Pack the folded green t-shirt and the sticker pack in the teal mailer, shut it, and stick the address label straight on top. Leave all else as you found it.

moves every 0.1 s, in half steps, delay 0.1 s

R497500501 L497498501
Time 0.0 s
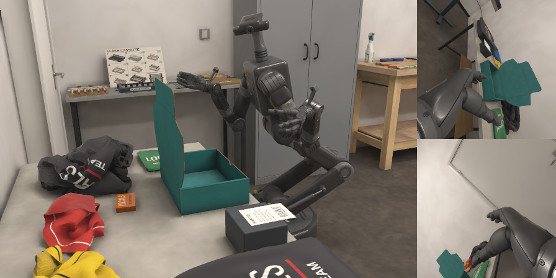C517 R479572731490483402408463516096t515488623i521606624m504606625r487607622l472604602e540651809 L563590593402493480483471594096t515512623i521394624m504394625r487393622l472396602e615645679

R499494502 L499494502e508492503
R501478503e508484490 L499480502e519474507
R503460503499500502500e514466486 L501464503499500502500e527456508
R502450501e514454486 L502450501e528446504
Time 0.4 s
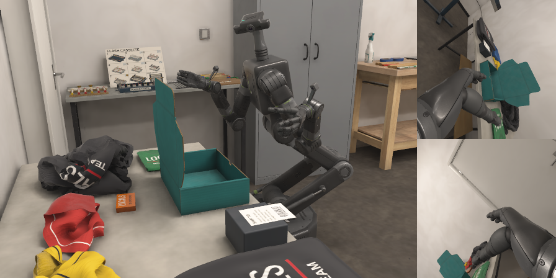C517 R479568731490483402408463516096t515488623i521606624m504606625r487607622l472604602e540650808 L563588593402493480483471594096t515512623i521394624m504394625r487393622l472396602e617643679

R499444502e507448486 L501442503e531442496
R497450501e508450490 L497448501e523448495
R497454501e510452495 L497452501e516452497
R495460502e513452498 L496458501e511456500
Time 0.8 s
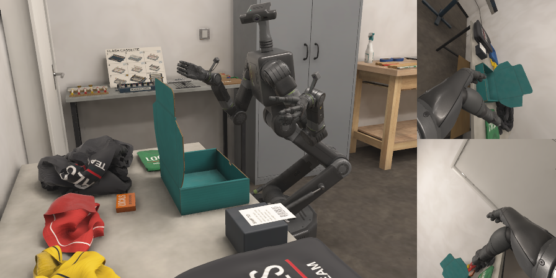C517 R480557731490482402409462516096t515488623i521606624m504606625r487607622l472604602e542640805 L563577593402492480483471594096t515512623i521394624m504394625r487393622l472396602e622632679

R495460502e513452500 L497458503e511456500
R495460502e511454500 L497458503e511456498
R496462501e511454498 L497458501e511456498
R496466501e515456499 L496462501501500498500e509456499
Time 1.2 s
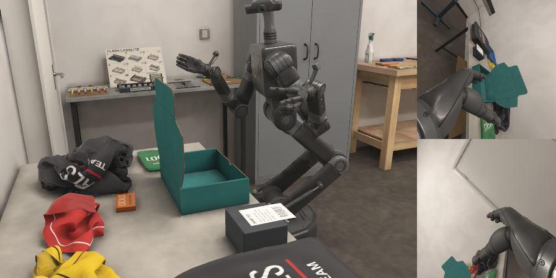C517 R479549731490483402409462516096t515488623i521606624m504606625r487607622l472604602e544630805 L563568593402492480483471594096t515512623i521394624m504394625r487393622l472396602e625622678

R496476501501500498500e521458506 L496470501e505460508
R495490502e516476502 L495484502e505474508
R495500502e509494499
Re501504496
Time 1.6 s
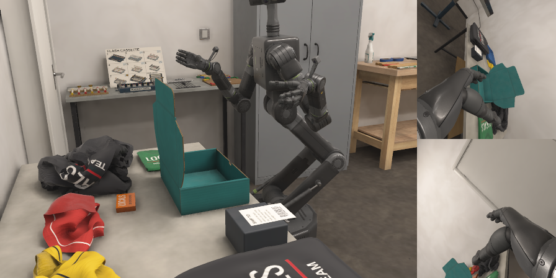C517 R479545731490483402408463516096t515488623i521606624m504606625r487607622l472604602e547622805 L563564593402493480483471594096t515512623i521394624m504394625r487393622l472396602e626614679

hold
hold
hold
B500501500
L497498501 B500504500
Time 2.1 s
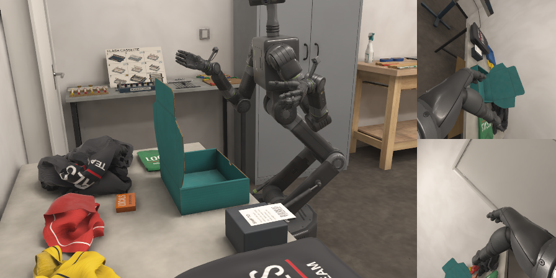C517 R479545731490483402408463516096t515488623i521606624m504606625r487607622l472604602e547622805 L563564593402493480483471594096t515512623i521394624m504394625r487393622l472396602e626615679

B500509499
B499515498
B499521498
B499526498
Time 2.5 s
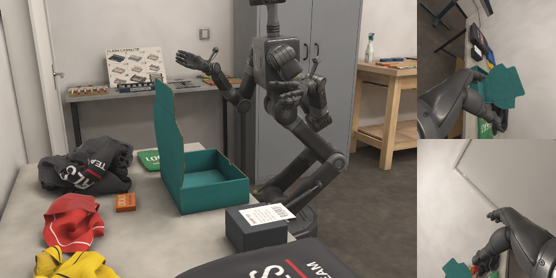C517 R479545728489483402408463516096t515488623i521606624m504606625r487607622l472604602e548622801 L563563590402493481483471594096t515512623i521394624m504394625r487393622l472396602e627615676

B499530497
B499534496
B499539496
B499544496
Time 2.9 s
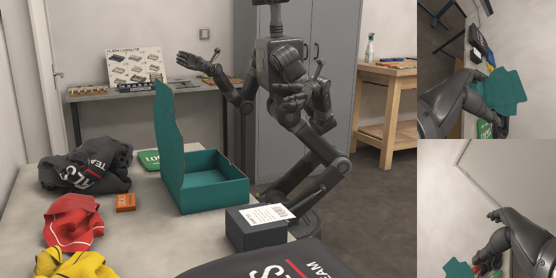C517 R481545716489483402409463517096t515488623i521606624m504606625r487607622l472604602e550622789 L563564577402493481484471594096t515512623i521394624m504394625r487393622l472396602e628615662

B499548495
B498551494
B498555494
B498557494
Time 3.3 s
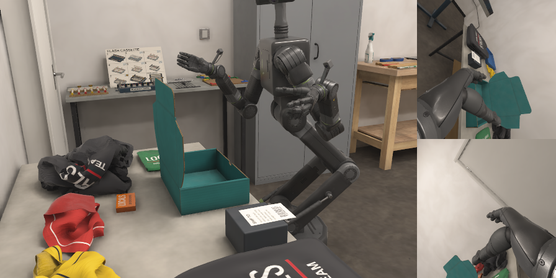C517 R483545697487483402409463518096t515488623i521606624m504606625r487607622l472604602e554622769 L564564557402493483486471595096t515512623i521394624m504394625r487393622l472396602e629615641

B498561494
B498562494
B498565494
B498566493
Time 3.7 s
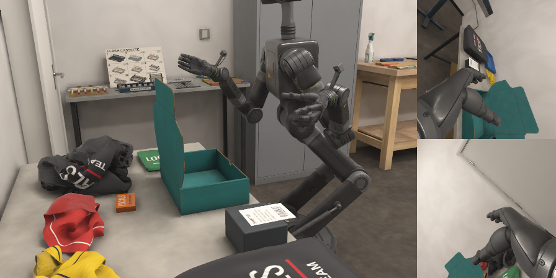C517 R486545673485483403409463520096t515488623i521606624m504606625r487607622l472604602e558622744 L564563531401493485487471595096t515512623i521394624m504394625r487393622l472396602e631615615

B498568493
B498570493
B498569493
B498569493
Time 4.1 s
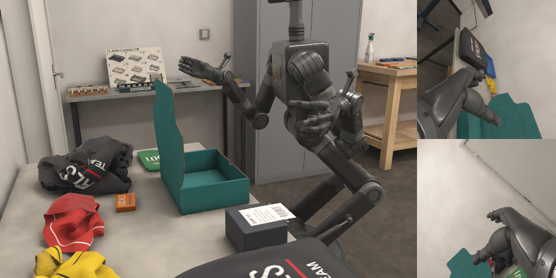C517 R489545646483483403410463522096t515488623i521606624m504606625r487607622l472604602e561622715 L563564502401493487489471595096t515512623i521394624m504394625r487393622l472396602e632615584

B498569493
B498568493
B498567493
B498565493
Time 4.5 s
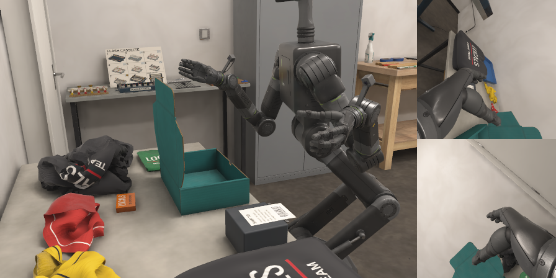C517 R491545618481483403410463524096t515488623i521606624m504606625r487607622l472604602e565622686 L562564473401493489491471595096t515512623i521394624m504394625r487393622l472396602e633615554

B499563493
B499561494
B498558494
B498556495
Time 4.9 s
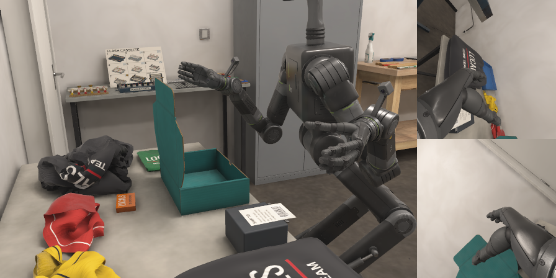C517 R492545592479483404411463526096t515488623i521606624m504606625r487607622l472604602e567622659 L560564446401493491493471595096t515512623i521394624m504394625r487393622l472396602e633615525

B498552495
B499547495
B499543495
R495500507498500499500 B499540496
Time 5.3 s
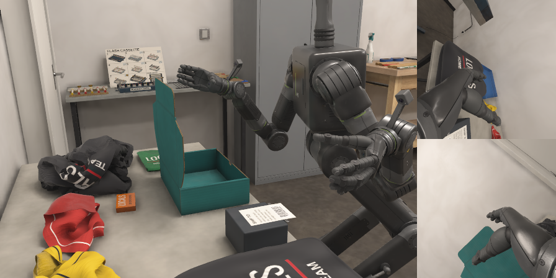C517 R492545570478483404411463527096t515488623i521606624m504606625r487607622l472604602e569622636 L559564423401493493495471596096t515512623i521394624m504394625r487393622l472396602e632615502

R497500503 B499535497
B499531497
B499526497
B499521498
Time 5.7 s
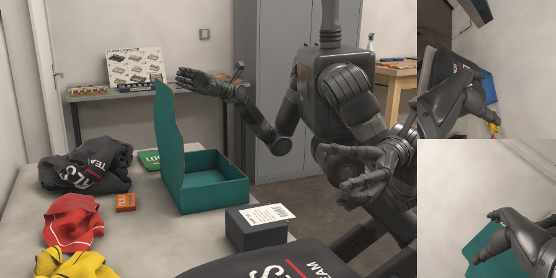C517 R492545556477482404411463528096t515488623i521606624m504606625r487607622l472604602e570622620 L557564408400493494496471596096t515512623i521394624m504394625r487393622l472396602e632615485

B499516499
R499500504 B499511499
hold
hold
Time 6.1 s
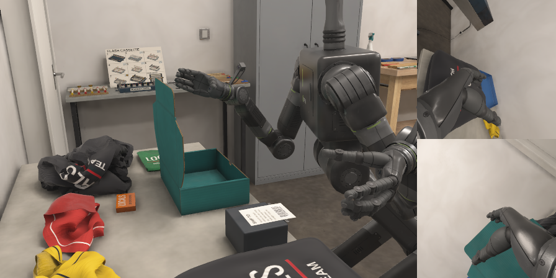C517 R493545549476482404412463529096t515488623i521606624m504606625r487607622l472604602e571622613 L557564401400493494496471596096t515512623i521394624m504394625r487393622l472396602e632615478

hold
hold
hold
R498500499
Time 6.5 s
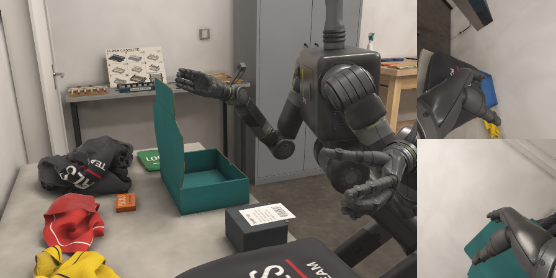C517 R493545550476482405412463529096t515488623i521606624m504606625r487607622l472604602e571622613 L557563401400493494496471596096t515512623i521394624m504394625r487393622l472396602e632615478

R492500504504500499500t500506501i500494501m500494500r500494500l500496502
R486500510513498500500t500511501i500489501m500488500r500488500l500491504e475484540
R477498517522498499500t500511501i500488501m500488500r500488500e455470565
R470498523530498498500t500512500i500488500m500488500r500488500
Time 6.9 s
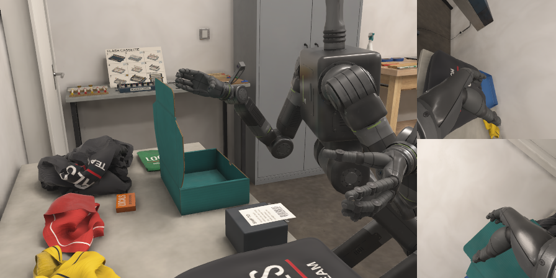C517 R492545550477486404411462527091t515494624i521599625m504600625r488600622l472600604e569621616 L557564400400493494496471596096t515512623i521394624m504394625r487393622l472396602e631615478

R465496528535500498500t500503500i500499500m500499500r500494500l501495503
R464494530538500501500t500514500i500494500m500497500r500495500l501494503
R463494531540500502500t500503500i500499500m500498500r500498500l500493503
R463498531539498503500t500504500i500496500m500495500r500496500
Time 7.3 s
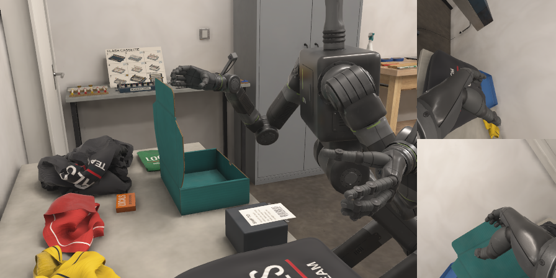C517 R485545555477510403411457517072t515504625i521591626m504592625r488590622l472593608e557610632 L556564401400493494496471596096t515512623i521394624m504394625r487393622l472396602e631615478

R463502531538498507500i500497500m500495500
R462506529537498509500t500512500i500495500m500497500
R461510524537496509500t502529496i500486499m500494499
R460516524536494511500t500503500i500498500m500498500
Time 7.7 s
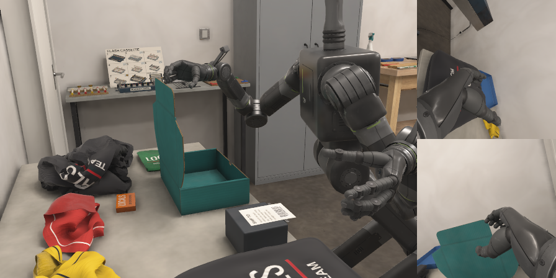C517 R478547561478535409413451503060t515510625i521585626m504587625r488586622l472588610e550596646 L557564401400493494496471596096t515512623i521394624m504394625r487393622l472396602e632615478

R456522522533492514500t500489500i500504500m500500501
R454528522533490516500m500502500
R452534521533488516500m500501500
R452538521532486518500
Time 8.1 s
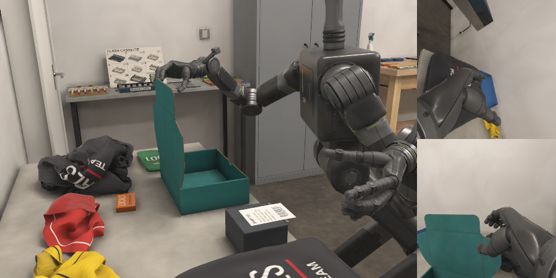C517 R469552566478555419418445484058t515512624i521584626m504585626r488586622l472588610e546586652 L557564401400493494496471596096t515512623i521394624m504394625r487393622l472396602e632615478

R453540519529484519500
R453542519527482518500
R455544520527482520500
R457544520526482522500
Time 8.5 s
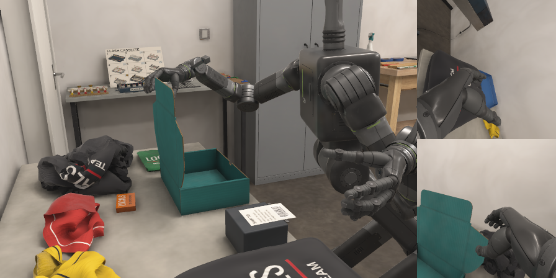C517 R460561571479568430429440463061t515509624i521585626m504586625r488586622l472588610e542582651 L557564401400493494496471596096t515512623i521394624m504394625r487393622l472396602e632615478

R461544520526480522500
R463546521526480522500
R465544519523480523500
R469544521523480523500
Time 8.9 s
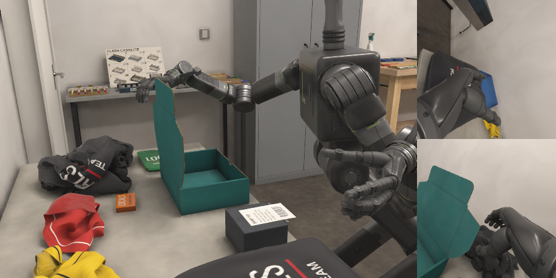C517 R452570575477577440445439443061t515509624i521585626m504586625r488586622l472588610e538582647 L556564401400493494496471596096t515512623i521394624m504394625r487393622l472396602e632615478

R472544520523480523500
R474546520525480524500
R476548519525480524500
R480548520523480523500
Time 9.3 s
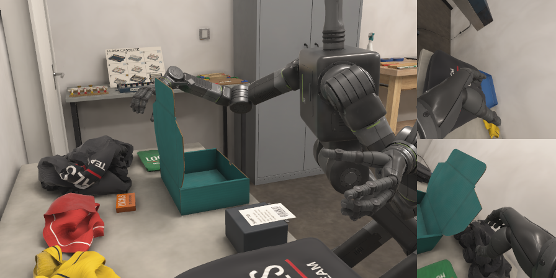C517 R446580580472582450465443426061t515509624i521585626m504586625r488586622l472588610e534581642 L556564401400493494496471596096t515512623i521394624m504394625r487393622l472396602e632615478

R482548519523480523500
R482546519526482522500
R485546518526482522500
R488544517526482522500
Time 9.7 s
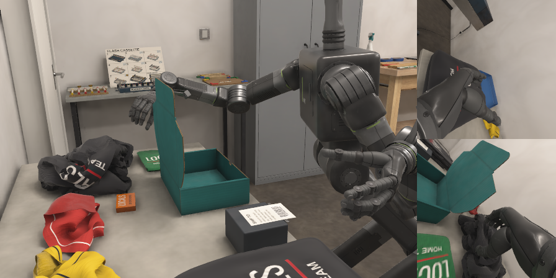C517 R442591584464585460485453413061t515509624i521585626m504586625r488586622l472588610e531580639 L556564401400493494496471596096t515512623i521394624m504394625r487393622l472396602e632615478

R488546515527480520500
R489544513527480520500
R491542512527480520500
R491540512527482520500
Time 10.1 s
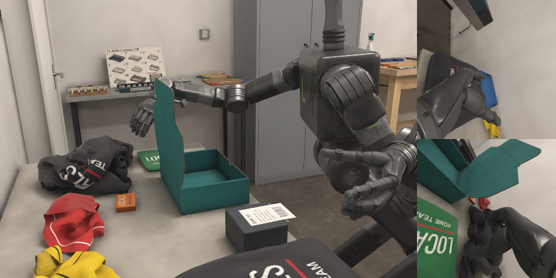C517 R439600588456585471504469405061t515509624i521585626m504586625r488586622l472588610e529579637 L556564401400493494496471596096t515512623i521394624m504394625r487393622l472396602e632615478

R494538511525482520500
R495534509524482517500
R497526508519486513500
R496516505512490509500
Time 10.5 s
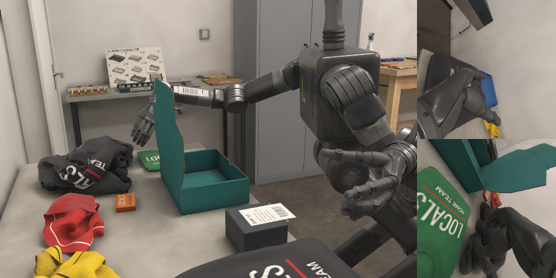C517 R437608590448583480520489403061t515509624i521585626m504586625r488586622l472588610e529579636 L556564401400493494496471596096t515512623i521394624m504394625r487393622l472396602e632615478

R499508504
hold
hold
hold
R494508498
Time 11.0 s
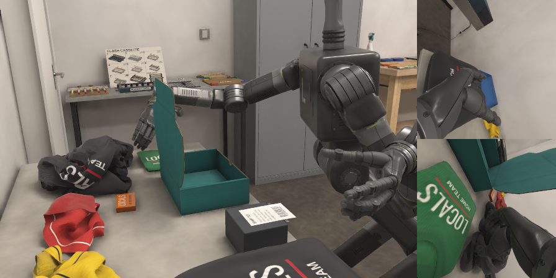C517 R437610591446582482525495403061t515509624i521585626m504586625r488586622l472588610e528579635 L556564401400493494496471596096t515512623i521394624m504394625r487393622l472396602e632615478

R489518496
R481532493
R476542491
R479544493
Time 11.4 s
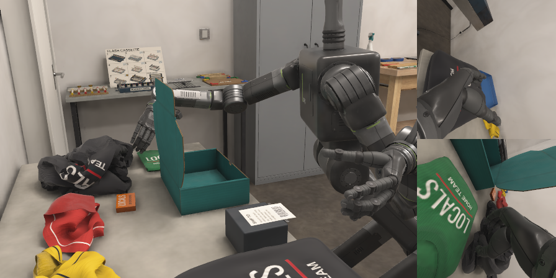C517 R435614590446582482524495403061t515509624i521585626m504586625r488586622l472588610e527579632 L556564401400493494496471596096t515512623i521394624m504394625r487393622l472396602e632615478

R485542495
R494538500
R500530500
R511520506
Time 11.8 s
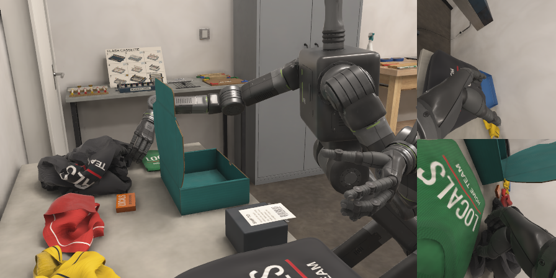C517 R432623588446582482525495403061t515509624i521585626m504586625r488586622l472588610e524579626 L556564401400493494496471596096t515512623i521394624m504394625r487393622l472396602e632615478

R522510510
R537504515t501499500e536526549
R547502517500502500500
R551502518
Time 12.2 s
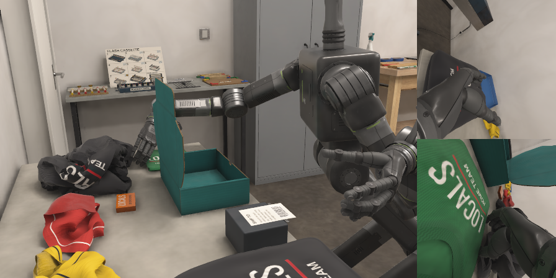C517 R436625590445582482524495403061t513509624i521585626m504586625r488586622l472588610e528583631 L556564401400493494496471596096t515512623i521394624m504394625r487393622l472396602e632615478

R551502518
R551502516t503499501
R551502516
R551502516
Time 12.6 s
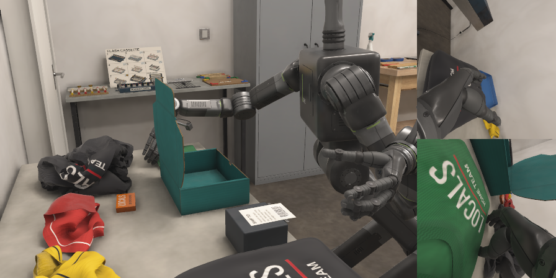C517 R446626593445582483524496403062t513508624i521585626m504586625r488586622l472588610e538588641 L556564401400493494496471596096t515512623i521394624m504394625r487393622l472396602e632615478

R551502518t503500500
R551502518t502506500i500497500m500498500
R551502518t502514499i500493500m500496500
R548502515t502520498i500489499m500494499
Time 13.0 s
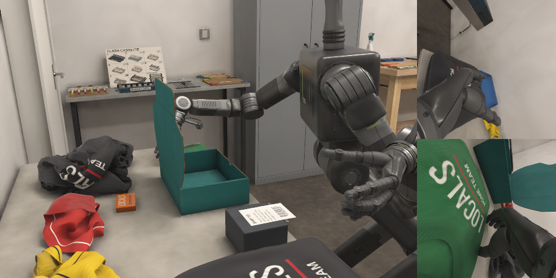C517 R457625597445582483524496403061t514509625i521585626m504585625r488586622l472588610e547591649 L556564401400493494496471596096t515512623i521394624m504394625r487393622l472396602e632615478

R542502513t502512499i500494500m500497500
R530502511t502501500i500501500m500501500
R515500505t501484501i500507500m500503500r500498500l500501499
R498498499t501479501i500508500m500504500r500501500l501500500
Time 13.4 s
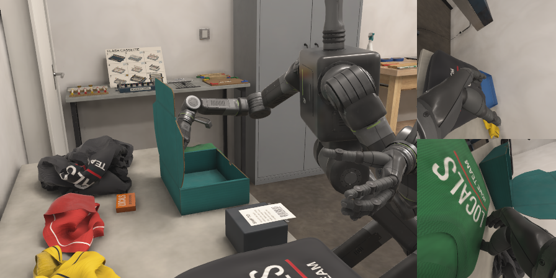C517 R465626600445582483524495403040t514524624i521577625m504581625r488586622l472588610e555591655 L557563401400493494497471596096t515512623i521394624m504394625r487393622l472396602e632615478

R487494495t502480500m500503500r500501500
R481482495t501490499i500503500r500501500
R482468496t500501500l500500499
R490452498498502499500t499505500l499502499e487478508
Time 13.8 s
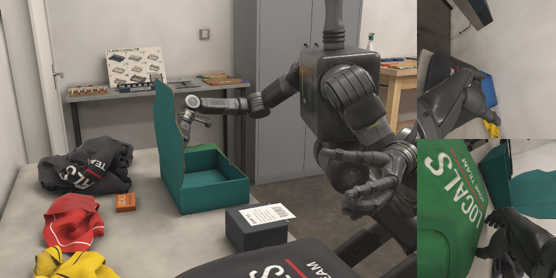C517 R464624599445582482524495403067t516503624i521585625m504585625r488586622l473588609e553591654 L556564401400493494496471596096t515512623i521394624m504394625r487393622l472396602e632615478

R502448501496504501500l499500500
R519456507489510500500t500503500
R534472512481516500500
R545486516476522502500l501499500
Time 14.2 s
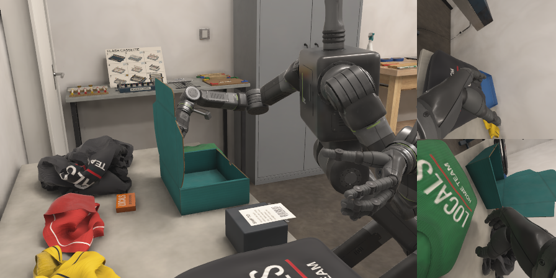C517 R465615599444581481520492402063t515507624i521585625m504585625r488586622l472589609e554588657 L556564401400493494496471596096t515512623i521394624m504394625r487393622l472396602e632615478

R551492518471524502500
R555494520471524502500
R555496520472526501500
R555496518470526500500
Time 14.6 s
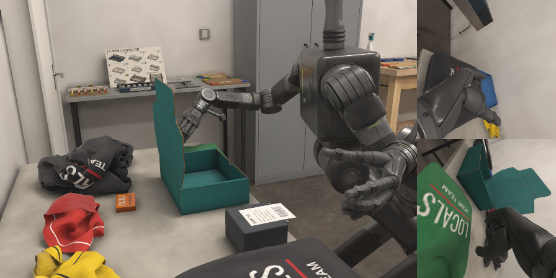C517 R475612603440576476504473404062t515508624i521585625m504585625r488586622l473588609e571589665 L557563401400493494497471596096t515512623i521394624m504394625r487393622l472396602e632615478

R553496517470524502500
R553496517471524502500
R553498517471526502500
R553498517472526501500e596508492
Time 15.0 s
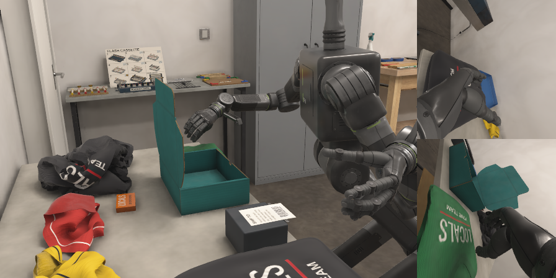C517 R487611606434570472488453412062t515508624i521585625m504585625r488586622l473588609e590589669 L557563401400493494496471596096t515512623i521394624m504394625r487393622l472396602e632615477

R555498518472524501500e597516478
R556496516472524501500e601526462
R553498517472526501500e603536445
R553498517471526502500e603536433
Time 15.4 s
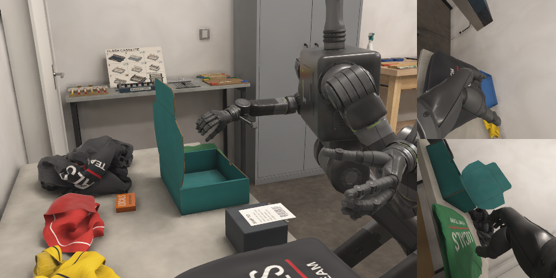C517 R498609610428563471474437427062t515508624i521585625m504585625r488586622l473588609e611592665 L557563401400493494497471596096t515512623i521394624m504394625r487393622l472396602e631615478

R553498517471526502500e599534421
R552500515472524501500
R548506515472524501500
R534522512472522501500
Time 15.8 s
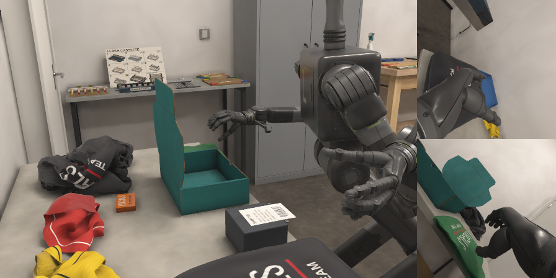C517 R510609614422556473463423448062t515508624i521585625m504585625r488586622l473588609e631599649 L557563401400493494496471596096t515512623i521394624m504394625r487393622l472396602e631615477

R521542507472518501500
R508560503473516499500
R500568500475514499500e501536413
R491564497479512499500e491532431
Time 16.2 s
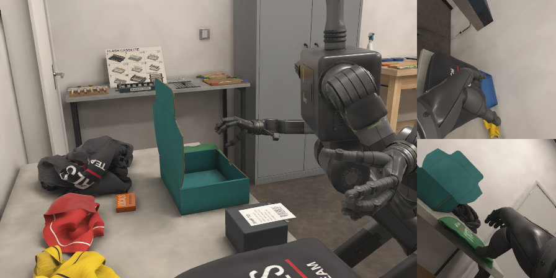C517 R515616616418550474457415470062t515508624i521585625m504585625r488586622l473588609e639608628 L557564401400493494496471596096t515512623i521394624m504394625r487393622l472396602e631615477

R483552494484510498500e482528449
R469532491488506498500e476522472
R462514488e470518494
R458504487498500499500e469516504
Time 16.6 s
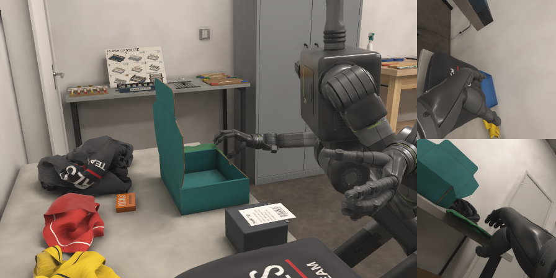C517 R512627615416547473455412485062t515508624i521585625m504585625r488586622l473588609e635614616 L557564401400493494496471596096t515512623i521394624m504394625r487393622l472396602e631615477

R459502490e472514507
R467498490e478510507
R479498494e486506503
R490500498e496502501
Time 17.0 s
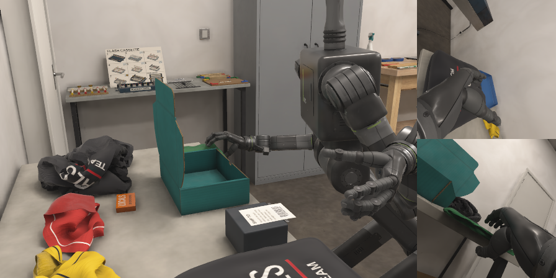C517 R504628612416547473455412485062t515508624i521585625m504585625r488586622l473588609e629617618 L556564401400493494496471596096t515512623i521394624m504394625r487393622l472396602e631615477

R496500501
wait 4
R497500501
hold
hold
R497494501t500505500i500495500m500495500r500495500l500495500
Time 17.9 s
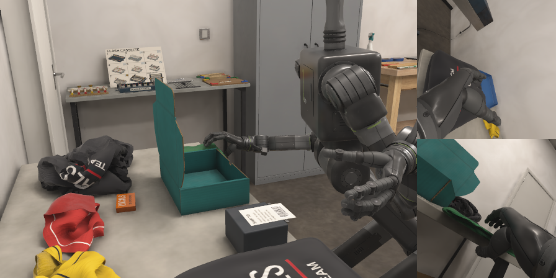C517 R503628612416547473455412485062t515508624i521585625m504585625r488586622l473588609e627617618 L557564401400493494496471596096t515512623i521394624m504394625r487393622l472396602e631615477

R497490501
R499484502t500505500i500495500m500495500r500495500
R502480501t500505500i500495500m500495500r500495500l500496500
R502476501i500495500m500495500r500495500l500496500
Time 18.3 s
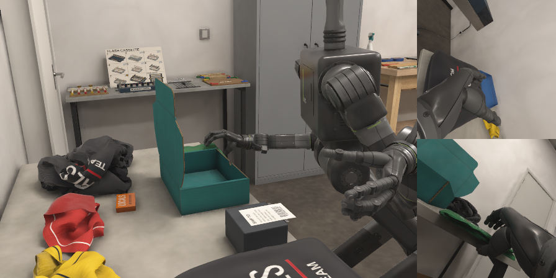C517 R503625612416547473455412485052t515513624i521580625m504580625r488581622l473582609e628617619 L557564401400493494496471596096t515512623i521394624m504394625r487393622l472396602e631615477

R500478500t500504500i500495500m500495500r500495500l500496500
R500482500t500504500i500495500m500495500r500495500l500496500
R499490502t500504500i500495500m500495500r500495500l500496500
Rt500504500i500495500m500495500r500495500l500496500
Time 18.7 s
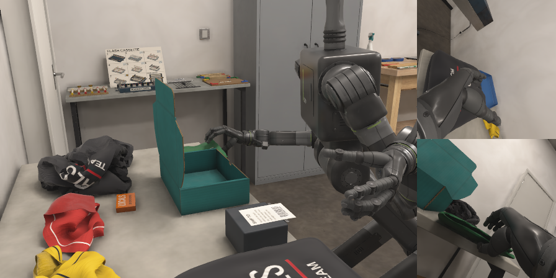C517 R504621612416547473455412485041t515517624i521573625m504573625r488574622l473577609e629616621 L557564401400493494496471596096t515512623i521394624m504394625r487393622l472396602e631615477

R499500502t500504500i500495500m500495500r500495500l500496500
Rt500504500i500495500m500495500r500495500l500496500
R502502501t500505500i500495500m500495500r500495500l500495500
R502504501t500505500i500495500m500495500r500495500l500495500e505498498
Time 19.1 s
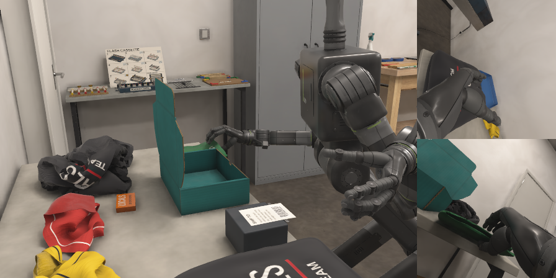C517 R504621612416547473455412485031t515522624i521567625m504567625r488568622l473572609e629616622 L557564401400493494496471596096t515512623i521394624m504394625r487393622l472396602e631615477

R501506503t500505500i500495500m500495500r500495500l500495500e506498496
R499506502t500505500i500495500m500495500r500495500l500495500e504500495
R499504502t500505500i500495500m500495500r500495500l500495500e505500493
R502504501t500505500i500495500m500495500r500495500l500495500e504500495
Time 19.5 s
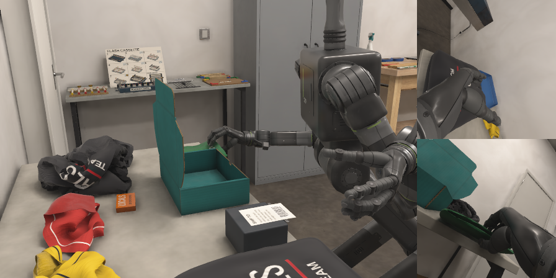C517 R504622612416547473455412485019t515527625i521561625m504561625r488562622l472566609e630615621 L557564401400493494496471596096t515512623i521394624m504394625r487393622l472396602e631615477

R502504501t500501500i500495500m500495500r500495500l500495500e506500496
R502506501t500508498i500497499m500499499r500494500l500493500e504500495
Rt502522493i500491496m500496497e504498495
R499502502t503534486i499486493m500494496r500495498
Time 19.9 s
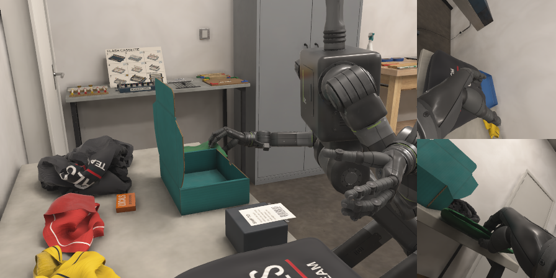C517 R505623612416547473455412485016t515528625i521558626m504558625r487557622l472558609e630616620 L557564401400493494496471596096t515512623i521394624m504394625r487393622l472396602e631615477

R497498501500498500500t504536484i499483492m500492496r501493497
R494486500501494498500t503534485i499481492m501490496l500499500
R487472500501488498500
R482456498501482498500i499479492l500499500e480480580
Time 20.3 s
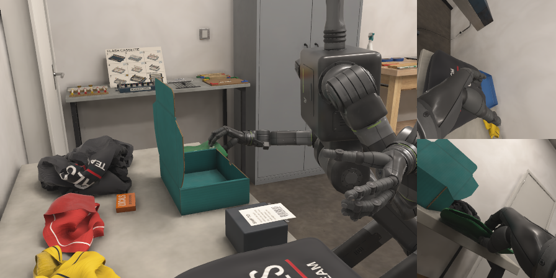C517 R505622612417548471455412484012t517531624i521560625m504558625r488555622l472556609e630615622 L557564401400493494496471596096t515512623i521394624m504394625r487393622l472396602e631615478

R478446496501478496500t500533486i499479491
R472440494502476494500
R465436490502474494500
R456432486504472495500
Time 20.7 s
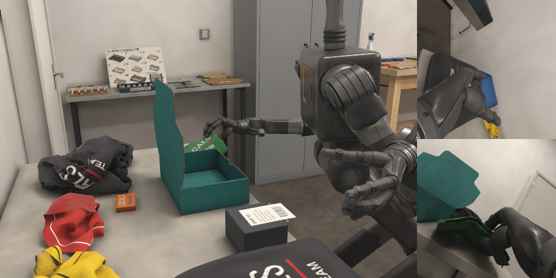C517 R500610611424550458456414475012t518531624i521560626m505558625r488555622l472555609e623610641 L557563401400493494497471596096t515512623i521394624m504394625r487393622l472396602e631615477

R450428480505470493500e409436605
R442426477505470491500e395426598
R441426475507470492500e389424579
R440424472507478492500t499533486
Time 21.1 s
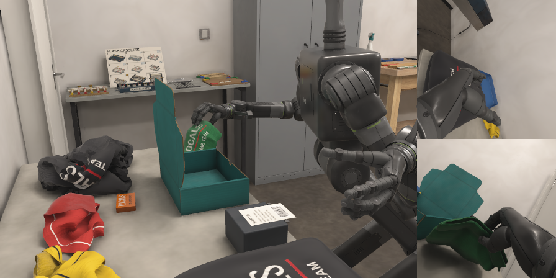C517 R490596606437556445458417463012t518531624i521560626m505558625r488555622l472555609e604597663 L556563401400493494496471596096t515512623i521394624m504394625r487393622l472396602e631615477

R441420468508486490500
R446424468508496490500
R448426467509502493500e423420525
R451428465509506493500t498533485e428434512
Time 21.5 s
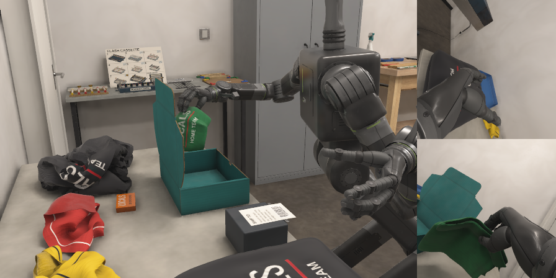C517 R478581600446563444456423455012t518531624i521560626m505558625r488555622l472555609e583580674 L556563401400493494496471596096t515512623i521394624m504394625r487393622l472396602e631615478

R451426465507508492500e430450500
R458438470506508494500
R468454476
R481474487503502499500
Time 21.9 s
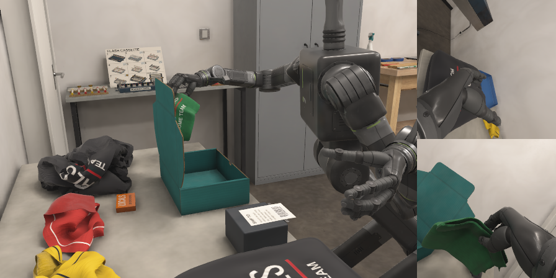C517 R469568594447569450450427453012t517531624i521560626m505558625r488555622l472555609e569568674 L556563401400493494496471596096t515512623i521394624m504394625r487393622l472396602e631615478

R491488495501502498500
hold
Rt497532486m500491496
hold
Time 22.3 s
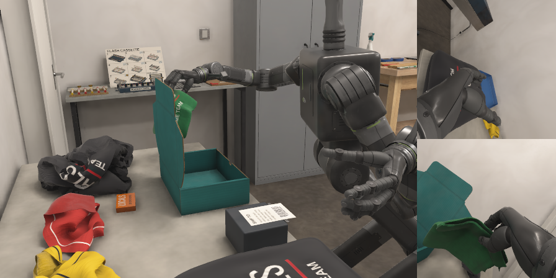C517 R468565593447570451449428453012t517531624i521560626m505558625r488555622l472555609e565567674 L557563401400493494496471596096t515512623i521394624m504394625r487393622l472396602e632615478

hold
hold
R499500497
hold
R497500497
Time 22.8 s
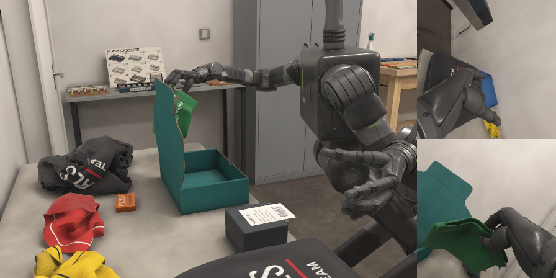C517 R468565593447569451449428453012t517531624i521559626m504558625r488555622l472555609e565567674 L557563401400493494496471596096t515512623i521394624m504394625r487393622l472396602e631615478

hold
R498500499
hold
R499500497
R501500485500502500500
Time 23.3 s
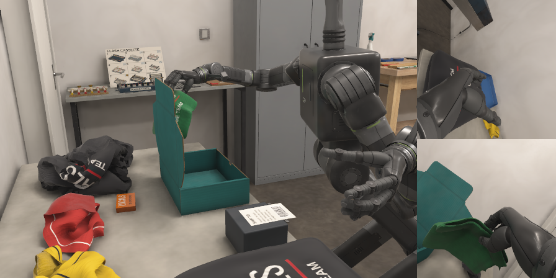C517 R468565593447569451449428453012t517531624i521559626m504558625r488555622l472555609e565567673 L557563401400493494496471596096t515512623i521394624m504394625r487393622l472396602e631615478

R507500469500504500500
R515500448500506500500e481532481
R519498430500510500500
R520498414498514499500
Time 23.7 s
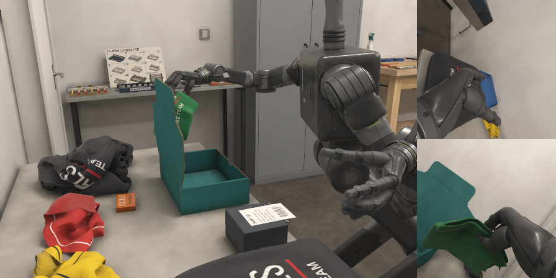C517 R470566587446570453448428454012t517531624i521559626m504558625r488556622l472555609e563570672 L557563401400493494496471596096t515512623i521394624m504394625r487393622l472396602e631615478

R522496404498516499500
R525498401498518499500t496532486r501493497
R525496401498518499500
R525500401500518500500
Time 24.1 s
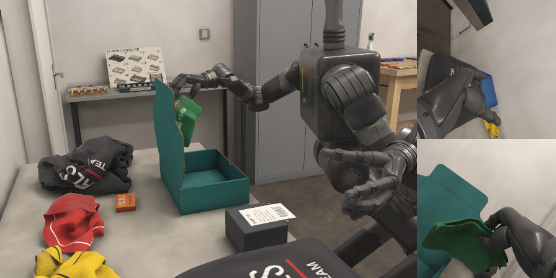C517 R475566568442570458443428460012t516531624i521559626m504558625r488556622l472555609e553587657 L557564401400493494496471596096t515512623i521394624m504394625r487393622l472396602e631615478

R524502403500518500500
R523506406500518500500
R522508410500518500500
R520512416500516500500e477524392
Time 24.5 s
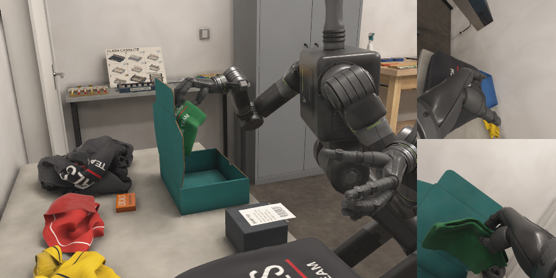C517 R480566548437569465438428469012t516531624i521559625m504558625r488556622l472555609e542599632 L557564401400493494496471596096t515512623i521394624m504394625r487393622l472396602e632615478

R516518427500514500500e488518411
R506530447503510499500
R499542461501506496500
R493550478501502496500
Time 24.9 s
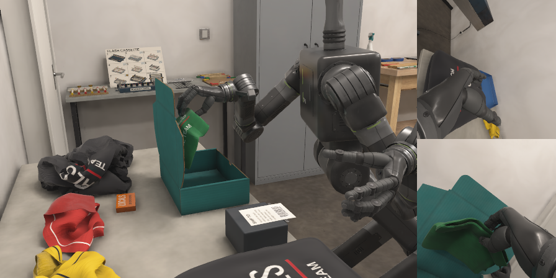C517 R484570532434570472435428475012t516531624i521559625m504558625r488556622l472555609e539604613 L557564400400493494496471596096t515512623i521394624m504394625r487393622l472396602e632615478

R491554488501500496500
R491554497502500494500
R492554497502500494500
R494548500502500494500e516510510
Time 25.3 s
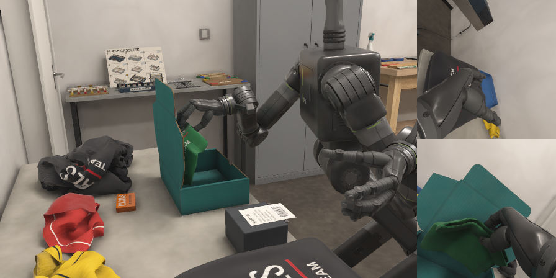C517 R482581528436572474432431475012t516531624i521559625m504558625r488556622l472555609e544608611 L557564401400493494496471596096t515512623i521394624m504394625r487393622l472396602e632615478

R499544502500500494500e515508512
R507536505500500494500
R518532509503500492500
R528528512504500489500
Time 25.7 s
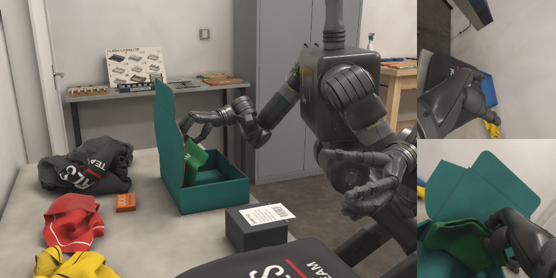C517 R483590528439575474430434474013t516531624i521559625m504558625r488556622l472555609e547611613 L556564401400493494496471596096t515512623i521394624m504394625r487393622l472396602e632615478

R533528514505500487500
R537530515505500485500
R537530515504500484500
R535532515504500482500
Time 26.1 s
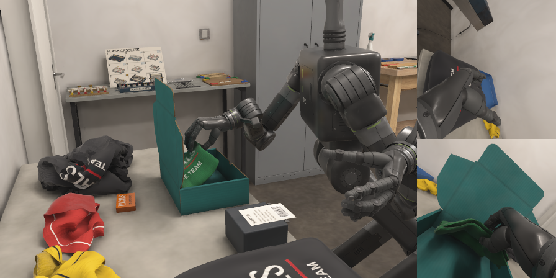C517 R490597531446581477424441472013t515531624i521559625m504558625r488556622l472555609e551613615 L557564401400493494496471596096t515512623i521394624m504394625r487393622l472396602e631615478

R532534512507500481500
R526536509507500479500e508504503
R520536509507500481500e504502501
R512534509506500483500e504502501
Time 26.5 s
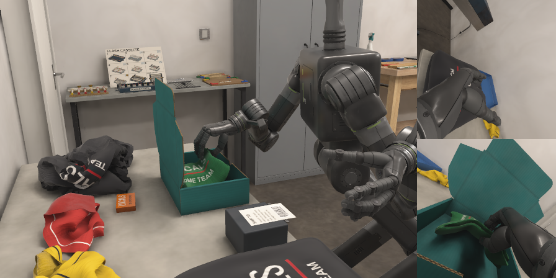C517 R498604533457588480417453470013t515531624i521559625m504558625r488556622l472555609e555615616 L557564401400493494496471596096t515512623i521394624m504394625r487393622l472396602e631615478

R505534504504500482500e503502497
R497528501503500486500e499500496
R494524500503500491500
R492514499
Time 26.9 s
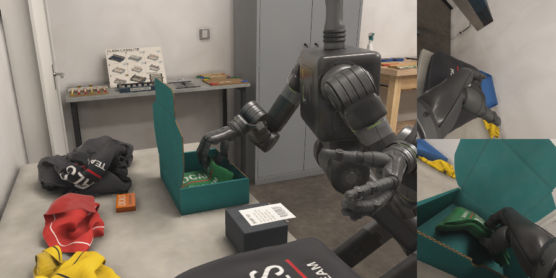C517 R500612534467593484412464469013t515531624i521559625m504558625r488556622l472555609e555615616 L557564401400493494496471596096t515512623i521394624m504394625r487393622l472396602e631615478

R491506501
R493502502
hold
R497500501
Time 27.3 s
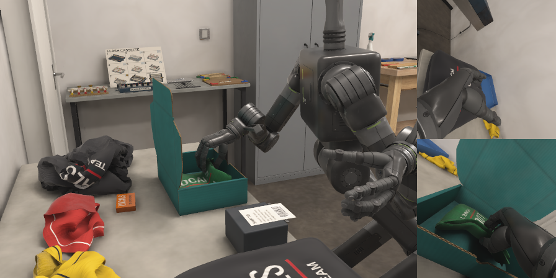C517 R499614534469594485412466468013t515531624i521559625m504558625r488556622l472555609e555615616 L557564401400493494496471596096t515512623i521394624m504394625r487393622l472396602e631615478

hold
hold
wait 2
R501498504t498532486r501491496
hold
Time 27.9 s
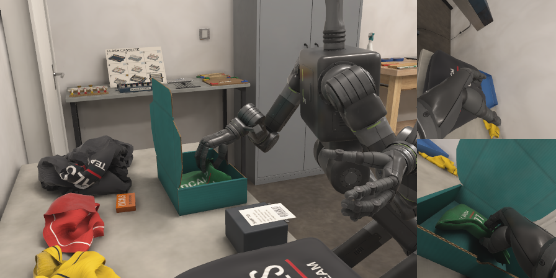C517 R499614533469594485412465468013t515531624i521559625m504558625r488556622l472555609e555615616 L557564401400493494496471596096t515512623i521394624m504394625r487393622l472396602e631615478

hold
hold
Rt498519494i499489496m500495498r501495498
Rt500502500i500499500m500499500r500499500
Rt500499500i500501500m500501500r500501500l500501500
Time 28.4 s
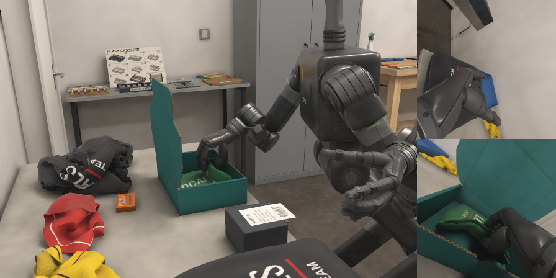C517 R499614534469594484412465468013t515530624i521559625m504558625r488556622l472555609e555615616 L557564401400493494496471596096t515512623i521394624m504394625r487393622l472396602e631615478

Rt500499500i500502500m500502500r500502500l500502500
Rt499499499i500502500m500503500r500503500l500503500
Rt499499499i500503500m500503500r500503500l500504500
Rt499494499i500508500m500509500r500510499l500509500
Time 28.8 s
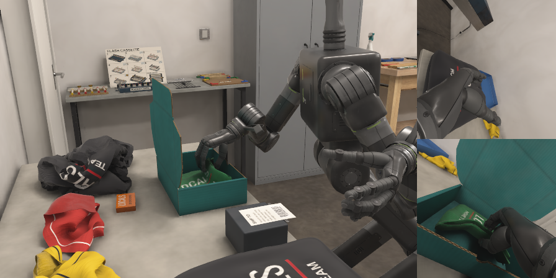C517 R499614534469594485412465468018t516527625i521561626m504560626r488558622l472557609e555615616 L557564401400493494496471596096t515512623i521394624m504394625r487393622l472396602e631615478

Rt500490500i500513500m500513500r500511499l499517500
Rt500492500r500510499l499515500
Ri500506500r500509500l501511500
Rt500500501
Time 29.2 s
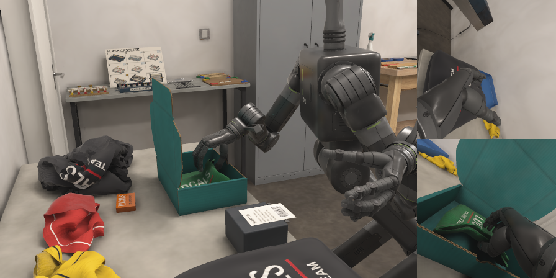C517 R499614534469594485412465468038t515519624i521573626m504572626r487569621l471572610e555615616 L557564401400493494496471596096t515512623i521394624m504394625r487393622l472396602e631615478

hold
Rt500501500r500501500
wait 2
R499498502
R499492502
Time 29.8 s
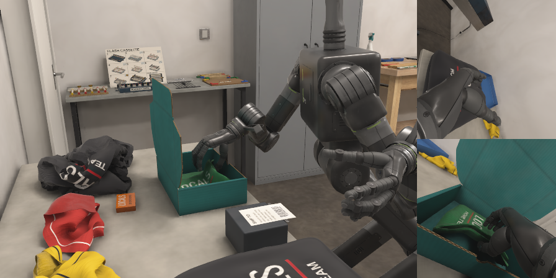C517 R499614534469594485412465468040t515519624i521574626m504574626r487575622l473577610e555615616 L557564401400493494496471596096t515512623i521394624m504394625r487393622l472396602e631615478

R503480503501500504500
R505468504499498508500
R506456506500498511500
R502444513500496511500
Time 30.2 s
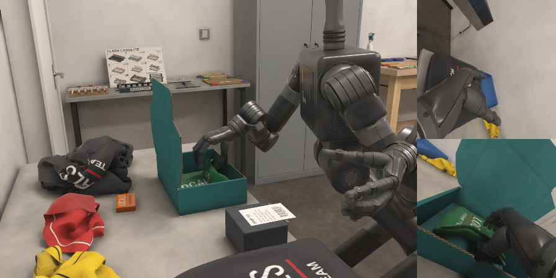C517 R500610534466593484413463468040t515519624i521574626m504574626r487575622l473577610e555615616 L557564401400493494496471596096t515512623i521394624m504394625r487393622l472396602e631615478

R491434520498494510500
R477430530498490510500e466470530
R462424541496486511500e462460546
R453424553494486511500e468456561
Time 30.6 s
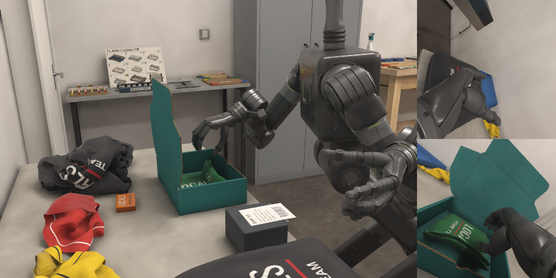C517 R498597537460590482418456464040t515519624i521574626m504574626r487575622l473577610e549611618 L557564401400493494496471596096t515512623i521394624m504394625r487393622l472396602e631615478

R453434566495486509500
R455444577495488507500
R459460590495490507500
R460470598496492505500
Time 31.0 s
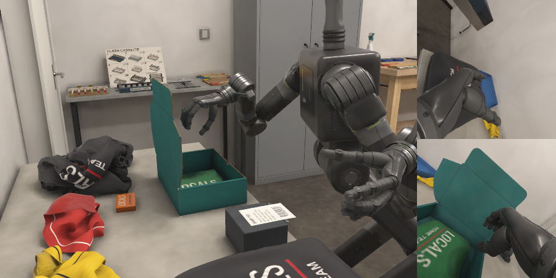C517 R489583550456586475425450458040t515519624i521574626m504574626r487575622l473577610e545602633 L556564401400493494497471596096t515512623i521394624m504394625r487393622l472396602e631615478

R461474603496492505500
R461476603496492505500
R461476603496492505500
R462476599496492505500
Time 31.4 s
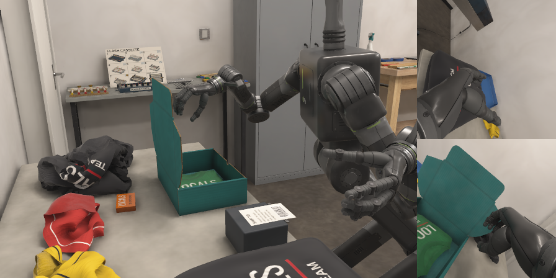C517 R481577571454584470430445455040t515519624i521574626m504574626r487575622l473577610e554593653 L557564401400493494497471596096t515512623i521394624m504394625r487393622l472396602e632615478

R463476597496492505500
R468480582497494503500
R476484560497496503500
R486492533
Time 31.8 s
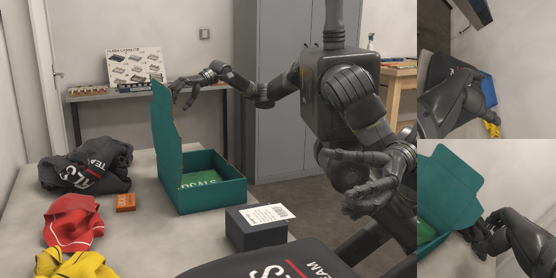C517 R474572590453581466434442452040t515519624i521574626m504574626r487575622l473577610e563583666 L557563401400493494497471596096t515512623i521394624m504394625r487393622l472396602e632615478

R493498514
hold
hold
hold
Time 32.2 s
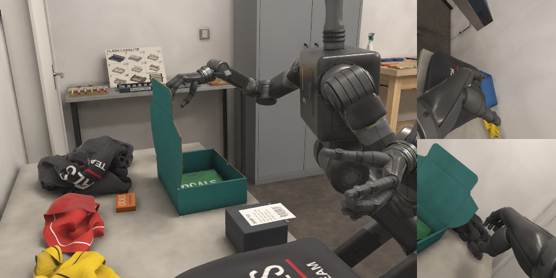C517 R472571595452581465435441452040t515519624i521574626m504574626r487575622l473577610e565580668 L557563401400493494496471596096t515512623i521394624m504394625r487393622l472396602e631615478

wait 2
R497502497
hold
R497500497
hold
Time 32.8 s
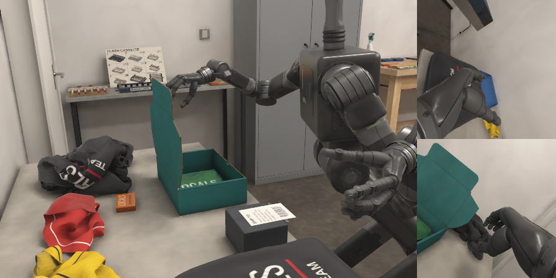C517 R472571594453581465435441452040t515519624i521574626m504574626r487575622l473577610e564581668 L557563401400493494496471596096t515512623i521394624m504394625r487393622l472396602e631615478

hold
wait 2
Li498500500m500512501r500507501l500501500
Li496500500m500543488r500533498l502518507
Li495500500m501558464r502561474l505549500
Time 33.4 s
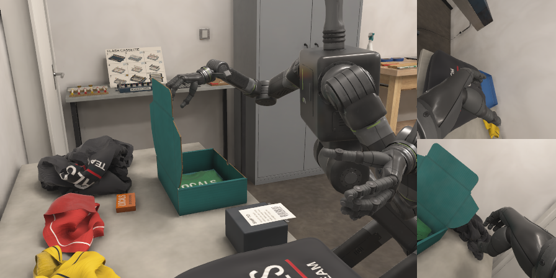C517 R472571594453581465435441452040t515519624i521574626m504574626r487575622l473577610e564581668 L557563401400493494496471596096t515512623i520394624m504401626r487398622l472397603e632615478

Lm502544455r502555453l507562474
Li498500500m502520465r504531452l505544455
Lm501505485r502507473l503515461
Lm500502493l501500480
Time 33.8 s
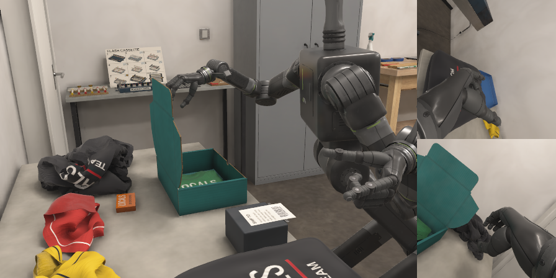C517 R472571594453581465435441452040t515519624i521574626m504574626r487575622l473577610e564581668 L557563401400493494496471596071t515512623i516396624m506456580r490460574l478462572e632615478

Lm500500495r500500495
L494500500498502499500r500499495l501500496
L485502501496506499500l500500498
L470504502491512497500
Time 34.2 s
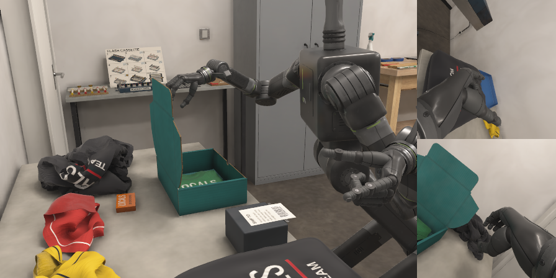C517 R472571594453581465435441452040t515519624i521574626m504574626r487575622l473577610e564581668 L556564401400493495497472596072t515512623i516395624m506456574r490460567l479461560e631615477

L452506504486520493500
L440508506482526491500
R498500499 L435510509480528491500
L435510510479528493500
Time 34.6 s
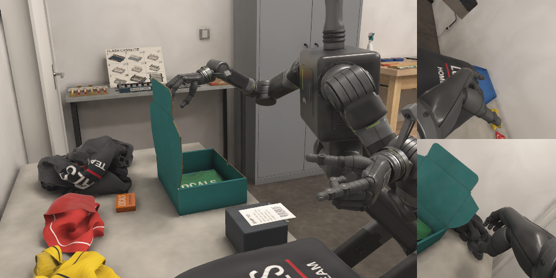C517 R472571594453581465435441452040t515519624i521574626m504574626r487575622l473577610e564581668 L546565403401498511511482598072t515512623i516395624m506456574r490459566l479461560e631614472

L436508513479528493500
L439508516479530493500
L440508519477530492500
L442506520477530492500
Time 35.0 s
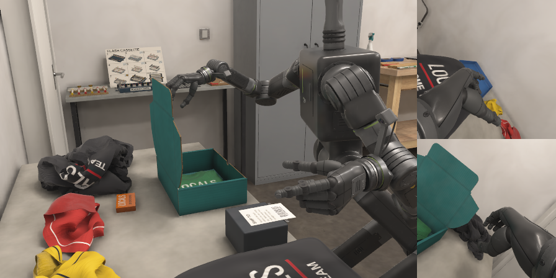C517 R472571594453581465435441452040t515519624i521574626m504574626r487575622l473577610e564581668 L533568407405506531531496595072t515512623i516394624m506456574r490459566l479461560e629612463

L443506518479530493500
L445506518479530493500
L447506517479528493500
L445508516479530494500
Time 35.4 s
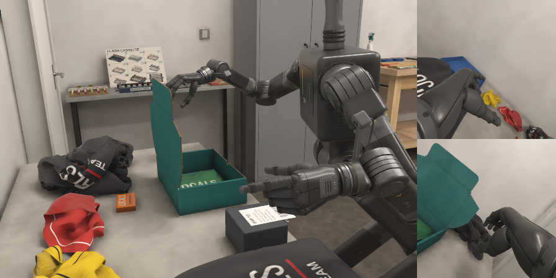C517 R472571594452581465435441452040t515519624i521574626m504574626r487575622l473577610e564581668 L522570411415517549551508586072t515512623i516395624m506456574r490459566l479461560e625610453

L446510515479530494500
L445510512479530493500
L445512512479530493500
L442512513479530494500
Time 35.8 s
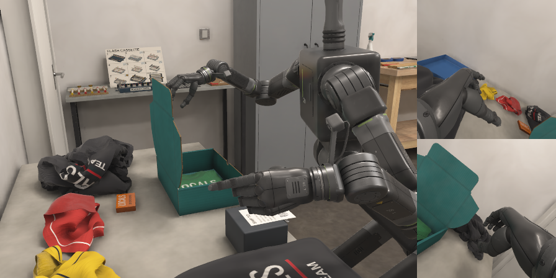C517 R472571594453581465435441452040t515519624i521574626m504574626r487575622l473577610e564581668 L512572414428529563569517570072t515512623i516394624m506456574r490459566l479461560e618606442

L441514515479530494500
L441514515479530494500
L441514515479528494500
L443512518479528494500
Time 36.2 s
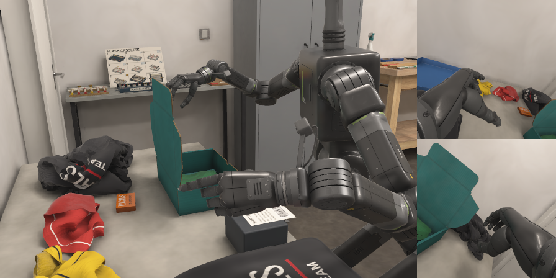C517 R472571594453581465435441452040t515519624i521574626m504574626r487575622l473577610e564581668 L500576418445542572583524550072t515512623i516394624m506456574r490459566l479461560e607601432

L443512522477530494500
L446510525477530494500
L450510527478528496500
L456508527478528496500
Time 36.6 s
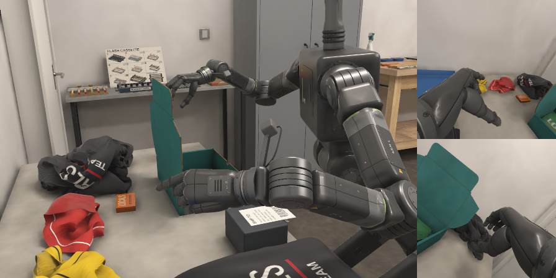C517 R472571594453581465435441452040t515519624i521574626m504574626r487575622l473577610e564581668 L489580422463556574593526527072t515512623i516394624m506456574r490459566l479461560e595593423

L461508526478528496500
L465508526476528496500
L470510525476528496500
L475510523477528498500
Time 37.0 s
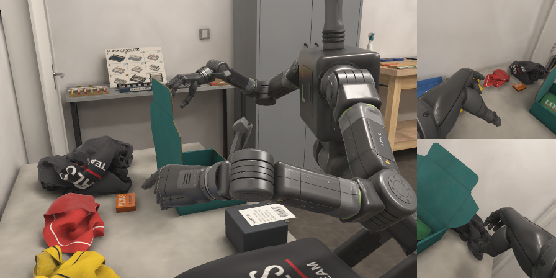C517 R472571594453581465435441452040t515519624i521574626m504574626r487575622l473577610e564581668 L482582427480569570596526502072t515512623i516394624m506456574r490459566l479461560e584585418

L477512522477528498500
L476516519477528498500
L477520517476528496500
L475522516476528496500
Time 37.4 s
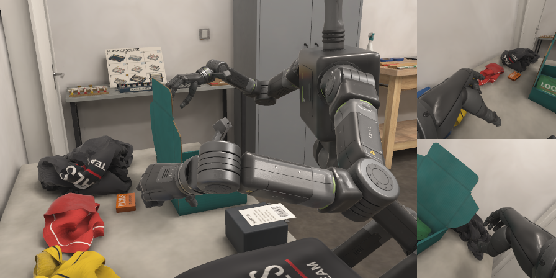C517 R472571594453581465435441452040t515519624i521574626m504574626r487575622l473577610e564581668 L478586431495580560595523478072t515512623i515394624m506456574r490459566l479461560e574578416

L475522516476530496500
L472520518478530496500
L470514519479528494500
L469510521477526494500
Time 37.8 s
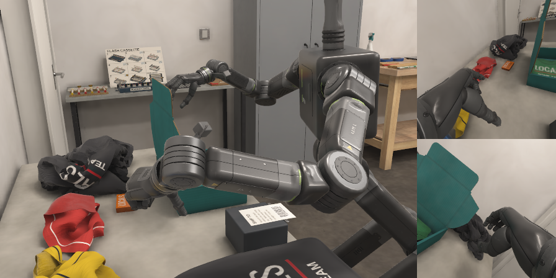C517 R472571594453581465435441452040t515519624i521574626m504574626r487575622l473577610e564581668 L473592433509588546588514455072t515512623i516394624m506456574r490459566l479461560e561575419

L471504521477526494500
L476498519481522495500
L484494514484516496500
L493494508490510498500
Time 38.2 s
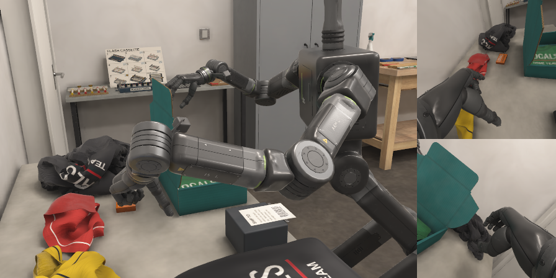C517 R472571594453581465435441452040t515519624i521574626m504574626r487575622l473577610e564581668 L467593437520593530580503439072t515512623i515394624m506456574r490459566l479461560e547571425

hold
hold
hold
hold
hold
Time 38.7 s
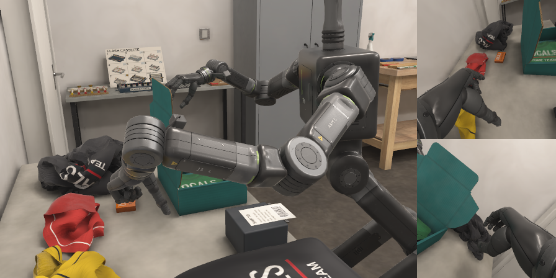C517 R472571594453581465435441452040t515519624i521574626m504574626r487575622l473577610e564581668 L466593437521594527578500437072t515512623i515394624m506456574r490459566l479461560e544570426

L503494503
hold
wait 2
B499501498
B498503490
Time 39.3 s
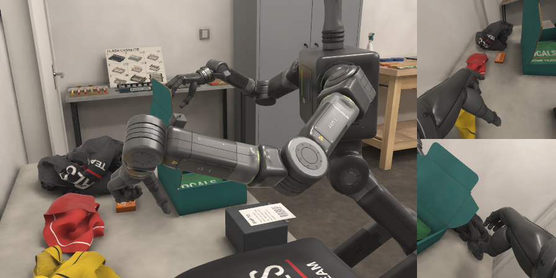C517 R472571594453581465435441452040t515519624i521574626m504574626r487575622l473577610e564581668 L467593437521594527578500437072t515512623i515394624m506456574r490459566l479461560e544570426

B496508478
B493513465
B490517453
B488520443
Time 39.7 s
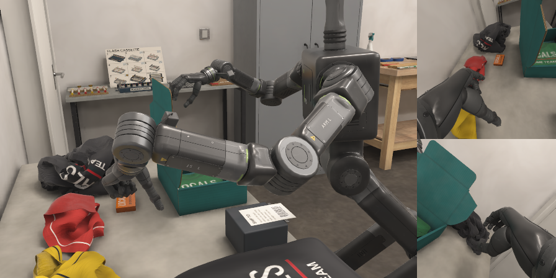C517 R476572599451581468432441456040t515519624i521574626m504574626r487575622l473577610e573581666 L462592443523594525574500432072t515512623i515394624m506456574r490459566l479461560e539570426

B487524436
B487526431
B486527427
B486528424
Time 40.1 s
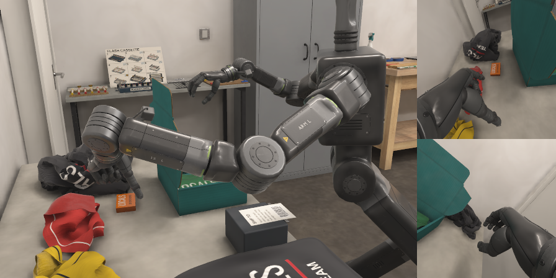C517 R494571611445581478425441470040t515519624i521574626m504574626r487575622l473577610e602581659 L450592460527594521560500420072t515512623i515394624m506456574r490459566l479461560e522570429

B486528424
B486527427
B486525430
B488523436
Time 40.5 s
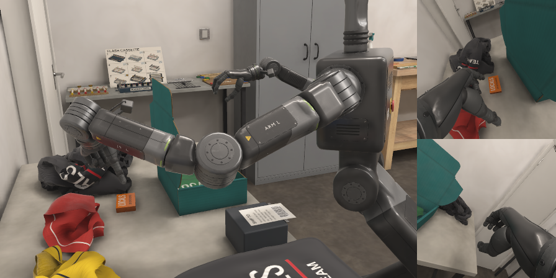C517 R517571620442581491420441488040t515519624i521574626m504574626r487575622l473577610e633581643 L440592483531594514540500408072t515512623i515394624m506456574r490459566l479461560e503570438

B490520446
B491517455
B493512466
B495508478
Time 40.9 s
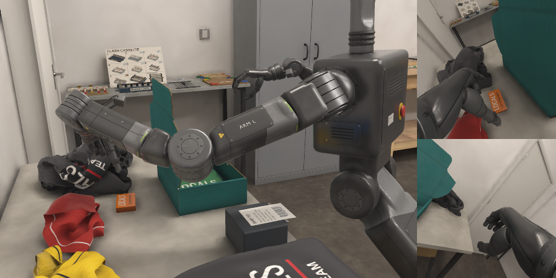C517 R535571624441581501419441501040t515519624i521574626m504574626r487575622l473577610e653581626 L436593502533594508523500403072t515512623i515394624m506456574r490459566l479461560e491570446

B498503491
hold
hold
hold
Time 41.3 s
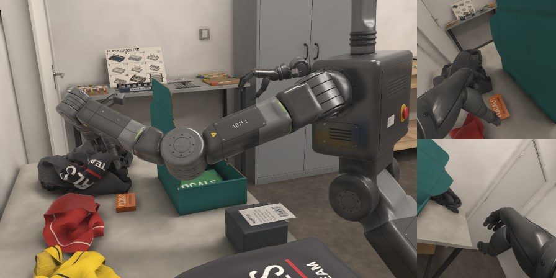C517 R540571624441581503419441505040t515519624i521574626m504574626r487575622l473577610e658581622 L436592506533594507520500402072t515512623i515394624m506456574r490459566l479461560e488570449

hold
hold
hold
hold
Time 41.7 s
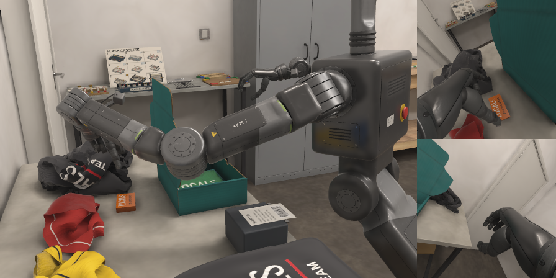C517 R539571624441581503419441505040t515519624i521574626m504574626r487575622l473577610e658581622 L436593507533594507520500402072t515512623i515394624m506456574r490459566l479461560e488570449

L503512499
L503528499
L505548498
L505562498
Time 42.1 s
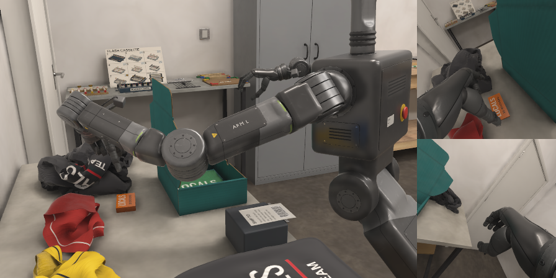C517 R539571624441581503419441505040t515519624i521574626m504574626r487575622l473577610e658581622 L436596507533594507520500402072t515512623i515394624m506456574r490459566l479461560e489571448

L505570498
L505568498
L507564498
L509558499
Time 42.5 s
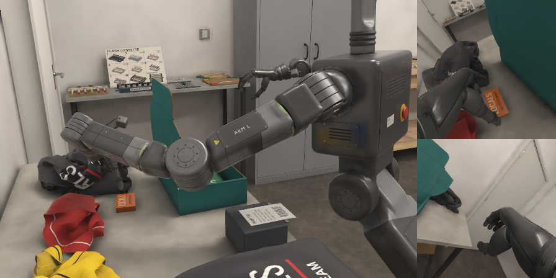C517 R539571624441581503419441505040t515519624i521574626m504574626r487575622l473577610e658581622 L436610506534594507520500402072t515512623i515394624m506456574r490459566l479461560e491576447

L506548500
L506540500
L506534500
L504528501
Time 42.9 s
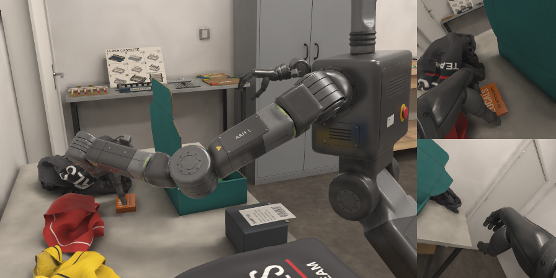C517 R539571624441581503419441505040t515519624i521574626m504574626r487575622l473577610e658581622 L437621506534594507520500402072t515512623i515394624m506456574r490459566l479461560e493581448

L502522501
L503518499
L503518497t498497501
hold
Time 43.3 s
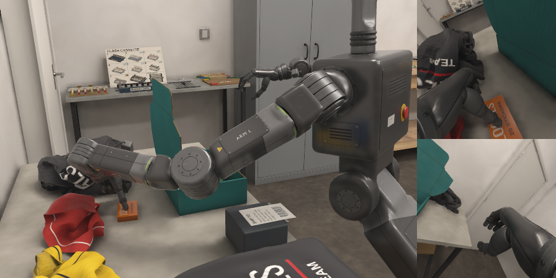C517 R540571624441581503419441505040t515519624i521574626m504574626r487575622l473577610e658581622 L437624507533594506520500402075t517516622i515394624m506456574r490459566l479461560e493582449

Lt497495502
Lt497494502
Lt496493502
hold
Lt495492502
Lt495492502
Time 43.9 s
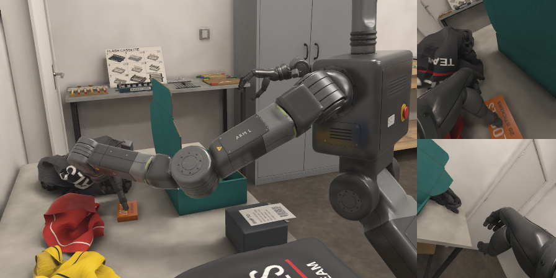C517 R540571624441581503419441505040t515519624i521574626m504574626r487575622l473577610e658581622 L437624506533594505520498402075t517515622i515394624m506456574r490459566l479461560e493581449

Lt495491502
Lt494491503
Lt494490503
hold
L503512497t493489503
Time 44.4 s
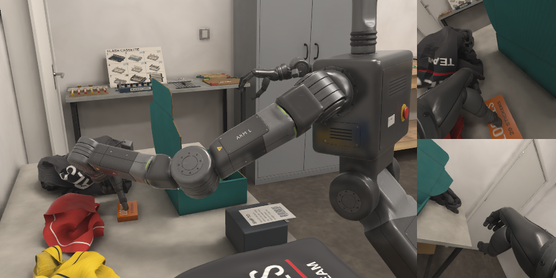C517 R540571624441581503419441505040t515519624i521574626m504574626r487575622l473577610e658581622 L438624506533594505520498402074t517515622i515394624m506456574r490459566l479461560e493582449

L503502497
L501490496
L503482491t494490502
L506478483t496493501
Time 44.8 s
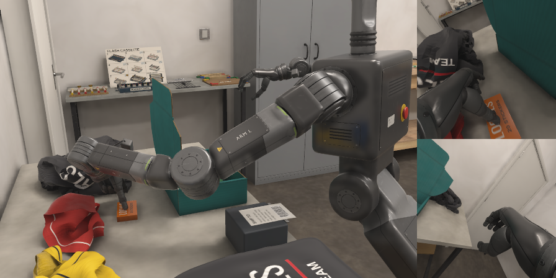C517 R540571624441581503419441505040t515519624i521574626m504574626r487575622l473577610e658581622 L438623506533594505520499402067t512508624i515394624m506456574r490459566l479461560e493581448

L511484470t499499500
L514492460t504507499
L514496456500500500500t505509498
L513498458
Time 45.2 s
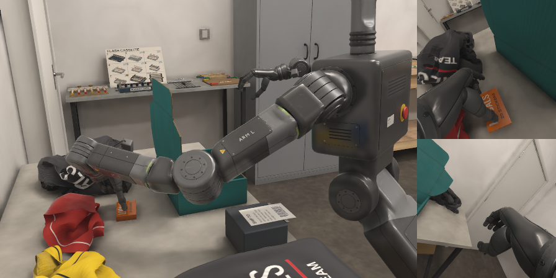C517 R539571624441581503419441505040t515519624i521574626m504574626r487575622l473577610e658581622 L440621499533594507520500402066t512507624i516394624m506456574r490459566l479461560e495581442

L512502466
L510508478
L506516489
L503520497
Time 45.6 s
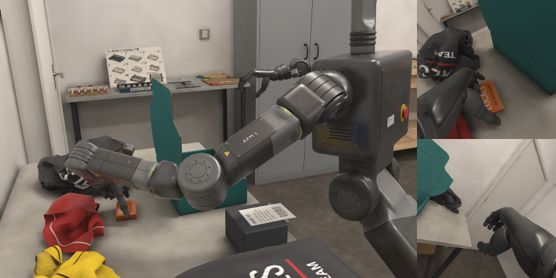C517 R540571624441581503419441505040t515519624i521574626m504574626r487575622l473577610e658581622 L442622493533594507520500402071t515512623i516394624m506456574r490459566l479461560e498581436

L502518501
L502514501
L502508501
hold
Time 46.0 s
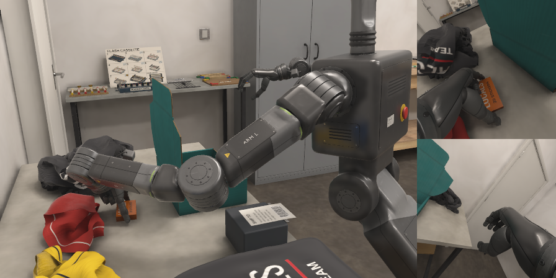C517 R539571624441581503419441505040t515519624i521574626m504574626r487575622l473577610e658581622 L442626493533594507520500402072t515512623i516394624m506456574r490459566l479461560e498582437

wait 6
Li499500500
hold
hold
hold
hold
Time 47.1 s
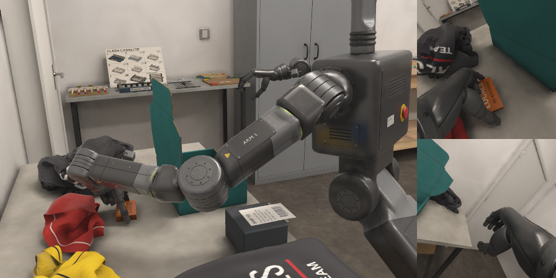C517 R539571624441581503419441505040t515519624i521574626m504574626r487575622l473577610e658581622 L442626493533594507520500402072t515512623i515394624m506456574r490459566l479461560e498583437

Li501500500
hold
hold
hold
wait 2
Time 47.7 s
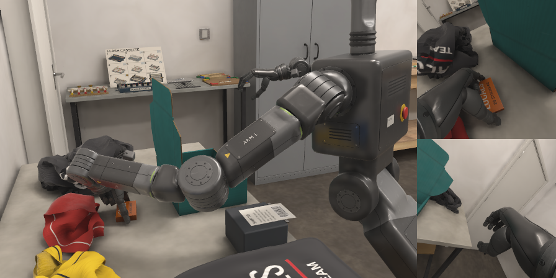C517 R539571624441581503419441505040t515519624i521574626m504574626r487575622l473577610e658581622 L442626493533594507520500402071t515512623i516396624m506456574r490459566l479461560e498583437

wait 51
Lt500491501i499504501
Lt500490501i499505501
L500498500t500491501i500505501
Lt500496501i500499500
Lt500491502i500505501m500500499r500500499l500500499
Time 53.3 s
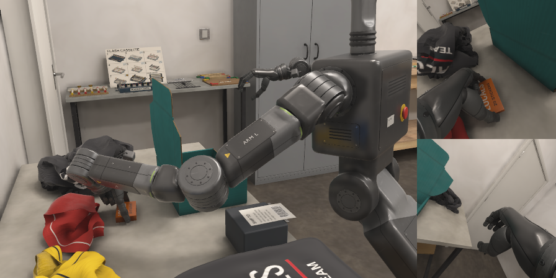C517 R540571624441581503419441505040t515519624i521574626m504574626r487575622l473577610e658581622 L441626493533594507520500402062t515505624i515401626m506456574r490459566l479461560e498583437

Lt500485502i500511502m500500497r500500497l500500497
Lt500483502i500514503l501500497
Lt501482502i500512502m500500497r500500497
L500498500m500500497r500500497l501499498
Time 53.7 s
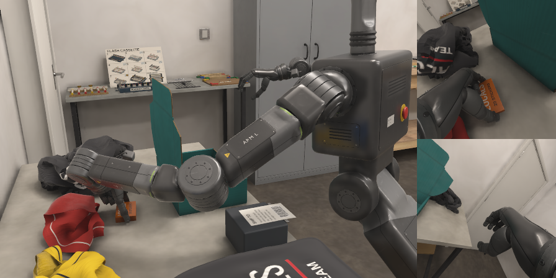C517 R540571624441581503419441505040t515519624i521574626m504574626r487575622l473577610e658581622 L441626493533594507520500402060t515505624i515403626m506456572r490459563l479461557e498583437

Lm500500497l500500498
Lt500484501i500512502m500500497r500500497l500500498
L500498500t500485501m500500497l500500498
Lm500500497r499500497l500499498
L497498501500498500500
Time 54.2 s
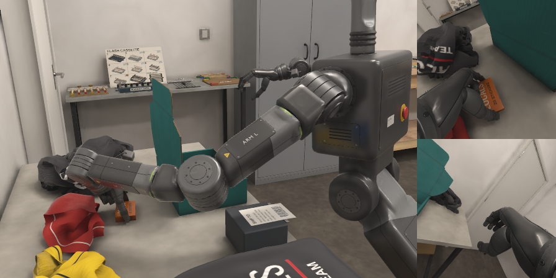C517 R540571624441581503419441505040t515519624i521574626m504574626r487575622l473577610e658581622 L441626493533594506520500402058t516502625i515402626m506456567r491460560l479460554e498583437

L497496501m500500497r500499498l500499498
L498492499
L500484500
L498468499m500499499r499499499l500499499e494484494
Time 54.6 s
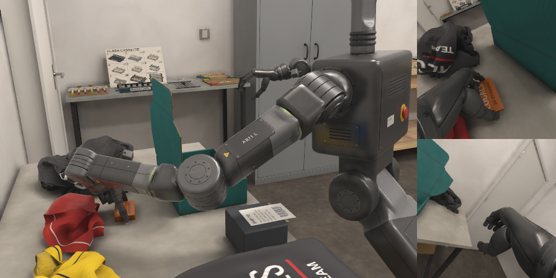C517 R539571624441581503419441505040t515519624i521574626m504574626r487575622l473577610e658581622 L440626493534594507521500402058t515502625i515402626m506456564r490459557l478459552e498582438

L498452499
L496438499
L496428499r500499499
L496420499
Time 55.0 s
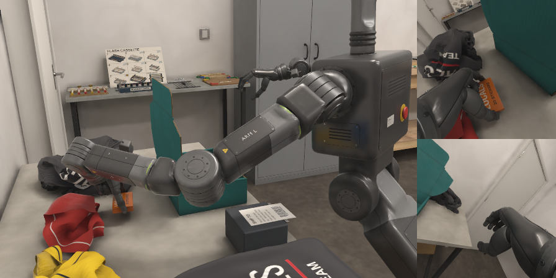C517 R539571624441581503419441505040t515519624i521574626m504574626r487575622l473577610e658581622 L440618493533594507521500402059t515502625i515402626m506455563r490458556l478458551e496579436

L498416499
L498416499
L500424500
L500442500
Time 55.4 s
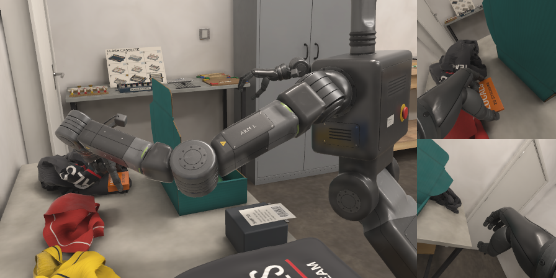C517 R539571624441581503419441505040t515519624i521574626m504574626r487575622l473577610e658581622 L439601492533594507521500402059t515502625i515402626m506455563r490457556l478458551e494573436

L500462500
L500480500
L502492501
hold
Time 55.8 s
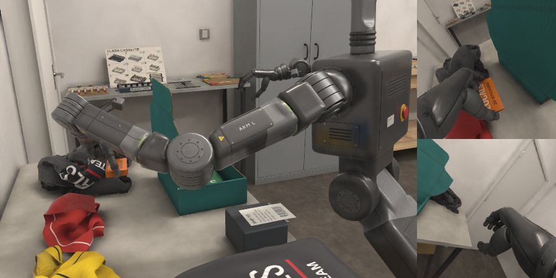C517 R539571624441581503419441505040t515519624i521574626m504574626r487575622l473577610e658581622 L438593492533594507521500402059t515502625i515402626m506455563r490457556l478458551e492570437

hold
hold
B500498503
Lt499486501i501514502 B500495510
B500490520
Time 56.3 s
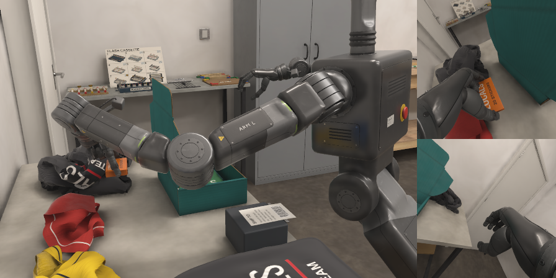C517 R539571624441581503419441504040t515519624i521574626m504574626r487575622l473577610e657581623 L438593492534594507521500402059t515502625i515402626m506455563r490457556l478458551e492570437

B499485529
B499481538
B499477545
B500473553
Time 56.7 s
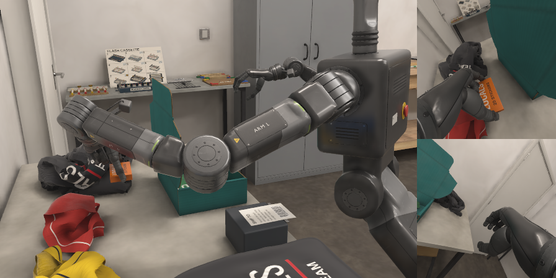C517 R534571623441581498419441498040t515519624i521574626m504574626r487575622l473577610e652581631 L444593483533594510529500404059t514503624i516403626m506455563r490457556l478458551e502570432

B500470560
Lt502485501i500512502 B500467567
B500464570
B500462575
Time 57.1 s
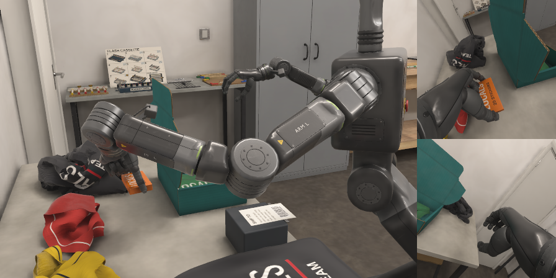C517 R522571618442581488421441483040t515519624i521574626m504574626r487575622l473577610e637581647 L459593464531594515545500411059t514503624i516403626m506455563r490457556l478458551e525570425

B501460578
B501460579
B501459580
B500459582
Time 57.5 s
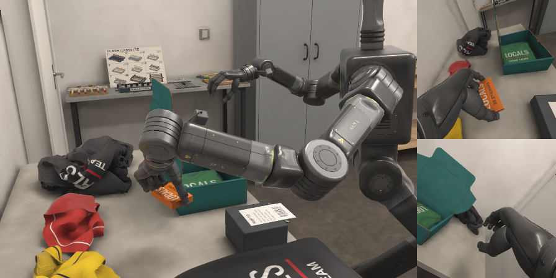C517 R509571609447581475427441466040t515519624i521574626m504574626r487575622l473577610e614581663 L483592444526594522565500424058t515502624i515402626m506455563r490457556l478458551e556570422

B500460581
B501461577
B501463573
B500465570
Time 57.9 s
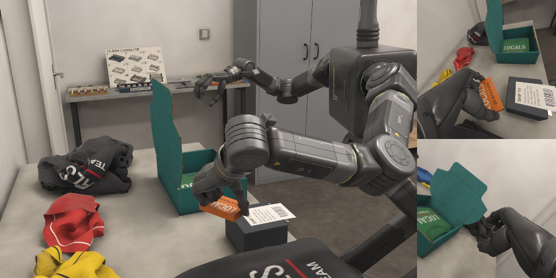C517 R498571596454581463437441449040t515519624i521574626m504574626r487575622l473577610e586581674 L512592430520594528581500442058t515502624i515402626m506455563r490457556l478458551e588570426

B500468565
B500470558
B500474550
B499479543
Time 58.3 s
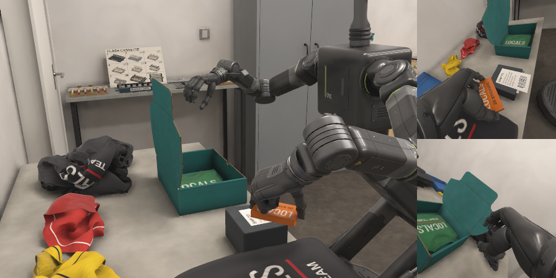C517 R491571584463581454449441438040t515519624i521574626m504574626r487575622l473577610e562581678 L538592424514594531591500459058t515502624i515402626m506455563r490457556l478458551e614570435

B499483535
B499487526
B500492517
B500496507
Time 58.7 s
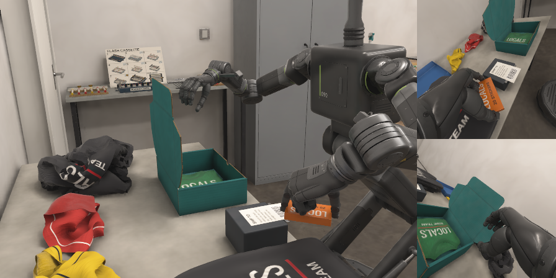C517 R488571577468581450456441432040t515519624i521574626m504574626r487575622l473577610e548581678 L552592423511594532595500469058t515502624i515402626m506455563r490457556l478458551e627570442

hold
hold
hold
hold
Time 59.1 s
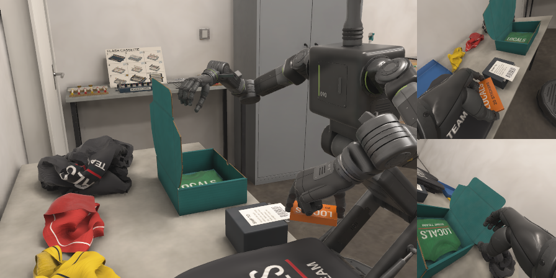C517 R488571576469581450457441432040t515519624i521574626m504574626r487575622l473577610e547581678 L554593423510594533596500470058t515502624i515402626m506455563r490457556l478458551e628570443

hold
L493498512
L483498524
L469498540
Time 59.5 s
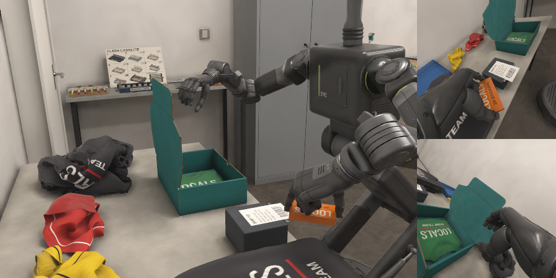C517 R488571576469581450457441432040t515519624i521574626m504574626r487575622l473577610e547581678 L553593424510594533596500470058t515502624i515402626m506455563r490457556l478458551e628570443

L456498557501500498500
L446500574
L438500584500498500500
L438502590500498500500
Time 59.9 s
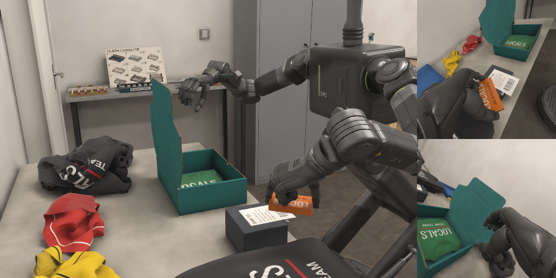C517 R488571576469581450457441432040t515519624i521574626m504574626r487575622l473577610e547581678 L543593437511594533596499470058t515502624i515402626m506455563r490457556l478458551e624573445

L440502591
L441502594500498500500
L442502592
L442502592500498500500
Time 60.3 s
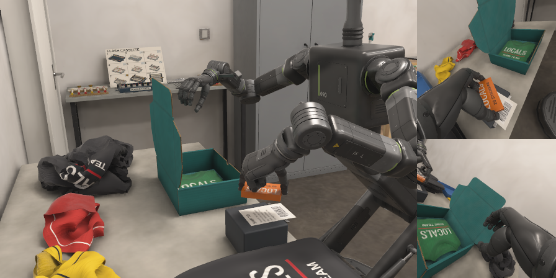C517 R488571576469581450457441432040t515519624i521574626m504574626r487575622l473577610e547581678 L530594456511594533596498472058t515502624i515402626m506455563r490457556l478458551e617578449

L444502590502496501500
L445500593
L447500594499496502500
L449500594
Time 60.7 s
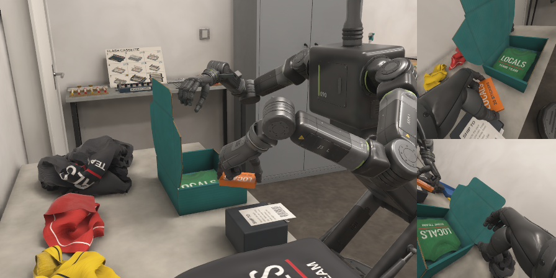C517 R487571576469581450457441432040t515519624i521574626m504574626r487575622l473577610e547581678 L518595475511594534596498474058t515502624i515402626m506455563r490457556l478458551e607582454

L451502595
L452502598499496502500
L452502598
L451500595501496503500
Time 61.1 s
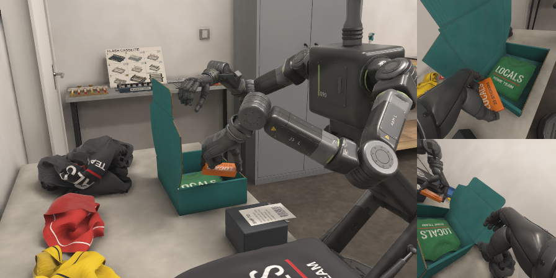C517 R487571576469581450457441432040t515519624i521574626m504574626r487575622l473577610e547581678 L507596495510594533597499476058t515502624i515402626m506455563r490457556l478458551e596584461

L449502594501496503500
L447502589499496502500
L446504585499496502500
L453512572499496502500
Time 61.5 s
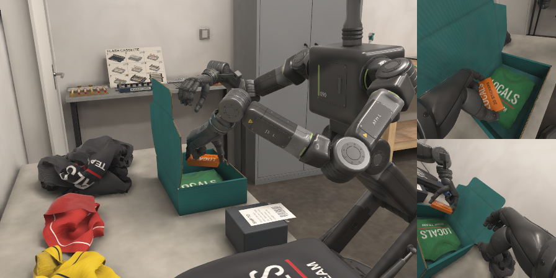C517 R487571576469581450457441432040t515519624i521574626m504574626r487575622l473577610e547581678 L496597514508594533598499478058t515502624i515402626m506455563r490457556l478458551e585585472

L462524559499496502500
L476540538
L488552521
L497558508e510520508
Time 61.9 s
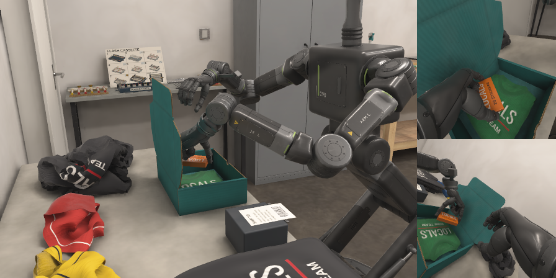C517 R487571576469581450457441432040t515519624i521574626m504574626r487575622l473577610e547581678 L488604526507594533598500480058t515502624i515402626m506455563r490457556l478458551e578586481

L500560500
L503554499
L503546499
L503532499
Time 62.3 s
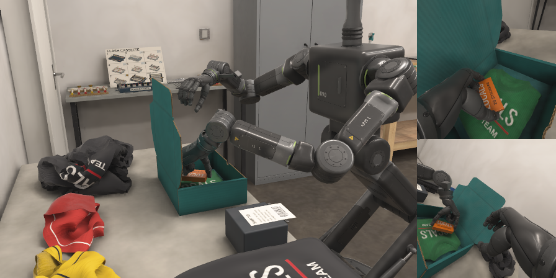C517 R487571576469581450457441432040t515519624i521574626m504574626r487575622l473577610e547581678 L488616526507594533598500480058t515502624i515402626m506455563r490457556l478458551e580590482

L503522499
L503512499
L503508499
hold
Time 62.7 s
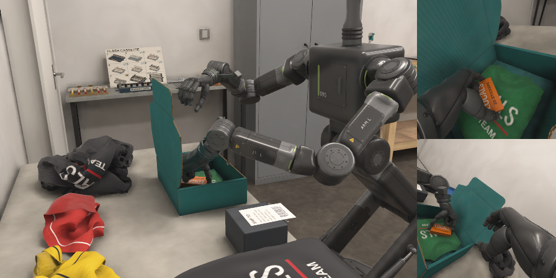C517 R487571576469581450457441432040t515519624i521574626m504574626r487575622l473577610e547581678 L488621526507594533598500480058t515502624i515402626m506455563r490457556l478458551e582592483

hold
hold
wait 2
L503496497
hold
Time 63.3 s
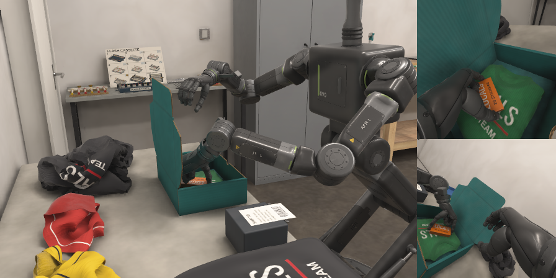C517 R487571576469581450457441432040t515519624i521574626m504574626r487575622l473577610e547581678 L488621526507594533598500480058t515502624i515402626m506455563r490457556l478458551e582593483

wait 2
Lt501493501i500507502
Lt499500500i500501500
Lt500501500i500499500
Lt500501500
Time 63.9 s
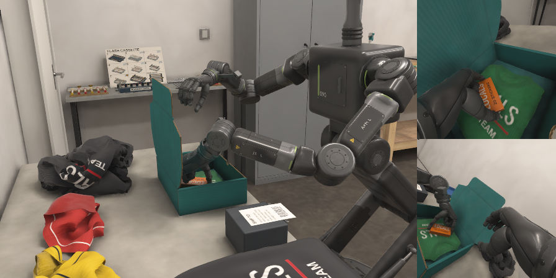C517 R487571576469581450457441432040t515519624i521574626m504574626r487575622l473577610e547581678 L488621526507594533598500480061t516503624i515400626m506455563r490457556l478458551e582593483

Lt500500501i500498499
Lt500501500i500498499
Lt500505499i500495498m500501504r500500503l500501503
Lt500505499i500492498m500501506r500501504
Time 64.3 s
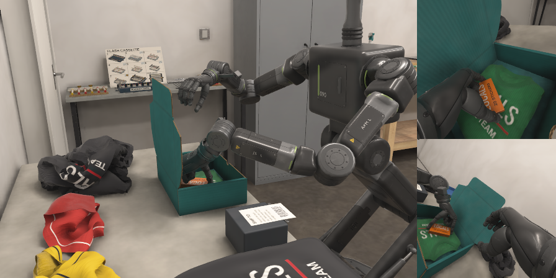C517 R487571576469581450457441432040t515519624i521574626m504574626r487575622l473577610e547581678 L488621526507594533598500480064t515507624i515401626m506455563r490457556l478458551e582593483

Li500491497m500500506r500502507l501502506
Lt500501500i500496499m500500506l500501503
Lt500499500i500501500m500500505r500500504l500500503
Li500503501m500501504r500500502l500500502
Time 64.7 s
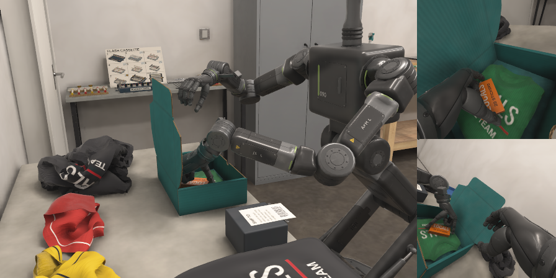C517 R487571576469581450457441432040t515519624i521574626m504574626r487575622l473577610e547581678 L488621526507594533598500480073t515512623i515393623m506456570r490459562l478460556e582593483

Lt500499500m500500503r500500502
hold
Lm500500501r500500502l501500501
hold
L503490499
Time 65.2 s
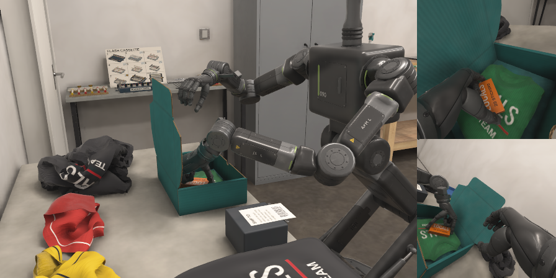C517 R487571576469581450457441432040t515519624i521574626m504574626r487575622l473577610e547581678 L488621526507594533598500480068t515510623i515398625m506456574r490459566l478460559e582593483

L503480499l500501501
L501462498
L503446499
L503434499
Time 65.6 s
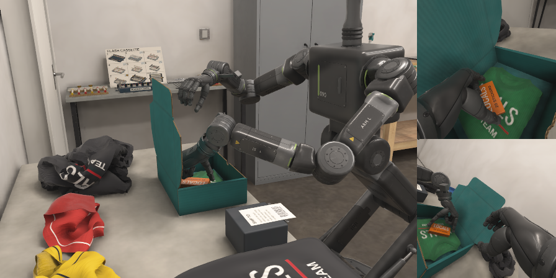C517 R487571576469581450457441432040t515519624i521574626m504574626r487575622l473577610e547581678 L488616526507594533598500480068t515510623i515398625m506456574r490459566l478461560e581591483

L504430499
L506426500
L512422502
L514432503
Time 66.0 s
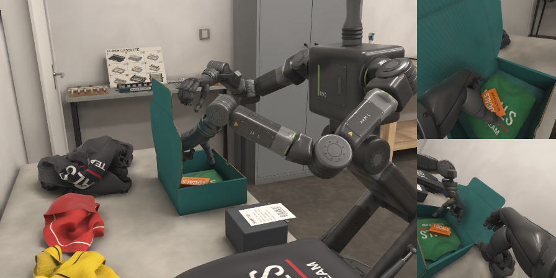C517 R487571576469581450457441432040t515519624i521574626m504574626r487575622l473577610e547581678 L489601526506594533598500480068t515510623i515398625m506456574r490459566l478461560e578586481

L512450502
L508468501
hold
hold
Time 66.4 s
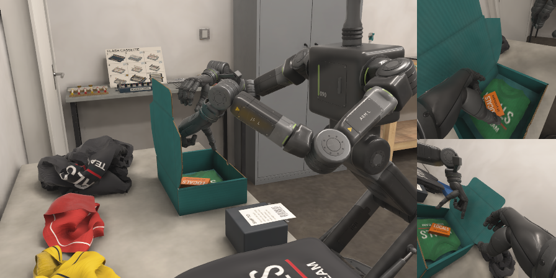C517 R487571576469581450457441432040t515519624i521574626m504574626r487575622l473577610e547581678 L490592527507594533598500480068t515510623i515398625m506456574r490459566l478461560e576582480

hold
L503498499
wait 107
Lm500500504r500501501
Lt500501500i502498499m499498520r500504511l501501504
Li504497500m498478542r498489540l501500525
Lt500501500i505497499m498445544r496460553l497476546
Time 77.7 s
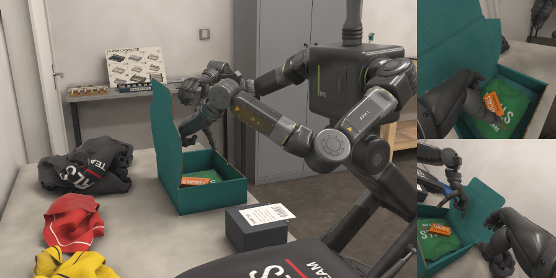C517 R487571576469581450457441432040t515519624i521574626m504574626r487575622l473577610e547581678 L490592527507594533598500480068t515511623i516398625m506457581r490461569l479462561e576582480

Lt500501500m499447529r497435541l492441539
Lm500461509r500451517l492437516
Li501499500m500482500r501475501l496462498
Lr501487498l500486495
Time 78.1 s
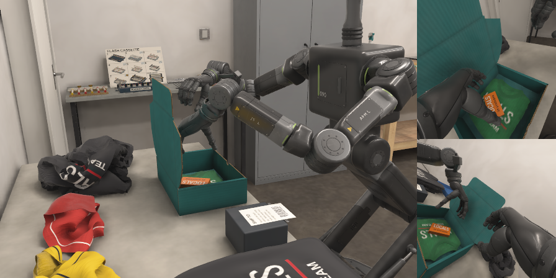C517 R487571576469581450457441432040t515519624i521574626m504574626r487575622l473577610e547581678 L490592527507594533598500480096t515512623i521395624m504402626r487406624l472412608e576582480

Lr500491498
Ll500497498
Ll500498499
Ll500498499
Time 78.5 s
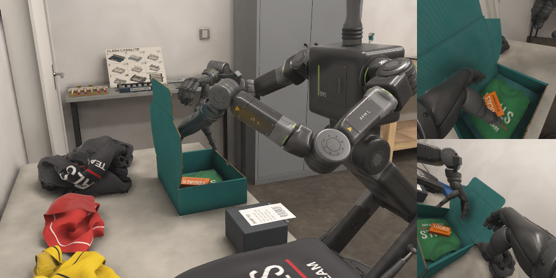C517 R487571576469581450457441432040t515519624i521574626m504574626r487575622l473577610e547581678 L490592527507594533598500480096t515512623i521394624m504394625r488394622l472398603e576582480

hold
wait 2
R498486489499504502500t500496500i500505500m500505500r500505500l500505500 L507498498501498504500t500491501i500509501m500505500r500505500l500503502
R491474478497508503500t500490500i500510500m500510500r500510500l500510500 L512498496499496508500t500485501i500515501m500511500r500511500l500507504
R485456459494512506500t500491500 L520500492497494514500t500485501i500514501m500512500r500512500l500509504
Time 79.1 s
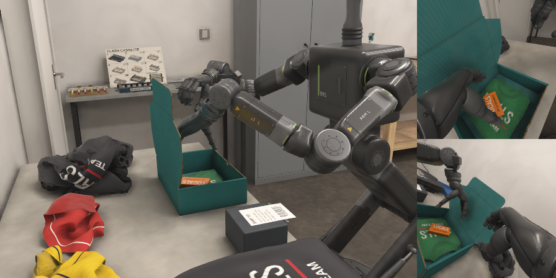C517 R487571576468581450456441432042t515518624i521575626m504575626r487576622l473578610e546581677 L491592527506594533598501481096t515510623i521397625m504395625r488394622l472396603e577582479

R480444442493518508500 L527502491495492519500t500487500i500512500m500512500r500512500l501509504
R481434429492526510500 L531502490494490523500t500487500i500512500m500512500r500512500l501508503
R483432424492530510500 L533502491493488525500t500487500i500511500m500512500r500512500l500509502
R485430422491530512500 L531502492493488525500t500487500i500512500m500512500r500512500l500512501
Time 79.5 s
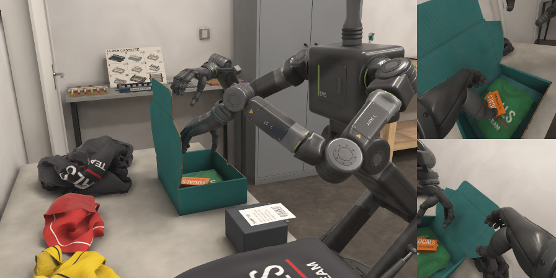C517 R482561565458576451451436441059t515510624i521584626m504584626r487585622l473587610e537584662 L495593525492595530598513486064t515492624i521415625m504410625r488410622l473407608e584588475

R486430421491532512500 L529502491492488527500t500489500i500512500m500512500r500512500l500513500
R482436419491532512500 L527502491492488527500t500491500i500511500m500512500r500512500l500512500e548528483
R475446417491532512500 L527502491492488527500t500493500i500506500m500511500r500510500l500511500
R468466416492532510500 L527502491493488525500t500498500i500503500m500505500r500505500l500506500
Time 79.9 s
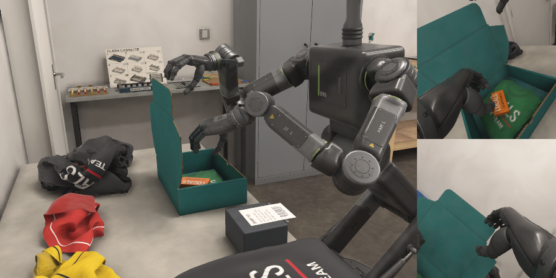C517 R478547549442570458445429457059t515509624i521584626m504584626r487585622l473587610e528584637 L499593523471593523595531494035t515478624i521430626m504426625r488426622l473423609e594595472

R464484417492534510500 L527500491493488525500t500501500m500501500r500503500l500503500
R466506422495530509500e498482416 L529500491493488525500t500495499i500504499m500501499l500501500
R473524433495526507500e500482441 L531500492493488525500t500499500i500500499m500502500
R480532457497518508500 L531500492494488523500t500495499i500502499
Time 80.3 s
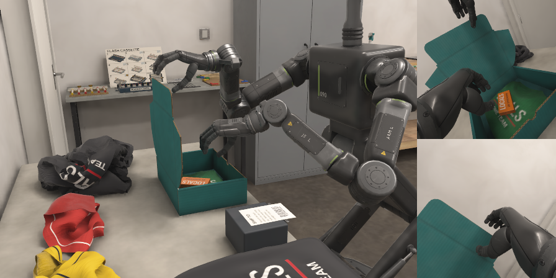C517 R470543531430564469441423473059t515509624i521584626m504584626r487585622l473587610e526581614 L504594520452587515588548500028t515475624i521434625m504431625r488432622l472430609e604602471

R486532474498510506500 L531498492491488524500t500501500i500498500
R491530490499504502500 L531498492491488524500
R492526497 L531500492493488525500i500498501
R496520501 L529500489493488525500
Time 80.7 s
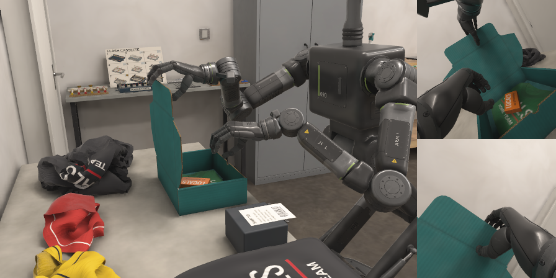C517 R466549524425562475442421480059t515509624i521584626m504584626r487585622l473587610e528581608 L510593517437577506578563504024t515473624i521434625m504433625r488432622l472430609e615608474

R497512501 L529500489493488525500
L531500492492488523500
R501500503 L530502494493488521500
Rl499501499 L524506494494490517500
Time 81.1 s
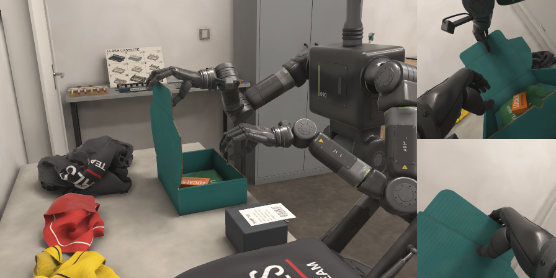C517 R465552524425562475442421480059t515509624i521584626m504584626r487585622l473587610e529583609 L516593515424565497565576507026t515473624i521432626m504433625r488432622l472430609e628615480

L517512495495494513500e539514527
Rl500500499 L509518499497496508500e528508516
L504524501e521506514
Rl500499501 L501524503e516506514
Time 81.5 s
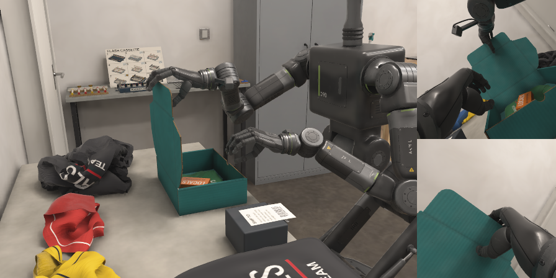C517 R466553524425562475442421480060t515509624i521584626m504584626r487585622l472588609e529583609 L519596513419557491557582507026t515473624i521432626m504433625r488432622l472430609e637619485

Rl500500501 L502522501
L501516503
L501510503
hold
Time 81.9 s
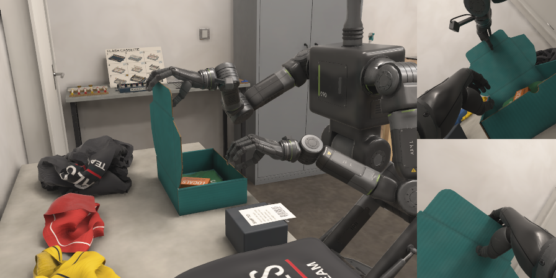C517 R465553524425562475442421480060t515509624i521584626m504584626r487585622l472588609e529583609 L519600513419557491557582508026t515473624i521432626m504433625r488432622l472430609e640620488

L502500501
hold
Rl500500499
hold
hold
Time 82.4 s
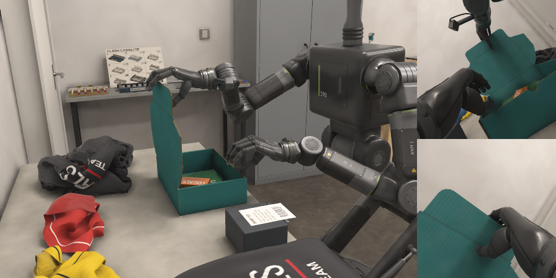C517 R465553524425562475442421480060t515509624i521584626m504584626r487585622l472587609e529583609 L519601513419557491557582508026t515473624i521432626m504433625r488432622l472430609e640620489

hold
R502496505l500500501 L499498504
R504494506
hold
hold
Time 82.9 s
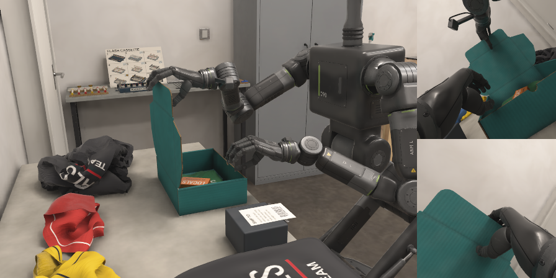C517 R466552525425562475442421480060t515509624i521584626m504584626r487585622l472588609e529583609 L519601513419557491557582508026t515473624i521432626m504433625r488432622l472430609e640620489

R499500502 L501502503
R500502500 L501506503
R500506500 L501510503498500499500
R502510501l500501500 L501512503
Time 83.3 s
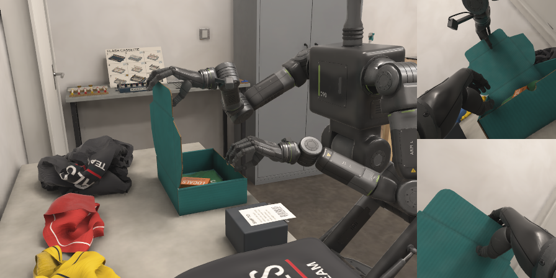C517 R466553525425562475442421480060t515509624i521584626m504584626r487585622l472587609e529583609 L519602513419557491557582508026t515473624i521432626m504433625r488432622l472430609e640620489

R502512501496502505500 L501512503
R504512501493502512500l500499500 L502508501
R508514503492500523500
R509516505489500530500l500495501e516536525 Lt500503501
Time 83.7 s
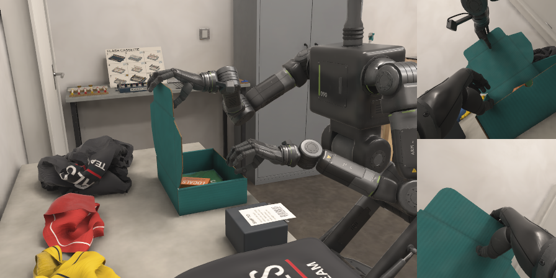C517 R466554525422558474445418482060t515509624i521584626m504584626r487585622l472592608e530585609 L519604514419557490557582507023t515471624i521432626m504433625r488432622l472430609e641620491

R511516506486500533500l501494501e519536524
R513520505486500533500l501491502e522538521 Lt499505502
R513524505488500532500l501491502 L497502501
R512528507487500529500 Lt499506501
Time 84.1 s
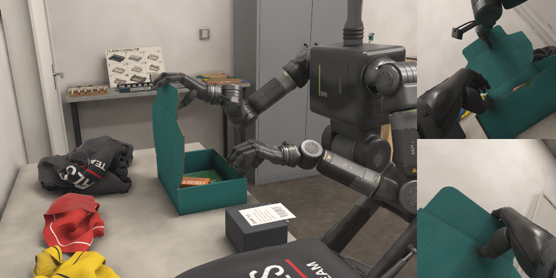C517 R469554525412536470466407488060t515509624i521585626m504584626r487585622l472592607e533592614 L519604514419557490557582507023t515471624i521432626m504433625r488432622l472430609e641620491

R515534505488500528500l500491502
R515540505490500522500l500488503 Lt500507501
R515544505493500512500 Lt500508501
R515544505i500496500l501486504
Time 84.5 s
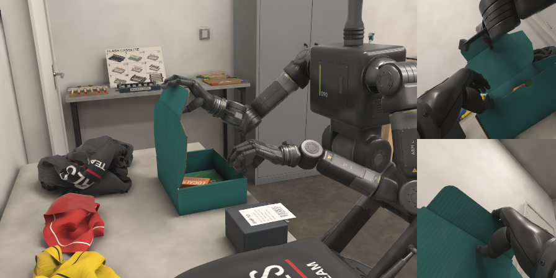C517 R473556527406515469486401494061t515509624i521587625m504584626r487585622l472593607e537598617 L519604514419557490557582507023t515471624i521432626m504433625r488432622l472430609e641621491

R517534506496500499500 Lt500508501
R517528506498500495500i500499500l501491502 Lt500508501
R515524505502500490500i500501500 Lt500509501
R513522505504500484500l501496501 Lt501509500
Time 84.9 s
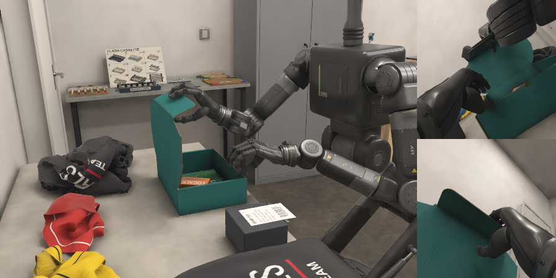C517 R477563528406515469486401495059t515509624i521583625m504584626r487585622l472583610e541602619 L519604514419557490557582507024t515472624i521432626m504433625r488432622l472430609e641621491

R509520505506500479500
R508520503508498473500l501499500e501502503
R511522504508498473500e501502503 Lt500510501
R515524505506500477500l501499500e506504502
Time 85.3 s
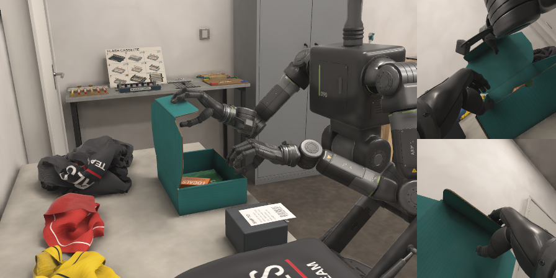C517 R480566529409529469473404491062t515509624i521586625m504586626r487586622l473582610e542603620 L519604514419557490557582507024t515472623i521432626m504433625r488432622l472430609e641621490

R515530505508500477500i500497500l501501499 Lt500510502
R513530505508500477500i500495500m500495499r500498500l500504499
R509528503507500479500m500494499l499505499 Lt500510502
R504524501506500483500i500493500m500492499
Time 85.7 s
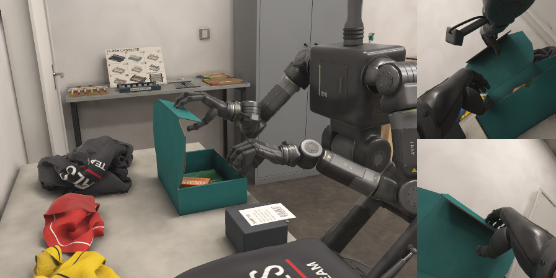C517 R484571530415543471459410486064t515509624i521588625m504590626r487586622l474583610e543604621 L519604514419557490557582507025t515473624i521432626m504433625r488432622l472430609e641620491

R498520499m500490499
Ri500493500m501488499
Lt500510501
Ri499495500m500491500
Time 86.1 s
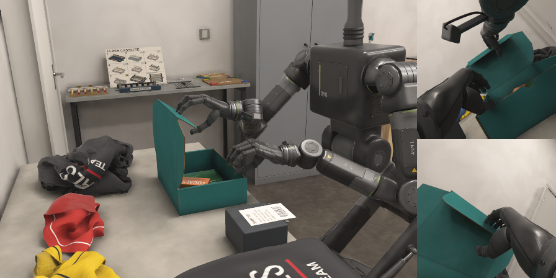C517 R485573531417549472454413484061t515509624i521584625m504587625r487585622l473586609e544605620 L519604514419557490557582507025t515473624i521432626m504433625r488432622l472430609e641620491

Lt500511501
Ri500498500
Ri500500501
Ri500501501
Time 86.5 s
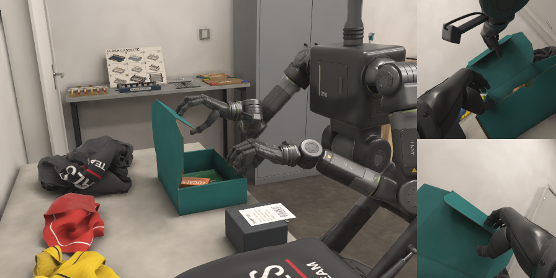C517 R485574530418549472454413484057t515509624i520580625m504583625r487585622l473586609e544605620 L519604514419557490557582507025t515473624i521432626m504433625r488432622l472430609e641620491

R499502502t500506500i500493500m500493500r500494500l500495500
R507498505t500511500i500488499m500489500r500489500l500489500 L498504499
R517490511499500496500t500512500i500488499m500488500r500488500l500489500 L500502500
R529480519500500494500t500511500i500494500m500489500r500489500l500489500 L500500500
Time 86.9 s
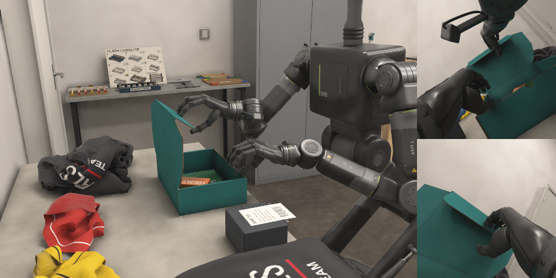C517 R486573531418549472453413484048t515514624i521576626m504578625r487579622l473581609e544605620 L519604514419557490557582507026t515474624i521432626m504433625r488432622l472430609e641620490

R540470531500498489500t500508500i500495500m500494500r500495500l500496500e498500512 L500494500t500510501
R548460545498494482500t500502500m500499500r500496500l500496500e492496516 L501484498
R540454555495492477500i500499500m500499500e489492519 L502468494
R523458561496490471500t500505499i500496499m500496499e484486522 L502450488501502498500t500503500
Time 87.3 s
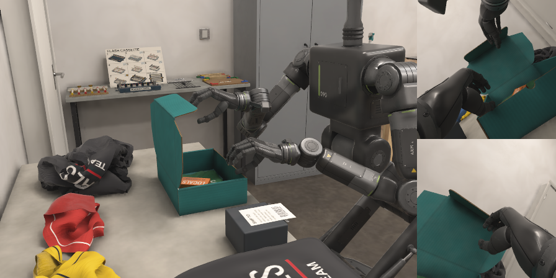C517 R493568537422555470447417484029t515525624i521568625m504569626r487569622l473572609e544605622 L519602513419558490557582507032t516480625i521432626m504433625r488432622l472430609e640620489

R497466561495488466500t500502500i501500500m500497500e477478528 L499438478504502495500t500493500
R471474558495488466500t500506499i500497499m500499499e473472533 L494438470510504489500t500491499
R455478554495488466500t500499500i500502500m500501500e474468537 L486444461517504483500t500492499
R448480556496488464500 L481448453521506476500
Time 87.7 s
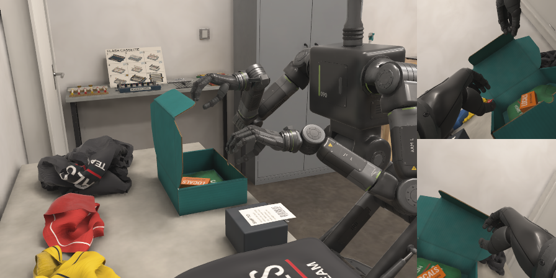C517 R495561548439569462431430482024t515527624i521566625m504567625r487568622l473570609e539601628 L519591509421561494560579509030t515478625i521432626m504433625r488432622l472430609e634615478

R448480556494488464500t500498501i500502501 L480450450525508473500
R449482554494488464500 L480450450525508473500
R449482554495488466500 L480450450525508473500
R451482555495488466500 L480452450525508473500
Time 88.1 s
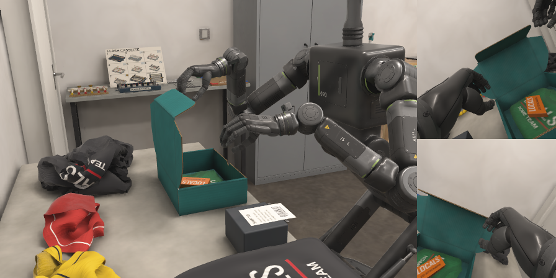C517 R484558560462581455417449477026t515526624i521568626m504567625r487568622l473570609e534594635 L515582499433574508574565518027t515474624i521432626m504433625r488432622l472430609e623600462

R451482555493488466500 L480450450527508473500
R448482556494488464500 L480450450527508473500
R449484554496488464500 L480450448527506473500
R449486548495488466500 L480452450525506473500
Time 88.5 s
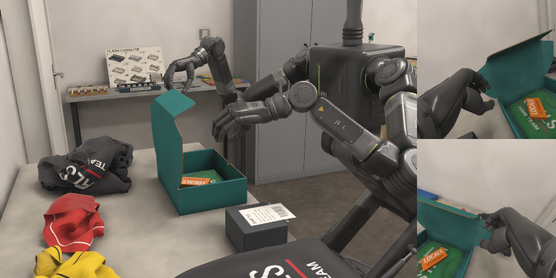C517 R474555570488585449409470471026t515526625i521567626m504567625r487568622l473570609e530586639 L511572489450583526586545523027t515474624i521432626m504433625r488432622l472430609e616586453

R447492534493488466500 L480452450525508473500
R446502519493488466500 L479454452525508473500
R447512500495488466500 L471460456527508473500
R445518489495488466500 L460472462525508473500
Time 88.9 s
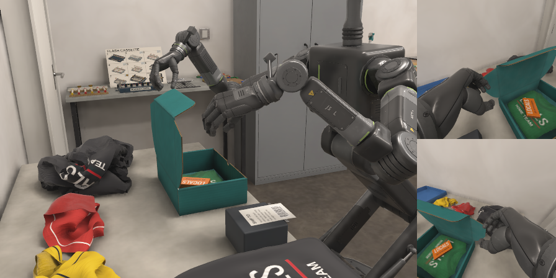C517 R464554578514583445407492464026t515526625i521567626m504567625r487568622l473570609e524576638 L507563479469585543594522525027t515474624i521432626m504433625r488432622l472430609e606575451

R447522481496488469500 L448482468525508473500
R453528477497490473500 L435492474525506473500
R466530475498494482500 L432500482523506477500
R482532472499498491500 L438508490518504479500
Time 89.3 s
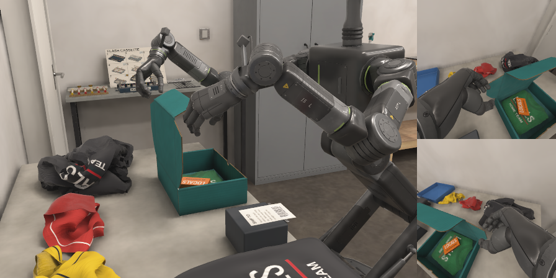C517 R454558574537575445411511455026t515526625i521567626m504567625r487568622l473570609e519563630 L496558472488579560598499521027t515474624i521432626m504433625r488432622l472430609e590565456

R498532471499500496500 L449516501512502485500
R508532473 L464524512507500492500
R512532472 L478530520
R513532471 L487534525
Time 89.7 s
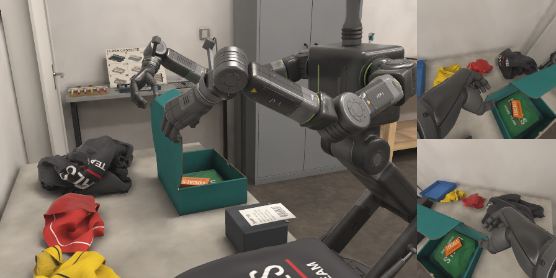C517 R452565568542572445413516454026t515526625i521567626m504567625r487568622l473570609e519563626 L485561473499573568597485517027t515474624i521432626m504433625r488432622l472430609e578556464

R512532472 L490534528
R509530474 L492534529
R510524478 L492532529500500500500
R508518484 L492530529
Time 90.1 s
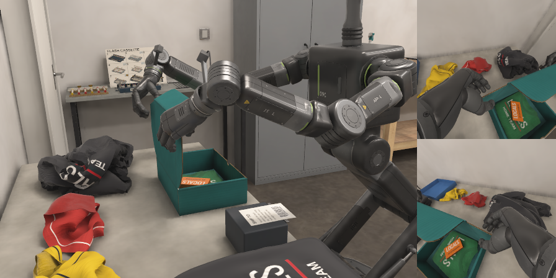C517 R454572562542573445413515454026t515526625i521567626m504567625r487568622l473570609e521569623 L483569478499573568597485518027t515474624i521432626m504433625r488432622l472430609e577561466

R505508491 L493524525
R503502497 L496516518
L498508510
L501502504
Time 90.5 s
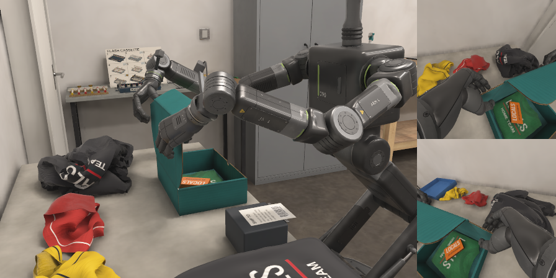C517 R454575559542573445413515454026t515526625i521567626m504567625r487568622l473570609e522571622 L481574483499573568597485517027t515474624i521432626m504433625r488432622l472430609e577564468

hold
hold
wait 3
L504496499
hold
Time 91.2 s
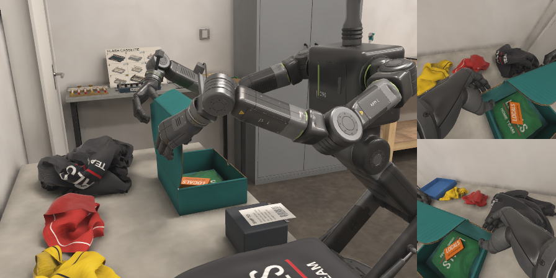C517 R454575559542573445413515454026t515526625i521567626m504567625r487568622l473570609e522571622 L480575483499573568597485517027t515474624i521432626m504433625r488432622l472430609e577565468

hold
hold
Rt500506500i500494500m500496500r500495500l500495500 Lt500495500i500506500m500505500r500505500l500505500
hold
Rt500506500i500494500m500495501r500495500l500495500 Li500506500m500506500r500505500l500505500
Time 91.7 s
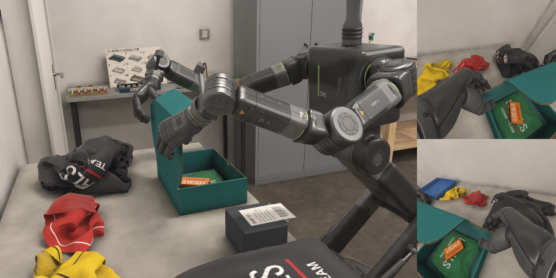C517 R454575559542573445413515454024t515527625i521566626m504567625r487567622l473569609e522571622 L481575483499573568597485517025t515473624i521433626m504434626r488433622l472431609e577565468

Rt500505500i500494500m500495501r500495500l500494500 Lt499496500i500506500m500506500r500505500l500505500
Rt500505500i500494500m500495500r500495500l500494500 Lt499496500i500506500m500505500r500505500l500505500
Rt500505500i500493500m500494500r500495500l500494500 Lt500496500i500506500m500506500r500505500l500505500
Rt500505500i500493500m500494500r500495500l500494500 Lt500495500i500506500m500506500r500505500l500505500
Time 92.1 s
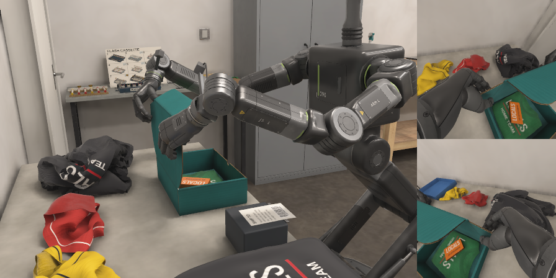C517 R454575559542573445413515454009t515535625i521558626m504560626r487560622l472561609e522571622 L481575483499573568597485517011t515468624i521442626m504442626r488440622l472438609e577565468

Rt500505500i500494500m500494500r500495500l500494500 Lt500495500i500506500m500506500r500505500l500505500
Rt500502499i500497499m500494499r500495500l500495500 Lt500495500m500505499r500505500l500505500
Rt501509496i500494497m500498498r500492500l500494500 Lt500498500m500502499r500505500l501505500
Rt502518493i499491496m501498498r500494500 Lt501491497i499506498m500503498r500507500l501507500
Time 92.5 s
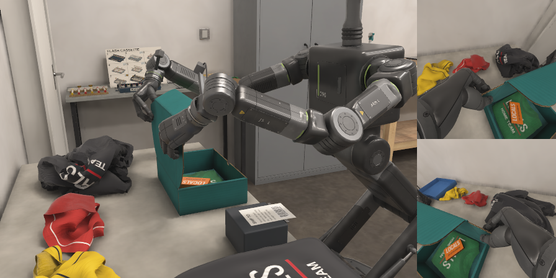C517 R454575559542573445413515454001t515537625i521552626m504554626r487554622l472554610e522571622 L481575483499573568597485517001t515464625i521447626m504447626r488446622l472444609e577565468

Rt503525490i499490496m501498498 Lt502483493i499509496m500504497
Rm500497498r501496498 Lt502478491i499512495m500506497r500504498
Rr501495498 Lt502478491r501504498
Rt502523491 Lt502478491i499512495r501504498
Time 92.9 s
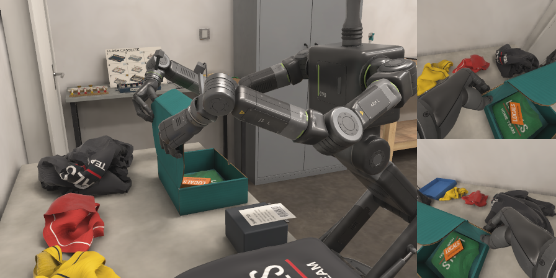C517 R454575559541573445413515454000t515538625i521550625m504552624r487550623l472550610e522571622 L481575483499573568597485517000t515462624i521449626m504449625r487450623l473451609e577565468

Li498512495m501505498
hold
R504498501
hold
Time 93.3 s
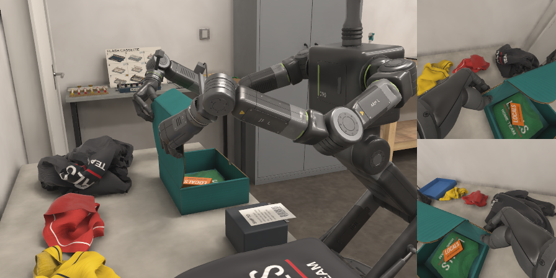C517 R454575559541573445413515454000t515537625i521550625m504551623r487550622l472550610e522571622 L481575483499573568597485517000t515462624i521449626m504449625r488450622l473451609e577565468

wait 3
R504498501500502500500
L504498501501498498500
R506498502500510500500i500492496m501499500 L506498502501490498500
R509498503500520500500 L508498503500480500500
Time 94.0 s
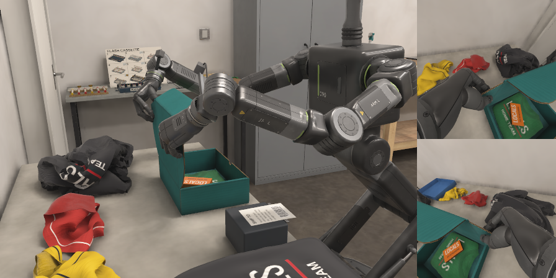C517 R455575559541573445412515455000t515538625i521550625m504551623r487550622l472550610e522571623 L481575483499573569597485518000t515462624i521449626m504449625r488450622l473451609e577565468

R513498505500528500500 L511498504500472500500
R516498504500534500500 L515498505500466500500
R515498501500538500500r501495497 L514498507501462498500
R515498501498538499500 L514500509503462499500e530520483
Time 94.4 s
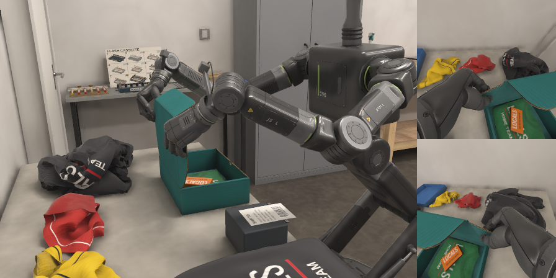C517 R456575560530573438405515472000t515537625i522550625m505552624r487550623l472550610e525579626 L482575483486573567592485535000t515462624i521449626m504449625r487450622l473451609e583571465

R515498499498536499500i499493497r502493497l500499499 L513500511502462501500
R517498500498538499500 L513500511502462501500
R518498498498538499500 L512500513502462501500m500504498r501506497l500501500
R518500496498538499500 L512500515502462501500
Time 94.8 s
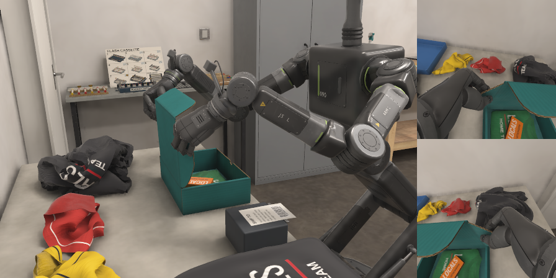C517 R458575560512573432401514498000t515537625i522550625m505552624r487551623l472550609e529586627 L484575484468573561579485559000t515462624i521449625m504449625r487450622l473451609e588575462

R519500494497538501500 L512500515502462501500
R519500494497538501500 L511502517501462503500
R520500492497538501500 L512502519501462503500
R520502492495538502500 L512502519501462503500
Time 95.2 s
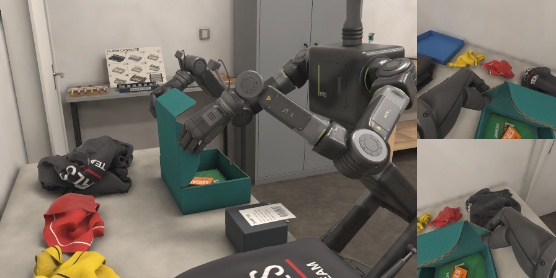C517 R460575560492572431404513525000t515537625i522550625m505552624r487550623l472550609e532591626 L486575486452572550561486578000t515462624i521449626m503449625r487450622l473451609e590578462

R520502490495538502500e512516479 L510502519502462505500
R520502490495536502500 L510504520502462505500
R520502490495536502500e508510477 L512504521502464505500
R521504488494536504500e505504485 L511504523502464505500
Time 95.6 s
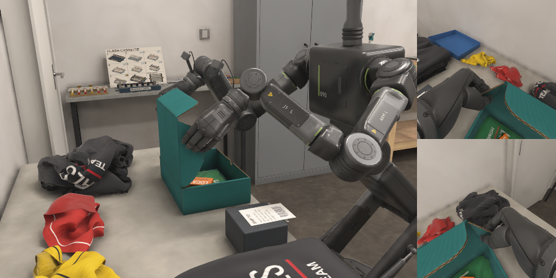C517 R463575560472570434414512550000t515538625i522550625m505552624r487550622l472549609e534595622 L488575488437570535538488592000t515462624i521449626m503449625r487450622l473452609e588581466

R521504488494536506500e503502486 L509506522502464507500
R520506490494536506500e511508470 L509506522502462507500
R520506490492536505500e518516456 L511508523503464510500
R521508488491536507500 L511510523502464511500
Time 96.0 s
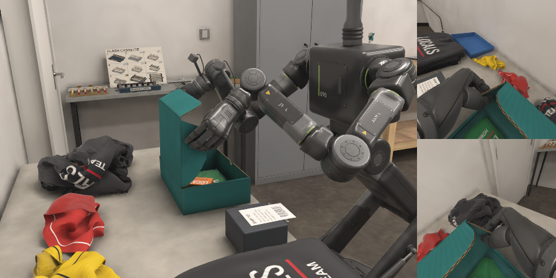C517 R466576559452565441430511570000t515538625i522550626m505552624r487550622l472549609e536596619 L490575491427566517513489599000t515462624i521449626m503449625r488451621l473452609e584584472

R523510489490536509500 L513510522502466513500e481514534
R522510491490534511500 L513512522502466513500t501478491m501503499r501503498e484512533
R525514494488526515500 L518516521500472517500
R532522501486516521500 L524522521498482525500
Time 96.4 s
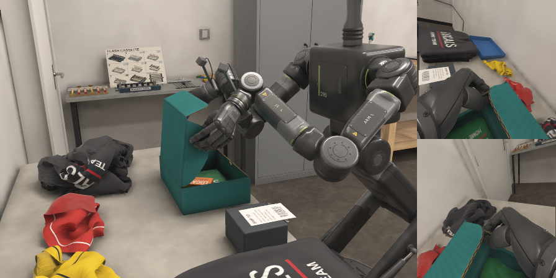C517 R470577558434558452449512585000t516538625i522550626m505552624r487549622l472549609e540599611 L492576493418558498489488599000t515462624i521449626m504449625r488451621l473452609e580587478

R536528507486508527500 L531530520494492530500
R537534509488502534500 L534536517488500532500e555560501
R535538510490496535500 L533538514486504533500e566566505
R533540510489494536500 L533542514486506533500e574566507
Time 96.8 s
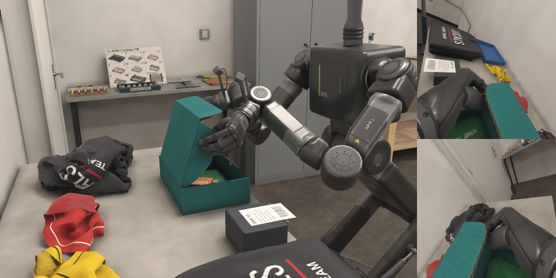C517 R477580560421540453454511588000t516538625i522550626m505551624r487549622l472549609e548608616 L499580496409540489483489598000t515462624i521449626m504449625r488450621l473452609e587595479

R531542509489494536500 L529544513486504533500e575560510
R529544508491496537500 L528546512486504533500e574554514
R527546508492496533500t502523490i498492496r501493496 L526548511487504531500e572548518
R526548505492496529500 L524550511488502528500e567542522
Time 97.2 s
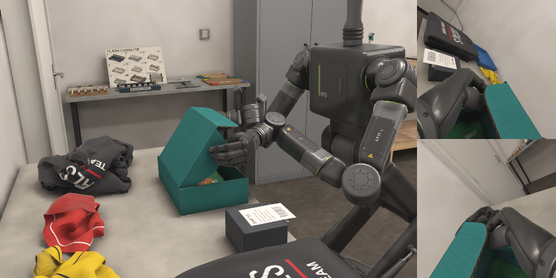C517 R483587562415514449449504586000t516538625i522550626m505552624r487550622l472549609e558616630 L505587498402515489488496599000t515462624i521449626m504448625r488450621l473452609e602608481

R522546504493498521500 L520546509491502520500e552532521
R518540502496498511500 L516540510494502511500
R511526500 L508526507
L502514505
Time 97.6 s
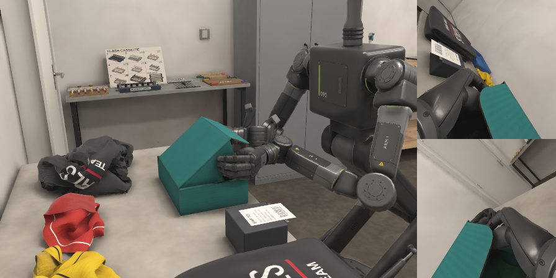C517 R488595564415497448448500585000t515538624i520551626m505552624r487550622l472549609e565618637 L510594500401498489489501599000t515462624i521448626m504448626r488449622l473452609e613614484

R501506496
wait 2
Rt501512496i500496499m500499500r501496498
Rt500499500i500501500m500499500r500499500
Rm500501500r500501500l500501500
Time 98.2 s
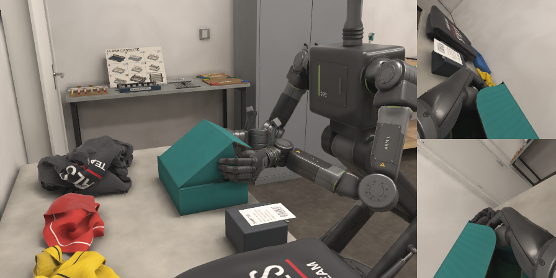C517 R489596564415497448448500585000t515538624i521552626m505552625r487550622l472549609e566619637 L511596500401498489489501599000t515462624i521448626m504448626r488449622l473452609e614615484

Rt500498500i500501501m500502500r500501500l500502500
Rt500498500i500502501m500503500r500502499l500503500
Rt500498500i499503500m500503500r500503499l500504500
Rt500493500i500513500m500508500r501511499l499513500
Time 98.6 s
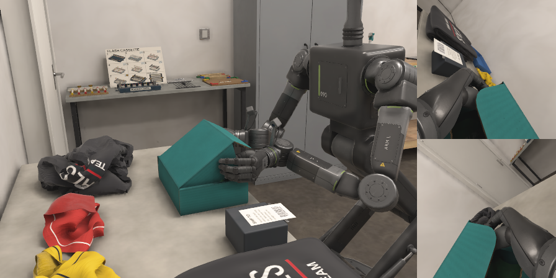C517 R489596564415497448448500585005t515535625i521555627m505555625r486553622l472551609e566619638 L511596500401498489489501599000t515462624i521448626m504448626r488449622l473452609e614615484

Rt500488500i500518499m500514501r501516499l499517501
Rt500484500i500524497m500517500r501520498l500520501
Rt500482499i500517498m500518500r501515500l499516501 L497504501501500498500
Rt500482500i500514500m499519500r500518500l500518500
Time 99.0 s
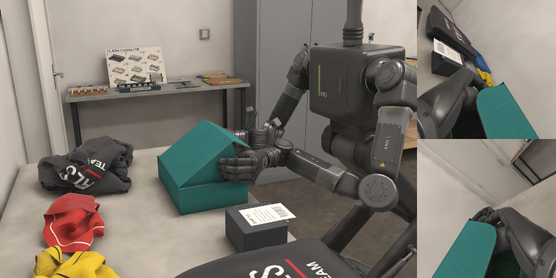C517 R489596563415498447447500585037t515521625i520575625m505571625r487572621l472571610e566619637 L511596500401498490490501599000t515462624i521449626m504448626r488449622l473451609e614615484

Rt500482500i501513501m499519500r500517501l501516499
Rt500482500i501515501m500518500r500518500l501516497
Rt500483499i500515500m500516500r500514500l501513495
Rt500490500i500510500m500510500r500511500l500511495
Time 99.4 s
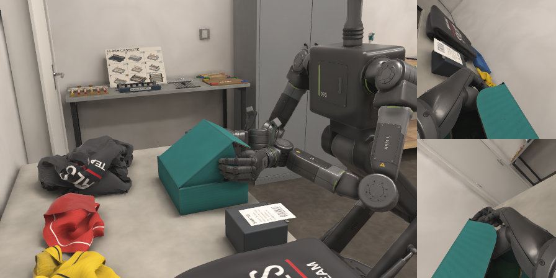C517 R489597563415498447447500585080t515499625i521594626m504594625r487594622l472593608e566619637 L511596500401497490490501599000t515462624i521449626m504448626r488449622l473451609e614615485

hold
Ri500501500
hold
hold
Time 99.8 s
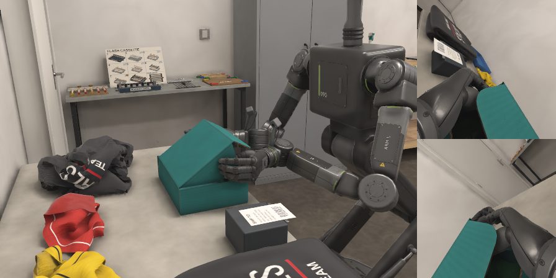C517 R489597563415498447447500585094t515492624i521601626m504601625r487602622l473599605e566619637 L511596500401497490490501599000t515462624i521449626m504448626r488449622l473451609e614615485

hold
R505500504502498501500
R516498508504496499500e501498520
R528498512506494500500e506496530
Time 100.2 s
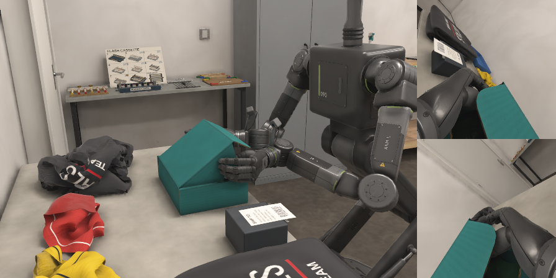C517 R490597564415498447447499585094t515492624i521601626m504602625r487602622l473599605e566619638 L511596500401497490490501599000t515462624i521449626m504448626r488449622l473451609e614615485

R539498516509492499500e512496538
R544496518511486498500
R544496518513482498500
R540496519519478500500
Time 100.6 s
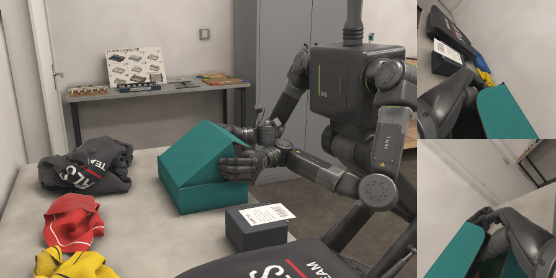C517 R498596567420503440440494580094t515492624i521601626m504602625r487602622l473599605e568618646 L511596500401497490490501599000t515462624i521449626m504448626r488449622l473451609e614614485

R534496519523476500500 Lt502479492i499511496m500505498r500504498
R525494520523474500500
R512494521525472501500e479450577
R496492522528472499500e470438578
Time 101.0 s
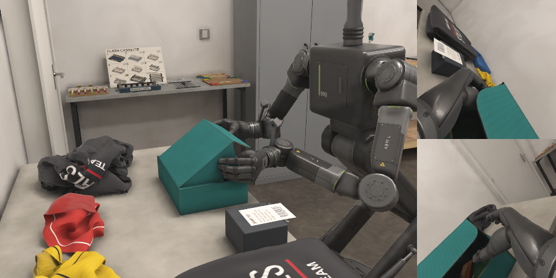C517 R505596570432514428427482566094t515492624i521601626m504602625r487602622l473599605e569613660 L511596501401497490490501599000t515462624i521449626m504448626r487449622l473451609e614614485

R483488524528474499500e465430573
R474488525527476501500e467424567
R472488524529476502500
R471486521530476500500
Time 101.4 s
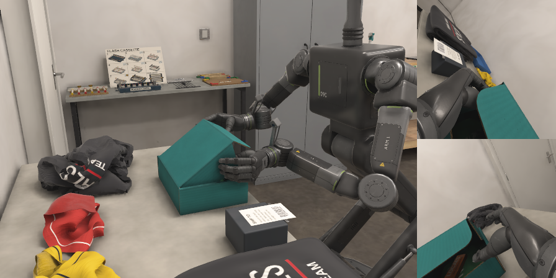C517 R502595575446529421417470547094t515492624i521601626m504602625r487602622l473599605e562599675 L511596501401497490490501599000t515462624i521449626m504448626r487449622l473451609e614615485

R474486520530476500500
R475480516530478500500
R482472508530480498500
R488462498533482497500
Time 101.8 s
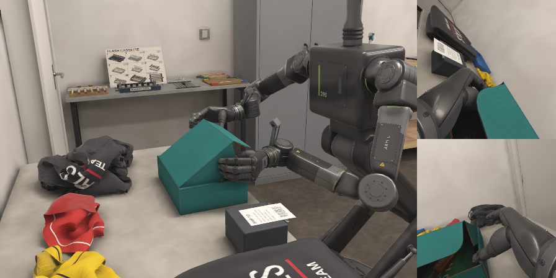C517 R497592579459546422411463525094t515492624i521601626m504602625r487602622l473599605e557582686 L511596501401497490490501599000t515462624i521449626m504448626r487449622l473451609e614615485

R493458491534484495500
R497454486534484495500 L498504499
R499454485536486496500
R501458479536486494500
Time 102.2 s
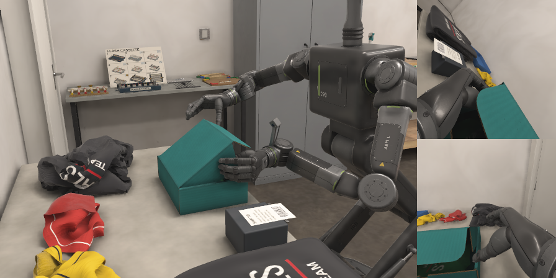C517 R496584578469565431408462505094t515492624i521601626m504602625r487602622l473599605e551571687 L511596501401497490490501599000t515462624i521449626m504448626r487449622l473451609e614615485

R504464472535488491500
R507474462534490489500e439478444
R511482453534492487500
R511486445535492485500 Lr501505498l499501499
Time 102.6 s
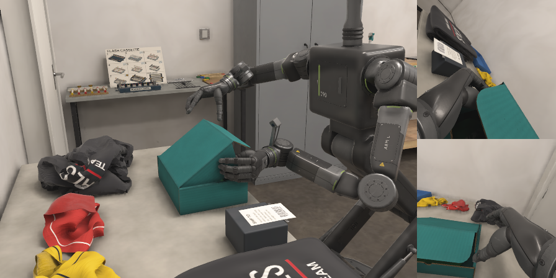C517 R498578572479582447406469489094t515492624i521601626m504602625r487602622l473599605e540565679 L511596501401497490489501599000t515462624i521449626m504448626r487449622l473451609e614615485

R514490443535494485500
R515492442535494485500
R515494442535494485500
R515498440533494484500
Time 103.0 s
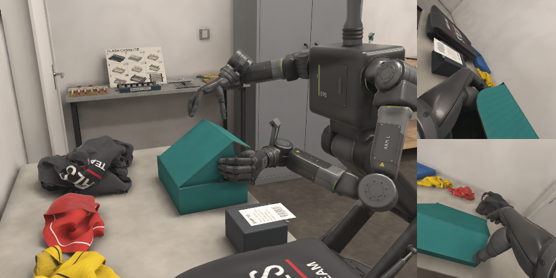C517 R501577561491595469404484478094t515492624i521601626m504602625r487602622l473599605e526561660 L511596501401497490490501599000t515462624i521449626m504448626r487449622l472452609e614615485

R516504438533494484500
R513510441531494484500e476470402
R511516446527494484500e486474416
R507520458521494488500
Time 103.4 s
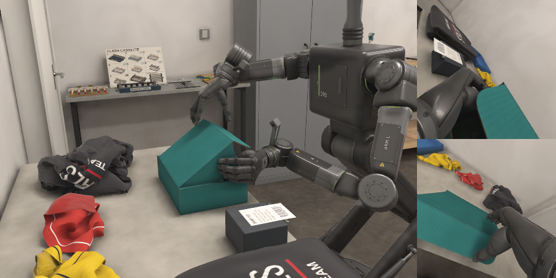C517 R504578550504600492404502472094t515492624i521601626m504602625r487602622l473599605e519555638 L511596501401497490490501599000t515462624i521449626m504448626r487449622l472452609e614615485

R505526470515494493500
R502524484510494495500
R498518493
R499510497 Li500510496m500505497l501500500
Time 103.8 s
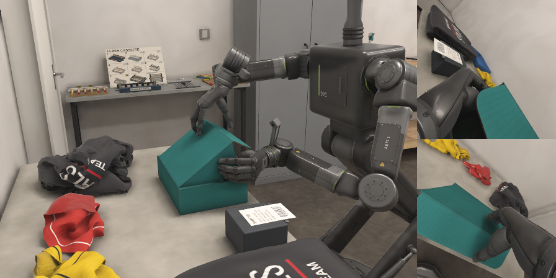C517 R505583544510599503406510469094t515492624i521601626m504602625r487602622l473599605e518554627 L511596501401497490490501599000t515462624i521449626m504448626r487449622l472452609e614614485

R501504498500500500500
hold
hold
Li498509496
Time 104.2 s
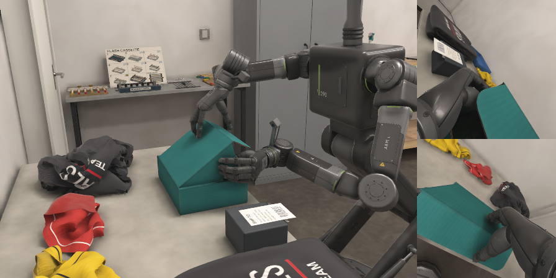C517 R505585544510599503406510469094t515492624i521601626m504602625r487602622l473599605e518555627 L511596501401498490490501599000t515462624i523449626m503448626r487449622l473451609e614614485

Lt501484494i498506498m501503499r501504498
Lt500494498i499502499m500501499r500501499
Lt500501500i501500500m500499500r500499500l500499500
Lt500501500i501499500r500499500
Lt500501500i501494501m500498500r500498500l500497500
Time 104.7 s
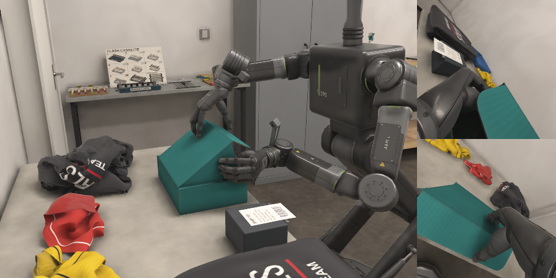C517 R505585544510599503406510469094t515492624i521601626m504602625r487602622l473599605e518555627 L511596501401498490490501599001t515465625i522450626m503448626r487448622l473451609e614614485

Lt500501500i500495501m500497500r500497500l500497500
Lt500504500i501489501m500493500r500493500l499492500
Lt500510499i500482498m500488500r500488500l499485500
Lt500508500i499484498m500489500r500488500l499489500
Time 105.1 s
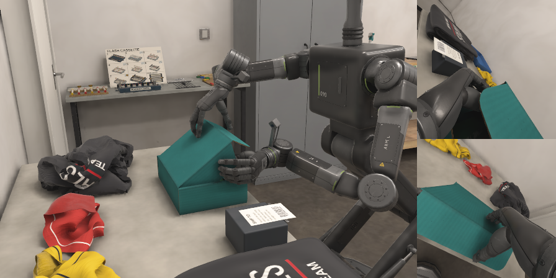C517 R504585544510599503406510469094t515492624i521601626m504602625r487602622l473599605e518555627 L510597501401499490490500599009t515467625i523444627m503442625r487443622l472445609e614614485

Lt500504500i499492499l501491500
Ll501494500
Li499502501
Lm501500500
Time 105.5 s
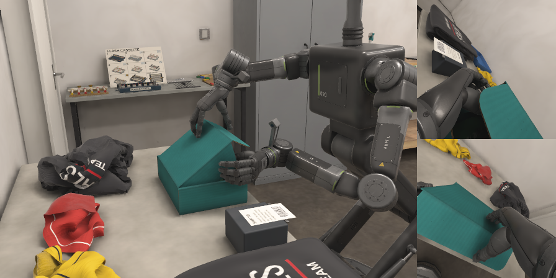C517 R505585544510599503406510469094t515492624i521602626m504602625r487602622l473599605e518555627 L510597501401499490490501599025t515473625i522432625m503433625r487433622l473432609e614614485

hold
L504498501
L509498503
L519498507
L532496512
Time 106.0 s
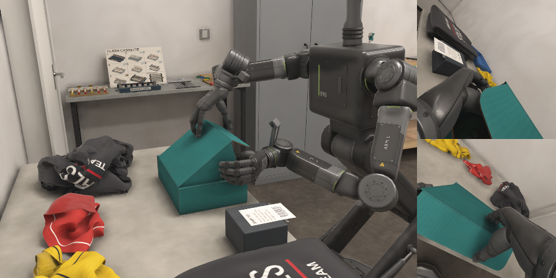C517 R504585544510599503406510469094t515492624i521602626m504602625r487602622l473599605e518555627 L511597501401499490490501599025t515473625i521434626m504433625r487433622l473431609e614615485

L544496514
L554496515
L562494512e536504488
L568492501e544498478
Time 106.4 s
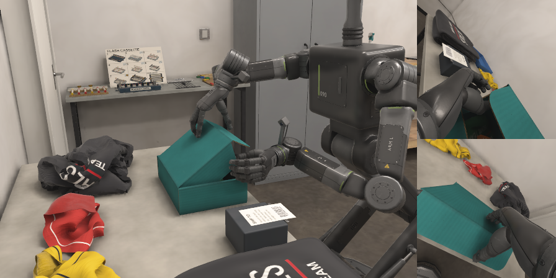C517 R505585544510599503406510469095t515492624i521602626m504602625r487602622l473599605e518555627 L519596503401499490490501599025t515473625i521434626m504433625r487433622l473431609e620616485

L571494487e553494470
L565494472e558486463
L555492460e556476456
L538492460e544476461
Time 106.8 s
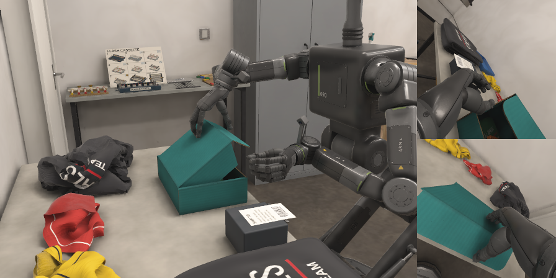C517 R505585544510599503406510469095t515492624i521602626m504602625r487602622l473599605e518555627 L533595501401499490490501599025t515473625i521434626m504433625r487433622l473431609e631615479

L523496470e529480472
L512498485
hold
hold
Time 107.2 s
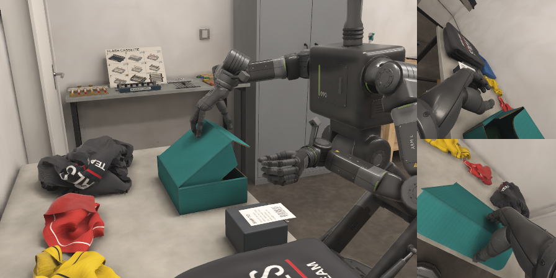C517 R505585544510599503406510469095t515492624i521602626m504602625r487602622l473599605e518555627 L539595494401498490490501599025t515473625i521434626m504433625r487433622l473431609e637611472

R501498503
hold
hold
hold
L499498502
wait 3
R503502503498500506500t500507500i500495500m500494500r500495500l500494503
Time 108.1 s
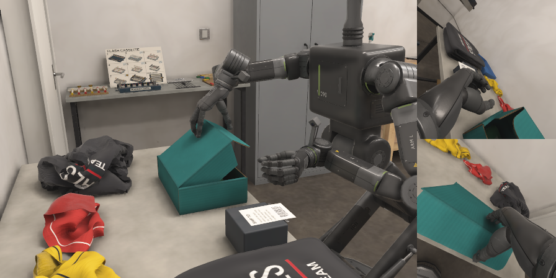C517 R505585544510599503406510469095t515492624i521602626m504602625r487602622l473599605e518555627 L539595494401498490490501599025t515473625i521434626m504433625r487433622l473431609e637611473

R502506505497498509500t500512500i500489500m500489500r500490500l500490504
R506512506495498515500t500512500i500495500m500493500r500489500l500489504
R505516508493500521500t500501500i500501500m500501500r500496500l500496501 L501498503
R507518509492500523500t500504501i500500501m500500501l500504499
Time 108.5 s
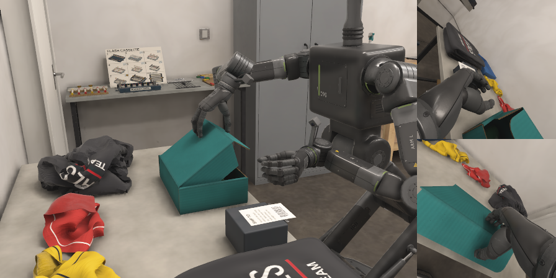C517 R505586544501600500405501468079t515501624i521596625m504595625r487592622l473589609e518556629 L539595494401498490490501599025t515473625i521434626m504433625r487433622l473431609e637611473

R505518508492500523500t499506501i500497501m500495500
R504518506493500521500t500509500i500494500m500495500r500497500l500501500
R502514505493500521500i500495500
R502514505495500519500t499505500i500496500l500497501
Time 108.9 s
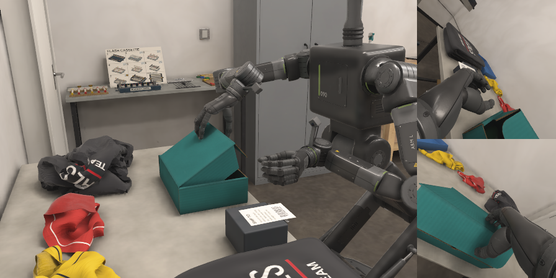C517 R505590545485599494407484468074t516505625i521594626m504594625r487591622l473593608e519560632 L539595494401498490490501599025t515473625i521434626m504433625r487433622l473431609e637611473

R503514503496500518500t499505500i500495500m500496500r500497500l500497501
R501514503494500517500i500495500m500496500r500497500
R501514503494500517500t499505500m500496500e502508507
R501514504494500517500t499506500i500496500m500496500r500497500l500498500
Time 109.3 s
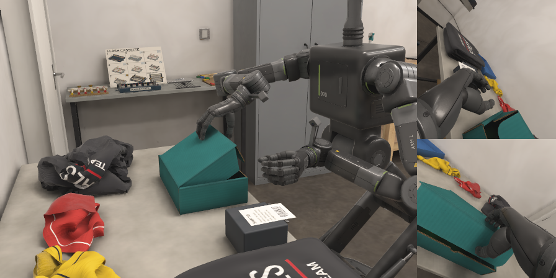C517 R505592545473596490410471469069t516507625i521591626m504591625r487588622l473589609e519562634 L539595494401498490490501599025t515473625i521434626m504433625r487433622l473431609e637611473

R501512503494500517500l500498500
R499514502494502517500t499506500i500496500m500497500r500497500l500497500
R499512502493502519500i500496500m500497500r500497500
R499514502493500519500t499506500i500496500m500496500l499498500
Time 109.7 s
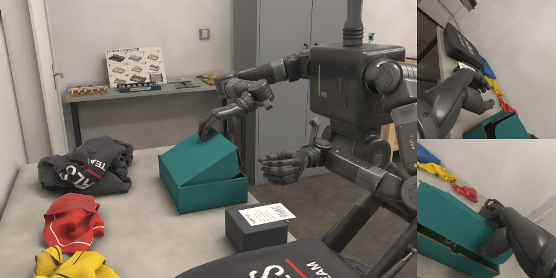C517 R505595545461591487414459471063t516510625i521588626m504588625r487585622l473586609e520565634 L539595494401498490490501599025t515473625i521434626m504433625r487433622l473431609e637611473

R499516502495500519500i500496500r500497500l499498500
R501522503496500518500t500506500m500496500r500497500l500498500
R505526504495500515500i500496500r500497500l500498500
R507526505496500511500t500506500r500499500l500498500
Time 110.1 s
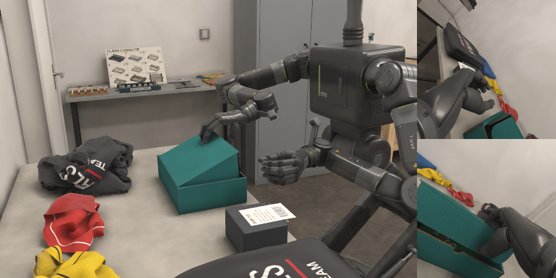C517 R505598545450585483420447472058t515512625i521585626m504585626r487583622l473584609e521568635 L539595494401498490490501599025t515473625i521434626m504433625r487433622l473431609e637611473

R505520504497500508500t500507499m500497499e504510501
Re500502500
R499504502499500502500
Ri500496500
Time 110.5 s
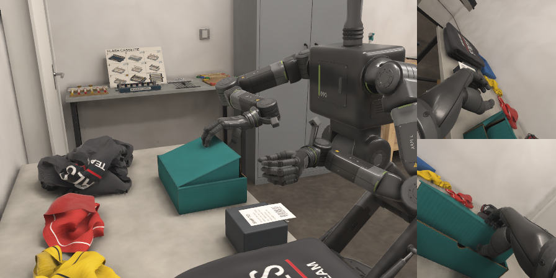C517 R506601546446582481422443473057t515513624i521585626m504585625r487583622l473582609e522571635 L539595494401498490490501599025t515473625i521434626m504433625r487433622l473431609e637611473

hold
hold
R501502503501502496500t500503500i500498500m500498500
R503502503503502492500t499500500i500501500m500500501r500500501
R505502504503502491500t500499500m500501500r500501500l500501500
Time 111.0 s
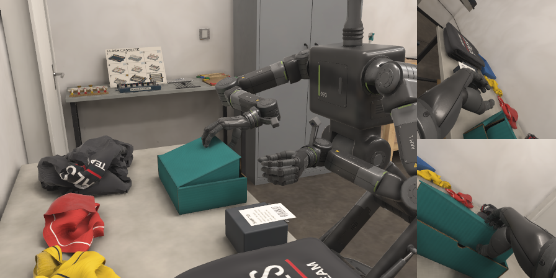C517 R507601546447583482422444473058t515512624i521586626m504586625r487583622l473582609e522571635 L539595494401498490490501599025t515473625i521434626m504433625r487433622l473431609e637611473

R506504506504502489500t500499500i500501500m500501500r500502500l500502500
R506510506t500499500i500501500m500501499r500502499l500503500
R510518508t500498500i500502500m500502500r500502500l500503500
R511522506500500500500t500491500i500507500m500507500r500508500l500507499
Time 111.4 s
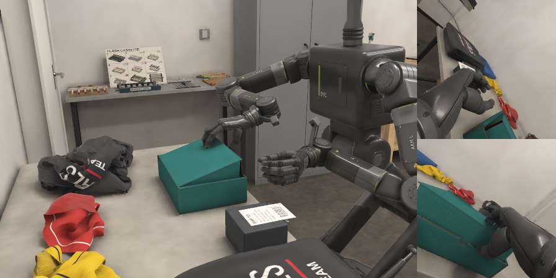C517 R508603547451586484419449473064t515510624i521589625m504589625r487586622l473585609e522571635 L539595494401498490490501599025t515473625i521434626m504433625r487433622l473431609e637611473

R511526506497500503500i499507500m500507500r500509500
R511532504498500506500i499506500l500505499e506516500
R507536505497500508500m499503500r500502499e507516498
R504536501498500506500m499500500r500499500l500502500
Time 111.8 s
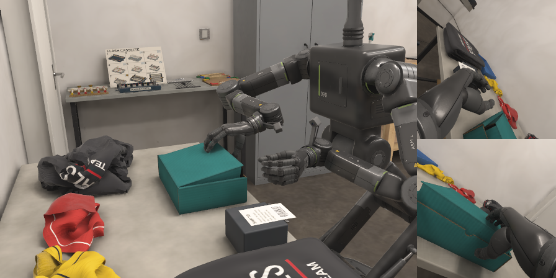C517 R510608547448584483420446473080t515502624i521598625m504597625r487595622l472592608e523575635 L539594494401498490490501599025t515473625i521434626m504433625r487433622l473431609e637611473

R502532501498500506500i500499500r500498500l500502499
R499526502i500498500m500498500
R499522502i500497500
R499516502i500497500m500497501r500499500
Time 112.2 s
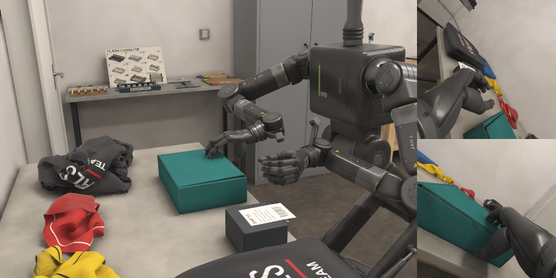C517 R510614548445582482423442474081t515502624i521598625m504597625r487594622l473591609e525578635 L539595494401498490490501599025t515473625i521434626m504433625r487433622l473431609e637611473

R500510500i500497500
Ri500497500m500497501
Ri500496501m500496501
R499506502
Rm500495501
hold
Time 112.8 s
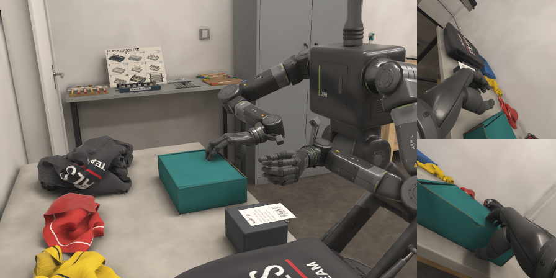C517 R510615548444581482423442474080t515502624i521596625m504597625r487593622l473591609e525579635 L539594494401498490490501599025t515473625i521434626m504433625r487433622l473431609e637611473

R499502502i500496500m500494500 L501500498498500499500
R501494503 L502500494493502495500
R506478502501498496500m500493500 L504498489486504491500
R510460502502494494500i500497501e490474505 L509496482477504487500
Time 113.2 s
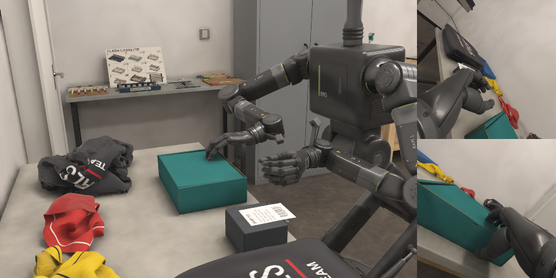C517 R511614548445582482423442474077t515502624i521594625m504594625r487593622l473591609e525579635 L539595494400500491491504599025t515473625i521434626m504433625r487433622l473431609e638610472

R510444502505488491500i500500501m500499500e485458512 L513498475471506485500
R508436501510482484500m500501500e484448522 L514498473468508482500
R504434499511476481500i500500499m500502500e485440529 L515498471467508480500
R497432497511472481500e485432535 L514498473467506480500
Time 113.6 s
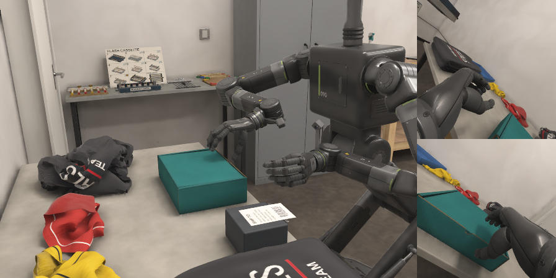C517 R513603548454587481421451463075t515502624i521593626m504591625r487593622l473591609e523572638 L542595488401510494497525597025t515473625i521434626m504433625r487433622l473431609e643603463

R484432496513472481500e488428538 L514498473468506482500
R472432496514472479500e494428540 L514498473468508482500
R458432498510470478500e502432543 L514498473466508481500
R449434501507468479500e505440546 L514498473466508481500
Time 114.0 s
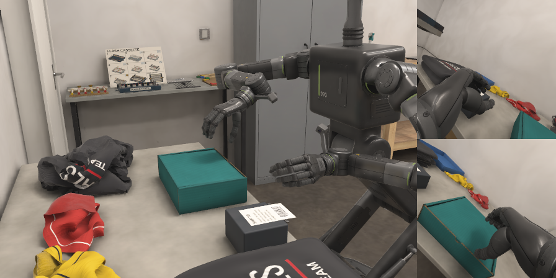C517 R509590547471594482425466443075t515502624i521592625m504592625r487593622l473591609e520557645 L545595482403523496507547588025t515473625i521434626m504433625r487433622l473431609e648591455

R447444506502468482500e510452544 L513498475468506482500
R445450510499466485500 L514498473468506482500
R448460515496464488500 L514498473467508480500
R451476518495464492500 L514498473467508480500
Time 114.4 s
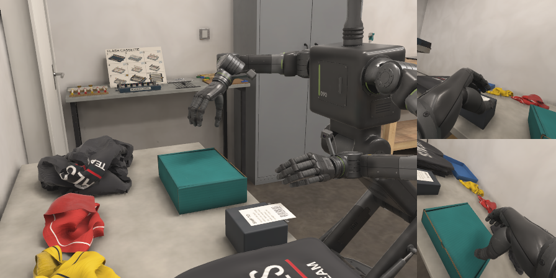C517 R499579547487597479437476426075t515502624i521592625m504592625r487593622l473591609e522546654 L548596476406534494518565574025t515473625i521434626m504433625r487433622l473431609e653579448

R452488521491464497500 L513496475466506481500
R457498520485464501500 L511498474468506482500
R461506520482466502500 L511500474468508482500
R465510519479468505500 L513498475466508481500
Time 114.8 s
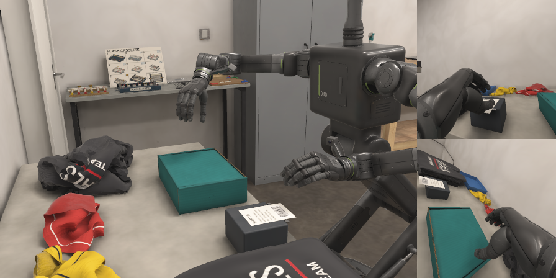C517 R489576551496595469457470414076t515502624i521592625m504592625r487593622l473591609e525547660 L550596470411545489532577555025t515473625i521434626m504433625r487433622l473431609e656566445

R469512516476472506500 L513498475466506481500
R471512515476474508500 L513498475469506480500
R474514514475474510500 L513500475469506480500
R476518513473474511500 L513498477468508482500
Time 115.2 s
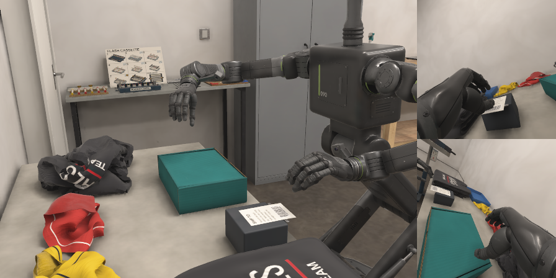C517 R483579554499589453476455414076t515502624i521592625m504592625r487593622l473591609e527556663 L553597465417553482545582534025t515473625i521434626m504433625r487433622l473431609e659554443

R481524512472476513500 L511500481473506486500
R486528514474480514500 L507500486483504489500
R491526514478484513500 L505498493489502494500
R494518511483488511500
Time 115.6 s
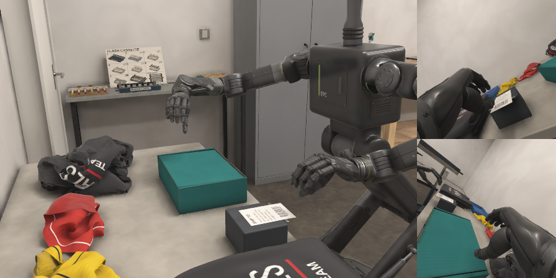C517 R479584556500578437494438422076t515502624i521592625m504592625r487593622l473591609e529570660 L555597460422557475554582518025t515473625i521434626m504433625r487433622l473431609e661546443

R497510508491494507500
R499504504497498503500
hold
hold
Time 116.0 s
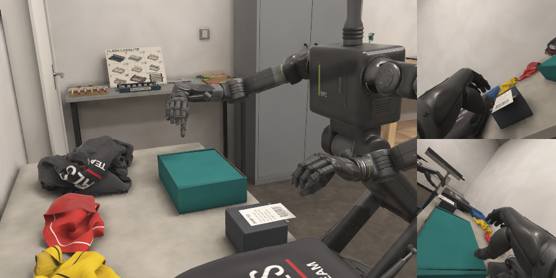C517 R478586556500574433500433426076t515502624i521592625m504592625r487593622l473591609e531575659 L555597460422557475554582517025t515473625i521434626m504433625r487433622l473431609e661545443

hold
hold
R500500500
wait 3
L496508499
L489520496
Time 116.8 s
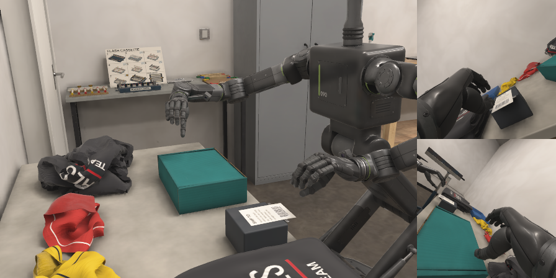C517 R478586556500574433500433426076t515502624i521592625m504592625r487593622l473591609e531575659 L555597460422557475554582518025t515473625i521434626m504433625r487433622l473431609e661545443

L481532495
L479538494
L481538493
L485532495
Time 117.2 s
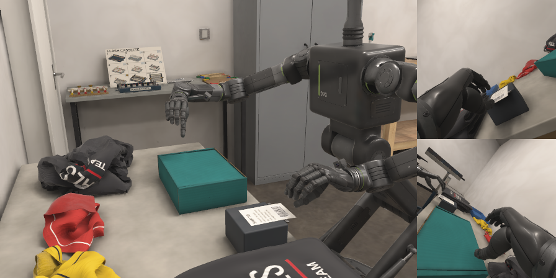C517 R478586556500574433500433426076t515502624i521592625m504592625r487593622l473591609e531575659 L551604459422557475554582518025t515473625i521434626m504433625r487433622l473431609e660553443

L489526496501500498500
L488520498
L486512497
L484506496
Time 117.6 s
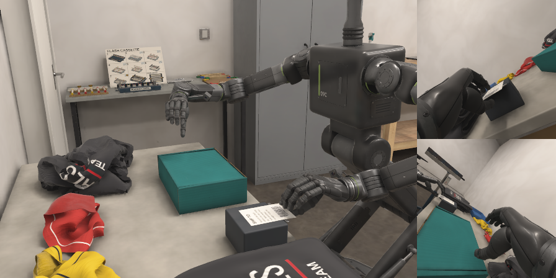C517 R478586556500574433500433426076t515502624i521592625m504592625r487593622l473591609e531575659 L549610458422558475555582518025t515473625i521434626m504433625r487433622l473431609e658559443

L488500498
L492498499
L496498499
hold
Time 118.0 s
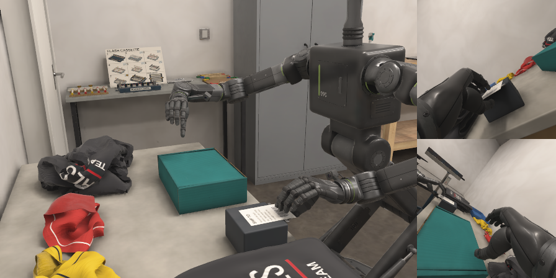C517 R478586556500574433500433426076t515502624i521592625m504592625r487593622l473591609e531575659 L546611457422558475555582518025t515473625i521434626m504433625r487433622l473431609e657562444

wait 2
Rt500505500i500493500m500495500r500495500l499495501 Lt500494500i500507500m500505500r500505500l499504500
Rl499495501
Rt500505500i500493500m500495500r500495500l499497500 Lt500494500i500507500m500505500r500505500l500505500
Rt500505500i500494500m500495500r500495500l499501499 Lt500494500i500507500m500506500r500506500l500505500
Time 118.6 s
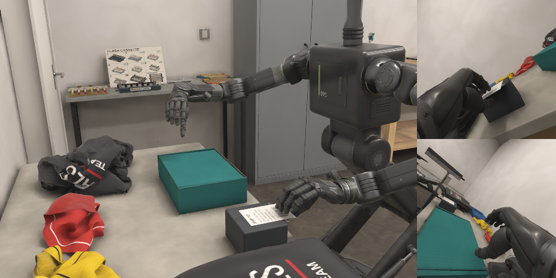C517 R478586556500574433500433426068t515505624i521587625m504589625r487589622l473584610e531575659 L546611457422558475555582518016t515469625i521438626m504437626r487437622l472434609e657562444

Rt500505500i500494500m500495500r500495500l499503498 Lt499495500i500507500m500505500r500506500l500505500
Rt500505500i500494500m500495500r500495500l499504498 L499498502t499494499i500508499m500506499r500506500l500505500
Rt500505500i500495500m500495500r500495500l499508498 Lt500494500i500503499m500506500r500506500l500505500
Rt500505500i500495500m500495500r500495500 Lt500497500m500505500r500506500l500505500
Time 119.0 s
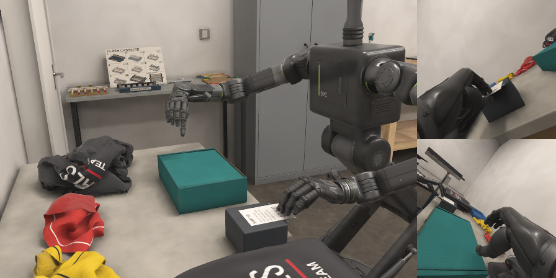C517 R478586556500574433500433426056t515510624i521580625m504583625r487584622l473582611e531575659 L546610457422558475555582518005t515464625i521444627m504443625r487443622l472440609e657562444

Rt500504500i500495500m500495500r500495500 Lt501495498i500506498m500500499r501507500l500507500
Rt500504500m500495500r500495500 Lt501491496i500508498m500501498l500507500
Rt500504500i500496500m500495500r500495500 Lt501490496r501503499
Rt500504500i500496500m500495500r500495500
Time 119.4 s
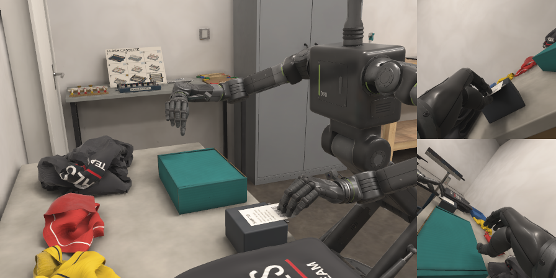C517 R478586556500574433500433426045t515516624i521574625m504577625r487578622l472590609e531575659 L546610457422557475555582517003t515464625i521446626m504445625r487449623l472447609e657562444

Rt500504500i500496500m500495500r500495500 Lm500501500r500504498
Rt500504500i500496500m500495500r500495500 Lt501490497i499507497r500503498
Rt500504500i500497500m500495500r500495500 Li499508497m500502499
Rt500504500i500496500m500495500r500495500 Lt501488496r501504498
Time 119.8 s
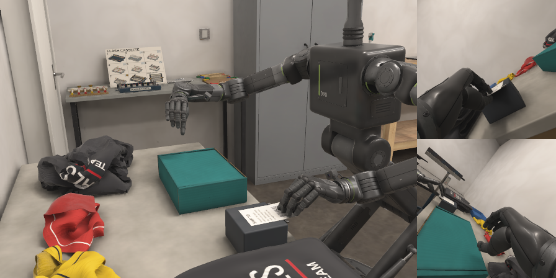C517 R478586556500574433500433426034t515520624i521569625m504570625r487571622l472590609e531575659 L546610457422557475554582517001t515462624i522447626m504445625r487448622l472450609e657562444

Rt500504500m500495500r500495500
Rt499504500i500496501m500495500r500495500
Rt499504500i500496501m500495500r500495500
Rt500504500i500495500m500494500r500495500 L499504502501500498500
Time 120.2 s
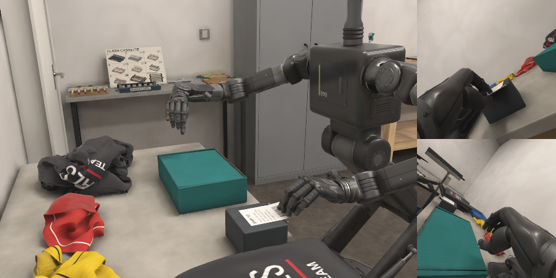C517 R478586556500574433500433426025t515525624i521565625m504564626r488565622l472590609e531575659 L546610457422557475554582517000t515461624i521446626m504446624r487448622l472450609e657562444

Rt500504500i500493500m500494500r500495500
Rt500504500i500493500m500494500r500495500
Rt500504500i500494500m500494500r500495500 Lt501490497i499509497
Rt500504500i500493500m500494500r500495500
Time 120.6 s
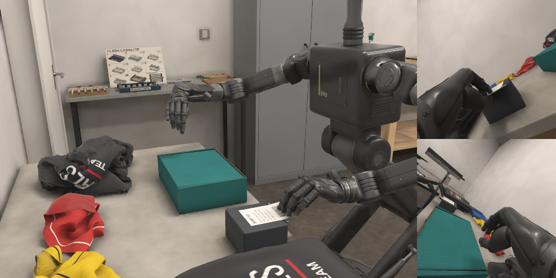C517 R478586556500574433500433426013t515530624i521558626m504557626r488559622l472590609e531575659 L546610457422557475554582517000t515461624i521446626m504446624r487448622l472450609e657562444

Rt500504500i500494499r500494500
Rt500504500r500495500
Rt500504500
Rt500504500
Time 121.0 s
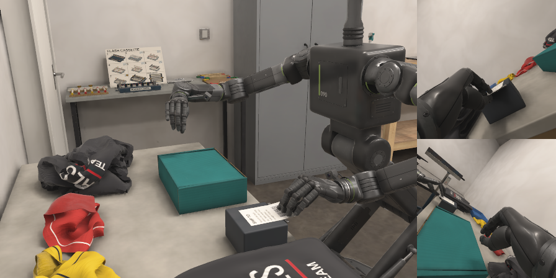C517 R478586556500574433500433426001t515534624i521550625m504551626r488552622l472590609e531575659 L546610457422557475554582517000t515461624i521447626m504446624r487448622l472450609e657562444

Rt500504500m500499500
Rt500505500
Rt500505500
Rt500502499
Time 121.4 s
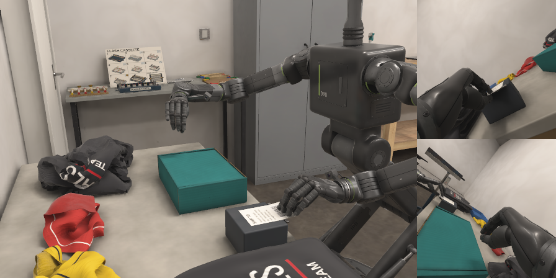C517 R478586556500574433500433426000t515539625i521551625m504550626r488551622l472590609e531575659 L546610457422557475554582517000t515461624i521447626m504446624r487448622l472450609e657562444

Rt500506498i500496499m500499499 L498504499
Rt500504498i500496499
Ri500497499
L497502501
L496502501
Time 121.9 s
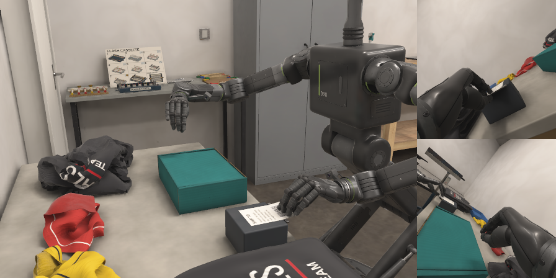C517 R478586556500574433500433426000t515540624i521551625m504550625r488551622l472590609e531575659 L546610457422557475554582517000t515461624i521447626m504446624r487449622l472450609e657562444

L496500501
L496500499
L496498499
L496498501
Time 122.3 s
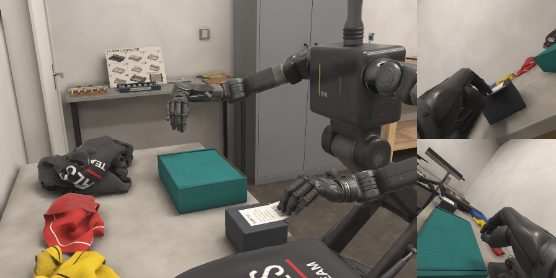C517 R478586556500574433500433426000t515540624i521551625m504550625r488551622l472590609e531575659 L546609457422557475555582517000t515461624i521447626m504446624r487449622l472450609e657562444

L494496500
L494494498
L496490499
L496486501
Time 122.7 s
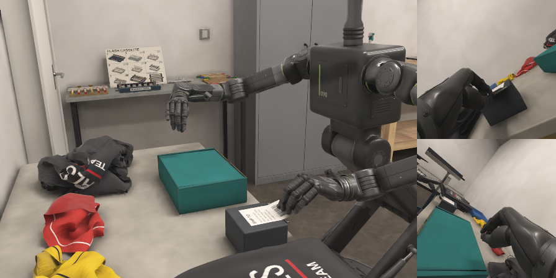C517 R478586556500574433500433426000t515540624i521551625m504550625r488551622l472590609e531575659 L545608457422558475555582518000t515461624i521448626m504447624r487450622l472450609e657561443

L497478501
L499470502t501491497r501504498
L501464503m500501500r500501500
L505458504
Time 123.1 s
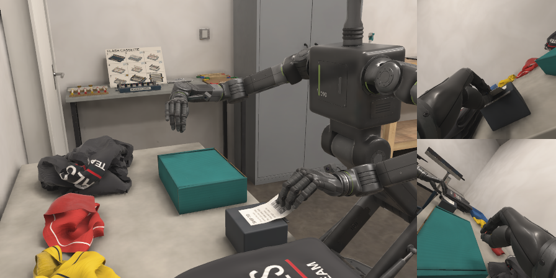C517 R478586556500574433500433426000t515540624i521551625m504550625r488551622l472590609e531575659 L545604457422558475555582518000t515460624i521448626m504447624r488452620l472450609e657559443

L508452503499500502500
L509444503499500504500m500503499
L513436505498500506500
L520428509497500508500
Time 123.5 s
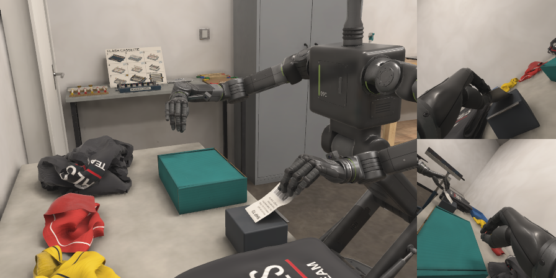C517 R478586556500574433500433426000t515540624i521551625m504550625r488551622l472590609e531575659 L546595457422557475554582517000t515459624i521449626m504446625r488452621l472450609e659551442

L526424511497500509500
L526434511497500509500
L521452507497500508500
L513472505
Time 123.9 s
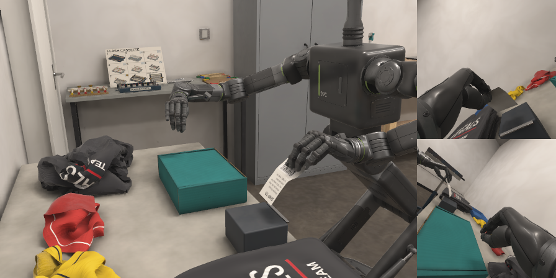C517 R478586556500574433500433426000t515540624i521551625m504550625r488551622l472590609e531575659 L550580459419552474549586516000t515459624i521449626m504446625r488452621l472450609e662538443

L506488502499500502500
Lt502493498m500503498r500501500
hold
hold
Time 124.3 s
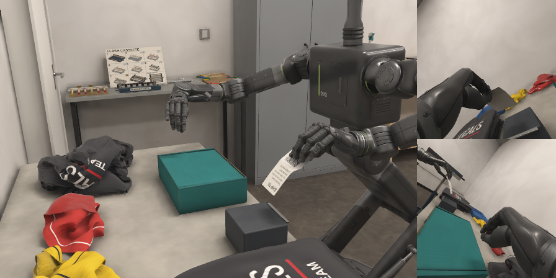C517 R478586556500574433500433426000t515540624i521551625m504550625r488551622l472590609e531575659 L552577459418550473548587515000t515459624i521449626m504446624r488452621l472450609e663534444

L491500512
L482500526
L467502545500498500500
L455504560502498501500
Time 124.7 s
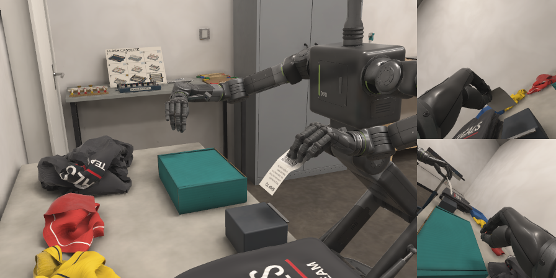C517 R478586556500574433500433426000t515540624i521551625m504550625r488551622l472590609e531575659 L550577461418550473548587515000t515459624i521449626m504447624r488453621l472450609e662538443

L447504570502498501500
L444504573502498501500e432634507
L443504575502496501500
L443506577t501493498m501504498
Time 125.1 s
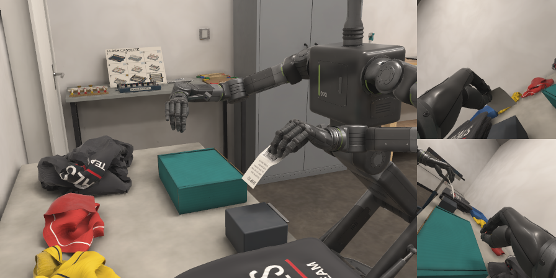C517 R478586556500574433500433426000t515540624i521551625m504550625r488551622l472590609e531575659 L540579474418550472547586517000t515459624i521449626m504447624r488453621l472450609e652564443

L443506577
L446506574502498501500e407590547
L446506574e404576553
L446506574502498501500e406566560
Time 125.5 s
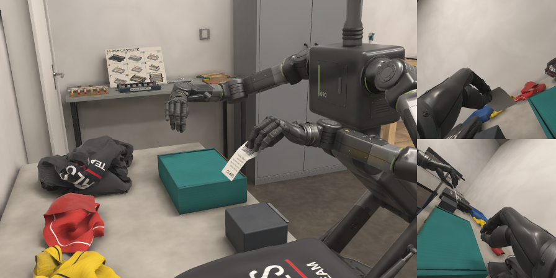C517 R478586556500574433500433426000t515540624i521551625m504550625r488551622l472590609e530575659 L528580490418550471547586519000t515460624i521449626m505447624r488453621l472450609e633587451

L445506576502498501500e411558566
L445504576501498503500e415548570
L446504574501498503500e419538571
L446506574502498501500e423530572
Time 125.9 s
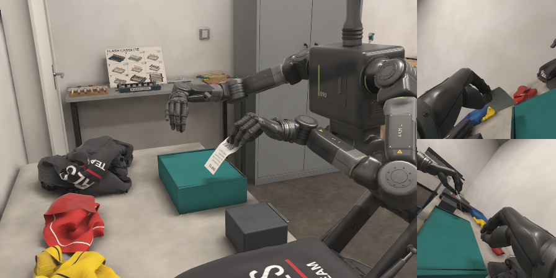C517 R478586556500574433500433426000t515540624i521551625m504550625r488551622l472590609e530575659 L516582506419550471546586521000t515460624i521449626m505447624r488453621l472450609e614600464

L446506574502498501500e427522574
L446504574502498501500e432516576
L449504571502498501500e440510572
L454504564502498501500e447504566
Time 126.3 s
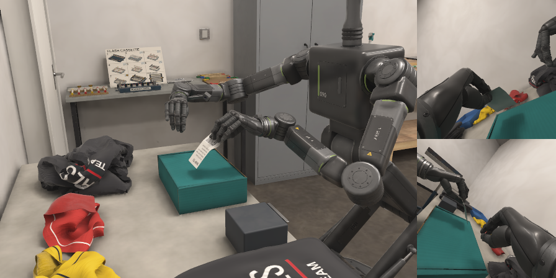C517 R478586556500574433500433426000t515540624i521551625m504550625r488551622l472590609e531575659 L504583521419550470545586523000t515460624i521449626m505447624r488453621l472450609e599605480

L464504547
L477502530502500501500
L491498514
hold
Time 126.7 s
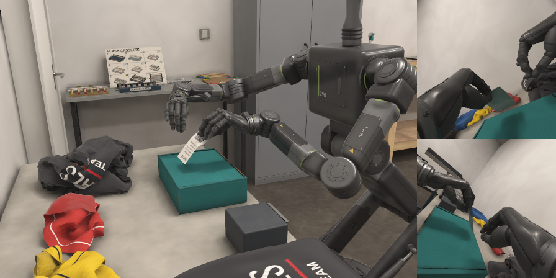C517 R478586557500574433500433426000t515540624i521551625m504550625r488551622l472590609e531575659 L496584532419550469544586524000t515460624i521449626m505447624r488453621l472450609e590605491

hold
hold
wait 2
L504498495
hold
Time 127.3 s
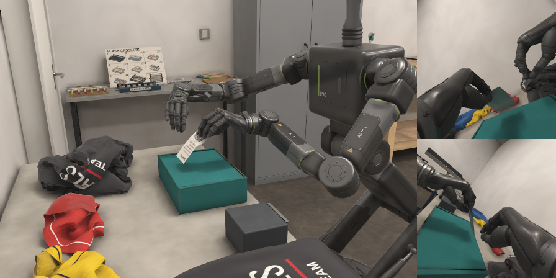C517 R478586557500574433500433426000t515540624i521551625m504550625r488551622l472590609e531575659 L495584533419550469544586524000t515460624i521449626m505447624r488453621l472450609e590605492

hold
hold
R504500495 L503504499500502500500
R504506489 L503510497498504499500
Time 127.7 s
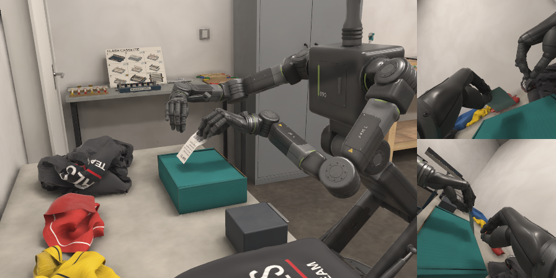C517 R478586557500574433500433426000t515540624i521551625m504550625r488551622l472590609e531575659 L496584532419550469544586524000t515460624i521449626m505447624r488453621l472450609e590605491

R502512482e495500490 L505518498498506499500
R502516477 L505522498500506500500
R502516477 L505526498500504500500t502492498i499506498l500501500
R504518478 L507526498
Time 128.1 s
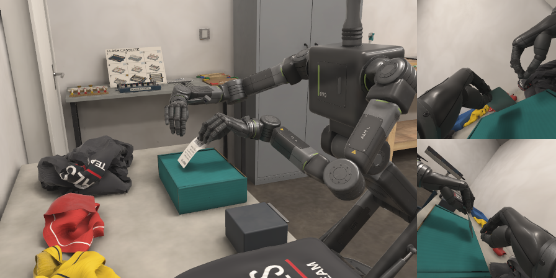C517 R478589553500574433500433426000t515540624i521551625m504550625r488551622l472590609e530576657 L496589532418551472546586522000t515460624i521449626m505447624r488453621l472450609e592606489

R504516478 L512522502
R504518478 L515520505
R502518477 L518518504t502492497i500508497m500505498e510504495
R502516475 L518520504
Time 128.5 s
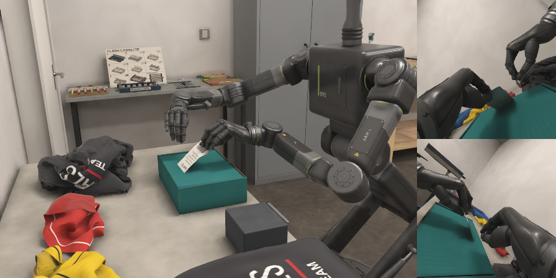C517 R478593549500574433500433426000t515540624i521551625m504550625r488551622l472590609e529578653 L498594533418550472546586522000t515459624i521448626m505447624r488453621l472451609e595608489

R502516475500500500500 L516520504
R502516477 L516522504
R502514482 L516522504
R502508488 L514522503
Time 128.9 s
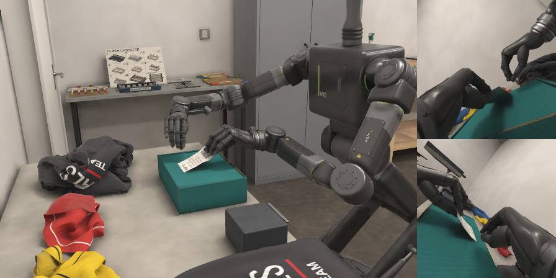C517 R478597544500574433500433426000t515540624i521551625m504550625r488551622l472590609e529580649 L501599534418550472546586522000t516460624i522449626m505448624r488453621l472451609e598610489

R503504492 L512522502
L510518502
L510516502
L506510500
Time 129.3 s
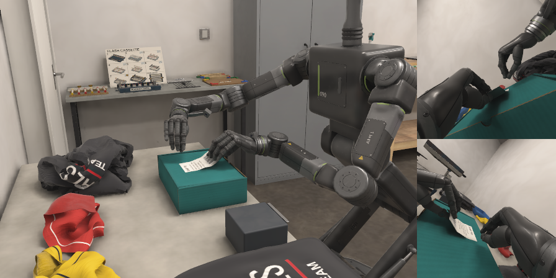C517 R478598542500574433500433426000t515540624i521551625m504550625r488551622l472590609e529581647 L503603534418551472546586522000t516460624i522449626m505448624r488453621l472451609e601611489

L504504499
Lt501491497i498506498r500501499
hold
hold
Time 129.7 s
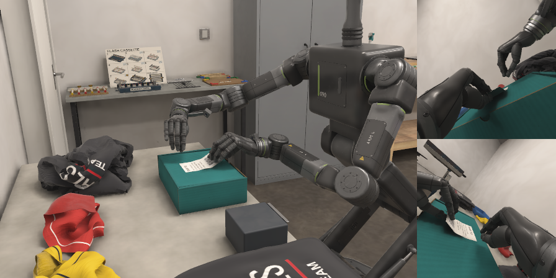C517 R478598543500574433500433426000t515540624i521551625m504550625r488551622l472590609e529581647 L504605534418550472546586522000t516460624i521449626m505448624r487453621l472451609e602612489

hold
hold
R503496499
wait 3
R507502488 L503498499500502500500
R511506476 L503498497
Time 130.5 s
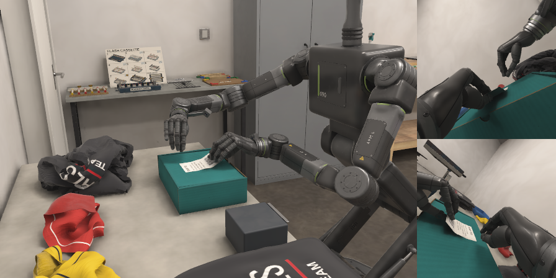C517 R478598543500574433500433426000t515540624i521551625m504550625r488551622l472590609e529581647 L503604534418551472546586522000t515460624i520449626m505448624r487453621l472451609e601612489

R514510460 L504498495500504500500
R515512452
R516516449e495504466
R516518450
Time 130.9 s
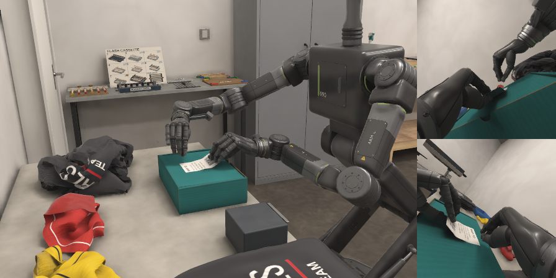C517 R480600536500574433500433426000t515540624i521551625m504550625r488551622l472590609e529583643 L504604534418551474547586520000t515460624i520449626m505448624r487453621l472451609e602611488

R511516464
R508518477
R505518491
R503516497 Lt500491497i500506498
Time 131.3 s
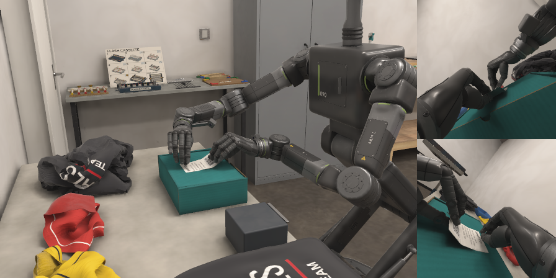C517 R482604528500574433500433426000t515540624i521551625m504550625r488551622l472590609e528584637 L504604534418551474547586520000t515460624i520449626m505448624r487453621l472451609e602611488

R503514499
R503514499t501506498i499495498m500498499
Rt501509497i499492497
Rm500497499
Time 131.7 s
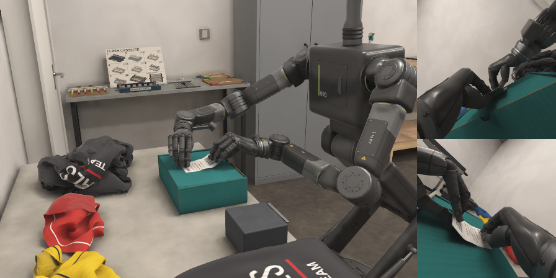C517 R482607528500574433500433426000t515544623i521552626m504550625r488551622l472590609e529586636 L504604534418551474547586520000t515460624i521449626m505448624r487453621l472451609e602611488

Rt501506497i499492497
Ri499492497
Rt501505498
Rt501505498 Lt500495499i500503499m500502499
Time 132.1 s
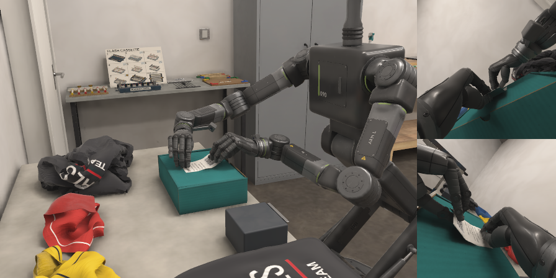C517 R482607527500574433500433426000t515545622i521553626m504550625r488551622l472590609e529586636 L504605534418551474547586520000t515460624i521449626m505448624r487453621l472451609e602611488

Ri499493497 Lt501500500i500499500m500501500
Rt500504498 Lt500501500m500499500r500499500l500499500
Ri500493498 Lt500501500i500498501m500498500r500498500l500498500
Ri500493498 Lt500502500i500496501m500497500r500497500l500497500
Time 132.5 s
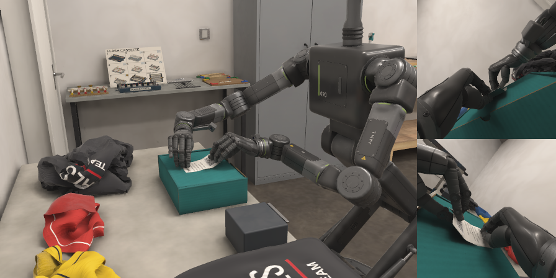C517 R482607527500574433500433426000t515545622i521553626m504550625r488551622l472590609e529586636 L504604534418551474547586520000t515462625i521450626m505448624r487453620l473451609e602611488

Lt500502499i500495500m500496500r500496500l500496500
Rt500503498i499494498 Lt500508500i500488500m500492501r500488500l499491500
Lt500509499i500488500r500488501l500489500
Lt500509500i500493500r500490501l500491500
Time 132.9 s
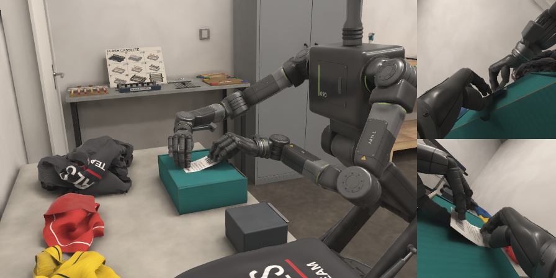C517 R482607527500574433500433426000t515546621i523552626m504550625r488551622l472590609e529586636 L504605534418551474547586520006t515465624i521444626m505443624r487447620l473445609e602611488

Ri499495498 L503496499l500494500
Lt500505500m499499500
Ri499495498
Rt500502500m500496499r500496500 L504498501
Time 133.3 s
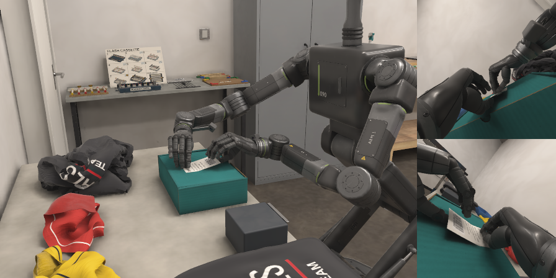C517 R482607527500574433500433426000t515545621i523552626m504549625r488551622l472590609e529586636 L503604534418550474546586520018t515471624i521437626m504438625r487437621l472435609e602611488

Rt500500501m500497499 Lt500504501
L504496501t500503501
Rt500501501m501500499r500503500
Rt501502500i498495498m501499499 Lt500502501
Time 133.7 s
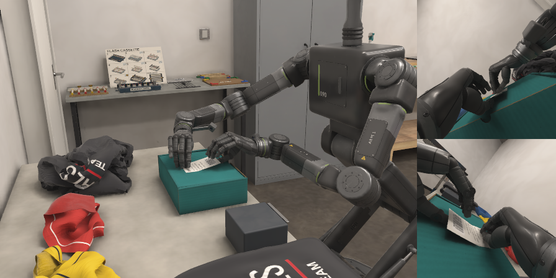C517 R482607527500574433500433426000t515545621i523552626m504549625r488547622l472590609e529586636 L503604534418551474546586520019t515472624i521437626m504438625r487437621l472435609e602611488

Rt501503500i498494498r500503500 L504498499
Rt501504499i498492498 L508496501t500501501
Rt501505499i499491497m500497498 L512496502t500500501
L519496505
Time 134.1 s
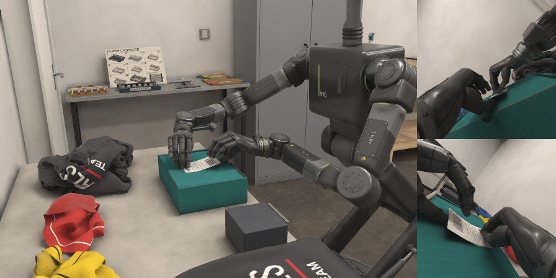C517 R482607527500574433500433426000t515547622i522553626m504550626r488551622l472590609e529586636 L504604534418551474547586520020t515473625i521437626m504438625r487437621l472435609e602611488

L523496506t500497500e506502496
Rt500497501i499496499m500499500 L527496508t500496499
L533494510
Rt500498500i499495498 L533494510
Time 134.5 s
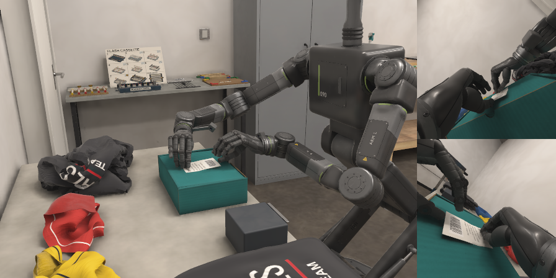C517 R482607527500574433500433426000t515547622i522554627m504551626r488551622l472590609e529586636 L509603536418551474547586520017t515470625i521437626m504438625r487437621l472435609e604612487

Rt501502498i499492497m500497498 L527494508
Rt501504498i499492497 L516496504
Rm500497498
Rt501500500i499495498m500498499
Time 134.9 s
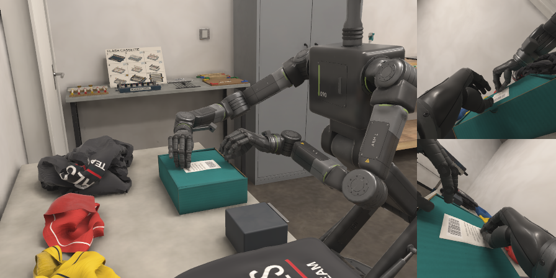C517 R482607527500574433500433426000t515546621i522552626m504550625r488551622l472590609e529586636 L514602537418551474547586520016t515469624i521437626m504438625r487437621l472435609e606613488

Rt500496501i500497499m500499500
Ri500498499
Rt500499500i499495499m500498499 L502498501
Rt500503499i499494498
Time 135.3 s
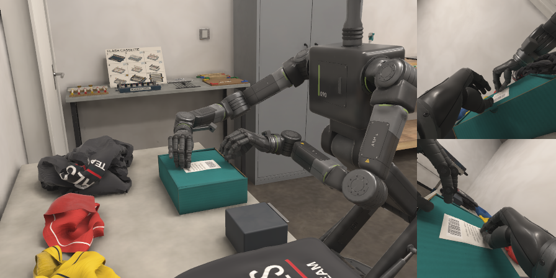C517 R482607527500574433500433426000t515546621i523553626m504550625r488551622l472590609e529586636 L514602537418551474547586520016t515469624i521437626m504438625r487437621l472435609e606613488

R502504501
Rt500503499m501498499 L501498503
Rt500499500i499496498m501497499r500496500
hold
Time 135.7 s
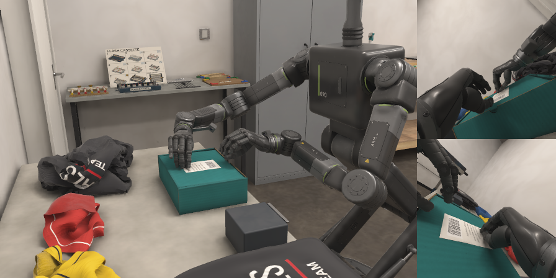C517 R482607527500574433500433426000t514546621i523552626m504550625r488551622l472590609e529586636 L514602538418551474547586520016t515469624i521437626m504438625r487437621l472435609e606613488

Rt500500501i498495499
hold
R502502501t501500501m500497499 L503498499t500503500i500498499m500497500r500497500l500497500
R503496499t501501501m500499499r500504500 L507492492t500509500i500492499m500491500r500491500l500491500
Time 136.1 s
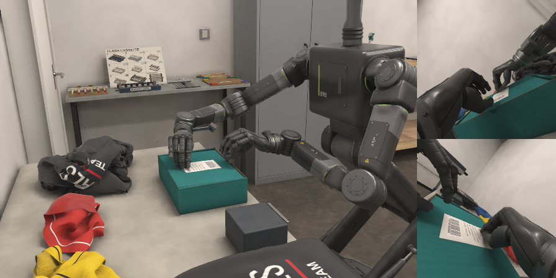C517 R482607527500574433500433426000t514546621i522553626m504550625r488547622l472590609e529586636 L514602538418551474547586520016t515469624i521437626m504438625r487437621l472435609e606613488

R506488500t501502500i499493498m500498499 L514482484t500514500i500487500m500486500r500488500l500487500
R522482504t502504499i499492497 L523470470500502500500t500517500i500483500m500483500r500484500l500485500
R541482510t502506498m500498498 L533462456500504500500t500514500i500486500m500486500r500486500l500487500e522480446
R548494515t502507498i499492497 L537462443498510499500e535464421
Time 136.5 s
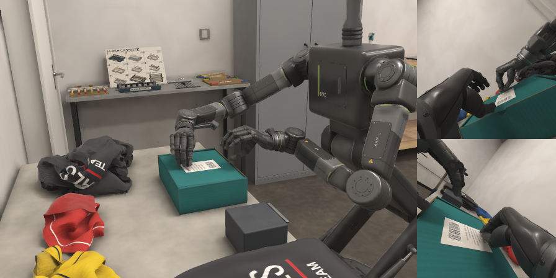C517 R485605528500574433500433426000t514545623i522551626m504549625r488550622l472590609e529586638 L517598533418551475547586520048t515484624i521422625m504421625r487422622l472419609e608613485

R544506514t502509497m501497498 L538466431498518499500l500496500e550448401
R529516508t503510497i499492497 L537472422497526497500e568428386
R514520503t502502500i499497499m500499500 L536476417498530495500e582408383
R504512499t501498500i499499499m499500500 L534476417498530495500e592390393
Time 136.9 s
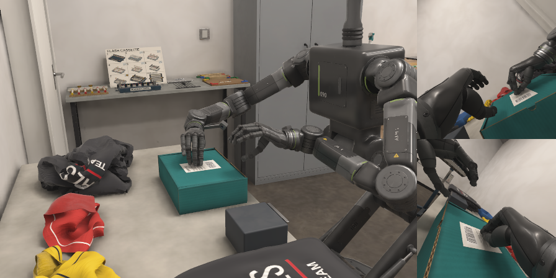C517 R492607530500574433500433426000t514546623i522550626m504550625r488550622l472590609e531587645 L524592519416552486551585511059t515490624i521416625m504416625r487416621l472413609e618602465

R503506499i500499500 L534476419498530495500e596380411
R504496499i500498499 L531478420498530495500e598376429
R509486503t503513493i499489495m501495497 L529480425498528495500
R528482510t502515493m501495497l500499500 L524484445498520495500
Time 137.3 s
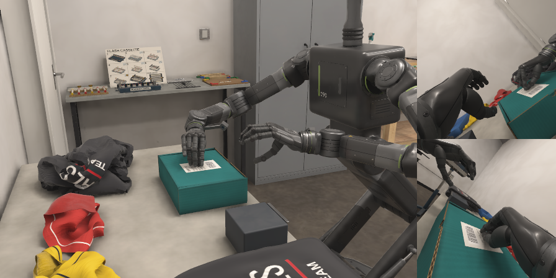C517 R493607530500574433500433426000t514545622i522552626m503550625r488550622l472590609e532587645 L531588503417555503555583499059t515491624i521416625m504416625r487416621l472413609e637578446

R545486516t501507497i499494498m501497499l501500500e505484540 L517490464498514495500
R547500517t500497501i499500500m501500500 L507494486
R533510514t500496501i499500500m500500501l500499500
R518518509l500499500
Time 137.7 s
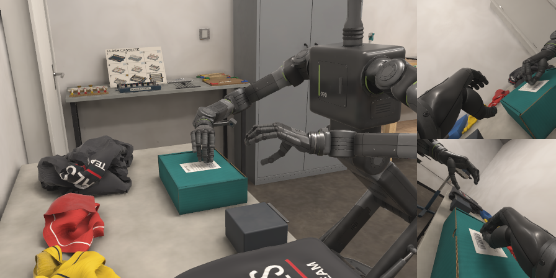C517 R501606533500574433500433426000t514545622i523552626m504550625r488551622l472590609e532585651 L534586496419557510557582493059t515491624i521416625m504416625r487416621l472413609e648565442

R508516503
R502510501m500500499l500499500
R502508501t502513494i499490496m501495497l500498501 L502498501
Rt503521489i498485493m501492495l500497501
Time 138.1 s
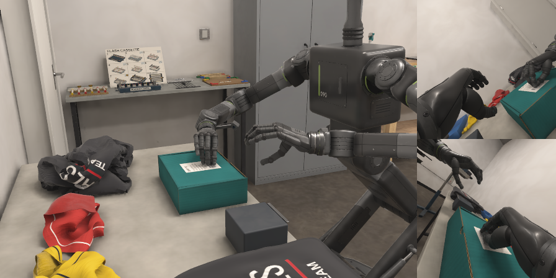C517 R502608533500574433500433426000t514546621i522552626m503551626r488551622l472588609e534587653 L534586496419557510557582493059t515491624i521416625m504416625r487416621l472413609e648565442

Rt503519491i498485494m501490496r500496500l500499500
Rt502512495i496490496m501491497l500501500
Rt501501501i496497499m501493498l500501500
Rt500495503i496500500m501496498l500501500
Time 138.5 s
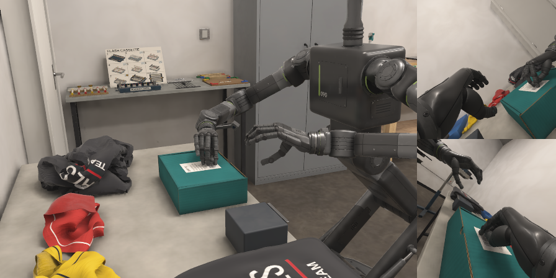C517 R502608533500574433500433426000t515555618i524545624m503549626r488547622l472588610e534587652 L534586496419557510557582493059t515491624i521416625m504416625r487416621l472413609e648565442

Rt501492504i498500500m501497499l501502499 L497500503
Rt501493504
Ri499498499 L497498501
Rt501490504i499500500
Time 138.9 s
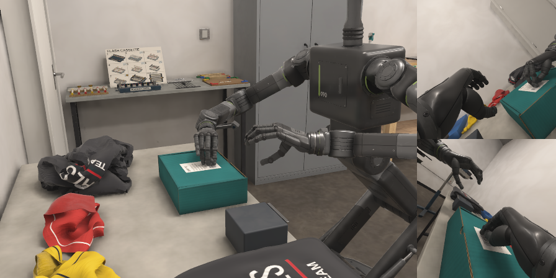C517 R502608533499574433500433426000t514554619i522548625m503550626r488546622l473587610e534587653 L533586496419557510557582493059t515491624i521416625m504416625r487416621l472413609e647565442

Rt500490503m500497499
Ri500500501
R500502500t499487503i502503501m500501500r499504501l500502499
R500494500t499474505i503516504m500514502r498514502l499502499
R501482504501502498500t498460504i502532504m499530502r498534503l499500500
R501462509t498456504i502536503m500533501r500534500
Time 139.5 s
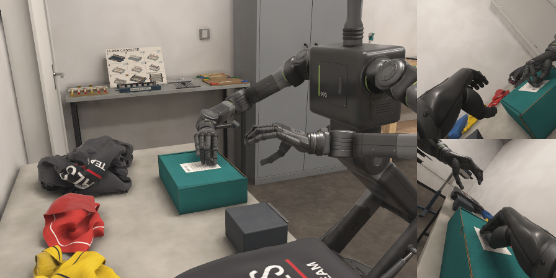C517 R503607533500574433500433426000t513545620i524554627m503555626r487554623l472586610e534587653 L533586496419557510557582493059t515491624i521416625m504416625r487416621l472413609e647565442

R501456526497508501500t500468501i500523500m501521498r499524499
R503458552496516501500t501477500i499514498m501510497r501508498
R503460573493522502500t502492501i498510498m501504499r501503498l501500499
R507462587492526504500t501501501i498508498e535456593
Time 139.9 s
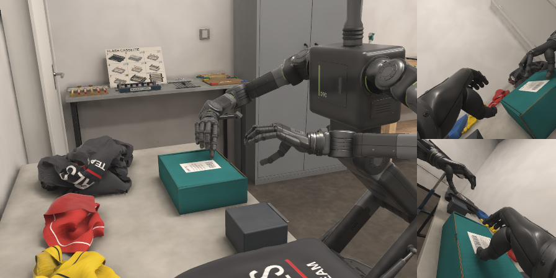C517 R503599540494573432494431428063t513504622i524581629m503583625r486583623l473584611e534581660 L533586496419557510557582493059t515491624i521416625m504416625r487416621l472413609e647565442

R508464596490528503500t501505501i499506498l500503499e544450597
R507464598490530503500i499505498e553450594
R506466596491530501500i500505497
R507466594491528501500
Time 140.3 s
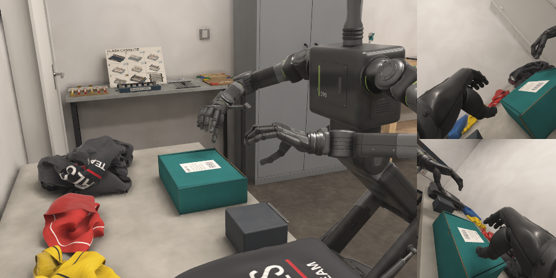C517 R503591560478568430481427435061t514508624i522584629m504585626r487585621l474583611e543571680 L533586496419557510557582493059t515491624i521416625m504416625r487416621l472413609e647565442

R505468591490528503500t501501501i499502497e571466568
R505468587490528503500i499498498e572464560
R505474574493522502500e558456546
R503480550496516501500e538458531
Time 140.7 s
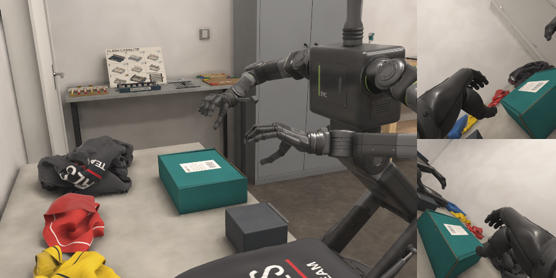C517 R504584579462563432470422445061t515509624i521585626m504585626r487585621l474583611e558562695 L533586497419557510557582493059t515491624i521416625m504416625r487416621l472413609e647565442

R501490528
R498494510499504502500
R499500502
R498498499500500500500
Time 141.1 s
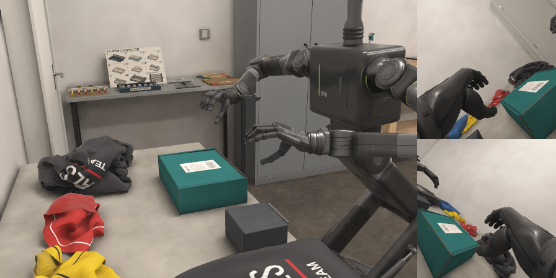C517 R505582585458561433468421448060t515509624i521584625m504585626r487585621l474583611e563556699 L533586497419557510557582493059t515491624i521416625m504416625r487416621l472413609e647565442

hold
hold
R500500500
hold
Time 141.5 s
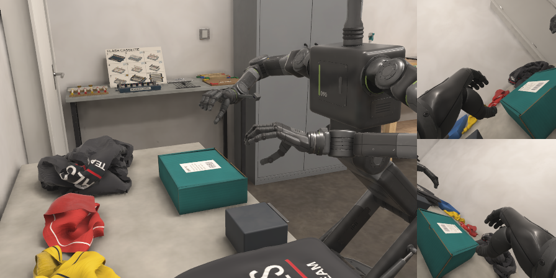C517 R504582585458561433467421448060t515509624i521584625m504585626r487585621l474583611e563556699 L533586497419557510557582493059t515491624i521416625m504416625r487416621l472413609e647565442

hold
hold
hold
hold
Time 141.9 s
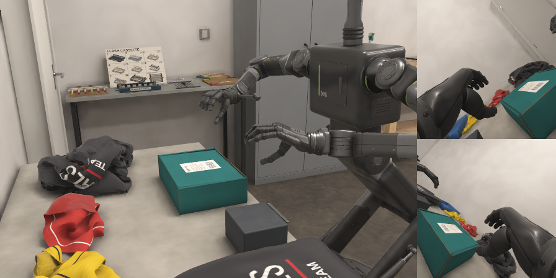C517 R504582585458561433467421448060t515509624i521584625m504585626r487585621l474583611e563556699 L533586497419557510557582493059t515491624i521416625m504416625r487416621l472413609e647565442

hold
hold
hold
hold
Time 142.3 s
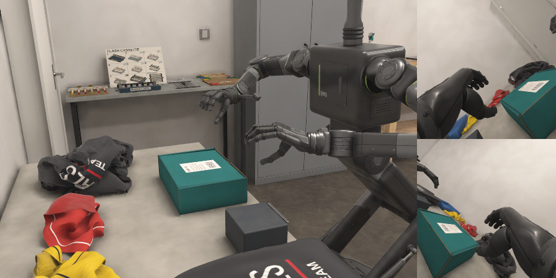C517 R504582585458562433467421448060t515509624i521584625m504585626r487585621l474583611e563556699 L533586497419557510557582493059t515491624i521416625m504416625r487416621l472413609e647565442

done
